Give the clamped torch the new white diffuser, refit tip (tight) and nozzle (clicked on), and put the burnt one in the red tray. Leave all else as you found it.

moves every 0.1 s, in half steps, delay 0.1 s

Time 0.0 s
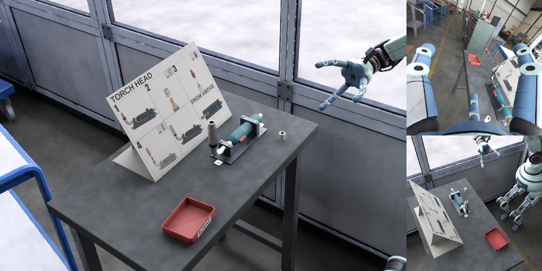C538 R578694539423508437438513578142t500418647i571541647m429541647e644639509

hold
B504500500
B515500500
B529500500
B543500500
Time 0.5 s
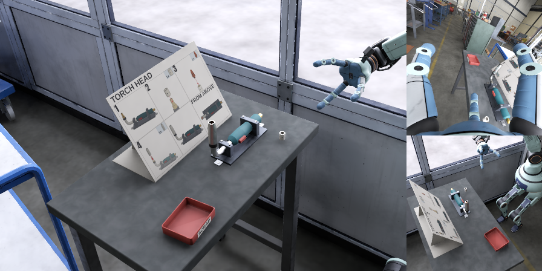C538 R575693540422508437438513578142t500418647i571541647m429541647e642639510

B552500500
B557500500
B559500500
B555500500
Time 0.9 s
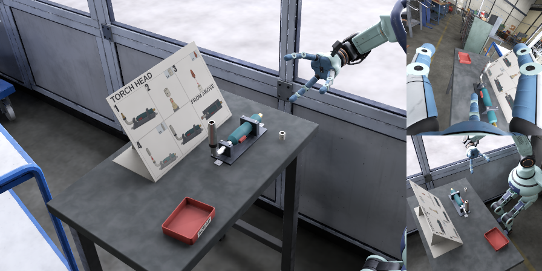C538 R555694553422508437438513578142t500418647i571541647m429541647e624639521

B548500500
B538500500
B524500500
B510500500
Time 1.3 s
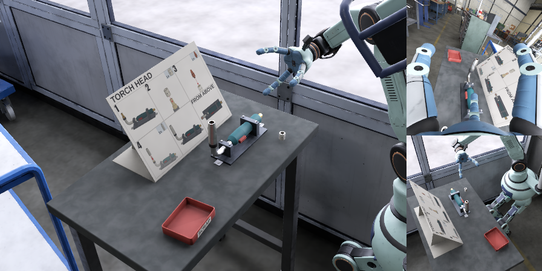C538 R538694564423508437438513578142t500418647i571541647m429541647e605639533

hold
hold
hold
hold
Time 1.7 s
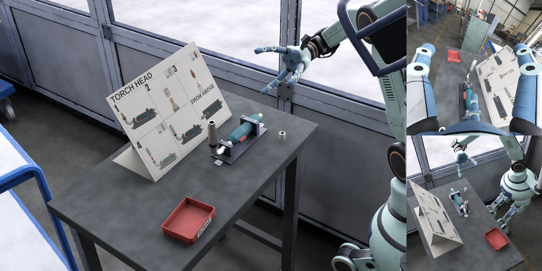C538 R538694564423508437438513578142t500418647i571541647m429541647e603639535

hold
hold
R488500495504490493500t500504500i496498500m504498500
R477502490511480485500t500512500i490494500m510494500
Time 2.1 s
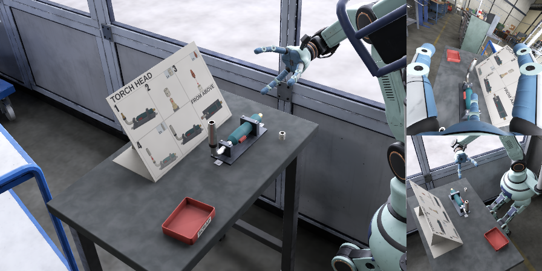C538 R537694564423508437438513577142t500418647i571541647m429541647e603639535

R465502485515472481500i490494500m510494500
R460502482519466476500t500510499i491495499m509495499
R455502481523464475500t500507500i491495500m509495500
R455502478524466476500t500505500i490495500m510495500
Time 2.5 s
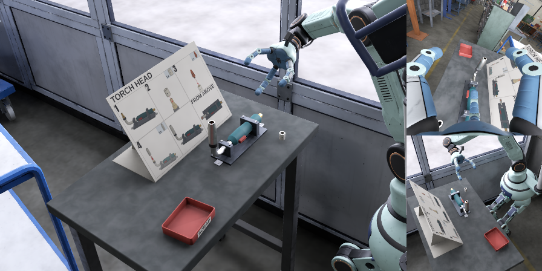C538 R530695561443528423423515562120t500432647i559534647m441534647e599641536

R454502477526468478500t500505500i490494500m510494500
R454502477530468479500t500506500i490494500m510494500
R454502477532468483500t500508500i490494500m510494500
R453504474533468484500t500508500i490494500m510494500
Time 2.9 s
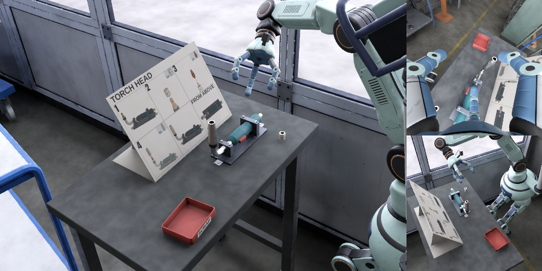C538 R520696555470552420412518545097t500439647i547527647m453527647e590645536

R453504474535470486500t500508500i490494500m510494500
R453506474538472488500t500508500i490494500m510494500
R453506474539472492500t500509500i489494500m511494500
R455508472538474494500t500510500i489494500m511494500
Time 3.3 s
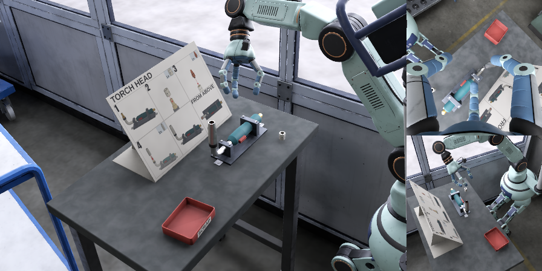C538 R511698550494575434405517528072t500449647i535520647m465520647e581650534

R455508472541474497500t500512500i495497500m505497500
R455510472543474501500t500512500i495497500m505497500
R453512471543476504500t500512500
R456514471541478505500t500503499i494497498m506497498
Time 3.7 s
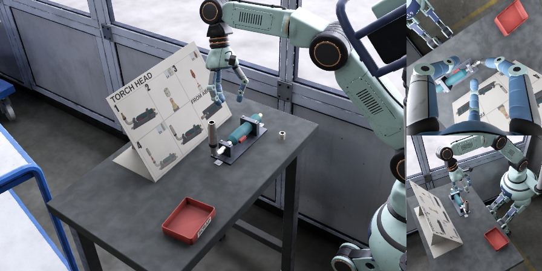C538 R501701545506592460402512513050t500463647i527516647m473516647e573652527

R459518474541478508500t500514495i480488491m520488491
R463522475540478512500t500505499i494497498m506497498
R474524481535482513500t500514496i486492494m514492494
R485524489527488511500t500497502i507504504m493504504
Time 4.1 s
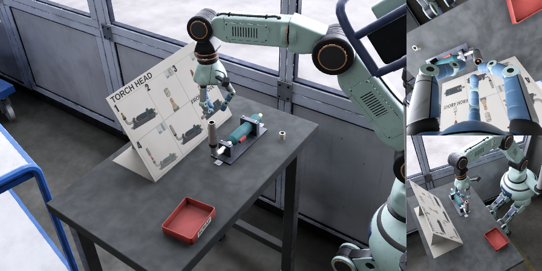C538 R492705540504599490400504498024t500474644i515509643m485509643e571649518

R494514495515494508500t500496502i511506504m489506504
hold
hold
R500502500500500500500
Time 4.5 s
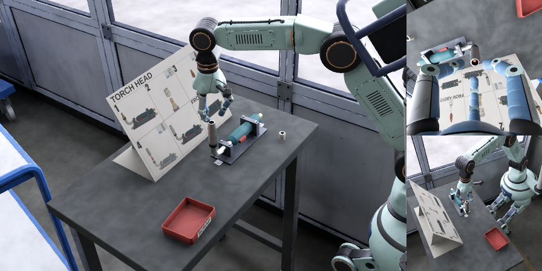C538 R491708539500600500400500494040t500471646i524514646m476514646e575645514

R500504500
R499514499
R499526499499500499500
R500536497
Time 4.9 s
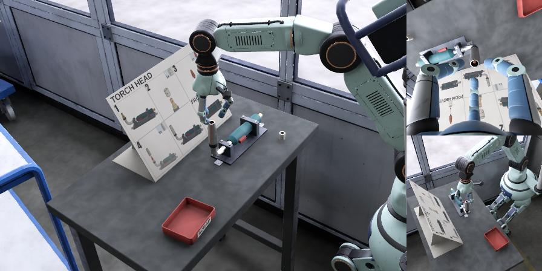C538 R491710539500600500400500494042t500471646i525515646m475514646e575645514

R500540497
R499542499
R500540500
R500536500
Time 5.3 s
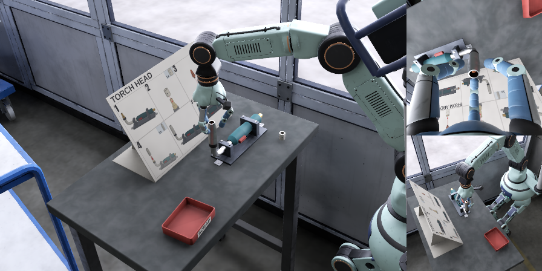C538 R491719538501600499400501494042t500471646i525515646m475515646e574646514

R500528500
R500516500
hold
R500500500
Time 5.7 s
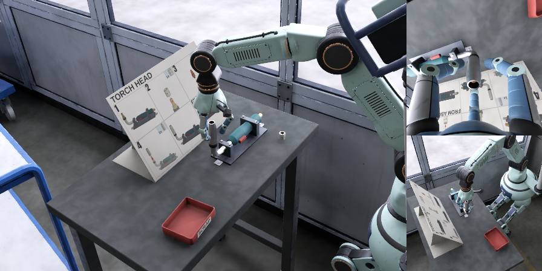C538 R491724538501600499400500494042t500471646i525515646m475515646e573646515

hold
Rt500504500i496498500m504498500
hold
Rt500504500i496498500m504498500
Rt500504500i496498500m504498500
Rt500504500i496498500m504498500
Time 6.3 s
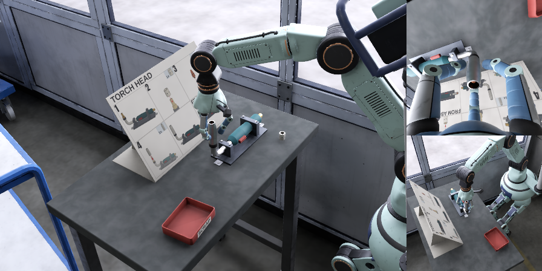C538 R491724538500600499400500494034t500475646i522513646m478513646e573646515

Rt500504500i496498500m504498500
Rt500504500i496497500m504497500
Rt500504500i496497500m504497500
Rt500499500i496497500m504497500
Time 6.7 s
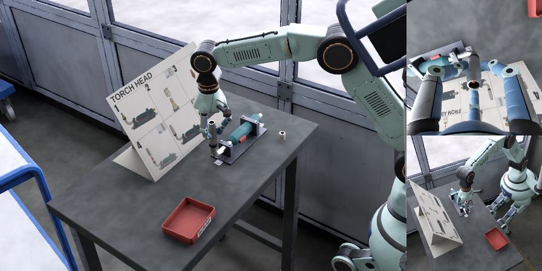C538 R491724538500600499400500494024t500480646i517510647m483510647e573646515

Rt500501499i499499499m502499499
Rt500509496i489494494m511494494
Rt500518492i480489487m520489487
Rt500522489i474486482m526485482
R500492500i475486483m525485483
R500480500t500520490
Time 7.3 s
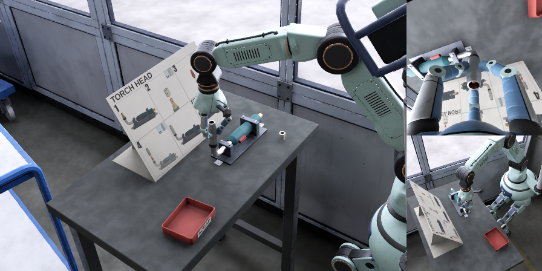C538 R491724538500600499400500494020t500482646i515509646m485509646e573646515

R500460500
R500440500
R503432500
R499432499500502500500
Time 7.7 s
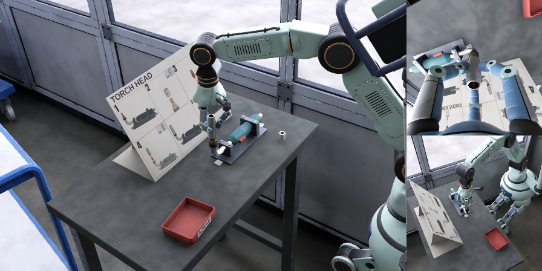C538 R491717538500600499400500494019t500482646i515509646m485509646e574646514

R485446487500518500500
R472468474500536500500
R459508462500550497500
R451542456499558499500
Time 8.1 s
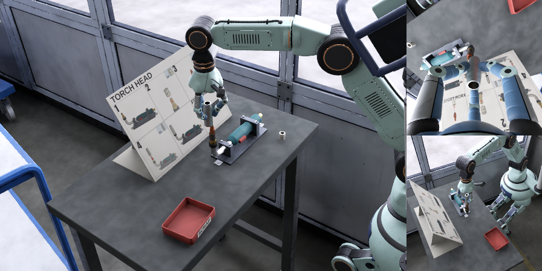C538 R488705536500600499400500508019t500482646i515509646m485509646e572647513

R451560453500562500500
R455564457501562501500
R459570462500562500500
R462572465499562501500
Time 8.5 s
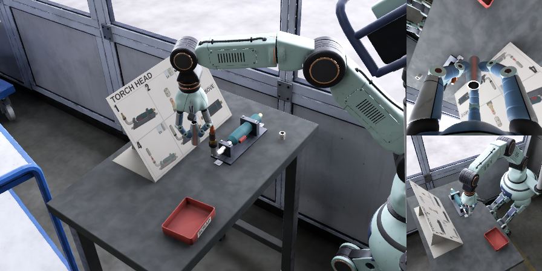C538 R478717526501600500414501552019t500482646i515509646m485509646e563654511

R463576466500562503500
R467576470501560501500
R473580476500560500500
R481576483499554501500
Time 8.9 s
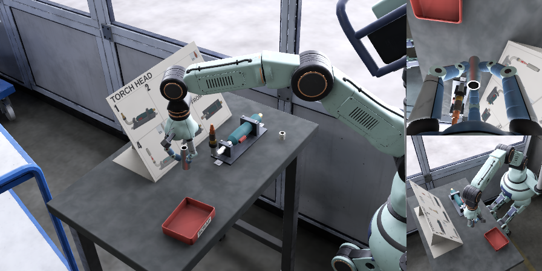C538 R470734518501600500447501585019t500482646i515509646m485509646e555662508

R491560492499538501500
R498542496499522501500
R499526499501510501500
R500516500
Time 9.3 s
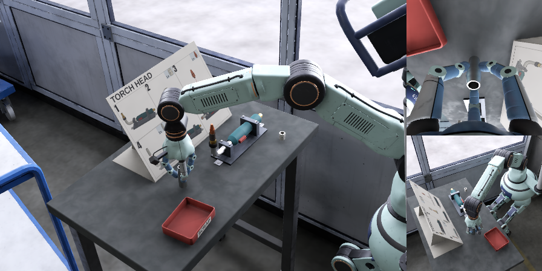C538 R467748516501600499475501597019t500482646i515509646m485509646e551667508

Ri476485484
hold
hold
R500502500t500510495i487492493m513492493
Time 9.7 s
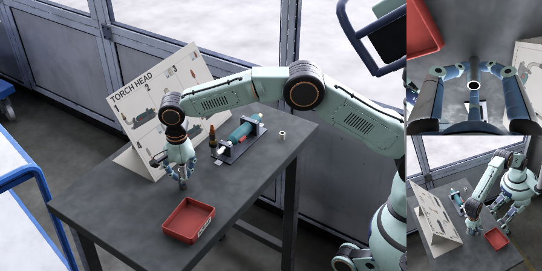C538 R467749516500600500476500597019t500482646i515509646m485509646e551667508

Rt500501500i499500500m501500500
Rt500498500i502501500m498501500
Rt500496500i503502500m497502500
Rt500492500i507504500m493504500
Rt500491500i508504500m492504500
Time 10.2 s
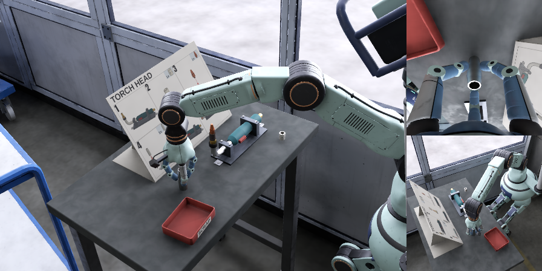C538 R467750516500600500476500597025t500480646i517511646m483510646e551667508

Rt500495500i506503500m494503500
hold
hold
hold
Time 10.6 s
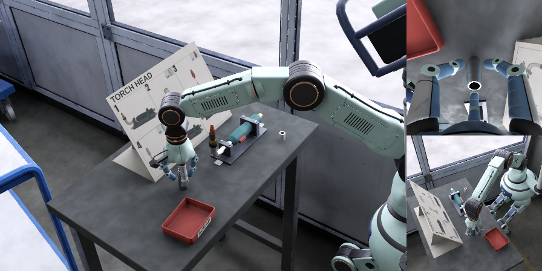C538 R467750516501600500476500597040t500472646i524514646m476514646e551667508

R500488500
R500470500
R500452500
R501440501
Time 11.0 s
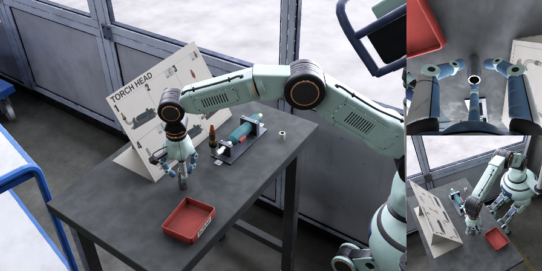C538 R467745516500600500476500597040t500472646i524514646m476514646e552666508

R506428505499512499500
R513418512499534499500
R527414524500548500500
R540416536500554500500
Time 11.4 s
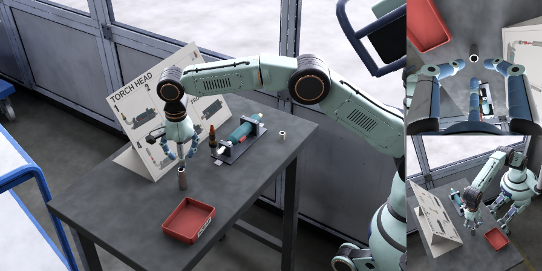C538 R469729518500600499493501600040t500472646i525514646m476514646e554663508

R552424547500556500500
R559432557501558499500
R565446559500556497500
R567464561499552499500
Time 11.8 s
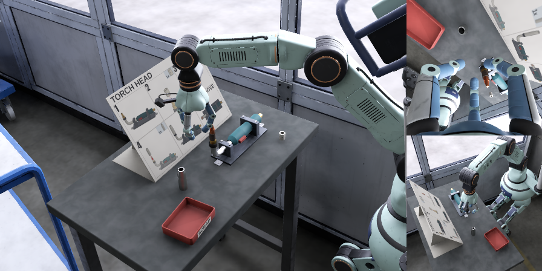C538 R481713529500600499535500594040t500472646i525514646m476514646e564653511

R556490551500544500500
R534516534501532499500
R513524515501518499500
R504514504
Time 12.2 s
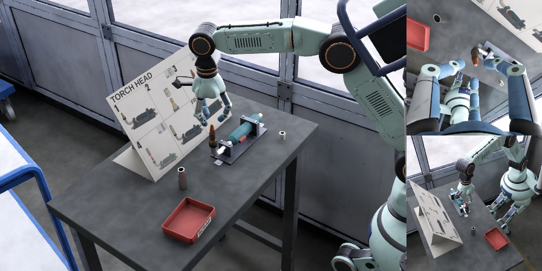C538 R491712538500600499561501579040t500472646i525514646m476514646e574646514

hold
R500500500
hold
R499508499
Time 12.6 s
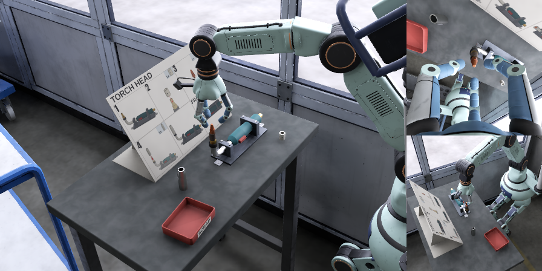C538 R491713539500600499562500578040t500472646i525514646m476514646e574645514

R500516500500498500500
R500526500500496500500
R500534500
R500534500
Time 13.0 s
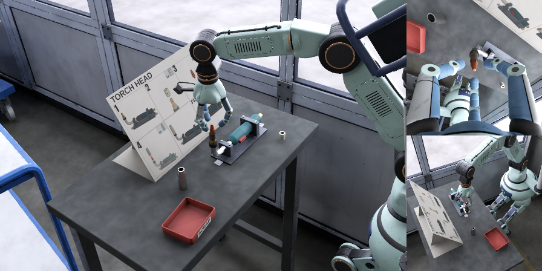C538 R491717538500600499561500580040t500472646i525514646m476514646e574646514

R500528500
R500520500
hold
hold
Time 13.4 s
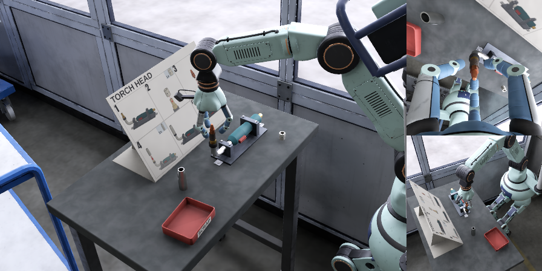C538 R491723538500600499561500580040t500472646i525514646m476514646e573646514

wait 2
Rt500504500i497498500m503498500
hold
Rm503498500
Rt500504500i497498500m504498500
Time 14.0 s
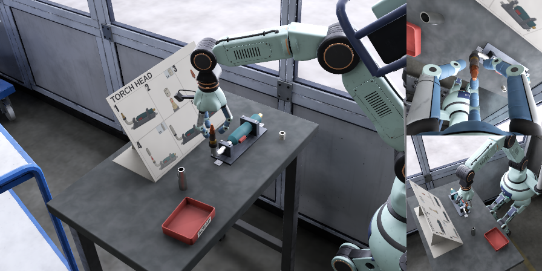C538 R491723538500600499561500580036t500475646i523513646m477513646e573646514

Ri497498500m504498500
Rt500504500i497498500
Rt500504500i497498500m504498500
Ri497498500m504498500
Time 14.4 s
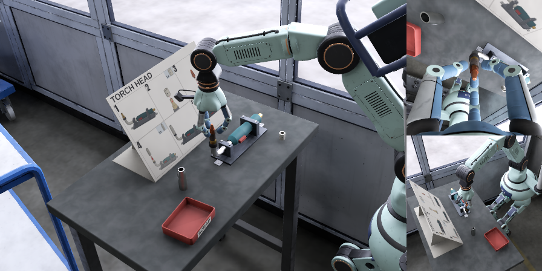C538 R491723538500600499561500580028t500479646i520511646m481511646e573646514

Rt500504500i497498500m504498500
Rt500504500i497498500m504498500
Ri497498500m504497500
Rt500504500i496498500m504497500
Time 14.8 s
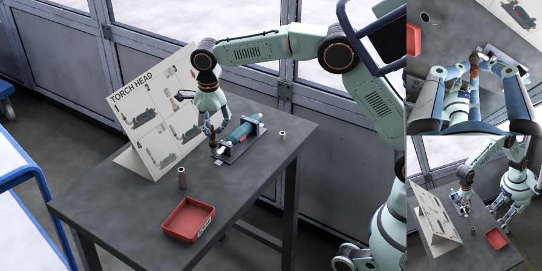C538 R491723538500600499561500580019t500484646i516509646m485509646e573646514

Rt500504500i501501500m504497500
Rm499500500
Rt500502499i497498499m504497498
Rt500506497i490494496m510494494
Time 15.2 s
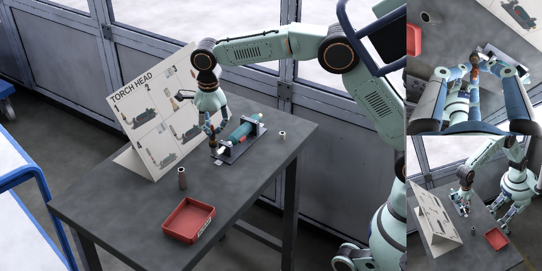C538 R491722538500600499561500580015t500487647i515509646m487507647e573646514

R500500500500494500500
R500500500500456500500
R500500500500414500500t500507496i492496496m511493494
R500500500500396500500t500509495i491494494m514493492
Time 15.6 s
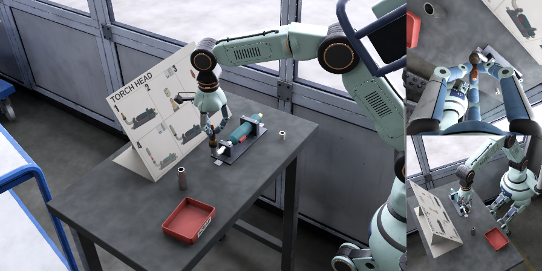C538 R491723538500600499540501591010t500487646i511507645m488505646e573646514

R500500500500394500500i491491494m516495492
R500498500500392500500t500510495i493490495m518497492
R500498500500392500500
R500500500500392500500i491491494m517495491
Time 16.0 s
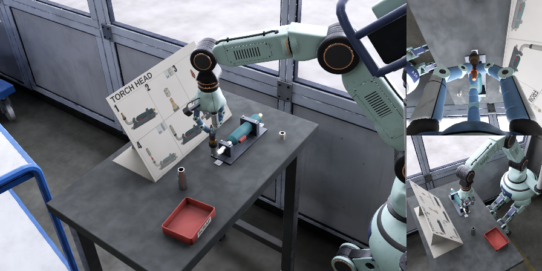C538 R491723538500600499462501592009t500488646i511506645m489506646e573646514

R499500499500392500500t500512494i487491492m517493490
R499500499500394500500t500513492i485491490m518491488
R499500499500392500500t500514492i484491490m519490488
R499498499500392500500
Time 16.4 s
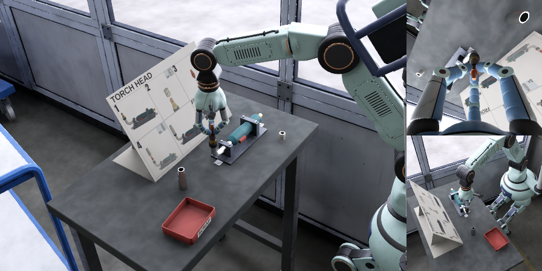C538 R491723538500600500406501535009t500488645i511505645m490506646e573646514

R499498499500394500500i484491490
R499498499500394500500
R499498499500392500500
R499498499500394500500
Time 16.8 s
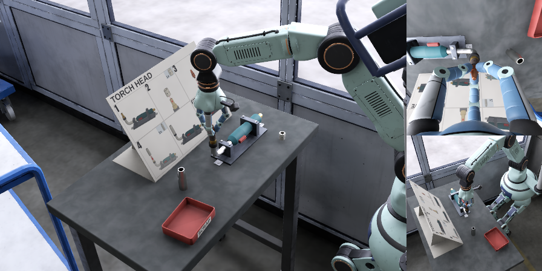C538 R491723539500600500410500456008t500488645i511505645m490506646e573646514

R499498499500394500500
R499498499500394500500
R499498499500392500500
R500498500500392500500
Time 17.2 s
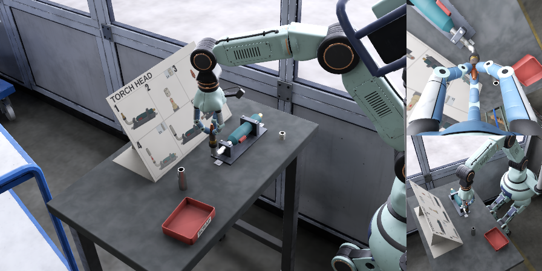C538 R491723538500600499471500404008t500488645i512505645m490506646e573646514

R500498500500394500500
R500498500500394500500m517490488
R500498500500392500500
R500498500500392500500
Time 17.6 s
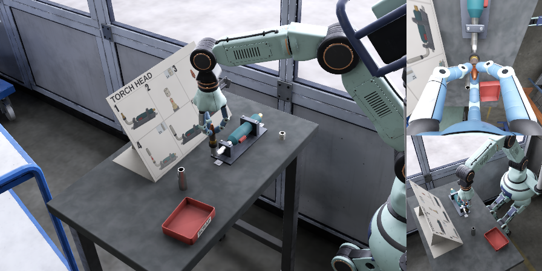C538 R491723538501600499549499413008t500488645i512505645m490506646e573646514

R500498500500402500500
R500498500500438500500
hold
Rt500511494i486493492m514491491
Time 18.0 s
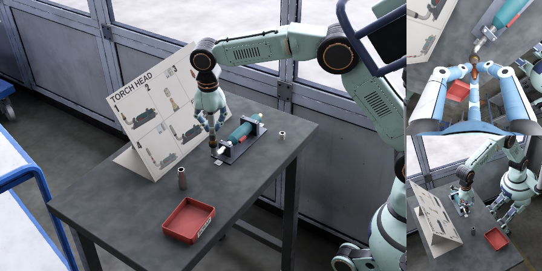C538 R491722538501600499589499454008t500488645i511505645m490506646e573646514

Rt500509496i489495494m511493493
hold
Rt500509495
Rm512492493
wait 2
Rt500505498i494497497m506496497
Rt500500501i499500500m501500500
Rt500498500i502501500m498501500
Rt500496500i503502500m496502500
hold
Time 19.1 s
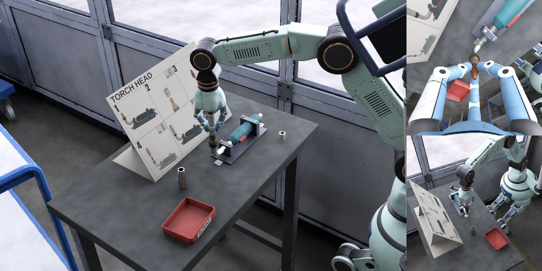C538 R491722538501600499589499454012t500486647i513507646m488507647e573646514

Ri502501500
Rt500498500m497502500
Rt500498500i501501501
R500500500500524500500i501501501
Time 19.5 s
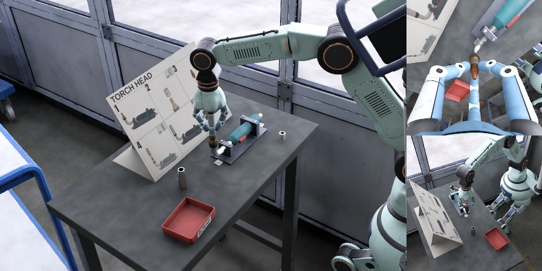C538 R491722538501600499589499454019t500483646i515508646m484509647e573646514

R500500500500572500500
R500500500500604500500t500499500i501501500
R500500500500614500500i501501500
R500500500500614500500
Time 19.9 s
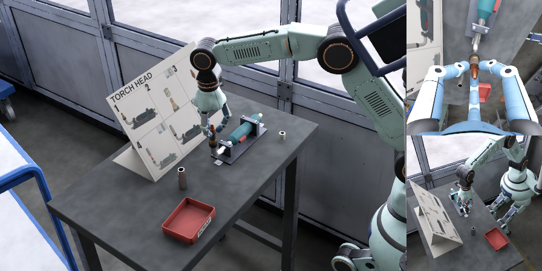C538 R491722538501600499549499413022t500481646i516509646m483510647e573646514

R500500500500612500500
R500500500500614500500
R500500500500616500500
R501500499500614500500
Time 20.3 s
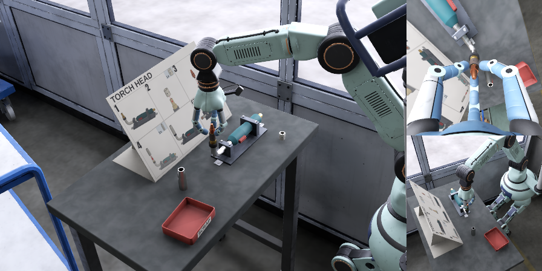C538 R491722538500600499465499406023t500481646i517510646m483510647e573646514

R501500499500614500500
R500500500499614499500
R499500501499614499500
R499500501500612500500
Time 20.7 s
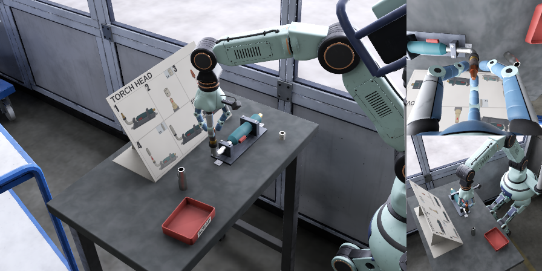C538 R491722538500600499406500466023t500481646i517510646m483510647e573646514

R500500500500614500500
R501500499500616500500
R500500500500616500500
R500500500500616500500
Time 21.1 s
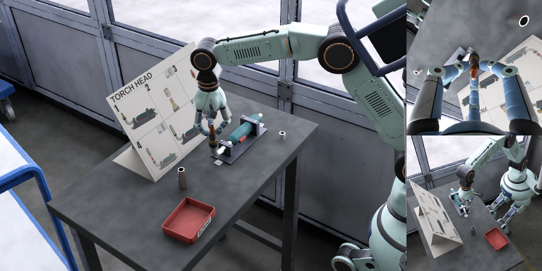C538 R491722538500600499414501550023t500481646i517510646m483510647e573646514

R500500500500614500500
R500500500500614500500
R500500500500614500500
R500500500500614500500
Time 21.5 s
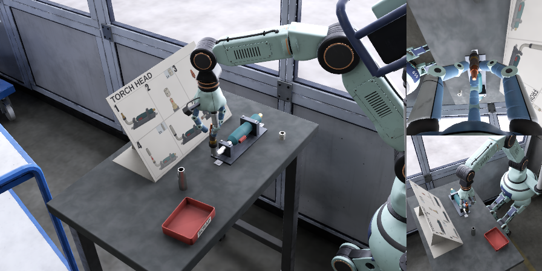C538 R491722538500600499483501599023t500481646i517510646m483510647e573646514

R500500500500614500500
R500500500500614500500
R500500500500614500500
R500500500500590500500
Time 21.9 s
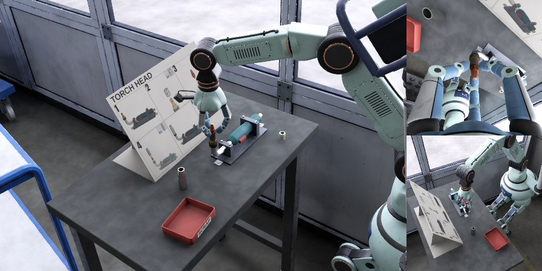C538 R491722538501600499565500576023t500481646i517510646m483510647e573646514

R500500500500542500500
hold
hold
Rt500504500i496498500m504497500
hold
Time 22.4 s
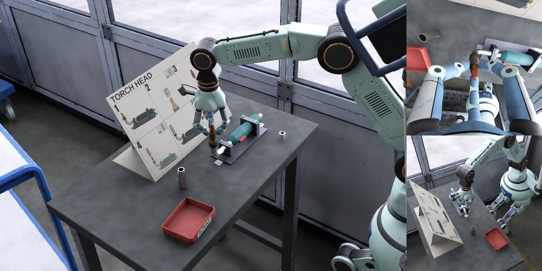C538 R491722538500600499584500554023t500481646i517510646m483510647e573646514

Ri496498500m504497500
Rt500504500i496498500m505498500
Rt500504500i496498500m505498500
Ri496497500m503499500
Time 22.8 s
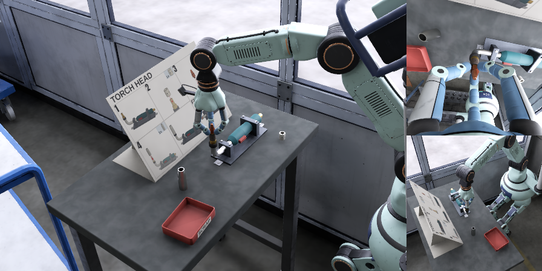C538 R491722538500600499584500554014t500485646i513508647m487507647e573646514

Rt500499500i498499499m502499499
Rt500504497i492496495m508495495
Rt500509495i487492491m514492491
Rt500511495i486492491m515492491
R500498500500492500500
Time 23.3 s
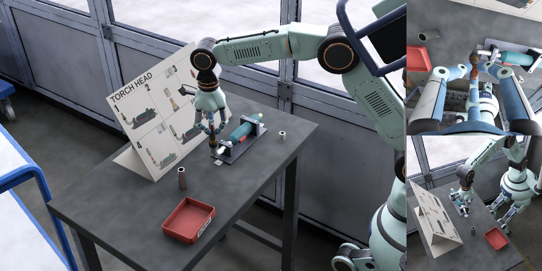C538 R491722538501600499584500554010t500487645i511506646m489506647e573646514

R500498500500452500500t500509496
R500498500500410500500
R500498500500390500500t500509495i486492492m515492491
R500498500500386500500t500511495i484491491m517491490
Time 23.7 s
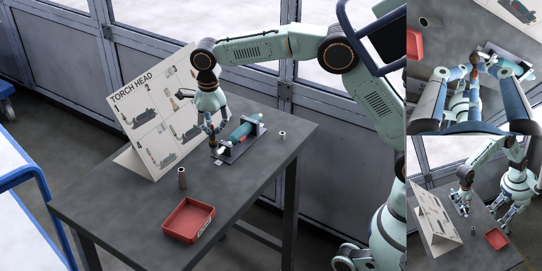C538 R491722538501600499559500581009t500488646i511507646m489506646e573646514

R500498500500384500500
R500498500499386501500
R499498499499386501500t500511494
R500500500500386500500
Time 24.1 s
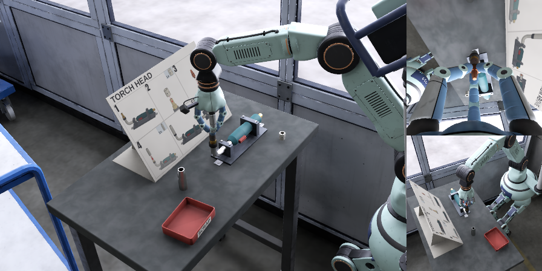C538 R491722538500600499476501597009t500488646i511507646m489506647e573646514

R500500500500386500500
R499498499500384500500
R499498499500386500500
R499500499500386500500
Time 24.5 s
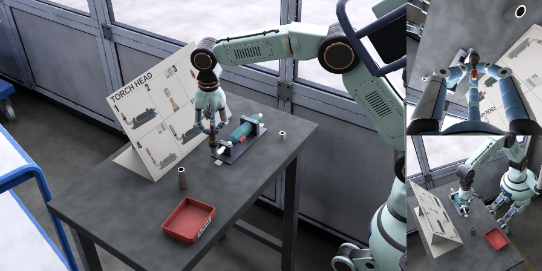C538 R491722538500600499410501544009t500488646i510507646m489505647e574646514

R499500499500386500500
R499498499500386500500
R499498499500386500500
R499500499500384500500i486491491m518493490
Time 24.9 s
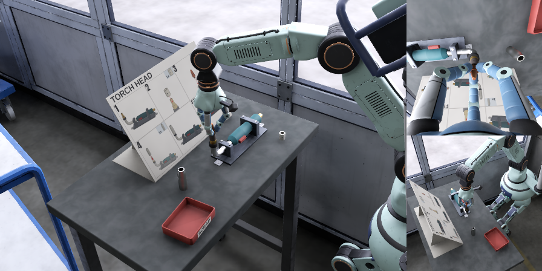C538 R491722538500600499408500461009t500488646i510506646m489505647e573646514

R500498500500386500500
R500498500500386500500
R499498499500386500500
R500498497500384500500
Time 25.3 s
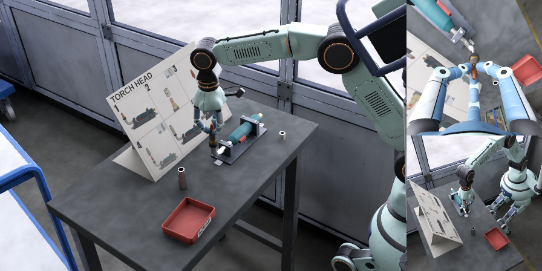C538 R491722538501600499471499404009t500488646i511506646m489506647e573646514

R501500499500386500500
R500500500500386500500
R500498500500386500500
R500498500500392500500
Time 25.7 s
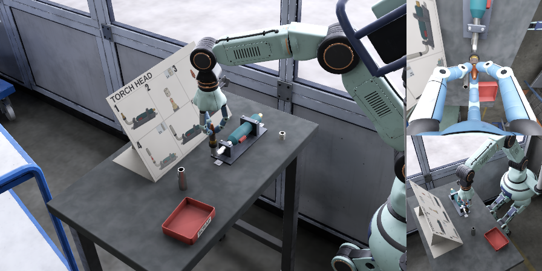C538 R491722538501600499555499416009t500488646i511506646m490506646e573646514

R500500500500434500500
hold
R500498500499496501500
hold
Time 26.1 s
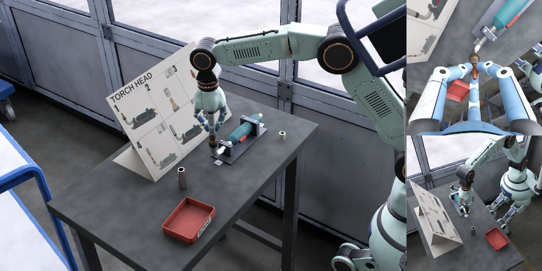C538 R491722538501600500589499454009t500488646i511506646m490506647e573646514

Ri484491490m516492490
Rt500508496i488493493m513494493
Rt500503499i496498498m504498498
Rt500499500i501500500m499501500
Rt500497500i503501500m497502500
Rt500495500i504502500m496502500
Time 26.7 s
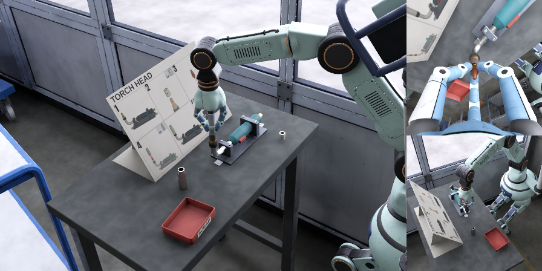C538 R491722538500600499589499455012t500486646i513507647m488507647e573646514

hold
Rt500498500i503502500m496502500
Rt500499500
R500502500500508500500
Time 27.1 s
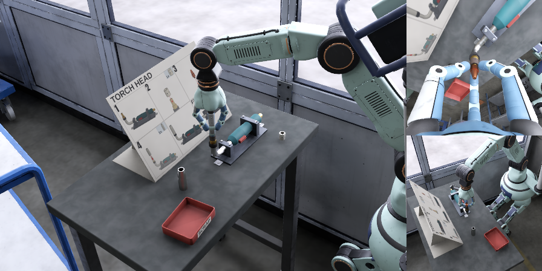C538 R491722538500600499589499455020t500482646i516509647m484509647e573646514

R500502500501550499500t500499501i500501500
R500500500501592499500
R500500500500612500500t500499500
R500500500500614500500
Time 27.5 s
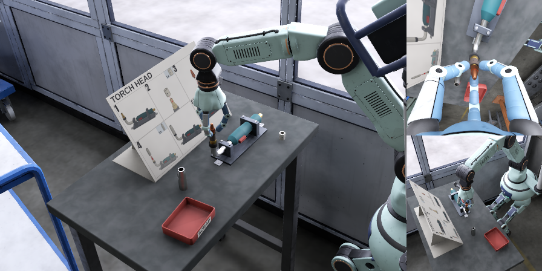C538 R491722538501600499559499419022t500481647i517510647m483509647e573646514

R500500500500616500500
R499500499500616500500
R500500500500616500500
R500500500500616500500
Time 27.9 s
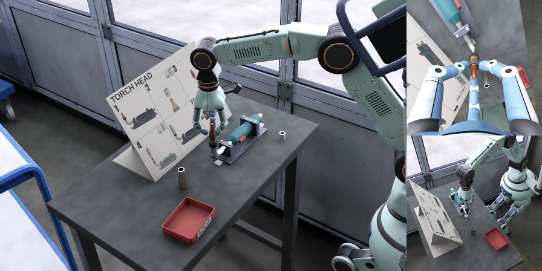C538 R491722538500600499474499403023t500481646i517510647m483509647e573646514

R500500500500614500500
R501500499500616500500
R500500500500616500500
R500500500500616500500
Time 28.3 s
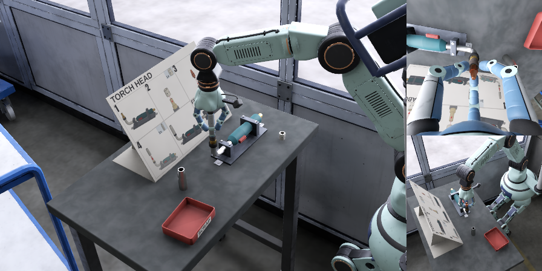C538 R491722538500600500409500458023t500481646i517510647m483509647e574646514

R500500500499614499500
R500500500499616499500
R500500500500616500500
R500500500501616501500
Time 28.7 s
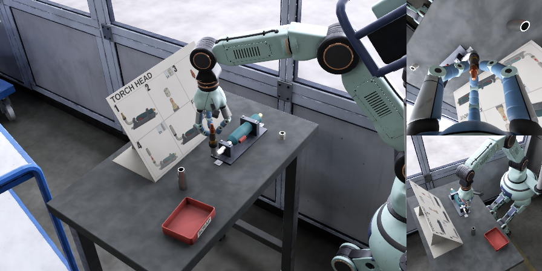C538 R491722538501600499410501543023t500481646i517510647m483509647e573646514

R500500500500614500500
R500500500500616500500
R500500500500616500500
R500500500500614500500
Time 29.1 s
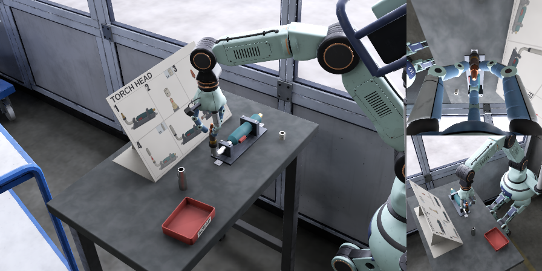C538 R491722538501600499476501597023t500481646i517510647m483509647e573646514

R500500500500614500500
R500500500500616500500
R500500500500616500500
R500500500500606500500
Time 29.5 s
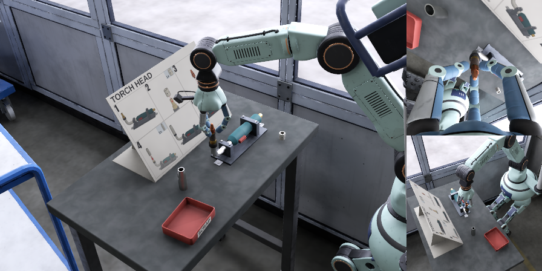C538 R491722538501600499559501581023t500481646i517510647m483509647e573646514

R500500500500568500500
hold
hold
hold
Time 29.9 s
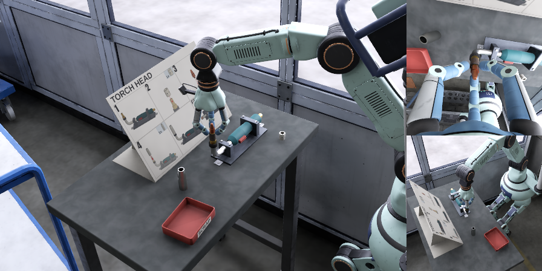C538 R491722538500600499586500551023t500481646i517510647m483509647e573646514

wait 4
Rt500504500i495497500m505497500
hold
Rt500504501m505497500
Rt500504500i495497499m505497499
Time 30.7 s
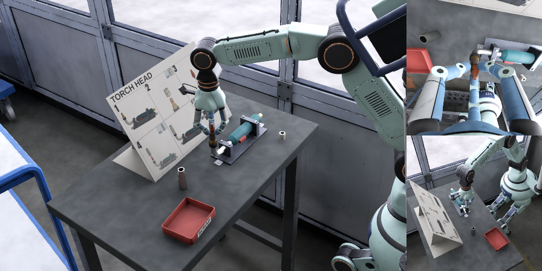C538 R491722538500600499586500551015t500484646i513508647m487507647e573646514

Rt500505500i499499499m505497499
Rt500506500m501500500
Rt500502499i496497498m504498498
R500502500t500506496i488493494m510494494
Rt500510493i483491490m516491490
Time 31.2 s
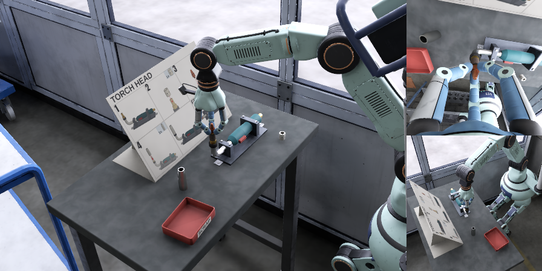C538 R491722538500600499586500551011t500488648i513508647m488507647e573646514

Ri484491491
R500500500500476500500
R500498500500428500500t500510495
R500498500500396500500t500511495i484491491m516492491
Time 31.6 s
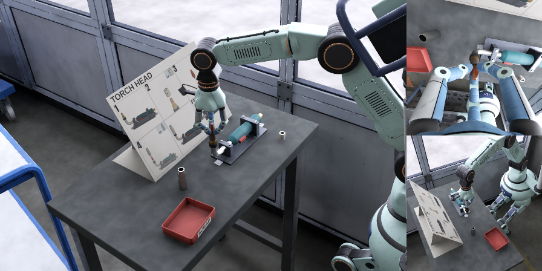C538 R491722538500600499582500557009t500488646i511506646m489506646e573646514

R500500500500386500500t500512494i483491490m517491490
R500500500500384500500
R500498500500386500500
R500498500500384500500m518492490
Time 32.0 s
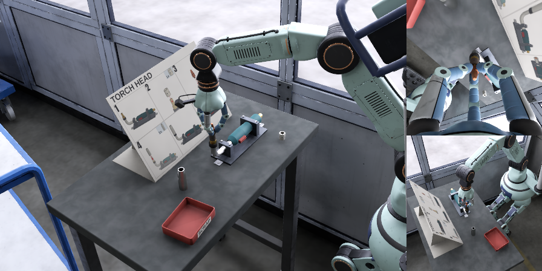C538 R491722538501600499513501599009t500488646i511507646m489505646e573646514

R500500500499384501500
R500500500499382501500
R500500500500384500500
R499500499500386500500
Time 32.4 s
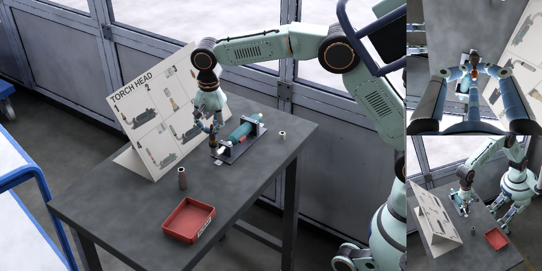C538 R491722538500600499431501573009t500488646i510507646m489505647e574646514

R499500499500386500500
R499500499500384500500i485490491
R499500499500384500500
R499500499500386500500
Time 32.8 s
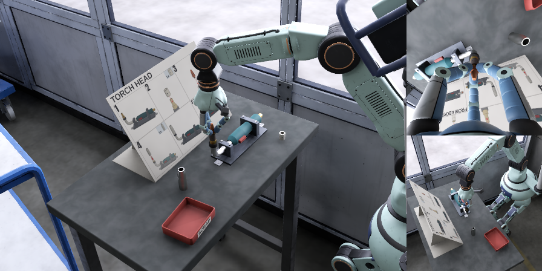C538 R491722538500600499400500493009t500488646i510507646m489505647e574646514

R499500499500384500500
R499500499500384500500
R499500499500386500500m518494489
R500500497500384500500
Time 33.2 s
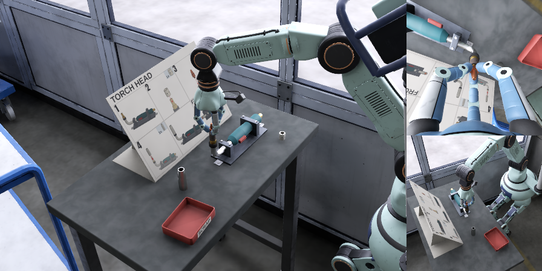C538 R491722538500600499441500419009t500488646i511506646m489505646e573646514

R500500497500384500500
R500500497500384500500
R501500499500386500500
R501500499500384500500
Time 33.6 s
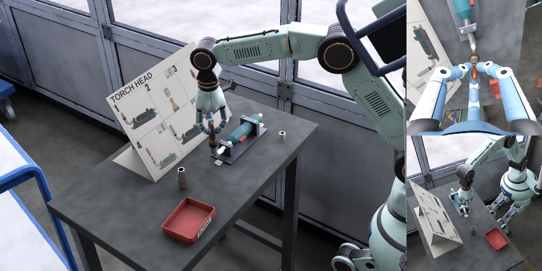C538 R491722538500600499524499403009t500488646i511506647m489505646e573646514

R501498499500384500500
R501500499500412500500
R500500500500456500500
hold
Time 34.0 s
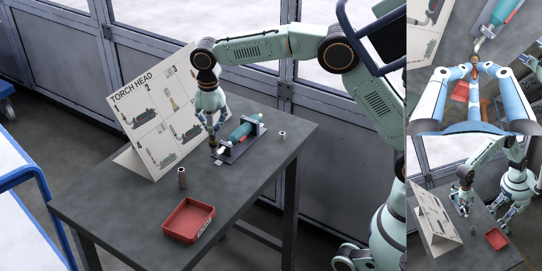C538 R491722538501600499587499450009t500488646i511506647m489505646e573646514

hold
Rt500509495i487493493m514495493
Rt500503499i496498498m505498498
Rt500499500i501500500m499501500
Rt500497500i503502500m497502500
Rt500495500i504502500m496503500
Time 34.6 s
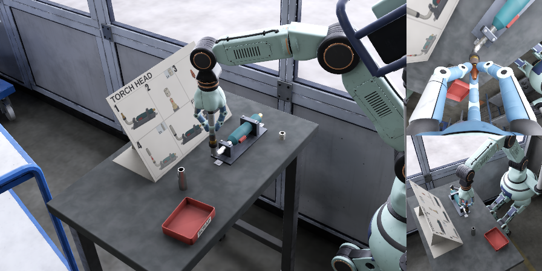C538 R491722538501600499589499454011t500487647i512507647m488506647e573646514

Rt500494500i505503500m495503500
Rt500496500i503502500m497502500
hold
R500500500500508500500
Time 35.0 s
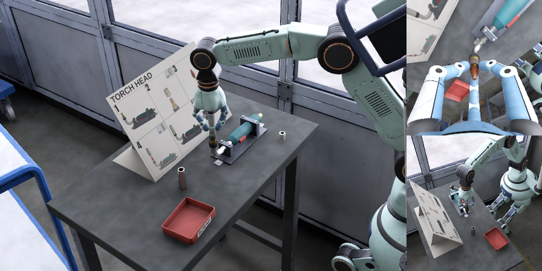C538 R491722538501600499589499454022t500481647i516509647m484509647e573646514

R500500500500548500500
R500500500500590500500
R500500500500610500500
R500500500500616500500
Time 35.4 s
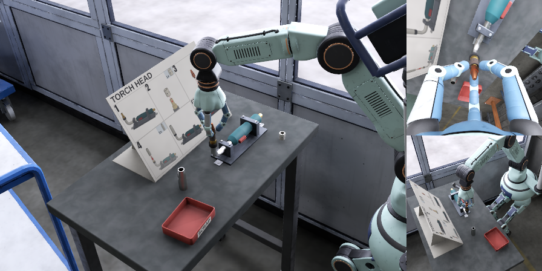C538 R491722538501600499568499427022t500481646i517510647m484509647e573646514

R500500500500614500500
R500500500500612500500
R500500500500614500500
R500500500500616500500
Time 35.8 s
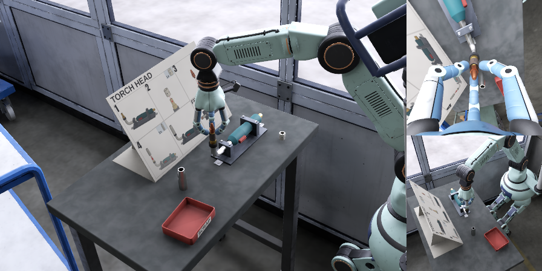C538 R491722538500600499488499401022t500481646i517510647m484509647e573646514

R500500500500614500500
R500500500499614499500
R501500499499612499500
R500500500500614500500
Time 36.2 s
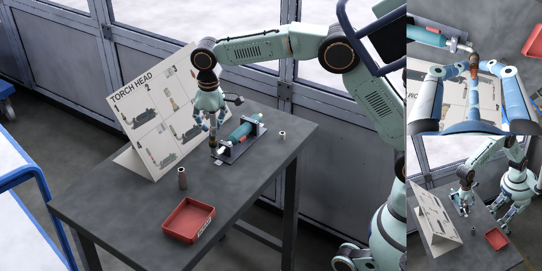C538 R491722538500600499416500446022t500481646i517510647m484509647e573646514

R500500500500614500500
R500500500500612500500
R500500500500612500500
R500500500500614500500
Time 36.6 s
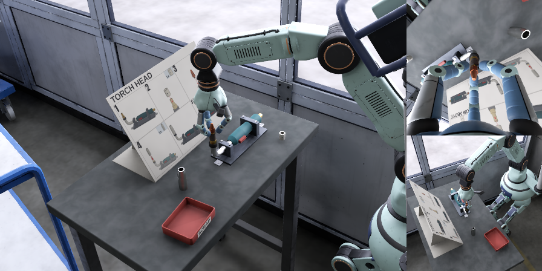C538 R491722538500600499404501529022t500481646i517510647m484509647e573646514

R500500500500614500500
R500500500500614500500
R500500500500614500500
R500500500500612500500
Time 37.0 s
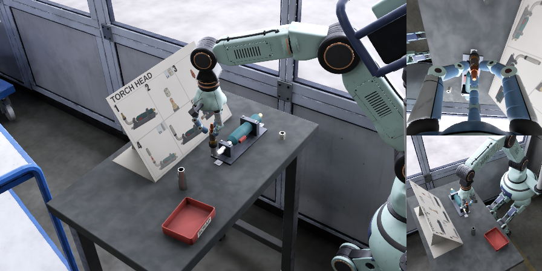C538 R491722538500600499461501592022t500481646i517510647m484509647e573646514

R500500500500612500500
R500500500500614500500
R500500500500614500500
R500500500500606500500
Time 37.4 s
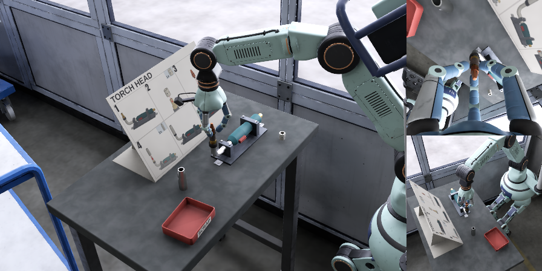C538 R491722538501600499545500590022t500481646i517510647m484509647e573646514

R500500500500566500500
R500500500500522500500
hold
hold
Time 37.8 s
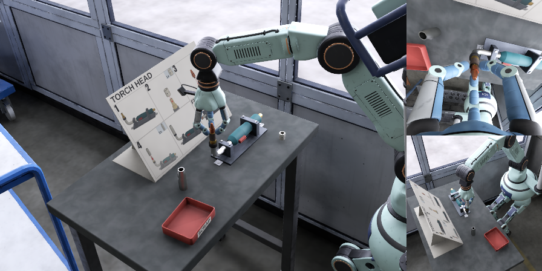C538 R491722538500600499583500556022t500481646i517510647m484509647e573646514

Rt500505500i495497500m505498500
hold
Rt500505500i495497500m505498500
Rt500505500i495497500m505497500
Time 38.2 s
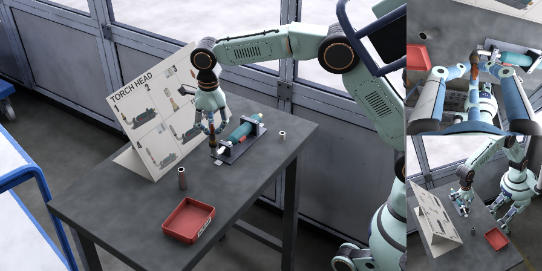C538 R491722538500600499583500556014t500485646i513508647m487508647e573646514

Rt500505500i499500499m505497499
Rt500501500i497498499m502499499
Rt500505497i491495495m508495495
Rt500509495i486492492m512493492
R500500500500492500500
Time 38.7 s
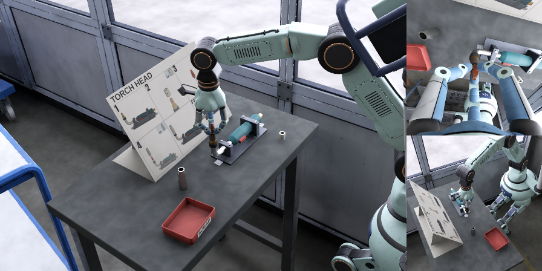C538 R491722538500600499583500556010t500487647i512507647m489507647e573646514

R500498500500452500500
R500498500500408500500i488493493
R500498500500390500500t500509495i487492492m512493493
R500498500500386500500t500510495i486491492m514493492
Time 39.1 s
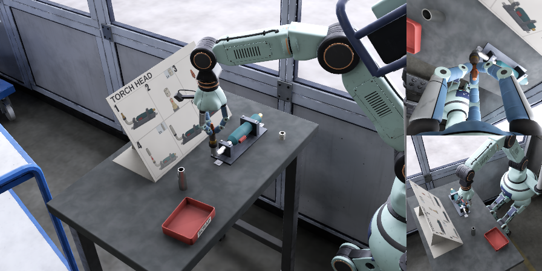C538 R491722538501600499549500587009t500488646i511507647m489506646e573646514

R500498500500384500500t500511493i484491490m516492490
R500498500500384500500t500512494i483490490m516491490
R499498499499386501500
R499498499499388501500i484490490
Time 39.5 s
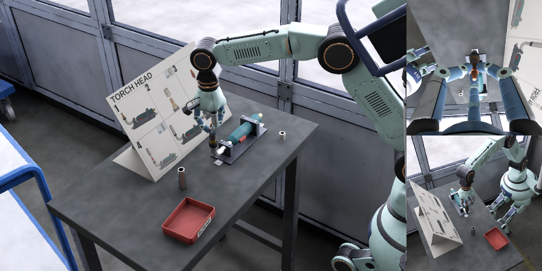C538 R491722538501600500464501593009t500488646i511506647m489506646e573646514

R500498500500386500500
R500498500500386500500
R499498499500386500500
R499498499500386500500
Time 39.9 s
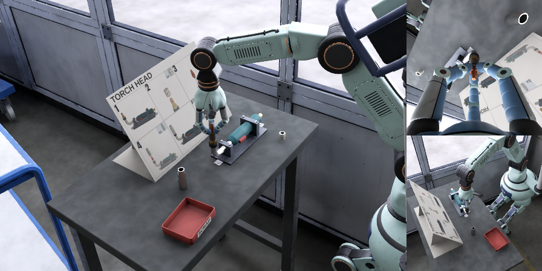C538 R491722538500600499406501533009t500488646i511506647m489505646e574646514

R500498500500386500500t500512493m517493490
R500498500500386500500
R499498499500386500500
R500498497500386500500
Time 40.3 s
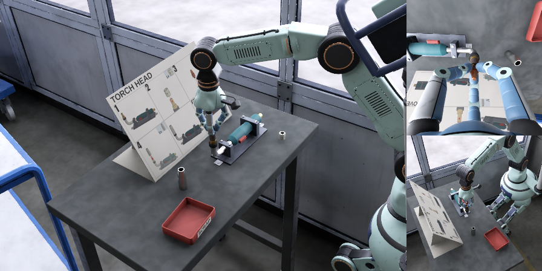C538 R491722538500600499413500450009t500488646i511506647m489506646e573646514

R501498499500384500500
R500498500500384500500
R500498500500386500500
R500498500500386500500
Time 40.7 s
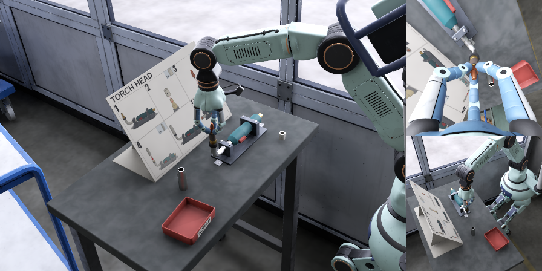C538 R491722538501600499483499401009t500488646i511506647m489506646e573646514

R500498500500386500500
R501498499500386500500
R501498499499386501500
R500498500499394501500
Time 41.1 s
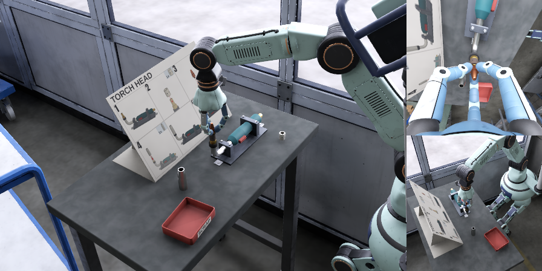C538 R491722538501600499564499423009t500487646i511506647m489506646e573646514

R500498500501434501500
hold
R500498500500498500500
hold
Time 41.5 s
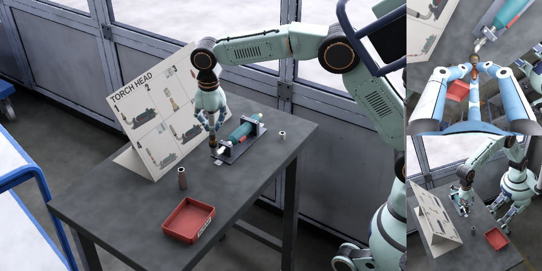C538 R491722538500600500589500454009t500488646i511506647m489506646e574646514

Rt500509495i488493493m512494493
Rt500503499i496497498m504498498
Rt500499500i501500500m499501500
Rt500497500i503501500m497502500
Rt500495500i504502500m496502500
hold
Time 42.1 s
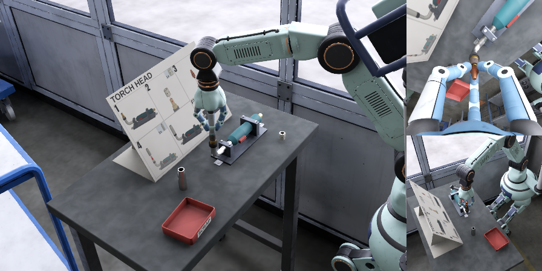C538 R491722538500600499589499454014t500485646i513507647m487507647e573646514

Rt500498500i503502500m497502500
Rt500499500
R500500500500508500500t500499500
R500500500500548500500
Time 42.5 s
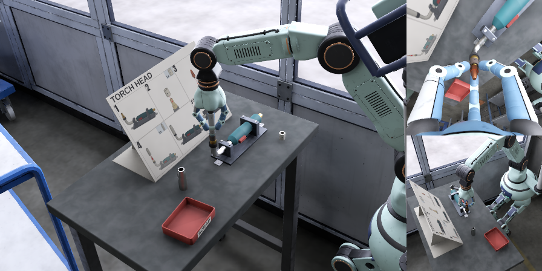C538 R491721538500600499588499453021t500482646i516509647m484509646e573646514

R500500500500592500500
R500500500500612500500
R500500500500614500500
R500500500500614500500
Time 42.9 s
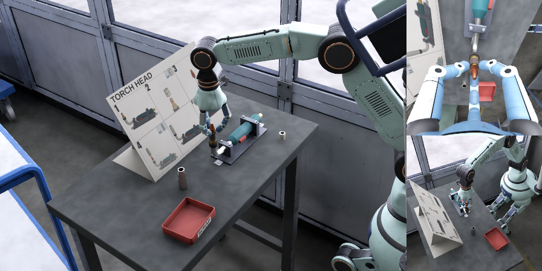C538 R491721538500600499539499408022t500481646i517509647m484509646e574646514

R500500500500616500500
R500502500500614500500
R501502499499616499500
R501500499499618499500
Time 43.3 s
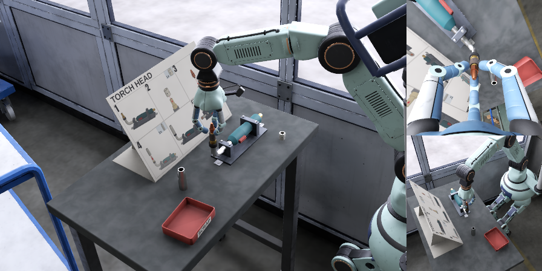C538 R491722538500600500455500411022t500481646i517509647m484509646e574646514

R500500500500616500500
R499500501500616500500
R500500500500616500500
R500500500500614500500
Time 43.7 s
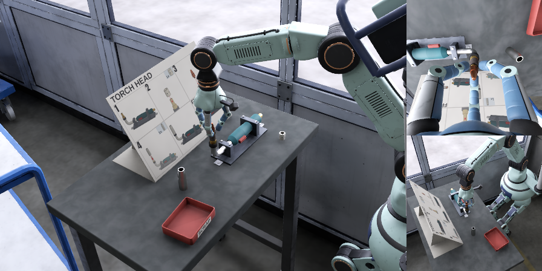C538 R491722538500600499402500479022t500481646i517509647m484509646e574646514

R500500500500614500500
R500500500500616500500
R500500500500618500500
R500500500500616500500
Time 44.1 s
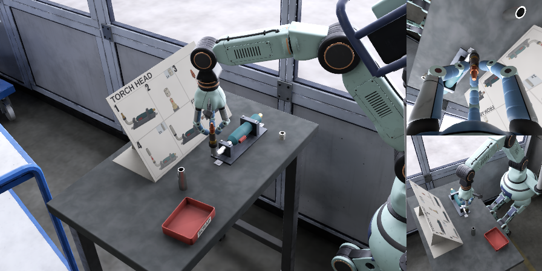C538 R491722538500600500421501562022t500481646i517509647m484509646e574646514

R500500500500616500500
R500500500500616500500
R500500500500616500500
R500500500500614500500
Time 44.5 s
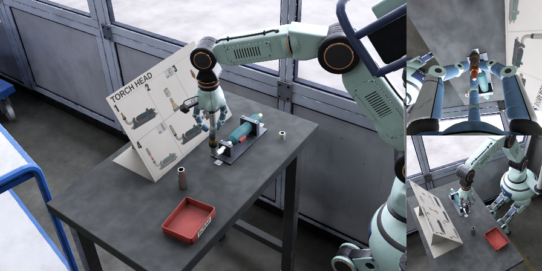C538 R491722538501600499498501600022t500481646i517509647m484509646e573646514

R500500500500616500500
R500498500500616500500
R500498500500608500500
R500500500500566500500
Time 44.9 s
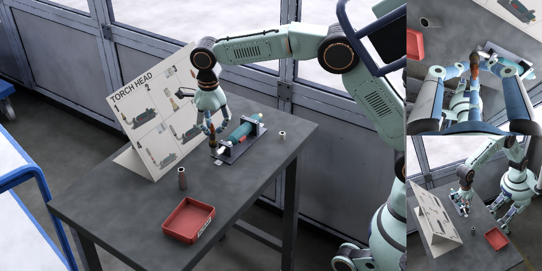C538 R491721538501600499575500566022t500481646i517509647m484509646e573646514

R500500500500522500500
hold
hold
Rt500504500i495497499m504498500
hold
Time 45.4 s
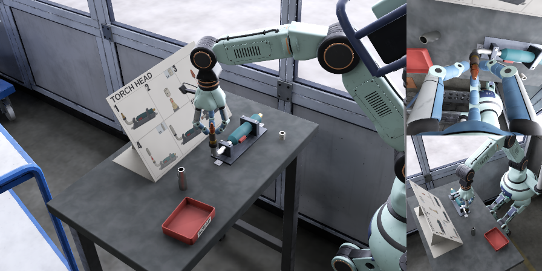C538 R491721538501600499587500550022t500481646i517509647m484509646e573646514

Rt500504500i495498500m504498500
Rt500504500i496498500m504497500
Rt500504500i500501500m504497500
Rt500504500m504497500
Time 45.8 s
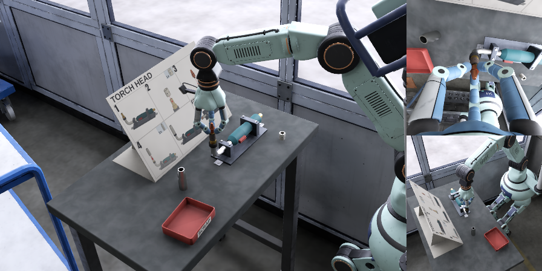C538 R491721538501600499587500550013t500486646i513507647m488507647e573646514

Rt500502498i494497497m504498497
R500502500t500507496i487493494m510495494
R500502500500492500500t500508495i486492492m511493492
R500500500501454501500i488493493
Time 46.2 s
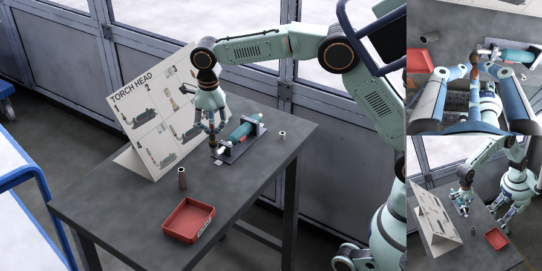C538 R491722538501600499586500551010t500487646i511507646m489506646e573646514

R500500500501412501500m511494494
R499500499500392500500t500508496i488492493m512494493
R499500499499388499500t500510495i487491492m514494492
R500500500500388500500t500511495i485490491m516493491
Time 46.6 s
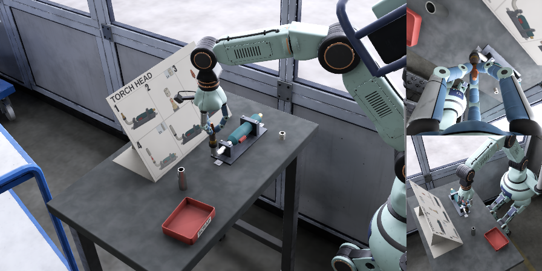C538 R491722538501600499537500593009t500488646i511507646m489506646e574646514

R500500500500390500500t500511494m516492490
R499500499500388500500
R499500499500386500500
R500498500500388500500
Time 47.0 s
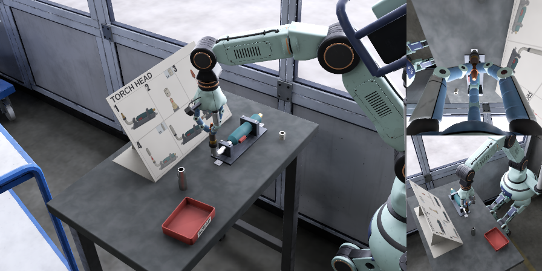C538 R491722538501600500455501589009t500488646i510506646m489506646e573646514

R499500499500388500500
R499500499500388500500
R500498500500388500500
R500500500499390499500
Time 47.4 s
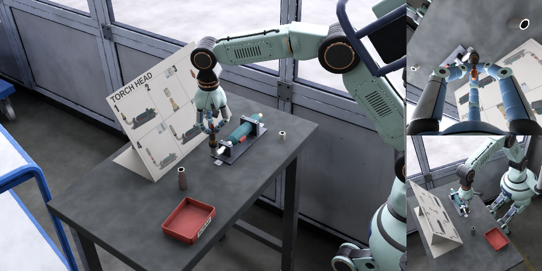C538 R491722538500600500403500524009t500488646i510506646m489506646e574646514

R499500499499388499500
R499500499500388500500
R501500499500390500500
R501498499500390500500i486490491m517494491
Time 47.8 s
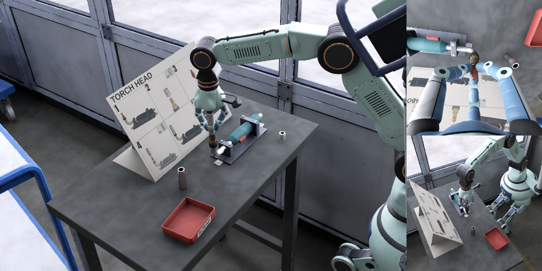C538 R491722538501600499418500443009t500487646i511506646m489505646e573646514

R500500500500388500500
R500500500500388500500
R500498500500388500500
R500500500500388500500
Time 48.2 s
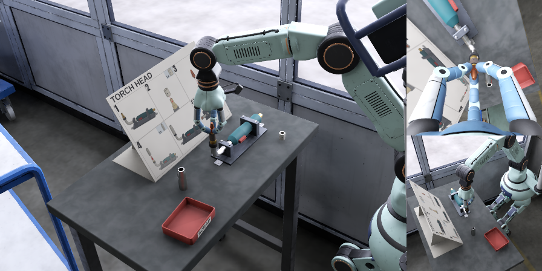C538 R491721538501600499489499401009t500487646i511506646m490506646e573646514

R501500499500390500500
R500500500500388500500
R500498500499396501500
R500496500499436501500
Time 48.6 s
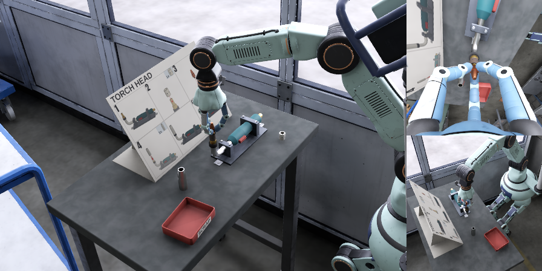C538 R491721538501600499567499425009t500487646i512505646m490506646e573646514

R500494500500478500500
Ri484491491m515492491
R500498500
hold
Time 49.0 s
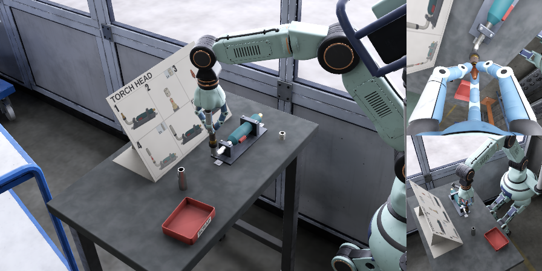C538 R491721538501600499579499439009t500488646i512505646m491506646e573646514

hold
R501482493
R502470480
R502492450
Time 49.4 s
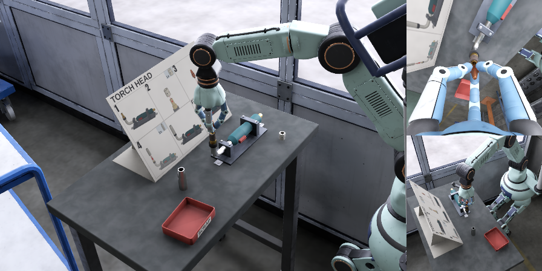C538 R491718537501600499579499439009t500488646i512505646m491506646e574646514

R502526423501500499500i483492490m514491491
R503550413
R503564416
R502574423499500499500
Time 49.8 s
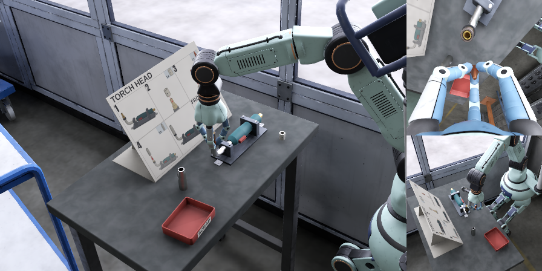C538 R492725521501600500579499439009t500488646i512506646m490506646e575643509

R502582429
R501586442499500499500
R502586453
R501576472500500500500
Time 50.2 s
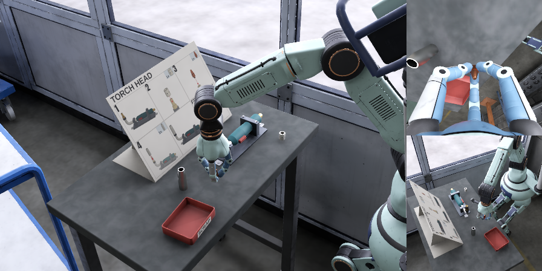C538 R493743507503600500579498439009t500488646i511506646m490506646e572645505

R501560487500500500500
R500540497
R500522500t500510496i486493492m512493493
R500510500500500500500t500508497i488494494m510494495
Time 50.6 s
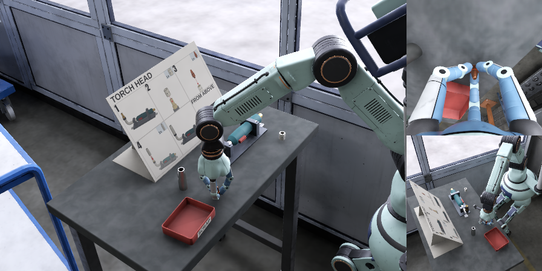C538 R493755504503600500579497439009t500488646i511506646m490506646e567649504

Rm510494494
Rt500509495i486493492m512493493
R500502500t500511494i485492491m513492491
Rt500508496i488494494m511494494
Rt500503499i496498498m504498498
Rt500499500i501501500m499501500
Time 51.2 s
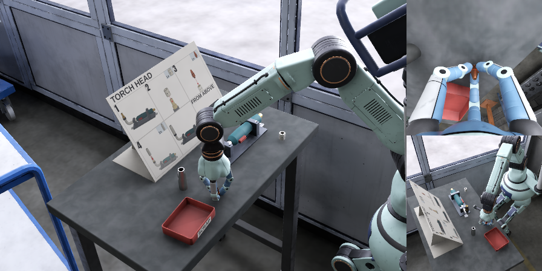C538 R493755504503600500579498439010t500487646i512506647m490506646e566649504

Rt500496500i503502500m497502500
Rt500495500i504502500m496502500
Rt500488500i510506500m489506500
Rt500491500i508505500m491505500
Ri505504500
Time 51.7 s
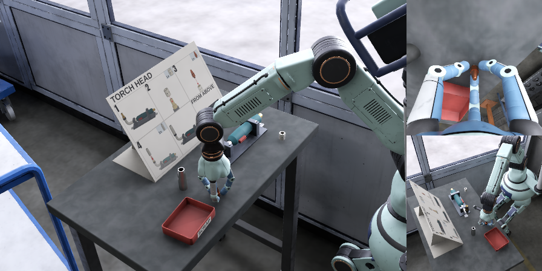C538 R493756504503600500579497439026t500478646i518510647m483510646e566649504

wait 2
Rt500500501
hold
R500496500
R500482500
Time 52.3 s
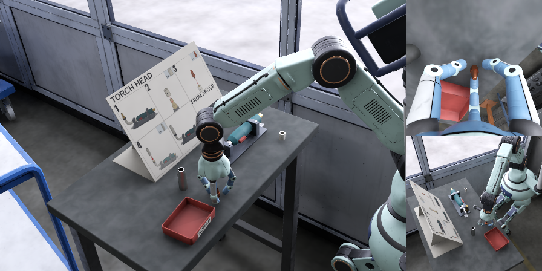C538 R493755504503600500579497439034t500475647i521512647m479513646e566649504

R500464500
R501448501
R500436506
R498422520
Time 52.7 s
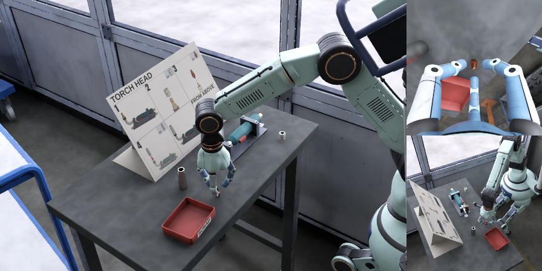C538 R493746504503600500579498439034t500475647i521512647m479513646e569647504

R499418537500500500500
R498420555499500501500
R499430567
R498436577
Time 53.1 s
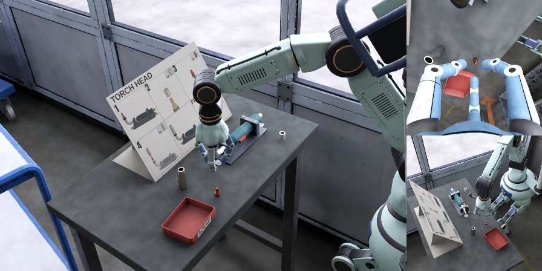C538 R492729513502600499579498439034t500475647i521512647m479513646e574644506

R497448581501500501500
R497464587
R497482587
R497512562500500500500
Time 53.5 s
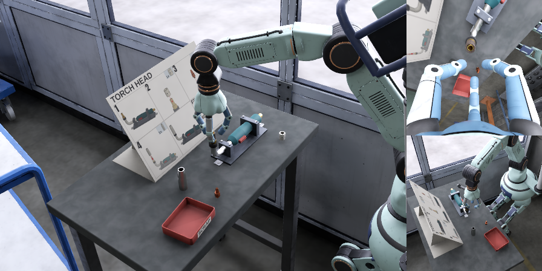C538 R492719532501600499579499439034t500475647i521512647m479513646e575644511

R499536531
R499542510501500501500
R500536503
R500520500
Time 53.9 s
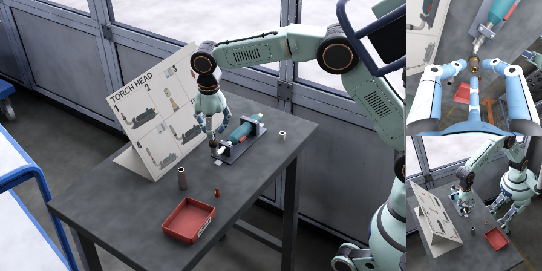C538 R491726538501600499579499439034t500475647i521512647m479513646e573647514

R500506500
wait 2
Rt500506500i496497500m503498501
hold
Rt500506500i496497500m504498500
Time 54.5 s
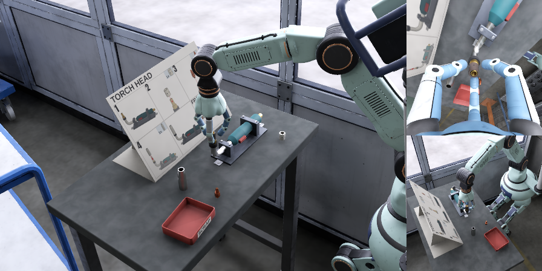C538 R491727538501600499579499439030t500478647i520511647m479512647e573647515

Rt500506500i495498500m505497500
Rt500506500i495498500m505497500
Rt500506500i495498500m505497500
Rt500501499i495497500m505497500
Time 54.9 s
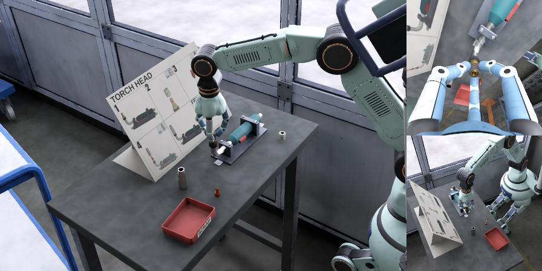C538 R491727538500600499579499439018t500484648i515509647m485509647e573647515

Rt500503498i498498499m502498499
Rt500508496i493495496m507496496
Rt500512495i488493493m512493493
Rt500514494i486492492m514492492
Ri486492492
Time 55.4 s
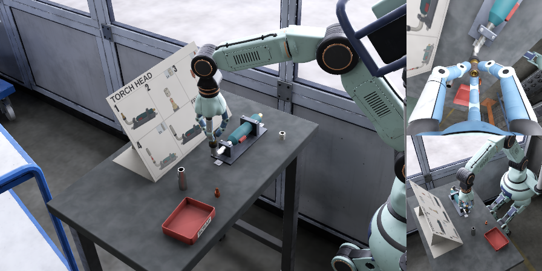C538 R491727538501600499579499439015t500485647i514508647m486508647e573647515

R500490500
R501472499
R501456496499498501500
R500444492500496503500
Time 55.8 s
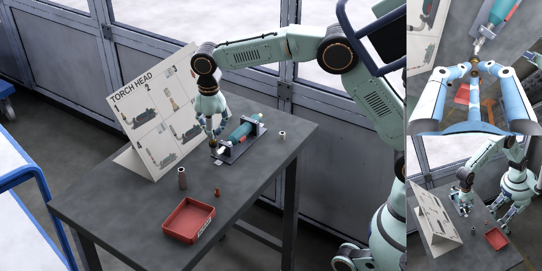C538 R491725538500600500579499439015t500486647i514508647m486508647e573646514

R491446468500494506500
R480462436499490510500
R472484412501486511500
R470504402501484511500
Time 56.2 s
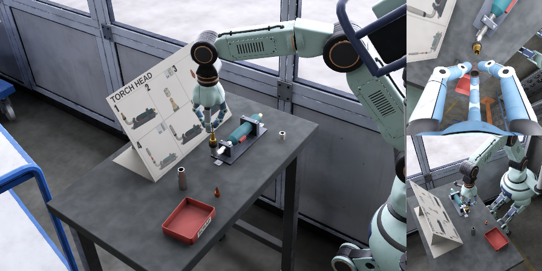C538 R489714531496600499582503443014t500486647i514508647m487508647e576644511

R468520401499484513500
R470528402499486513500
R470536405499486513500
R472544409499486513500
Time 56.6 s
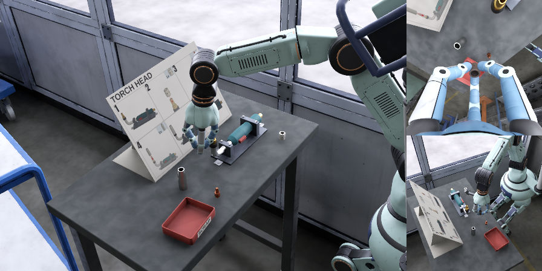C538 R482717509487599499588511453014t500486647i514508647m487508647e576642505

R473550411501486514500
R475556415502486513500i485493491m512491492
R476564422502486513500
R478572432501486514500
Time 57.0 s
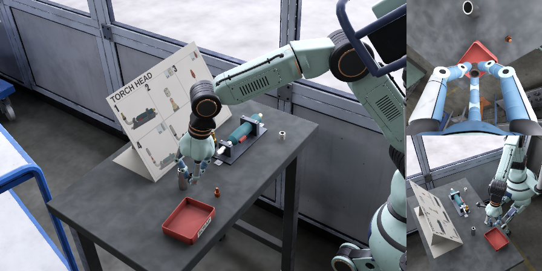C538 R476728490478598498591520463014t500486647i514508647m487508647e573644499

R485570451501488511500
R492558473500492508500
R497538492500496506500
R499516499500498503500
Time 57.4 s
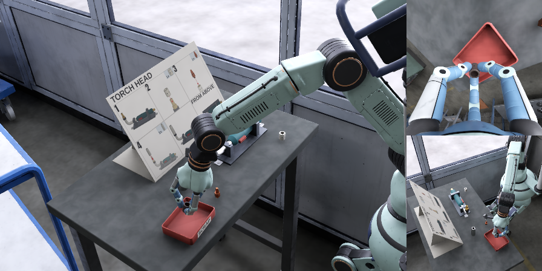C538 R472743478471596497592527471014t500486647i513508646m486508646e569647495

hold
R501500501
hold
R503508503
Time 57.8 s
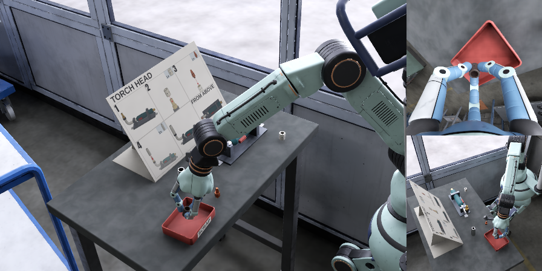C538 R472745478470595497592528472014t500486647i513508646m486508646e568647495

R503522506
R503534506
R502540504
R501534501
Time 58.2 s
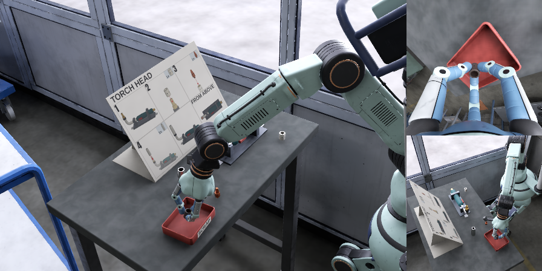C538 R473749479470595497592528472014t500486647i513508646m486508646e567648496

R500522500
R500514500
hold
Ri487493493m514492493
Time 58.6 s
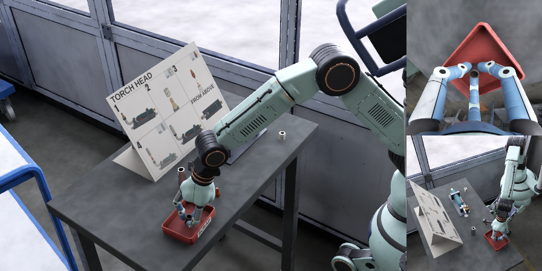C538 R473754479469595497592529472014t500486647i513508646m486508646e565650495

hold
hold
Rt500506497i494496497m507496497
Rt500499500i499500500m500499500
Rt500498500i502501500m498501500
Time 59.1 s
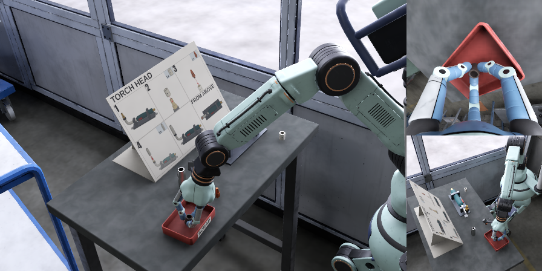C538 R473754479469595497592529472015t500485647i513508646m486508646e565650495

Rt500497500i503502500m496502500
Rt500491499i509505500m492505500
Rt500490499i509505501m493505500
Rt500494499i505503500m497503500
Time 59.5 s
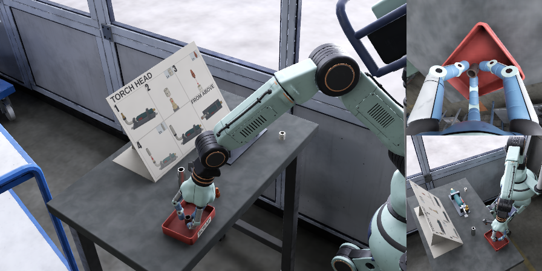C538 R473755479470595497592528472027t500478647i518510646m480510646e565650495

Ri504502501
Rt500501500
hold
R500488500i503502502
R500470500
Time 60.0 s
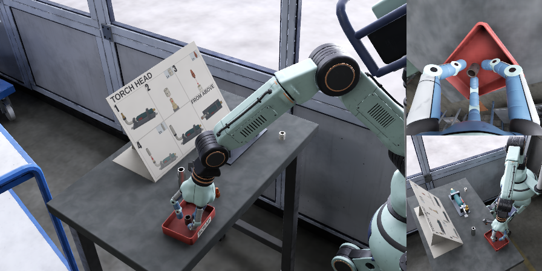C538 R473754479470595497592528472034t500475646i521512646m478512646e565650495

R506448505499502499500i501501500
R515428516498508496500i499500499
R529426537497514494500i499499499
R547436556495518493500
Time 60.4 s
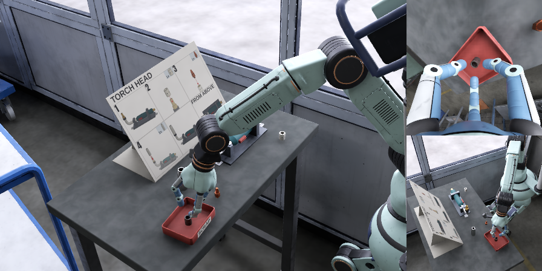C538 R475742482471596497591526468035t500475646i522513646m478512646e570646496

R559450569495518490500
R565462578495518490500
R568472580497518492500
R568478580497520492500
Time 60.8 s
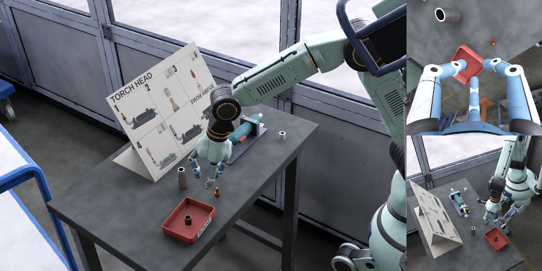C538 R488731498476597497587520454034t500475646i522513646m478512646e582638502

R568484580497520492500
R568488583498518490500
R569492584498518490500
R570496583498520490500
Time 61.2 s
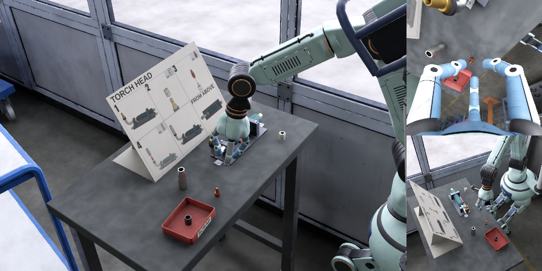C538 R503728515481598498580514442034t500475646i522513646m478512646e594633506

R570500583498520490500
R569504584498518490500
R569508584500518492500
R569510582501520490500
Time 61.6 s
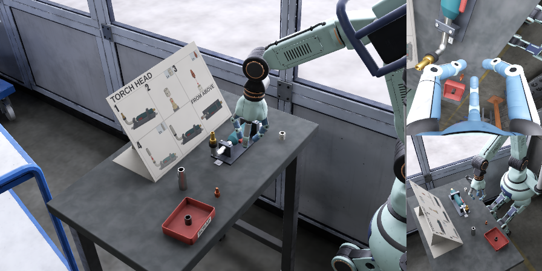C538 R519728534487599497572508431034t500475646i522513646m478512646e601631507

R569514582501520490500
R568520583501518490500
R568526583501518490500
R565534580500520492500
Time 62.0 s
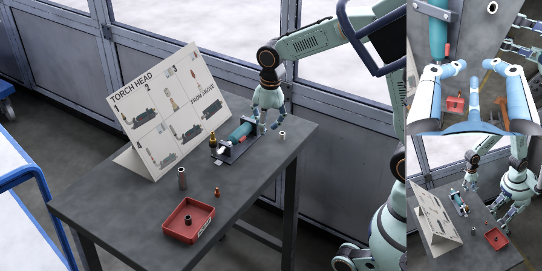C538 R534731552493600498561503421034t500475646i522513646m478512646e604630509

R560546574500520492500
R556558567502518491500
R541564550502516491500
R521556527503512494500
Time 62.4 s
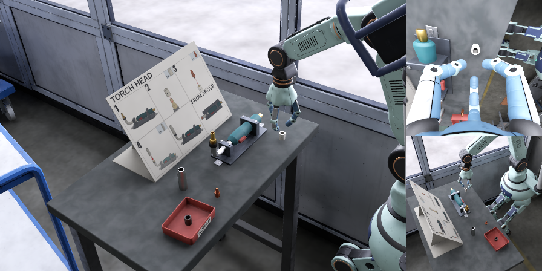C538 R547742567498600498549499413034t500475646i522513646m478512646e601633514

R509540511
R503518503501502499500
hold
hold
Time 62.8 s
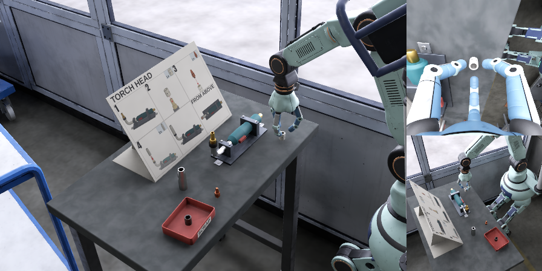C538 R549749569500600499545499411034t500475646i522513646m478512646e597635519

R497514500
R496526502
R499530501
R500526500
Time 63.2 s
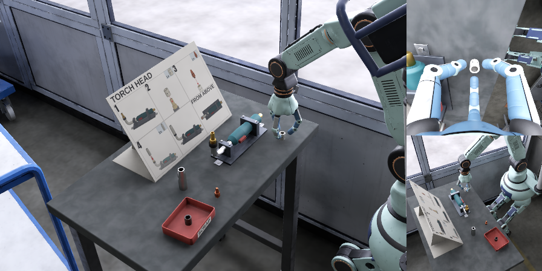C538 R548753569500600499545499411034t500475646i522513646m478512646e596636520

R500516500
R500506500
hold
hold
Rt500505500i496498500m504498500
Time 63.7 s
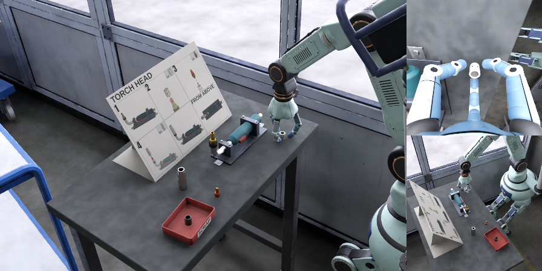C538 R548756569500600499545499411034t500475646i522513646m478512646e594637522

hold
Rt500505500i496498500m504498500
Rt500505500i496498500m504497500
Rt500505500i496498500m504497500
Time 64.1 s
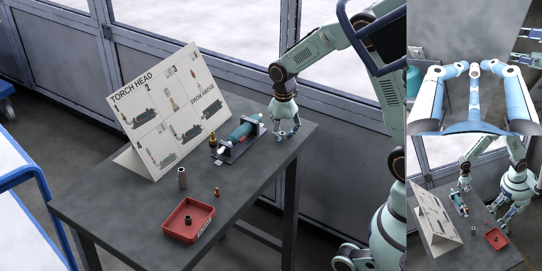C538 R548756569500600499545499411025t500480646i518511646m482510646e594637521

Rt500505500i496498500m504497500
Rt500505500i496498500m504498500
Rt500501500i496498500m501500500
Rt500503498i495497497m505497497
Rt500507496i491494494m510494494
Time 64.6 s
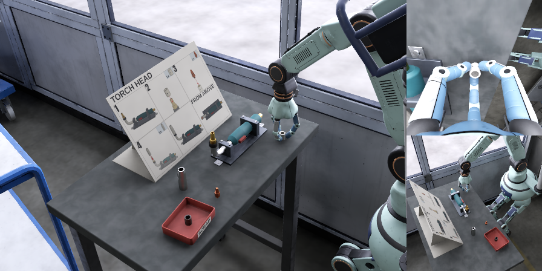C538 R548755569500600499545499411017t500485647i515509647m485508647e594637521

R500498500t500508496
R499480499i492495496
R494456497
R483434490
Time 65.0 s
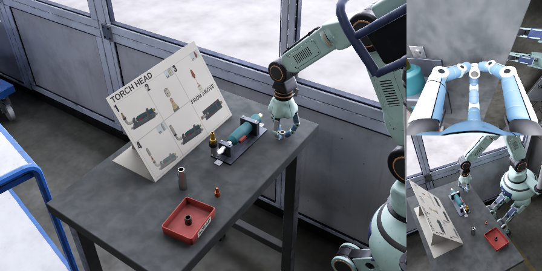C538 R548754569500600499545499411015t500485646i514508646m486507646e595636521

R468418482
R453418474
R442424469t500509496i490494495m511494495
R435432465i488493494m512494494
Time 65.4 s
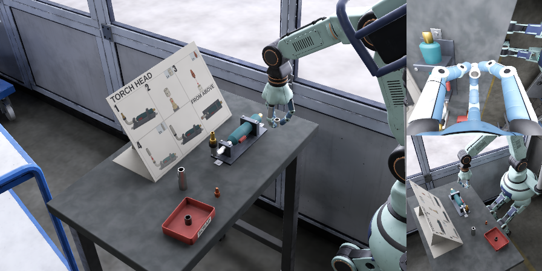C538 R542737566500600500545500411015t500486646i514508646m486507646e599633515

R429438462t500510495m513493493
R423444460i488493493
R420448457
R417454454
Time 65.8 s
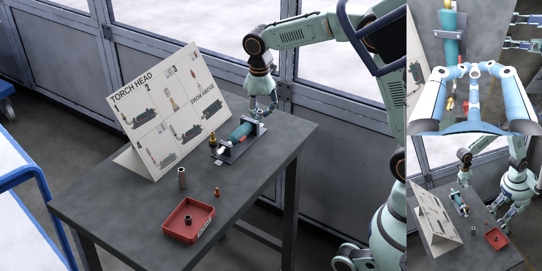C538 R526723557501600500546499411014t500486646i514508646m486507646e596634513

R414460455
R414470455
R413482453
R414500455
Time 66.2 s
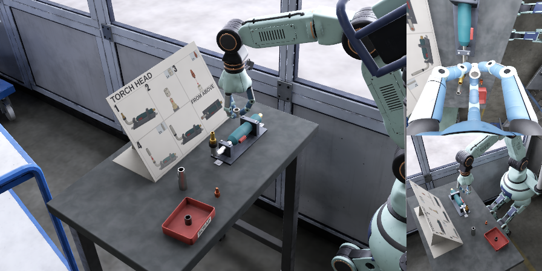C538 R508714547501600500546499411014t500486646i514508646m486507646e586638514

R423518460
R451530474
R478536488
R494524497
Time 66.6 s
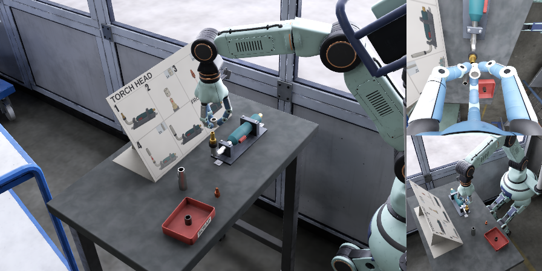C538 R492717539501600499546499411014t500486646i514508646m486507646e574645514

hold
hold
hold
R501506501500500503500
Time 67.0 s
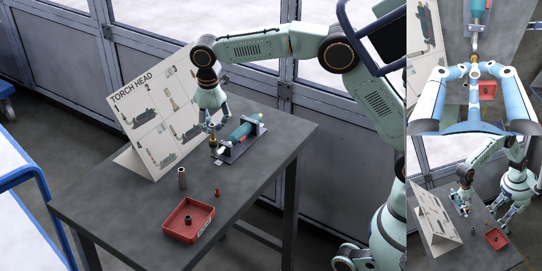C538 R491720538501600499546499411014t500486646i514508646m486507646e573646514

R500512500502500504500
R500514500
R500516500
R500522500
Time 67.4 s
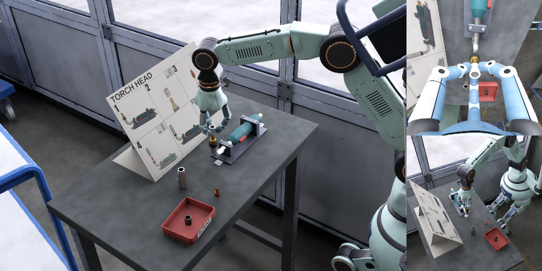C538 R491722538499600500546501411014t500486646i514508646m486507646e574645514

R500526500
R500524500
R500518500
hold
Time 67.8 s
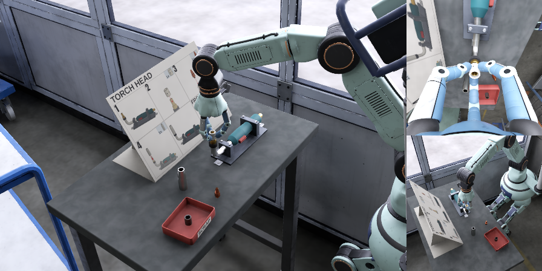C538 R491728538499600500546500411014t500486646i514508645m486507646e574646514

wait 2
Rt500507497i492495496m510495495
Rt500503499i497498499m504498499
Rt500499500i501500500m499501500
Rt500497500i503501500m497502500
Rt500495500i504502500m496502500
Rt500492500i506504500m494504500
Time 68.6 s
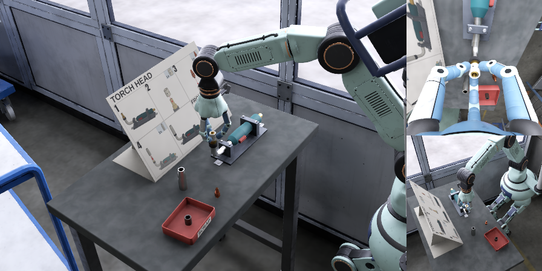C538 R491728538499600500546500411019t500483646i516509646m484508646e573646514

Rt500494500i504502500m496503500
hold
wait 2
R500498500i500500501
R500484500
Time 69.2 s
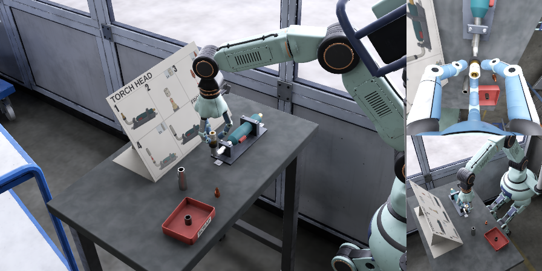C538 R491728538499600500546500411031t500477646i520511646m480512646e573646514

R500466497
R501456484500494500500
R501456469500488500500
R504480442499482499500
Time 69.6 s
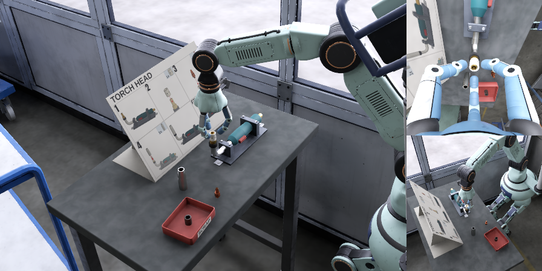C538 R491722537498600500547501412031t500477646i520511647m480512646e575645514

R505508420500476497500
R503532413500474497500
R502544418500474500500
R504556425500474500500
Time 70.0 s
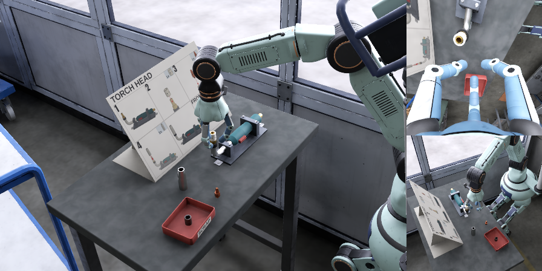C538 R492722522500600500561500421031t500477646i520511647m480512646e577643508

R504562433499476499500
R502568448499476499500
R500572462497478500500
R502560477499484501500
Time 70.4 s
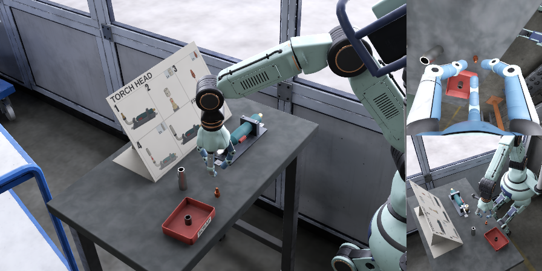C538 R493735507501600500575500434031t500477646i520511647m480512646e574643505

R501540493500490500500
R501522499
hold
R500500500
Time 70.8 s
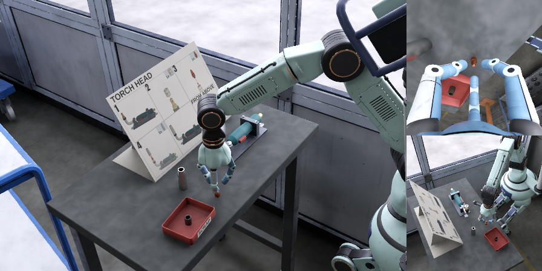C538 R493745504501600500581499441031t500477646i520511647m480512646e571645504

hold
R500502500
R500518500500498500500
R497536500500496500500
R497542500
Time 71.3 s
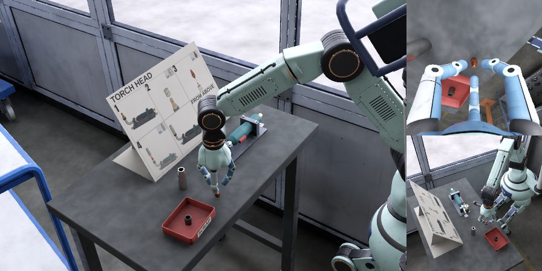C538 R493747504501600499581499441031t500477646i520511647m480512646e571646504

R500540500
R500524500
hold
hold
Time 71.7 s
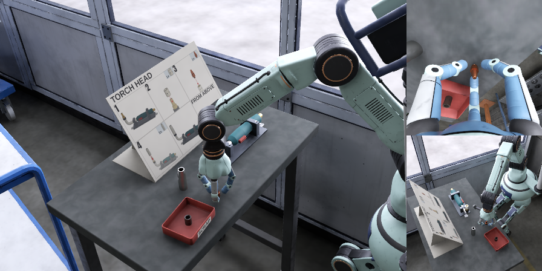C538 R493755504501600499582499442031t500477646i520511647m480512646e568648504

hold
Rt500504500i495498500m504498500
hold
Rt500504500i495497499
Rt500504500i495497499m504498500
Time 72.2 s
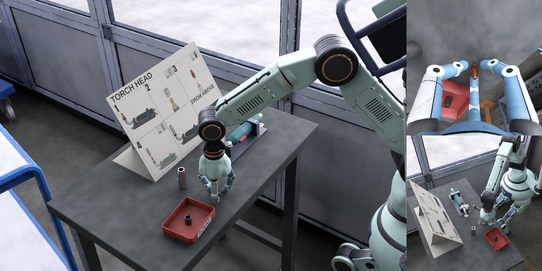C538 R493755504501600499581499442025t500480646i517510647m482510646e568648504

Rt500504500i495497500m504498500
Rt500504500m504498500
Rt500504500i496498500m504498500
Rt500504500i495497500m504498500
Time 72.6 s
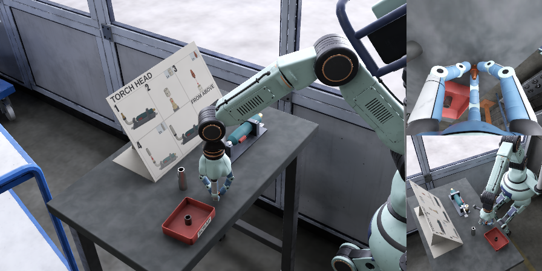C538 R493755504501600499581499442015t500484646i512507647m486508646e568648504

Rt500504500i497499500m504497500
Rt500502499i495497498m504497498
Rt500507496i489494493m510494494
Rt500512493i484490488m516491489
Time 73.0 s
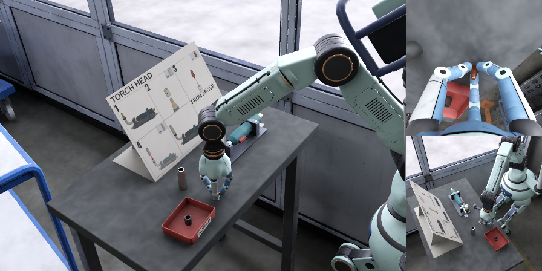C538 R493755504501600499581499442011t500486647i511506648m488507647e568648504

R500492500i484491489
R501474501
R500452508
R498432520
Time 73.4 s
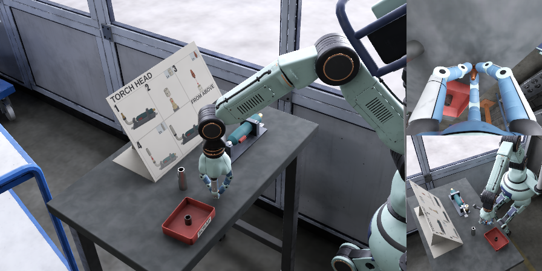C538 R493752504501600499581499442009t500487646i510505646m489506646e569647504

R499424534
R499420545
R498424552
R497428560500502500500
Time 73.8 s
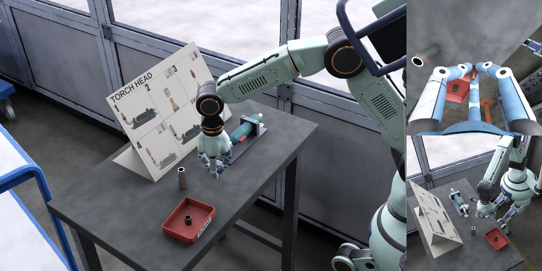C538 R493737511500600499582499442009t500487646i510505646m489506646e574644506

R497436565
R498438571
R498448574
R496464575
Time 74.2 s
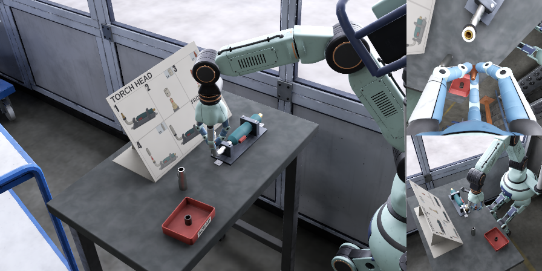C538 R492721525500600499581499441009t500487646i510505646m489506646e576643510

R496486561
R499512534
R501520514
R499512504
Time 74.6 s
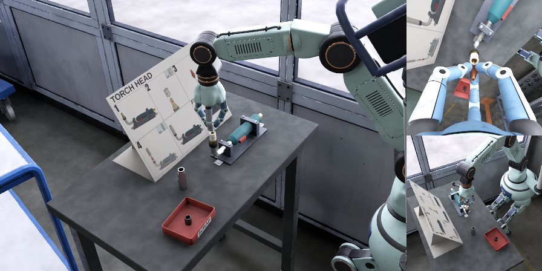C538 R491718538500600499581499441009t500487646i510505646m489506646e574646514

hold
R500500500
hold
R503502500500500503500
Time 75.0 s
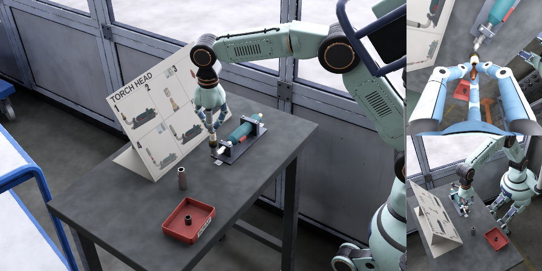C538 R491720538500600499581499441009t500487646i510505646m489506646e574646514

R506504500498500509500
R506506500496502510500
R503508500
R497510500499526501500
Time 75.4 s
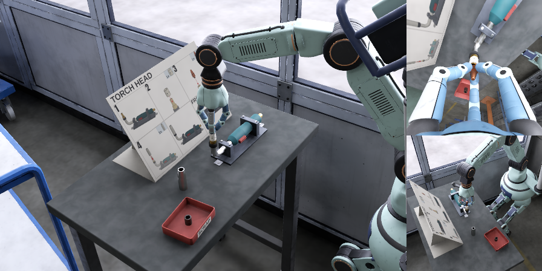C538 R492721538495600498580502441009t500487646i510505646m489506646e577644514

R497506500496570499500
R500502500494602497500m513492492
R500502500494614497500
R500502500496614496500
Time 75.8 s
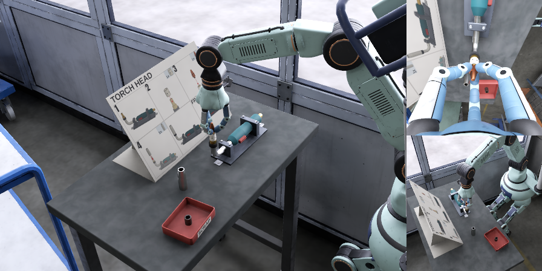C538 R492722538495600498535500406009t500487646i510505646m489507646e577644514

R500502500494612495500
R500500500494614497500
R500500500494616497500i486491491m513490491
R500500500496616496500
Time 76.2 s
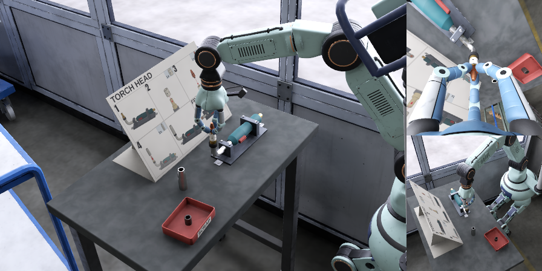C538 R491722538496600498451496413009t500487646i509506646m489507646e576644514

R500500500496614496500
R501502501497614497500
R501502501497614497500
R501500501497616497500
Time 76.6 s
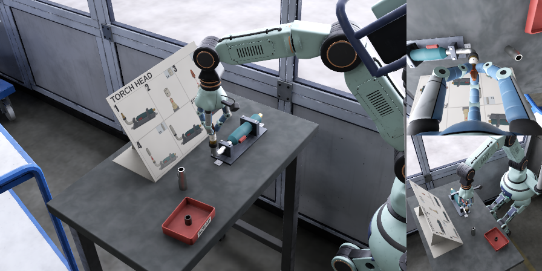C538 R491722538498600499402497481009t500487646i510506646m489507646e575645514

R503500500497614497500
R503502500499614499500
R503502500499616499500
R503500500499614499500
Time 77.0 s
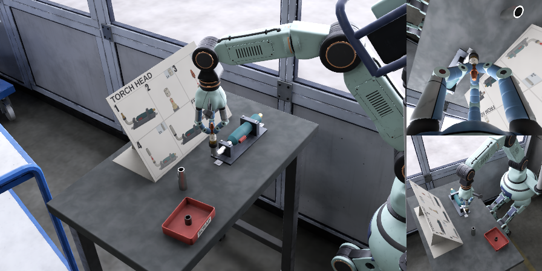C538 R491722538498600499422499563009t500488645i510506646m490508645e575645514

R503500500497614497500
R501500499499614499500
R501498499499616499500
R501498499499616499500i484490490m512489492
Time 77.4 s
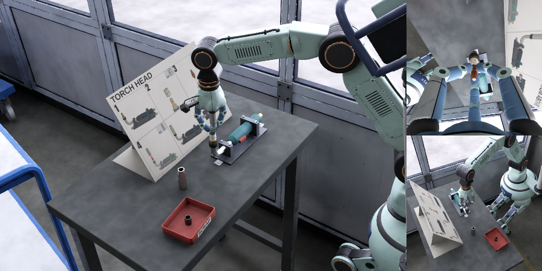C538 R491722538499600499499501600009t500488646i510506646m490508645e574646514

R501498499499614499500
R501496499501614499500
R501496499501614499500
R501496499500590500500
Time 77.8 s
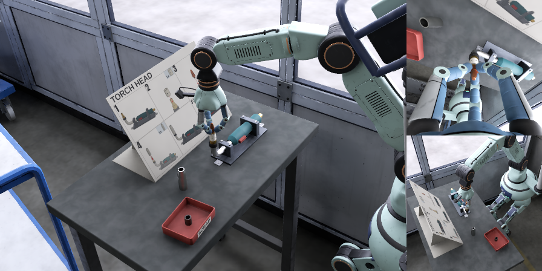C538 R491722539500600499575500566009t500487646i510506646m490507646e574646514

R500496497500544500500
R500496497
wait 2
Rt500506497i492495495m506494496
Rt500501500i499500500m501500500
Rt500498500i502501500m498501500
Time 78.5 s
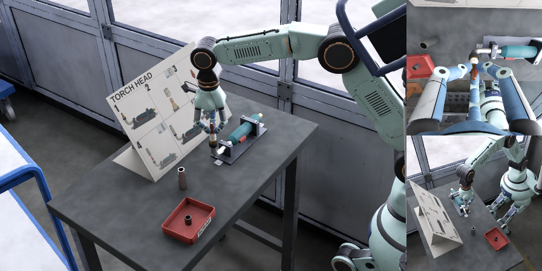C538 R491722539501600500591500540009t500487646i510506646m490507646e574646514

Rt500496500i503502500m496502500
Ri503501499
Ri502501499
hold
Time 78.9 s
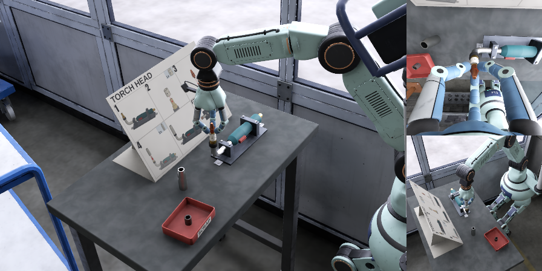C538 R491721538500600500591500541016t500483646i514508647m487509646e574646514

Rt500499500i502502500m499500500
R500500500500474500500m498500500
R500500500500428500500t500499500
R500500500500398500500
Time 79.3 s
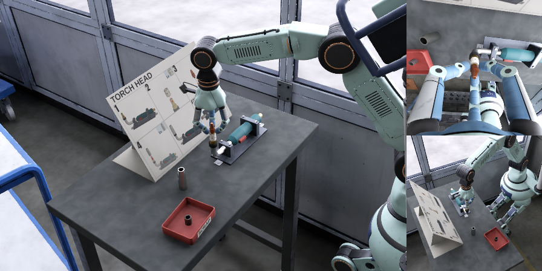C538 R491721538500600500584500555020t500482646i516509646m485509646e574646514

R500500500500388500500t500499500
R500500500500384500500i501500500
R500500500500386500500
R500502500500388500500
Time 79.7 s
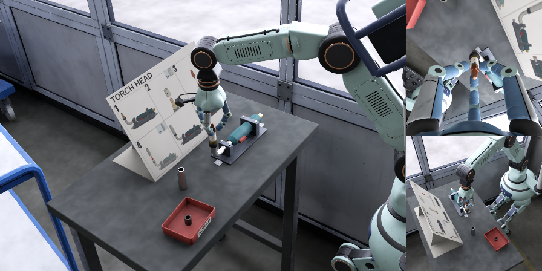C538 R491721538500600500514500599022t500481646i516510646m484509646e574646514

R500502500499384499500
R500500500499386499500
R500500500500386500500
R500500500500386500500
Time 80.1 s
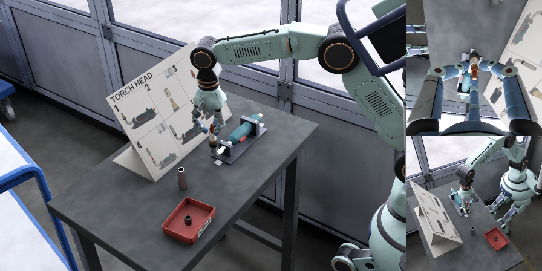C538 R491721538501600499433501574022t500481646i517510646m484509646e573646514

R500500500500388500500
R500500500500388500500
R500500500500386500500
R500500500500386500500
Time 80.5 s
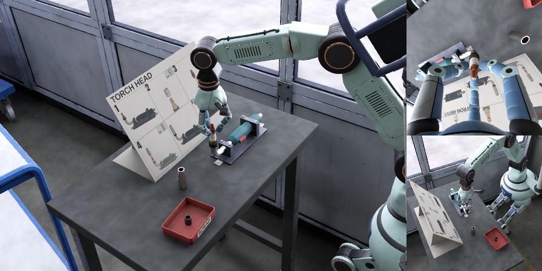C538 R491721538500600500400500497022t500481646i517510646m484509646e574646514

R500500500500386500500
R500500500500386500500
R500500500500386500500
R500500500500386500500
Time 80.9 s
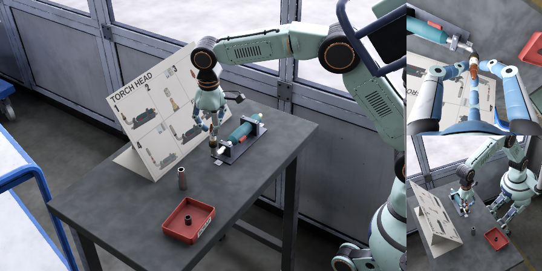C538 R491721538500600499438500422022t500481646i517510646m484509646e574646514

R500500500500386500500
R500500500500386500500
R500500500500384500500
R500502500500386500500
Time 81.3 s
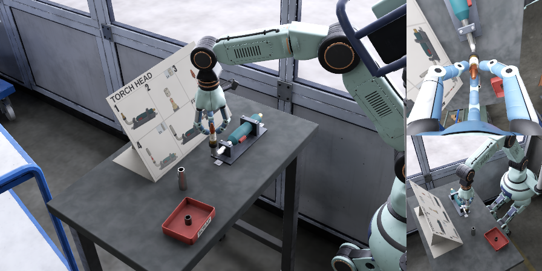C538 R491721538500600499520499402022t500481646i517510646m484509646e574646514

R500502500500386500500
R500500500500414500500
R500498500500458500500
hold
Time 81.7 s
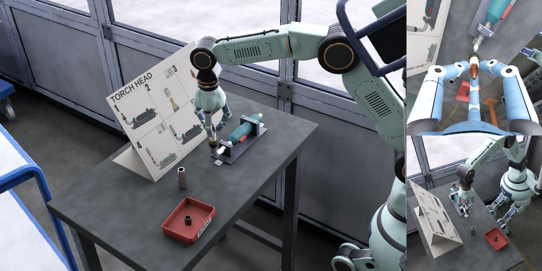C538 R491721538501600499579499439022t500481646i517510646m484509646e573646514

hold
Rt500504500i496498500m503498500
hold
Rt500504500
Rt500504500i496498500m503498500
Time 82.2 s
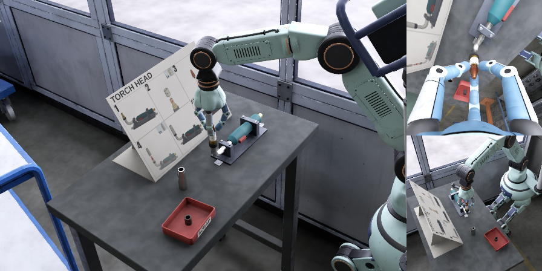C538 R491721538501600499580499440017t500484646i515508646m485508646e573646514

Rt500504500i496498500m503498500
Rt500499500i496498500m503498500
Ri501500500m503498501
Rt500504499i496498498m502499499
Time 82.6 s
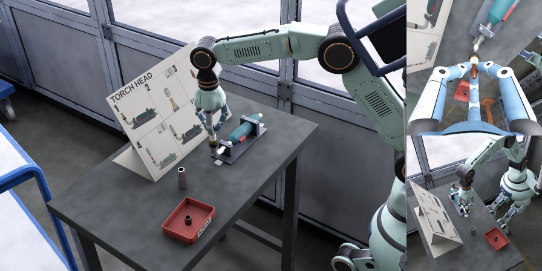C538 R491721538501600499580499440012t500485647i512507647m488506646e573646514

Rt500510496i490494494m509496495
Rt500511496i487493493m511494493
R500500500500506500500
R500500500500548500500
R500500500500592500500
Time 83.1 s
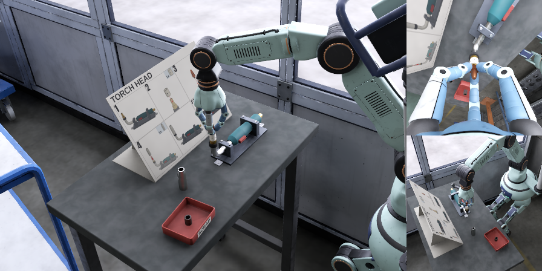C538 R491721538501600499579499439009t500487646i511506646m490506646e573646514

R500500500500610500500t500510495i488493493
R500500500500612500500t500511495i486492492m512493493
R501500499500614500500t500512493i485491490m514492491
R501500499500614500500t500513493i484491490
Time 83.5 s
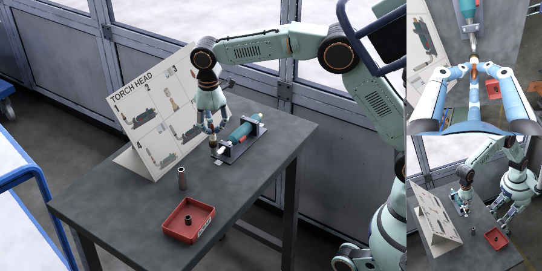C538 R491721538500600499514499401009t500487646i511507646m490506646e573646514

R501500499500616500500
R501500499500614500500
R501500499499614499500
R501500499499614499500
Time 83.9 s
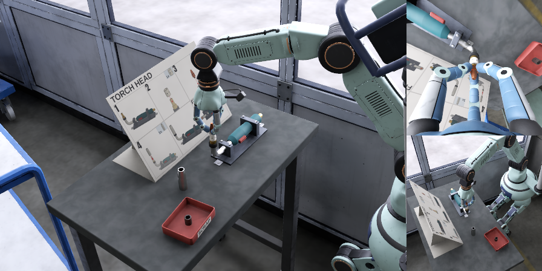C538 R491722538500600500433500426009t500487646i510507646m489506646e574646514

R501500499500616500500
R501500499500614500500
R501500499500614500500
R501500499499616499500
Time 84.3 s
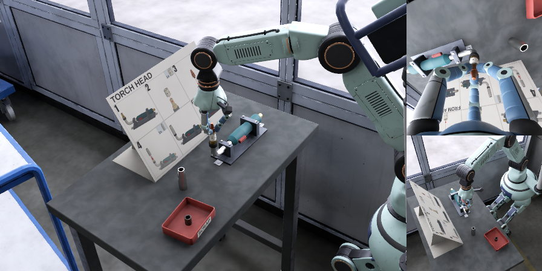C538 R491722538500600499400500503009t500488646i510507646m489506646e574646514

R501500499500614500500
R500500500500614500500
R501500499500616500500
R501500499500614500500
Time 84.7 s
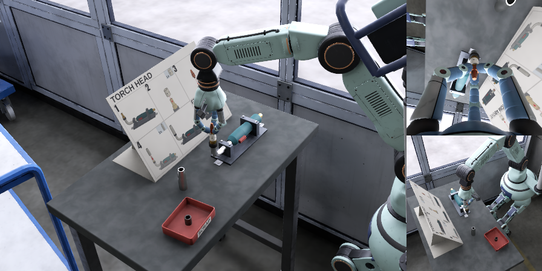C538 R491722538500600499439501579009t500488646i510507646m489506646e574646514

R500500500500614500500
R500500500500614500500
R501500499500614500500
R501500499500614500500
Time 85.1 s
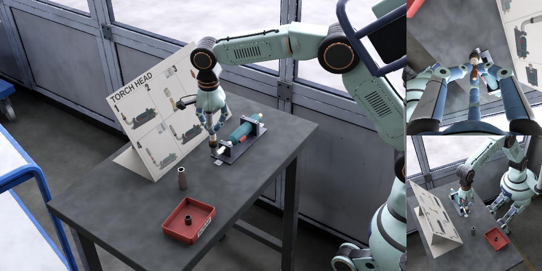C538 R491722538501600499521500598009t500488646i510507646m490506646e573646514

R501500499500616500500
R500500500500606500500
R500500500500566500500
R501500499500524500500
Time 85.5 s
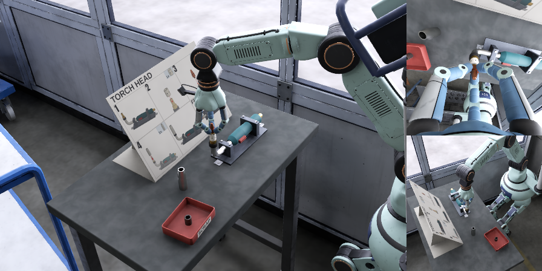C538 R491722538500600499587500549009t500488646i510507646m490506646e573646514

Rt500510495i487492492m512493493
Rt500509495i488493493m510494494
Rt500507497i490494495m508495496
Rt500503499i496498499m503498499
Rt500499500i501501500m499501500
R500500500t500497500i502502500m497502500
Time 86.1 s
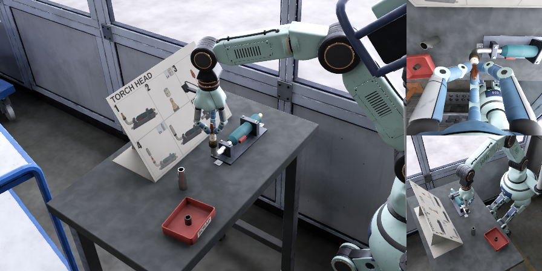C538 R491722538500600499592500540010t500487647i511507647m489507646e574646514

Rt500496499i504502499m496502499
Rm497502500
Rt500498500
Rt500498501m498501501
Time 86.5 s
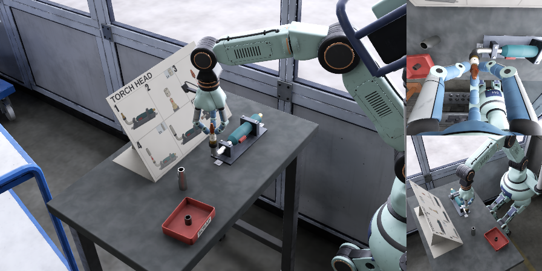C538 R491722538500600499592500540018t500483646i515509646m486509646e574646514

R500500500500492500500i501500501
R500500500500452500500
R500500500500408500500m499500500
R500500500500388500500i501500500m499500500
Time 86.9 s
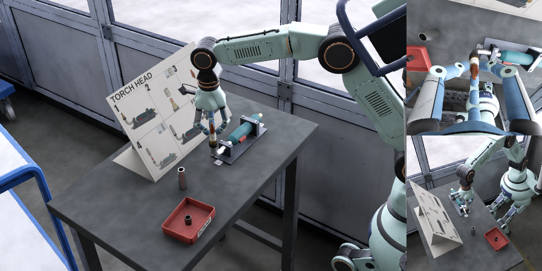C538 R491722538501600499578500562021t500481647i516509647m485509646e574646514

R500500500500384500500
R500500500500382500500
R500500500500384500500
R500500500500384500500
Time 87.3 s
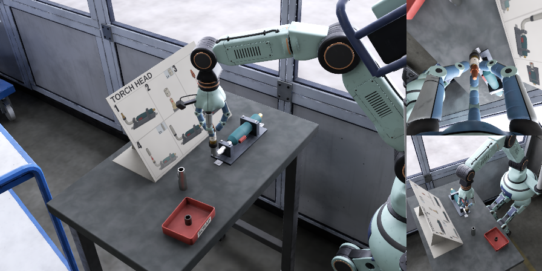C538 R491722538501600500502500600022t500481647i517509647m484509646e574646514

R500500500500386500500
R500500500500386500500
R500500500499384499500
R500500500499384499500
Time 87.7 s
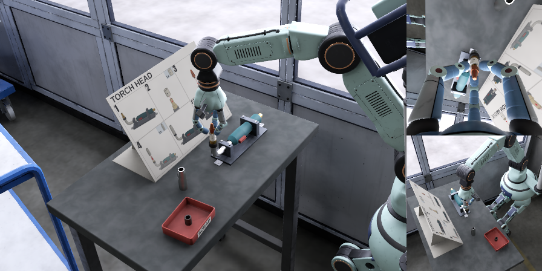C538 R491722538500600500424500565022t500481647i517509647m484509646e574646514

R500500500500384500500
R500500500500384500500
R500500500500386500500
R500500500500384500500
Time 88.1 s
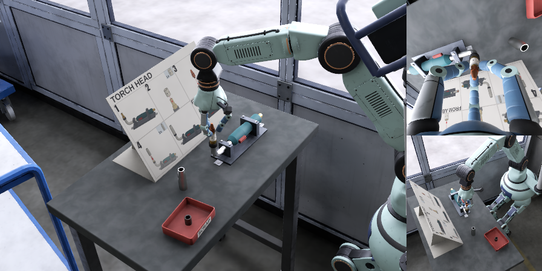C538 R491722538501600499402501482022t500481647i517509647m484509646e574646514

R500500500500384500500
R500500500500384500500
R500500500500384500500
R500500500500382500500
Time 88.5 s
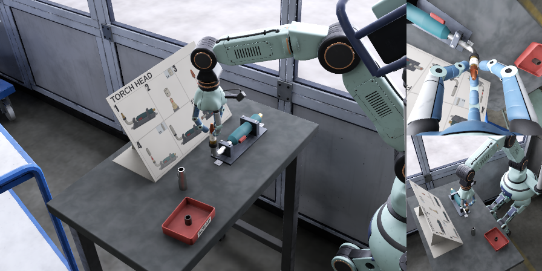C538 R491722538500600499451500413022t500481647i517509647m484509646e574646514

R500500500500384500500
R500500500500384500500
R500500500500384500500
R500500500500384500500
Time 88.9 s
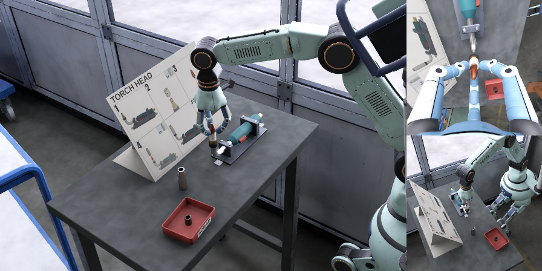C538 R491722538501600499536499407022t500481647i517509647m484509646e574646514

R500500500500390500500
R500500500500434500500
R500500500500478500500
hold
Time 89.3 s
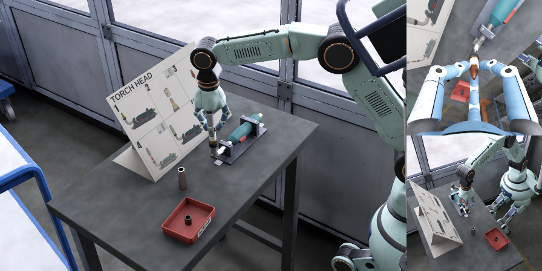C538 R491722538501600499584499446022t500481647i517509647m484509646e573646514

hold
Rt500505500i495498500m504498500
hold
Rt500505500i495498500m504498500
Rt500506500i495497500m504498500
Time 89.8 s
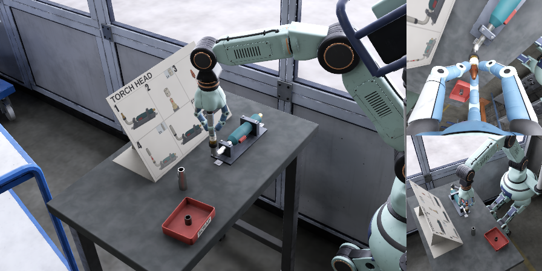C538 R491722538501600499584499446016t500485647i514508647m486508647e573646514

Rt500500499i495497500m504498500
Rt500500499i499499500m504497500
Rt500507497i494496496m506497497
Rt500513495i488493492m511494493
R500500500500508500500t500514494i485492491m513493491
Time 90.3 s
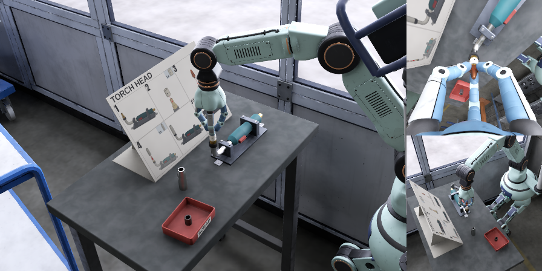C538 R491722538501600499584499446011t500485647i511506647m489506647e573646514

R500500500500548500500t500511495i488493493m511494493
R501500499500592500500i489493493
R501500499500610500500t500511495i488492493m511493493
R500500500500614500500t500512494i486492492m512492492
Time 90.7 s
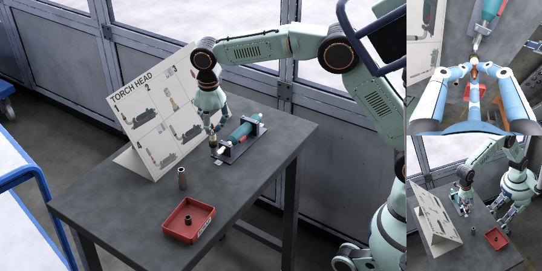C538 R491722538501600499560499420009t500487647i511506647m490507646e573646514

R500500500500614500500t500514493i485491490m514491491
R501500499500616500500i484490490m515490490
R501500499500616500500
R500500500500614500500
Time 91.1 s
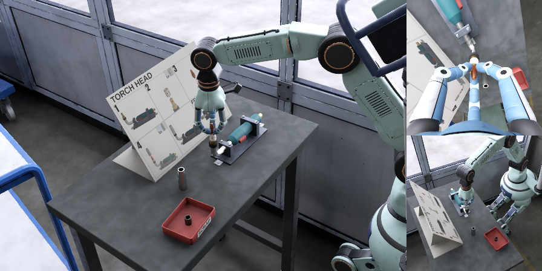C538 R491722538500600499478500403009t500488647i510506646m490506646e574646514

R500500500499614499500
R501500499499614499500
R501500499500616500500
R501500499500614500500
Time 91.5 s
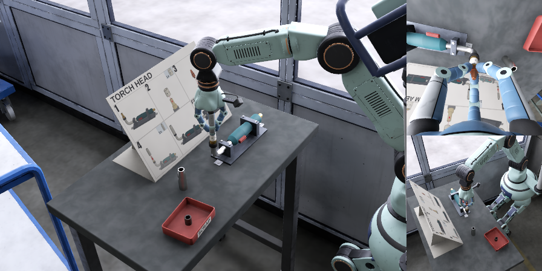C538 R491722538501600499411500455009t500488647i510506646m489506646e573646514

R501500499500616500500
R500500500500616500500
R501500499500614500500
R501500499500614500500
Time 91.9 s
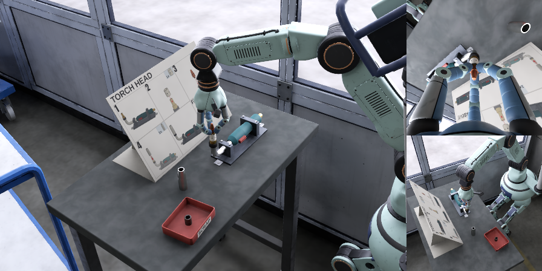C538 R491722538501600499408501539009t500488647i510507646m489507646e573646514

R501500499500614500500
R500500500500614500500
R500500500500616500500
R501500499500614500500
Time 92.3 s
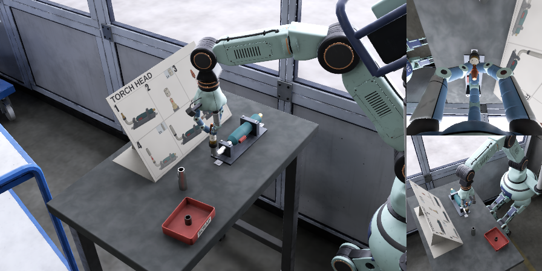C538 R491722538501600499471501596009t500488647i510507647m490507646e573646514

R501500499500614500500
R501500499500614500500
R501500499500616500500
R501500499501606499500
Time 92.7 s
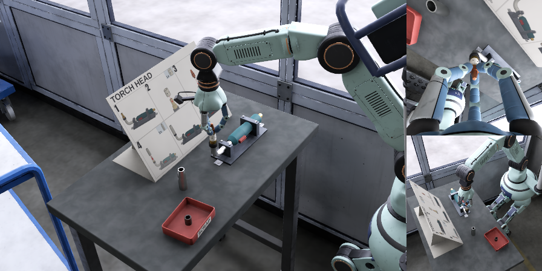C538 R491722538500600499554501584009t500488647i511507647m490507646e574646514

R501500499501566499500
R501500499500524500500m514489490
hold
hold
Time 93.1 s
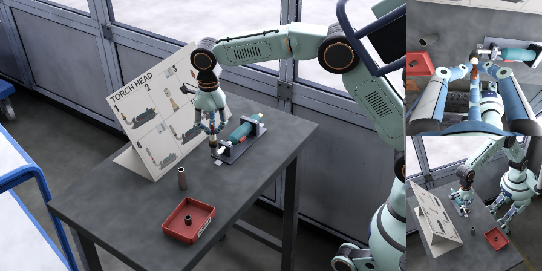C538 R491722538500600499589500546009t500488647i511506647m490507646e574646514

Rt500507497i491495496m507494496
Rt500501500i499500500m501500500
Rt500498500i502501500m498501500
R500500500t500496500i503502500m496502500
Rt500494499i505503499m494503499
R500500500t500494499i505503499m495502500
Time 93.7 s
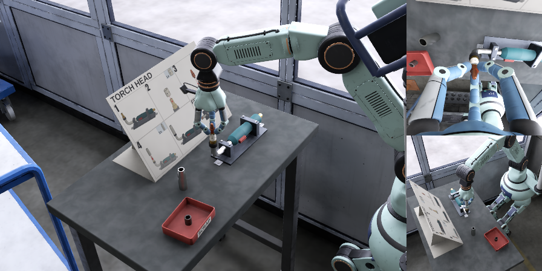C538 R491722538500600499589500546015t500484647i513508647m487508646e574646514

Rt500497499i503502499m497501500
Rt500499500i501500500
R500500500500474500500
R500500500500428500500
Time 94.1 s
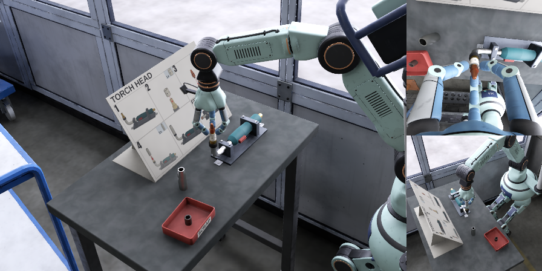C538 R491722538500600499587500549023t500480646i517510646m484509646e574646514

R500500500500396500500
R500500500500388500500
R500500500500386500500
R500500500500386500500
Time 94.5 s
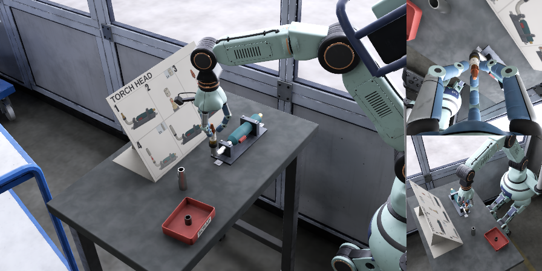C538 R491722538501600500529500596023t500480647i517509646m484509646e574646514

R500500500500386500500
R500500500500386500500
R500500500500386500500
R500500500499386499500
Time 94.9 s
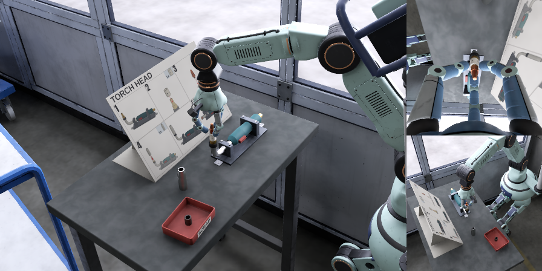C538 R491722538500600500446500584023t500480647i517509646m484509646e574646514

R500500500499386499500
R500500500500386500500
R500500500500386500500
R500500500500386500500
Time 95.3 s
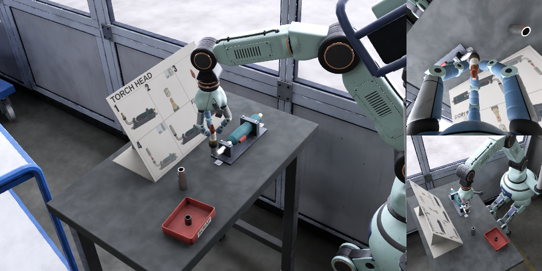C538 R491722538500600499401501513023t500480647i517509646m484509646e574646514

R500500500500386500500
R500500500500386500500
R500500500500384500500
R500500500500384500500
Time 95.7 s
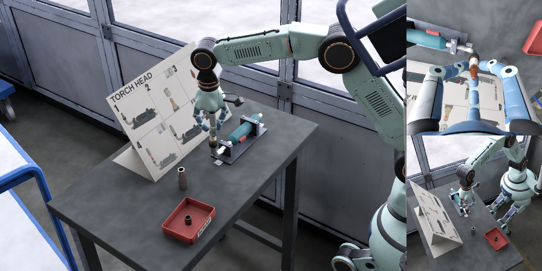C538 R491722538500600499426500432023t500480647i517509646m484509646e574646514

R500500500500386500500
R500500500500386500500
R500500500500386500500
R500500500500386500500
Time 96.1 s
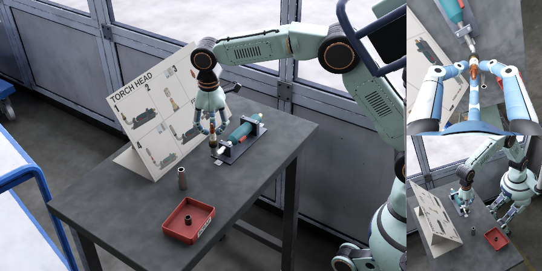C538 R491722538501600499505499400023t500480647i517509646m484509646e574646514

R500500500500388500500
R500500500500386500500
R500500500500412500500
R500500500500458500500
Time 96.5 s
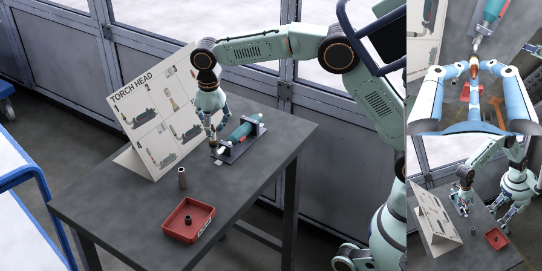C538 R491722538501600499578499437023t500480647i517509646m484509646e573646514

hold
hold
Rt500505500i496498500m503498500
hold
Rt500505500i496498500m503498500
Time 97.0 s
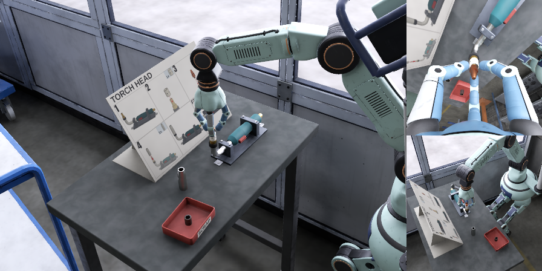C538 R491722538501600499584499445021t500481647i516509646m484509646e573646514

Rt500505500i496498500m504498500
Rt500503500i496498500
Rt500500499i496498500m504498500
Rt500502499i499499499m501500500
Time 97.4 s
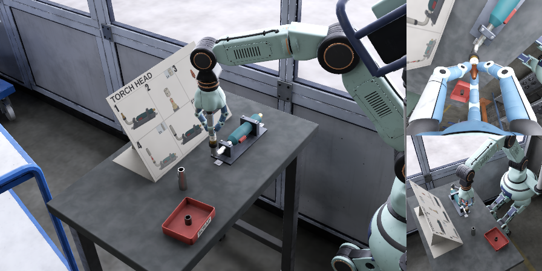C538 R491722538501600499584499445012t500486647i512507647m488507647e573646514

Rt500507497i493496496m506497497
Rt500513495i488493492m511493493
Rt500515493i483491490m515491490
R500500500500508500500
R501500499500548500500
R501500499500590500500i485490490
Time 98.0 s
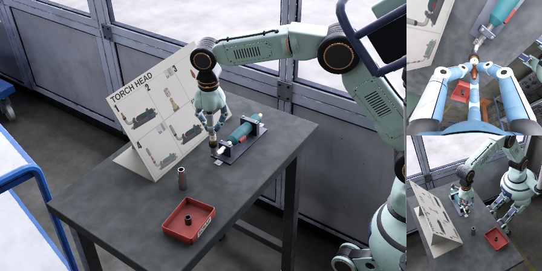C538 R491722538501600499582499443009t500488647i510506646m489506646e573646514

R500500500500610500500
R500500500500616500500
R501500499500614500500
R501500499500614500500
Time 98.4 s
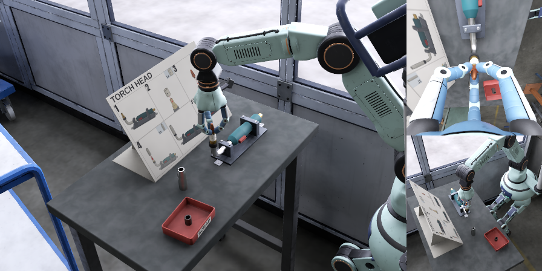C538 R491722538501600499519499402009t500488647i510506646m489506646e573646514

R500500500500614500500
R500500500500616500500
R501500499500614500500
R501500499500614500500
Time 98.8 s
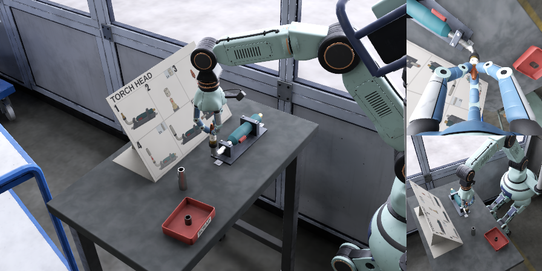C538 R491722538500600500438500422009t500488647i510506646m489506646e574646514

R500500500499614499500
R500500500499614499500
R501500499500616500500
R501500499501616501500
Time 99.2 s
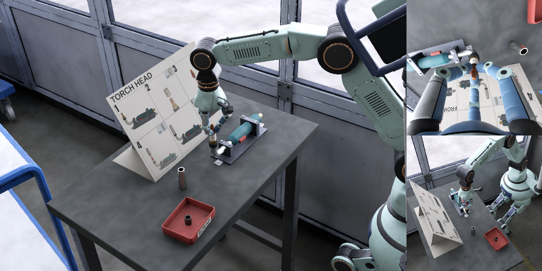C538 R491722538501600499400501497009t500488647i510506646m489507646e573646514

R501500499500614500500
R500500500500614500500
R500500500500614500500
R501500499500614500500
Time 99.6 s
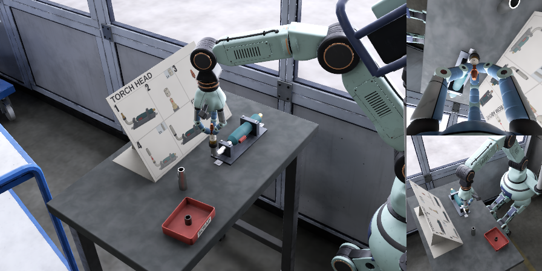C538 R491722538501600499434501575009t500488646i510506646m489507646e573646514

R501500499500614500500m514489490
R501500499500614500500
R501500499500616500500
R500500500500614500500
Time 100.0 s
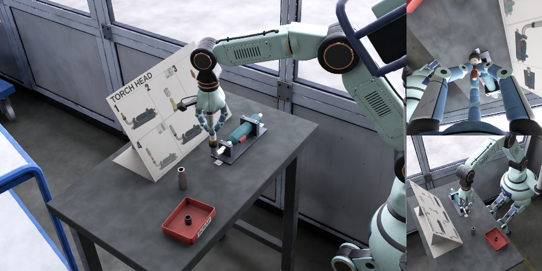C538 R491722538501600499515501599009t500488646i511507646m490507646e573646514

R501500499500614500500
R501500499500606500500
R501500499500566500500
hold
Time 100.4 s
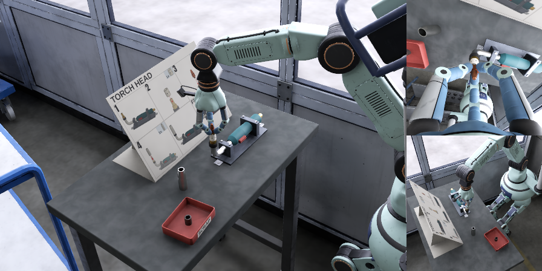C538 R491722538500600499584500554009t500488647i511506646m490506646e574646514

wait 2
Rt500507497i492495496m507495496
Rt500499500i499500500m501500500
Rt500498500i502501500m498501500
R500500500t500496500i503502500m496502500
Rt500495500i504503500m495503500
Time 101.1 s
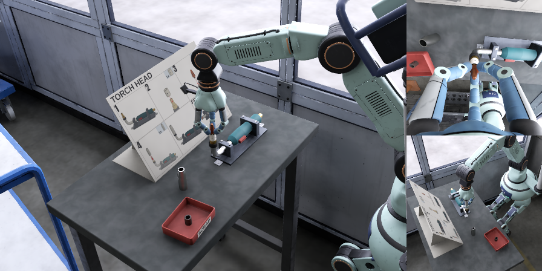C538 R491722538500600499589500545012t500486647i512507647m489507646e574646514

R500500500t500495500i504503500
Ri503502500m497501501
Rt500499500
R500500500500474500500
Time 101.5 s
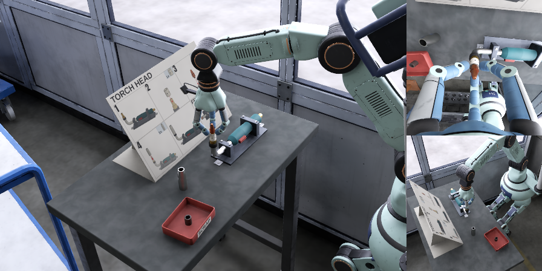C538 R491722538500600499589500545022t500481647i516510647m484510646e574646514

R500500500500428500500
R500500500500396500500
R500500500500386500500
R500500500500386500500
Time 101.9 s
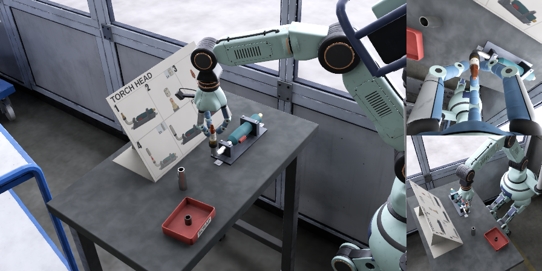C538 R491722538500600499559501581023t500481647i517510647m483510647e574646514

R500500500500384500500
R500500500500386500500
R500500500500386500500
R500500500500384500500
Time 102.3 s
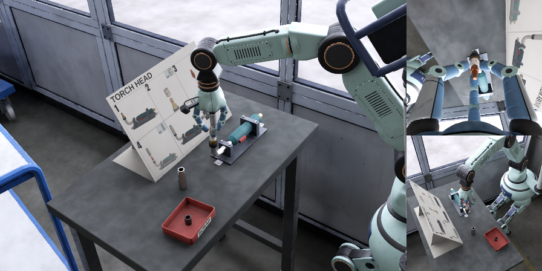C538 R491722538501600499475501597023t500481647i517510647m483510647e574646514

R500500500500384500500
R500500500500386500500
R500500500500384500500
R500500500500386500500
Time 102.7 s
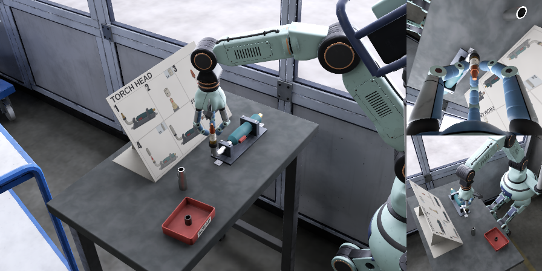C538 R491722538500600500410501543023t500481647i517510647m483510647e574646514

R500500500500384500500
R500500500500386500500
R500500500500386500500
R500500500500386500500
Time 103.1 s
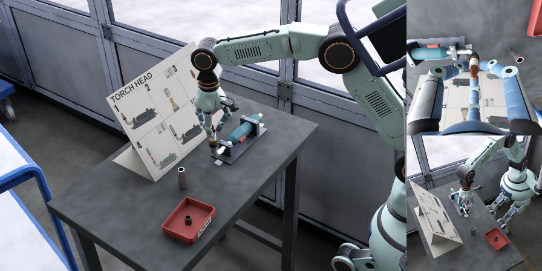C538 R491722538500600499409500458023t500481647i517510647m483510647e574646514

R500500500500386500500
R500500500500384500500
R500500500500384500500
R500500500500386500500
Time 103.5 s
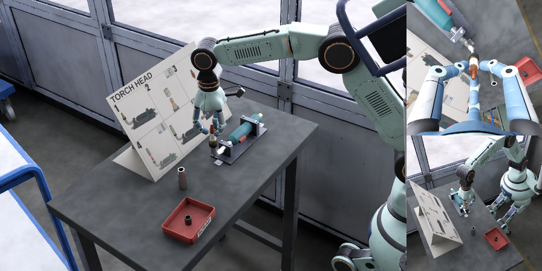C538 R491722538500600499475499403023t500481647i517510647m483510647e574646514

R500500500500384500500
R500500500500386500500
R500500500501386501500
R500500500501410501500
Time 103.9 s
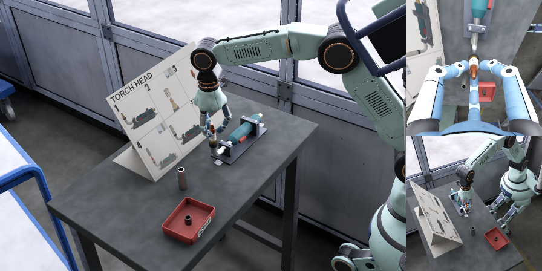C538 R491722538501600499558499419023t500481647i517510647m483510647e573646514

R500500500500458500500
hold
hold
R500500500500500500500
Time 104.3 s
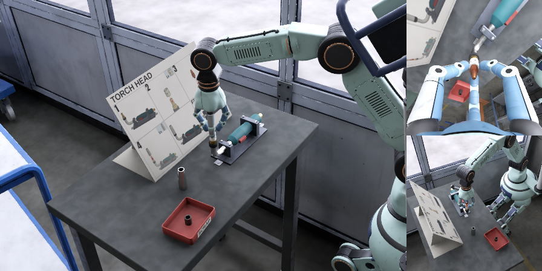C538 R491722538501600499586499448023t500481647i517510647m483510647e573646514

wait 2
Rt500506500i496497500m505497500
hold
Rt500506500i496497500m505497500
Rt500506500i495497500m505497500
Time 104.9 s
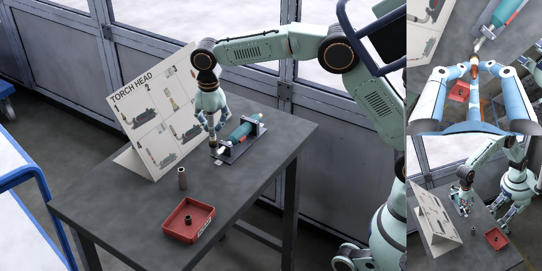C538 R491722538501600499586499448015t500485647i514508647m487507647e573646514

Rt500501500i495497500m505497500
Rt500500499i497499500m501500499
Rt500510495i490494494m511494493
Rt500519490i481489487m520489486
Rt500524486i474485480m527485480
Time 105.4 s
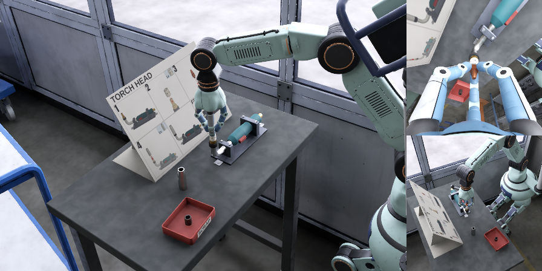C538 R491722538501600499586499448011t500486647i511506647m489506647e573646514

Rm526485480
R501498499500524500500
R501498499500566500500t500522487
R501498499500596500500
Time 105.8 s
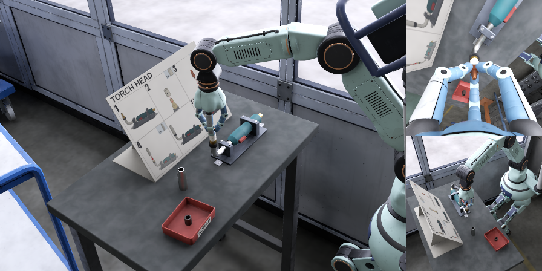C538 R491722538501600499577499437008t500488647i511506646m490506646e573646514

R501498499500604500500
R501498499500606500500
R501498499500606500500
R501498499500604500500
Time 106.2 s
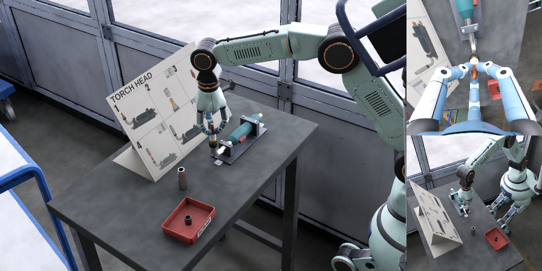C538 R491722538500600499509499400008t500488647i511506646m490506646e574646514

R501498499500606500500
R501498499500608500500m525484481
R501498499500606500500
R501498499499604499500
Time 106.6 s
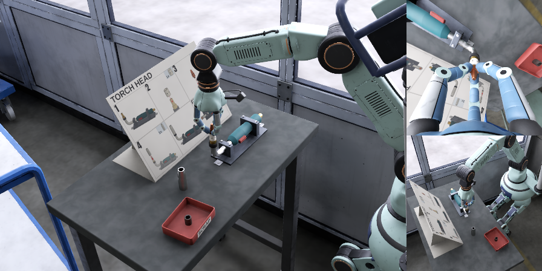C538 R491723538500600500435500424008t500488647i510506646m490506646e574646514

R501498499499606499500
R501498499500606500500
R501498499500604500500
R501498499500604500500
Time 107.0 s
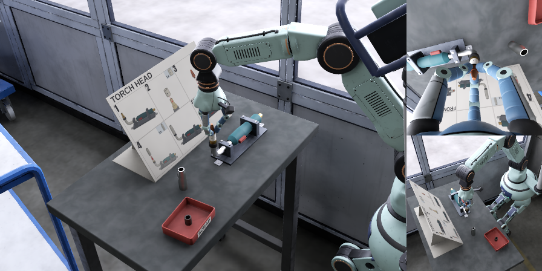C538 R491723538501600499400501494008t500488647i510506646m490506646e573646514

R501498499500606500500
R501498499500606500500
R501498499500606500500
R501498499500604500500
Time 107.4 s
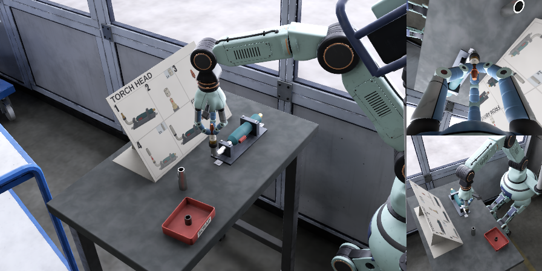C538 R491723538501600499427501568008t500489646i510506646m490506646e573646514

R501498499500606500500
R500498500500594500500
R500498500500576500500
R501498499500564500500
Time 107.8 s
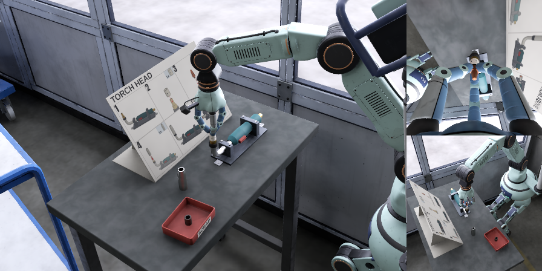C538 R491723538501600499491501600008t500489647i511506646m490507646e573646514

R500498500500560500500t500521488i474486480m524482481
R499498499500558500500t500516492i480490487m516485488
R499498499501560501500t500515492i480491487m514485488
R499498499501546501500t500517490i477490484m517483486
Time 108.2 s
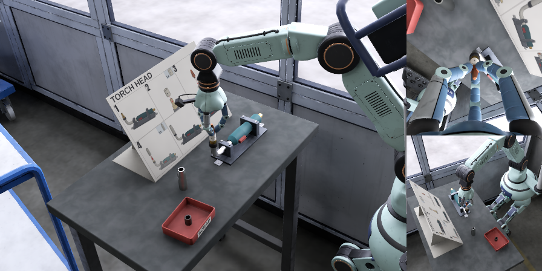C538 R491723538501600499536501593008t500488647i513504647m492508646e573646514

R500498500500522500500t500520489i474490482m519481484
Rt500521487i471489479m520480481
Rm520479482
R497498500i470490479m519479482
hold
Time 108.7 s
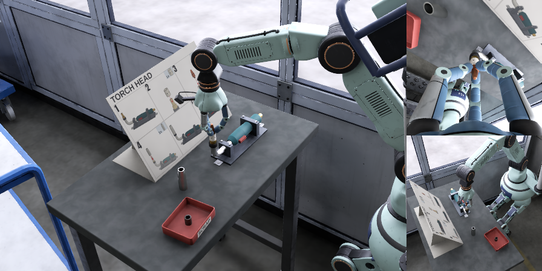C538 R491723538500600499550501587008t500488647i513504646m492508646e574646514

hold
Rt500511494i484495491m511490492
Rt500499500i500499500m501500500
Rt500498500i502501500m498501500
Rt500496500i503502500m496501500
Rt500490499i508506499m490504499
Rt500483499i512509500m483506499
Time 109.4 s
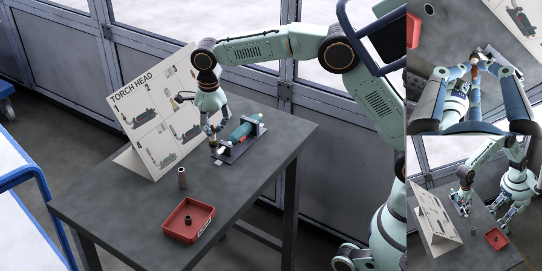C538 R491722538500600499550501586015t500485647i515505647m489510647e574646514

Rt500487500i509508500
Rt500493500m491503500
Rt500499500m498500501
hold
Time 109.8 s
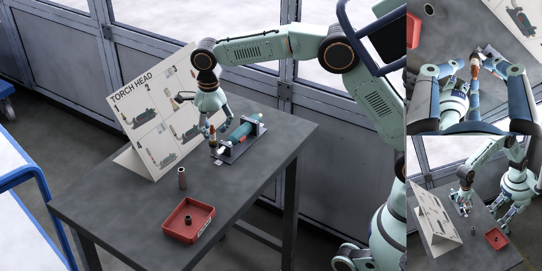C538 R491722538500600499550501586043t500471646i525514646m475515647e573646514

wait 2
R500490500
R501474501
R499458499
R496444496
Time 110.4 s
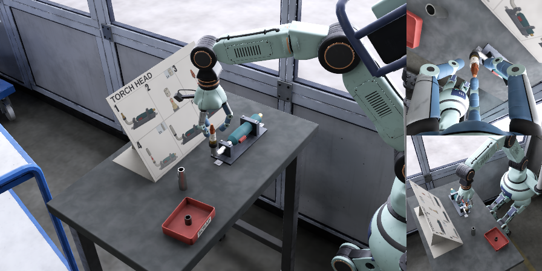C538 R491720538500600499550501586042t500471646i525514646m475515647e574646514

R479454481
R454480458
R436508442
R433530439
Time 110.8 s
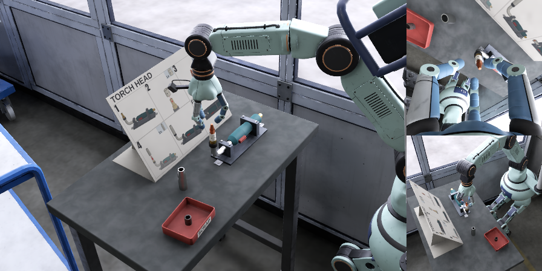C538 R486711534500600499550501586042t500471646i525514646m475515647e570648513

R441548443
R447560449
R453568457
R462574468
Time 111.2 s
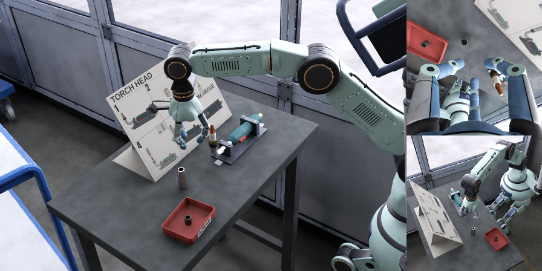C538 R473720521501600499550500586042t500471646i525514646m475515647e559658509

R475568477
R488552489
R497534497
R500514500
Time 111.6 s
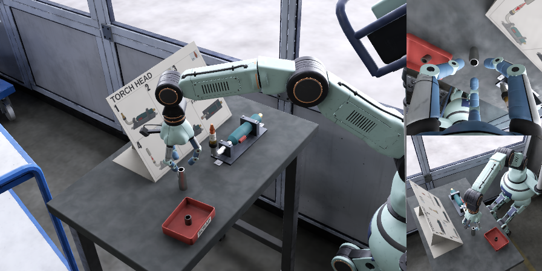C538 R467735516501600499550500586042t500471646i525514646m475515647e553664507

hold
hold
R499514499
R497530500
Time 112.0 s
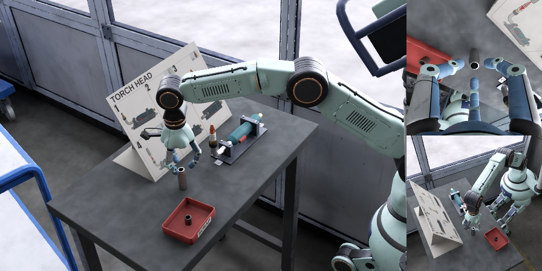C538 R467736516500600499550500586042t500471646i525514646m475515647e553664507

R497542500
R500544500
R500542500
R500534500
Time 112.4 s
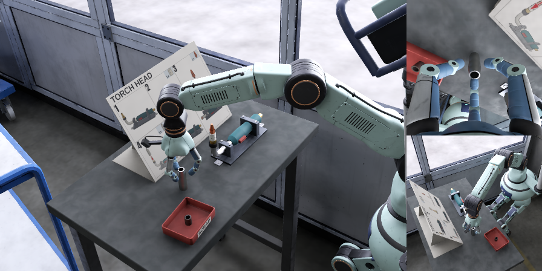C538 R467745516501600499550500586042t500471646i525514646m475515647e552666508

R500520500
R500506500
hold
hold
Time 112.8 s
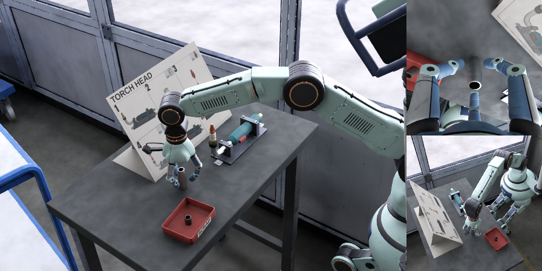C538 R467749516500600499550500586042t500471646i525514646m475515647e551667508

Rt500504500i496498500m504497500
hold
Rt500504500i496498500m505497500
Rt500504500i496498500m505497500
Rt500504500i496498500m505497500
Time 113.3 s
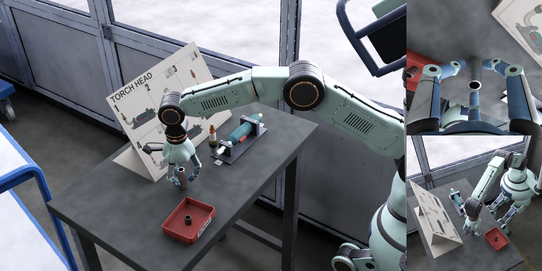C538 R467749516500600499550500586034t500474646i522512646m479512647e551667508

Rt500504500i496498500m505497500
Rt500504500i496498500m505497500
Rt500504500i496498500m500500499
Rt500504500i499500500
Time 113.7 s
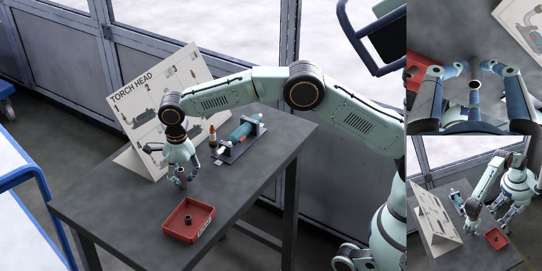C538 R467749516500600499550500586025t500479646i518510647m483509647e551667508

Rt500503499i494497498m508496497
Rt500510495i485491492m519490491
Rt500513493i480488488m523487488
R500490500m520489488
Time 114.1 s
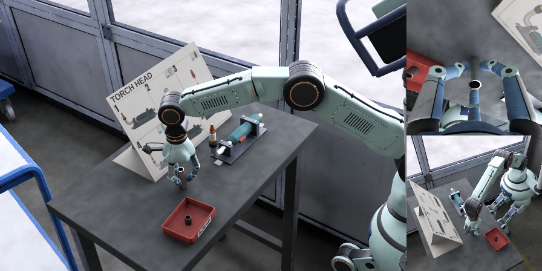C538 R467749516500600499550500586022t500481646i517510647m484509647e551667508

R501472501t500513493m519489489
R507448507i480491489
R515426513
R525414523t500515493i478489487m521488488
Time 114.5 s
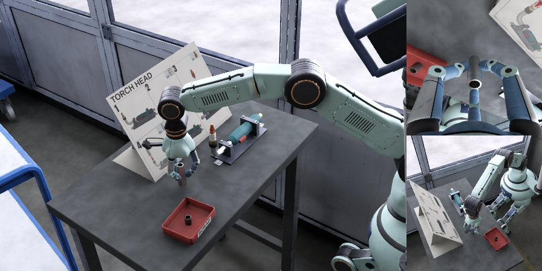C538 R467743516500600499550500586020t500481646i517509646m486508646e553665508

R533410530t500517491i475487484m523487485
R537412534t500519490i473486482m525485483
R541416538
R544420540
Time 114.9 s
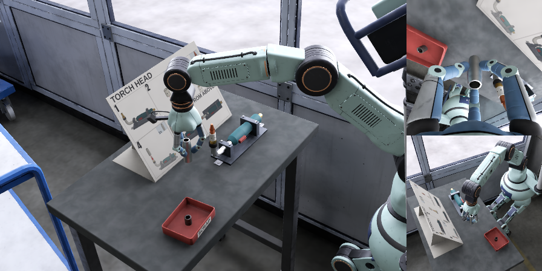C538 R474724522500600499550501586020t500482645i517509646m486508646e560657510

R547424543
R550432546
R553440548
R544466540
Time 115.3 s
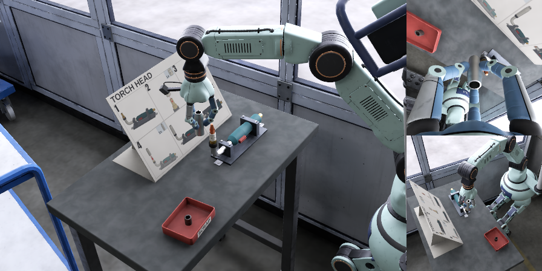C538 R484707532500600499550501586020t500482645i517509646m486508646e569649512

R530498527
R513514512
R503510503
hold
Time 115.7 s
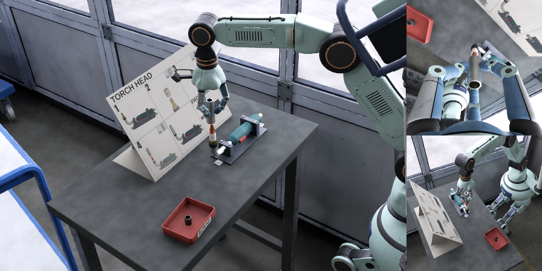C538 R491705538500600499550501586020t500482645i517509646m486508646e574645514

R500500500
hold
R500506500501500499500
R501516501
R503528500501500499500
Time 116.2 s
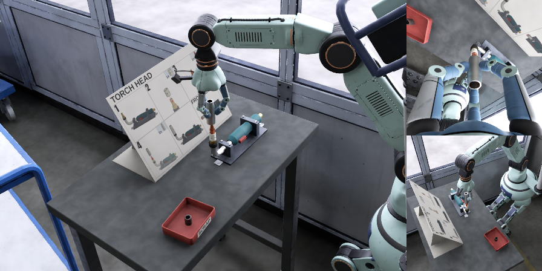C538 R491706538501600500550500586020t500482645i517509646m486508646e574645514

R503536500
R500538500
R500534500
R500532500
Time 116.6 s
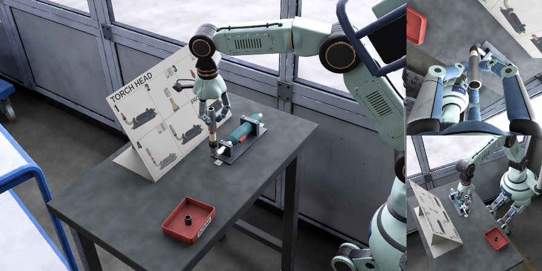C538 R492713539501600500550499586020t500482645i517509646m486508646e574646514

R500532500
R500530500
R500526500
R500520500
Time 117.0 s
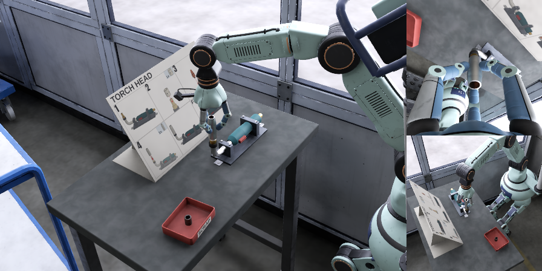C538 R492720538501600500550499586020t500482645i517509646m486508646e573646514

R500518500
R500522500
R500524500
R500522500
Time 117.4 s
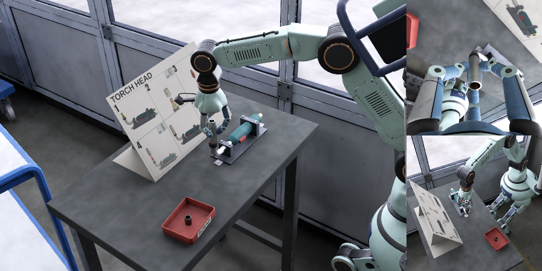C538 R492724538501600500550499586020t500482645i516509646m485508646e573646514

hold
R500512500i474486483m525487484
R500504500
R500500500
R500496500
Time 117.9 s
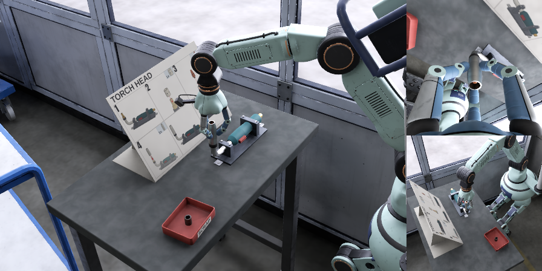C538 R492725538501600500550499586020t500482645i517509646m486508646e573646514

hold
R500496500
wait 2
Rt500510496i486492493m514493493
Rt500499500i499500500m501500500
Rt500498500i502501500m498501500
Rt500496500i503502500m497502500
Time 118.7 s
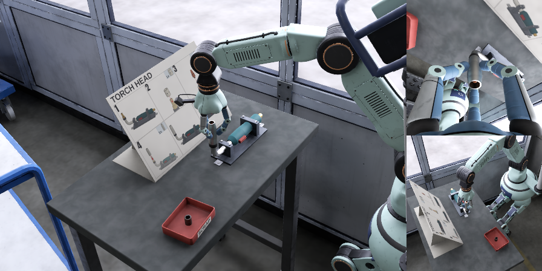C538 R491724538501600500550499586021t500481646i517509647m485508647e573646514

Rt500490500i508505499m489507499
Rt500481500i515509499m482511499
Rt500486501i513508500m485509500
Rm491505500
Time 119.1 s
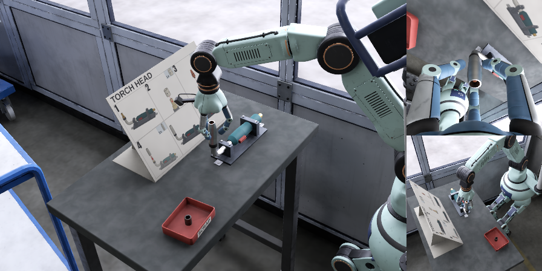C538 R491724538501600500550499586042t500470646i525514646m476514646e573646514

hold
Ri501501500
hold
hold
R500490500
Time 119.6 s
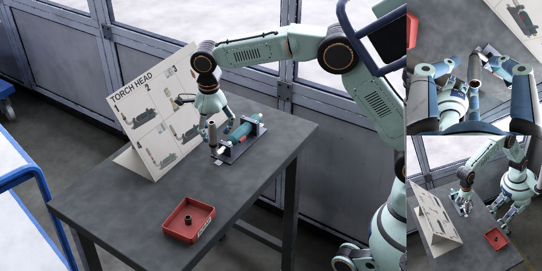C538 R491724538501600500550499586060t500462647i533519646m467519646e573646514

R500472500
R501454501
R501444501
R506434497502500507500
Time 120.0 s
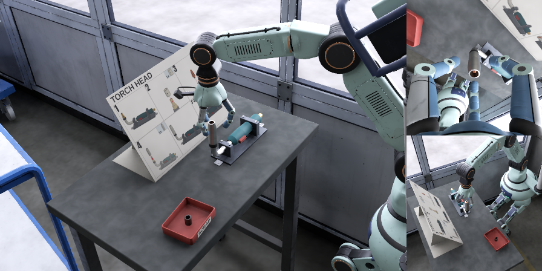C538 R492717539501600500550499586060t500462647i533519646m467519646e574646514

R515426492505500518500
R525434490510500528500
R529458492511500532500
R531476490511500532500
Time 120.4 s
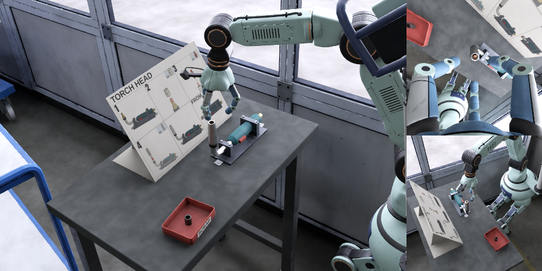C538 R495702537485599505550503586060t500462647i533519646m467519646e585638511

R532486489510500531500
R536488487511500532500
R543486485511500532500
R546484485511500532500
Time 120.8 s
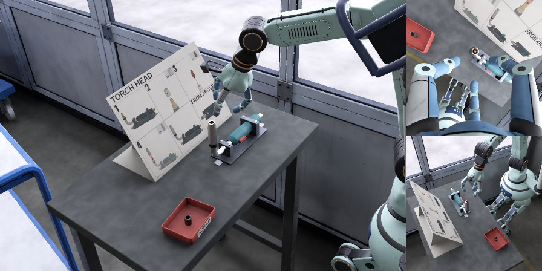C538 R502699535462591514549508587060t500462647i533519646m467519646e606629505

R545486487510500531500
R538488485508500527500
R528492490507500520500
R517496494503500511500
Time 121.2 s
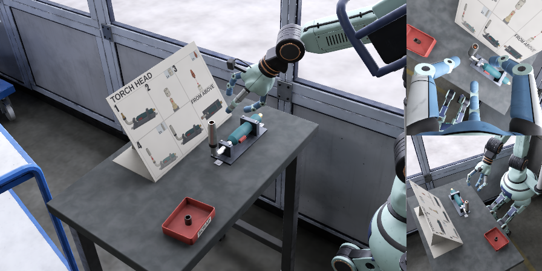C538 R510696532443580520547512587060t500462647i533519646m467519646e627626499

R506498497502500504500
hold
hold
hold
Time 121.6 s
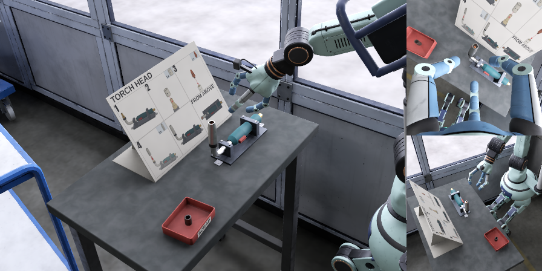C538 R511695531440578521547512588060t500462647i533519646m467519646e631626498

hold
hold
hold
hold
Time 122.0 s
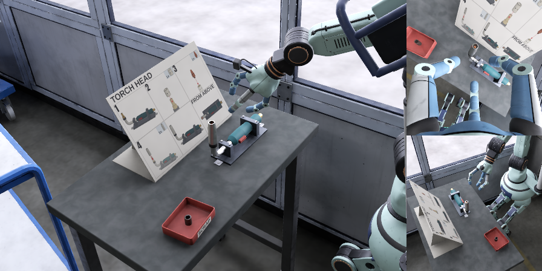C538 R511695531440578521547512588060t500462647i533519646m467519646e631626498

hold
hold
hold
hold
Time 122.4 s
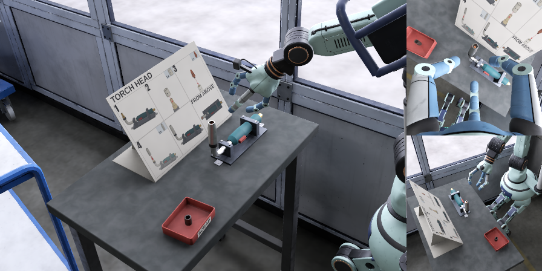C538 R511695531440578521547512588060t500462647i533519646m467519646e631626498

done
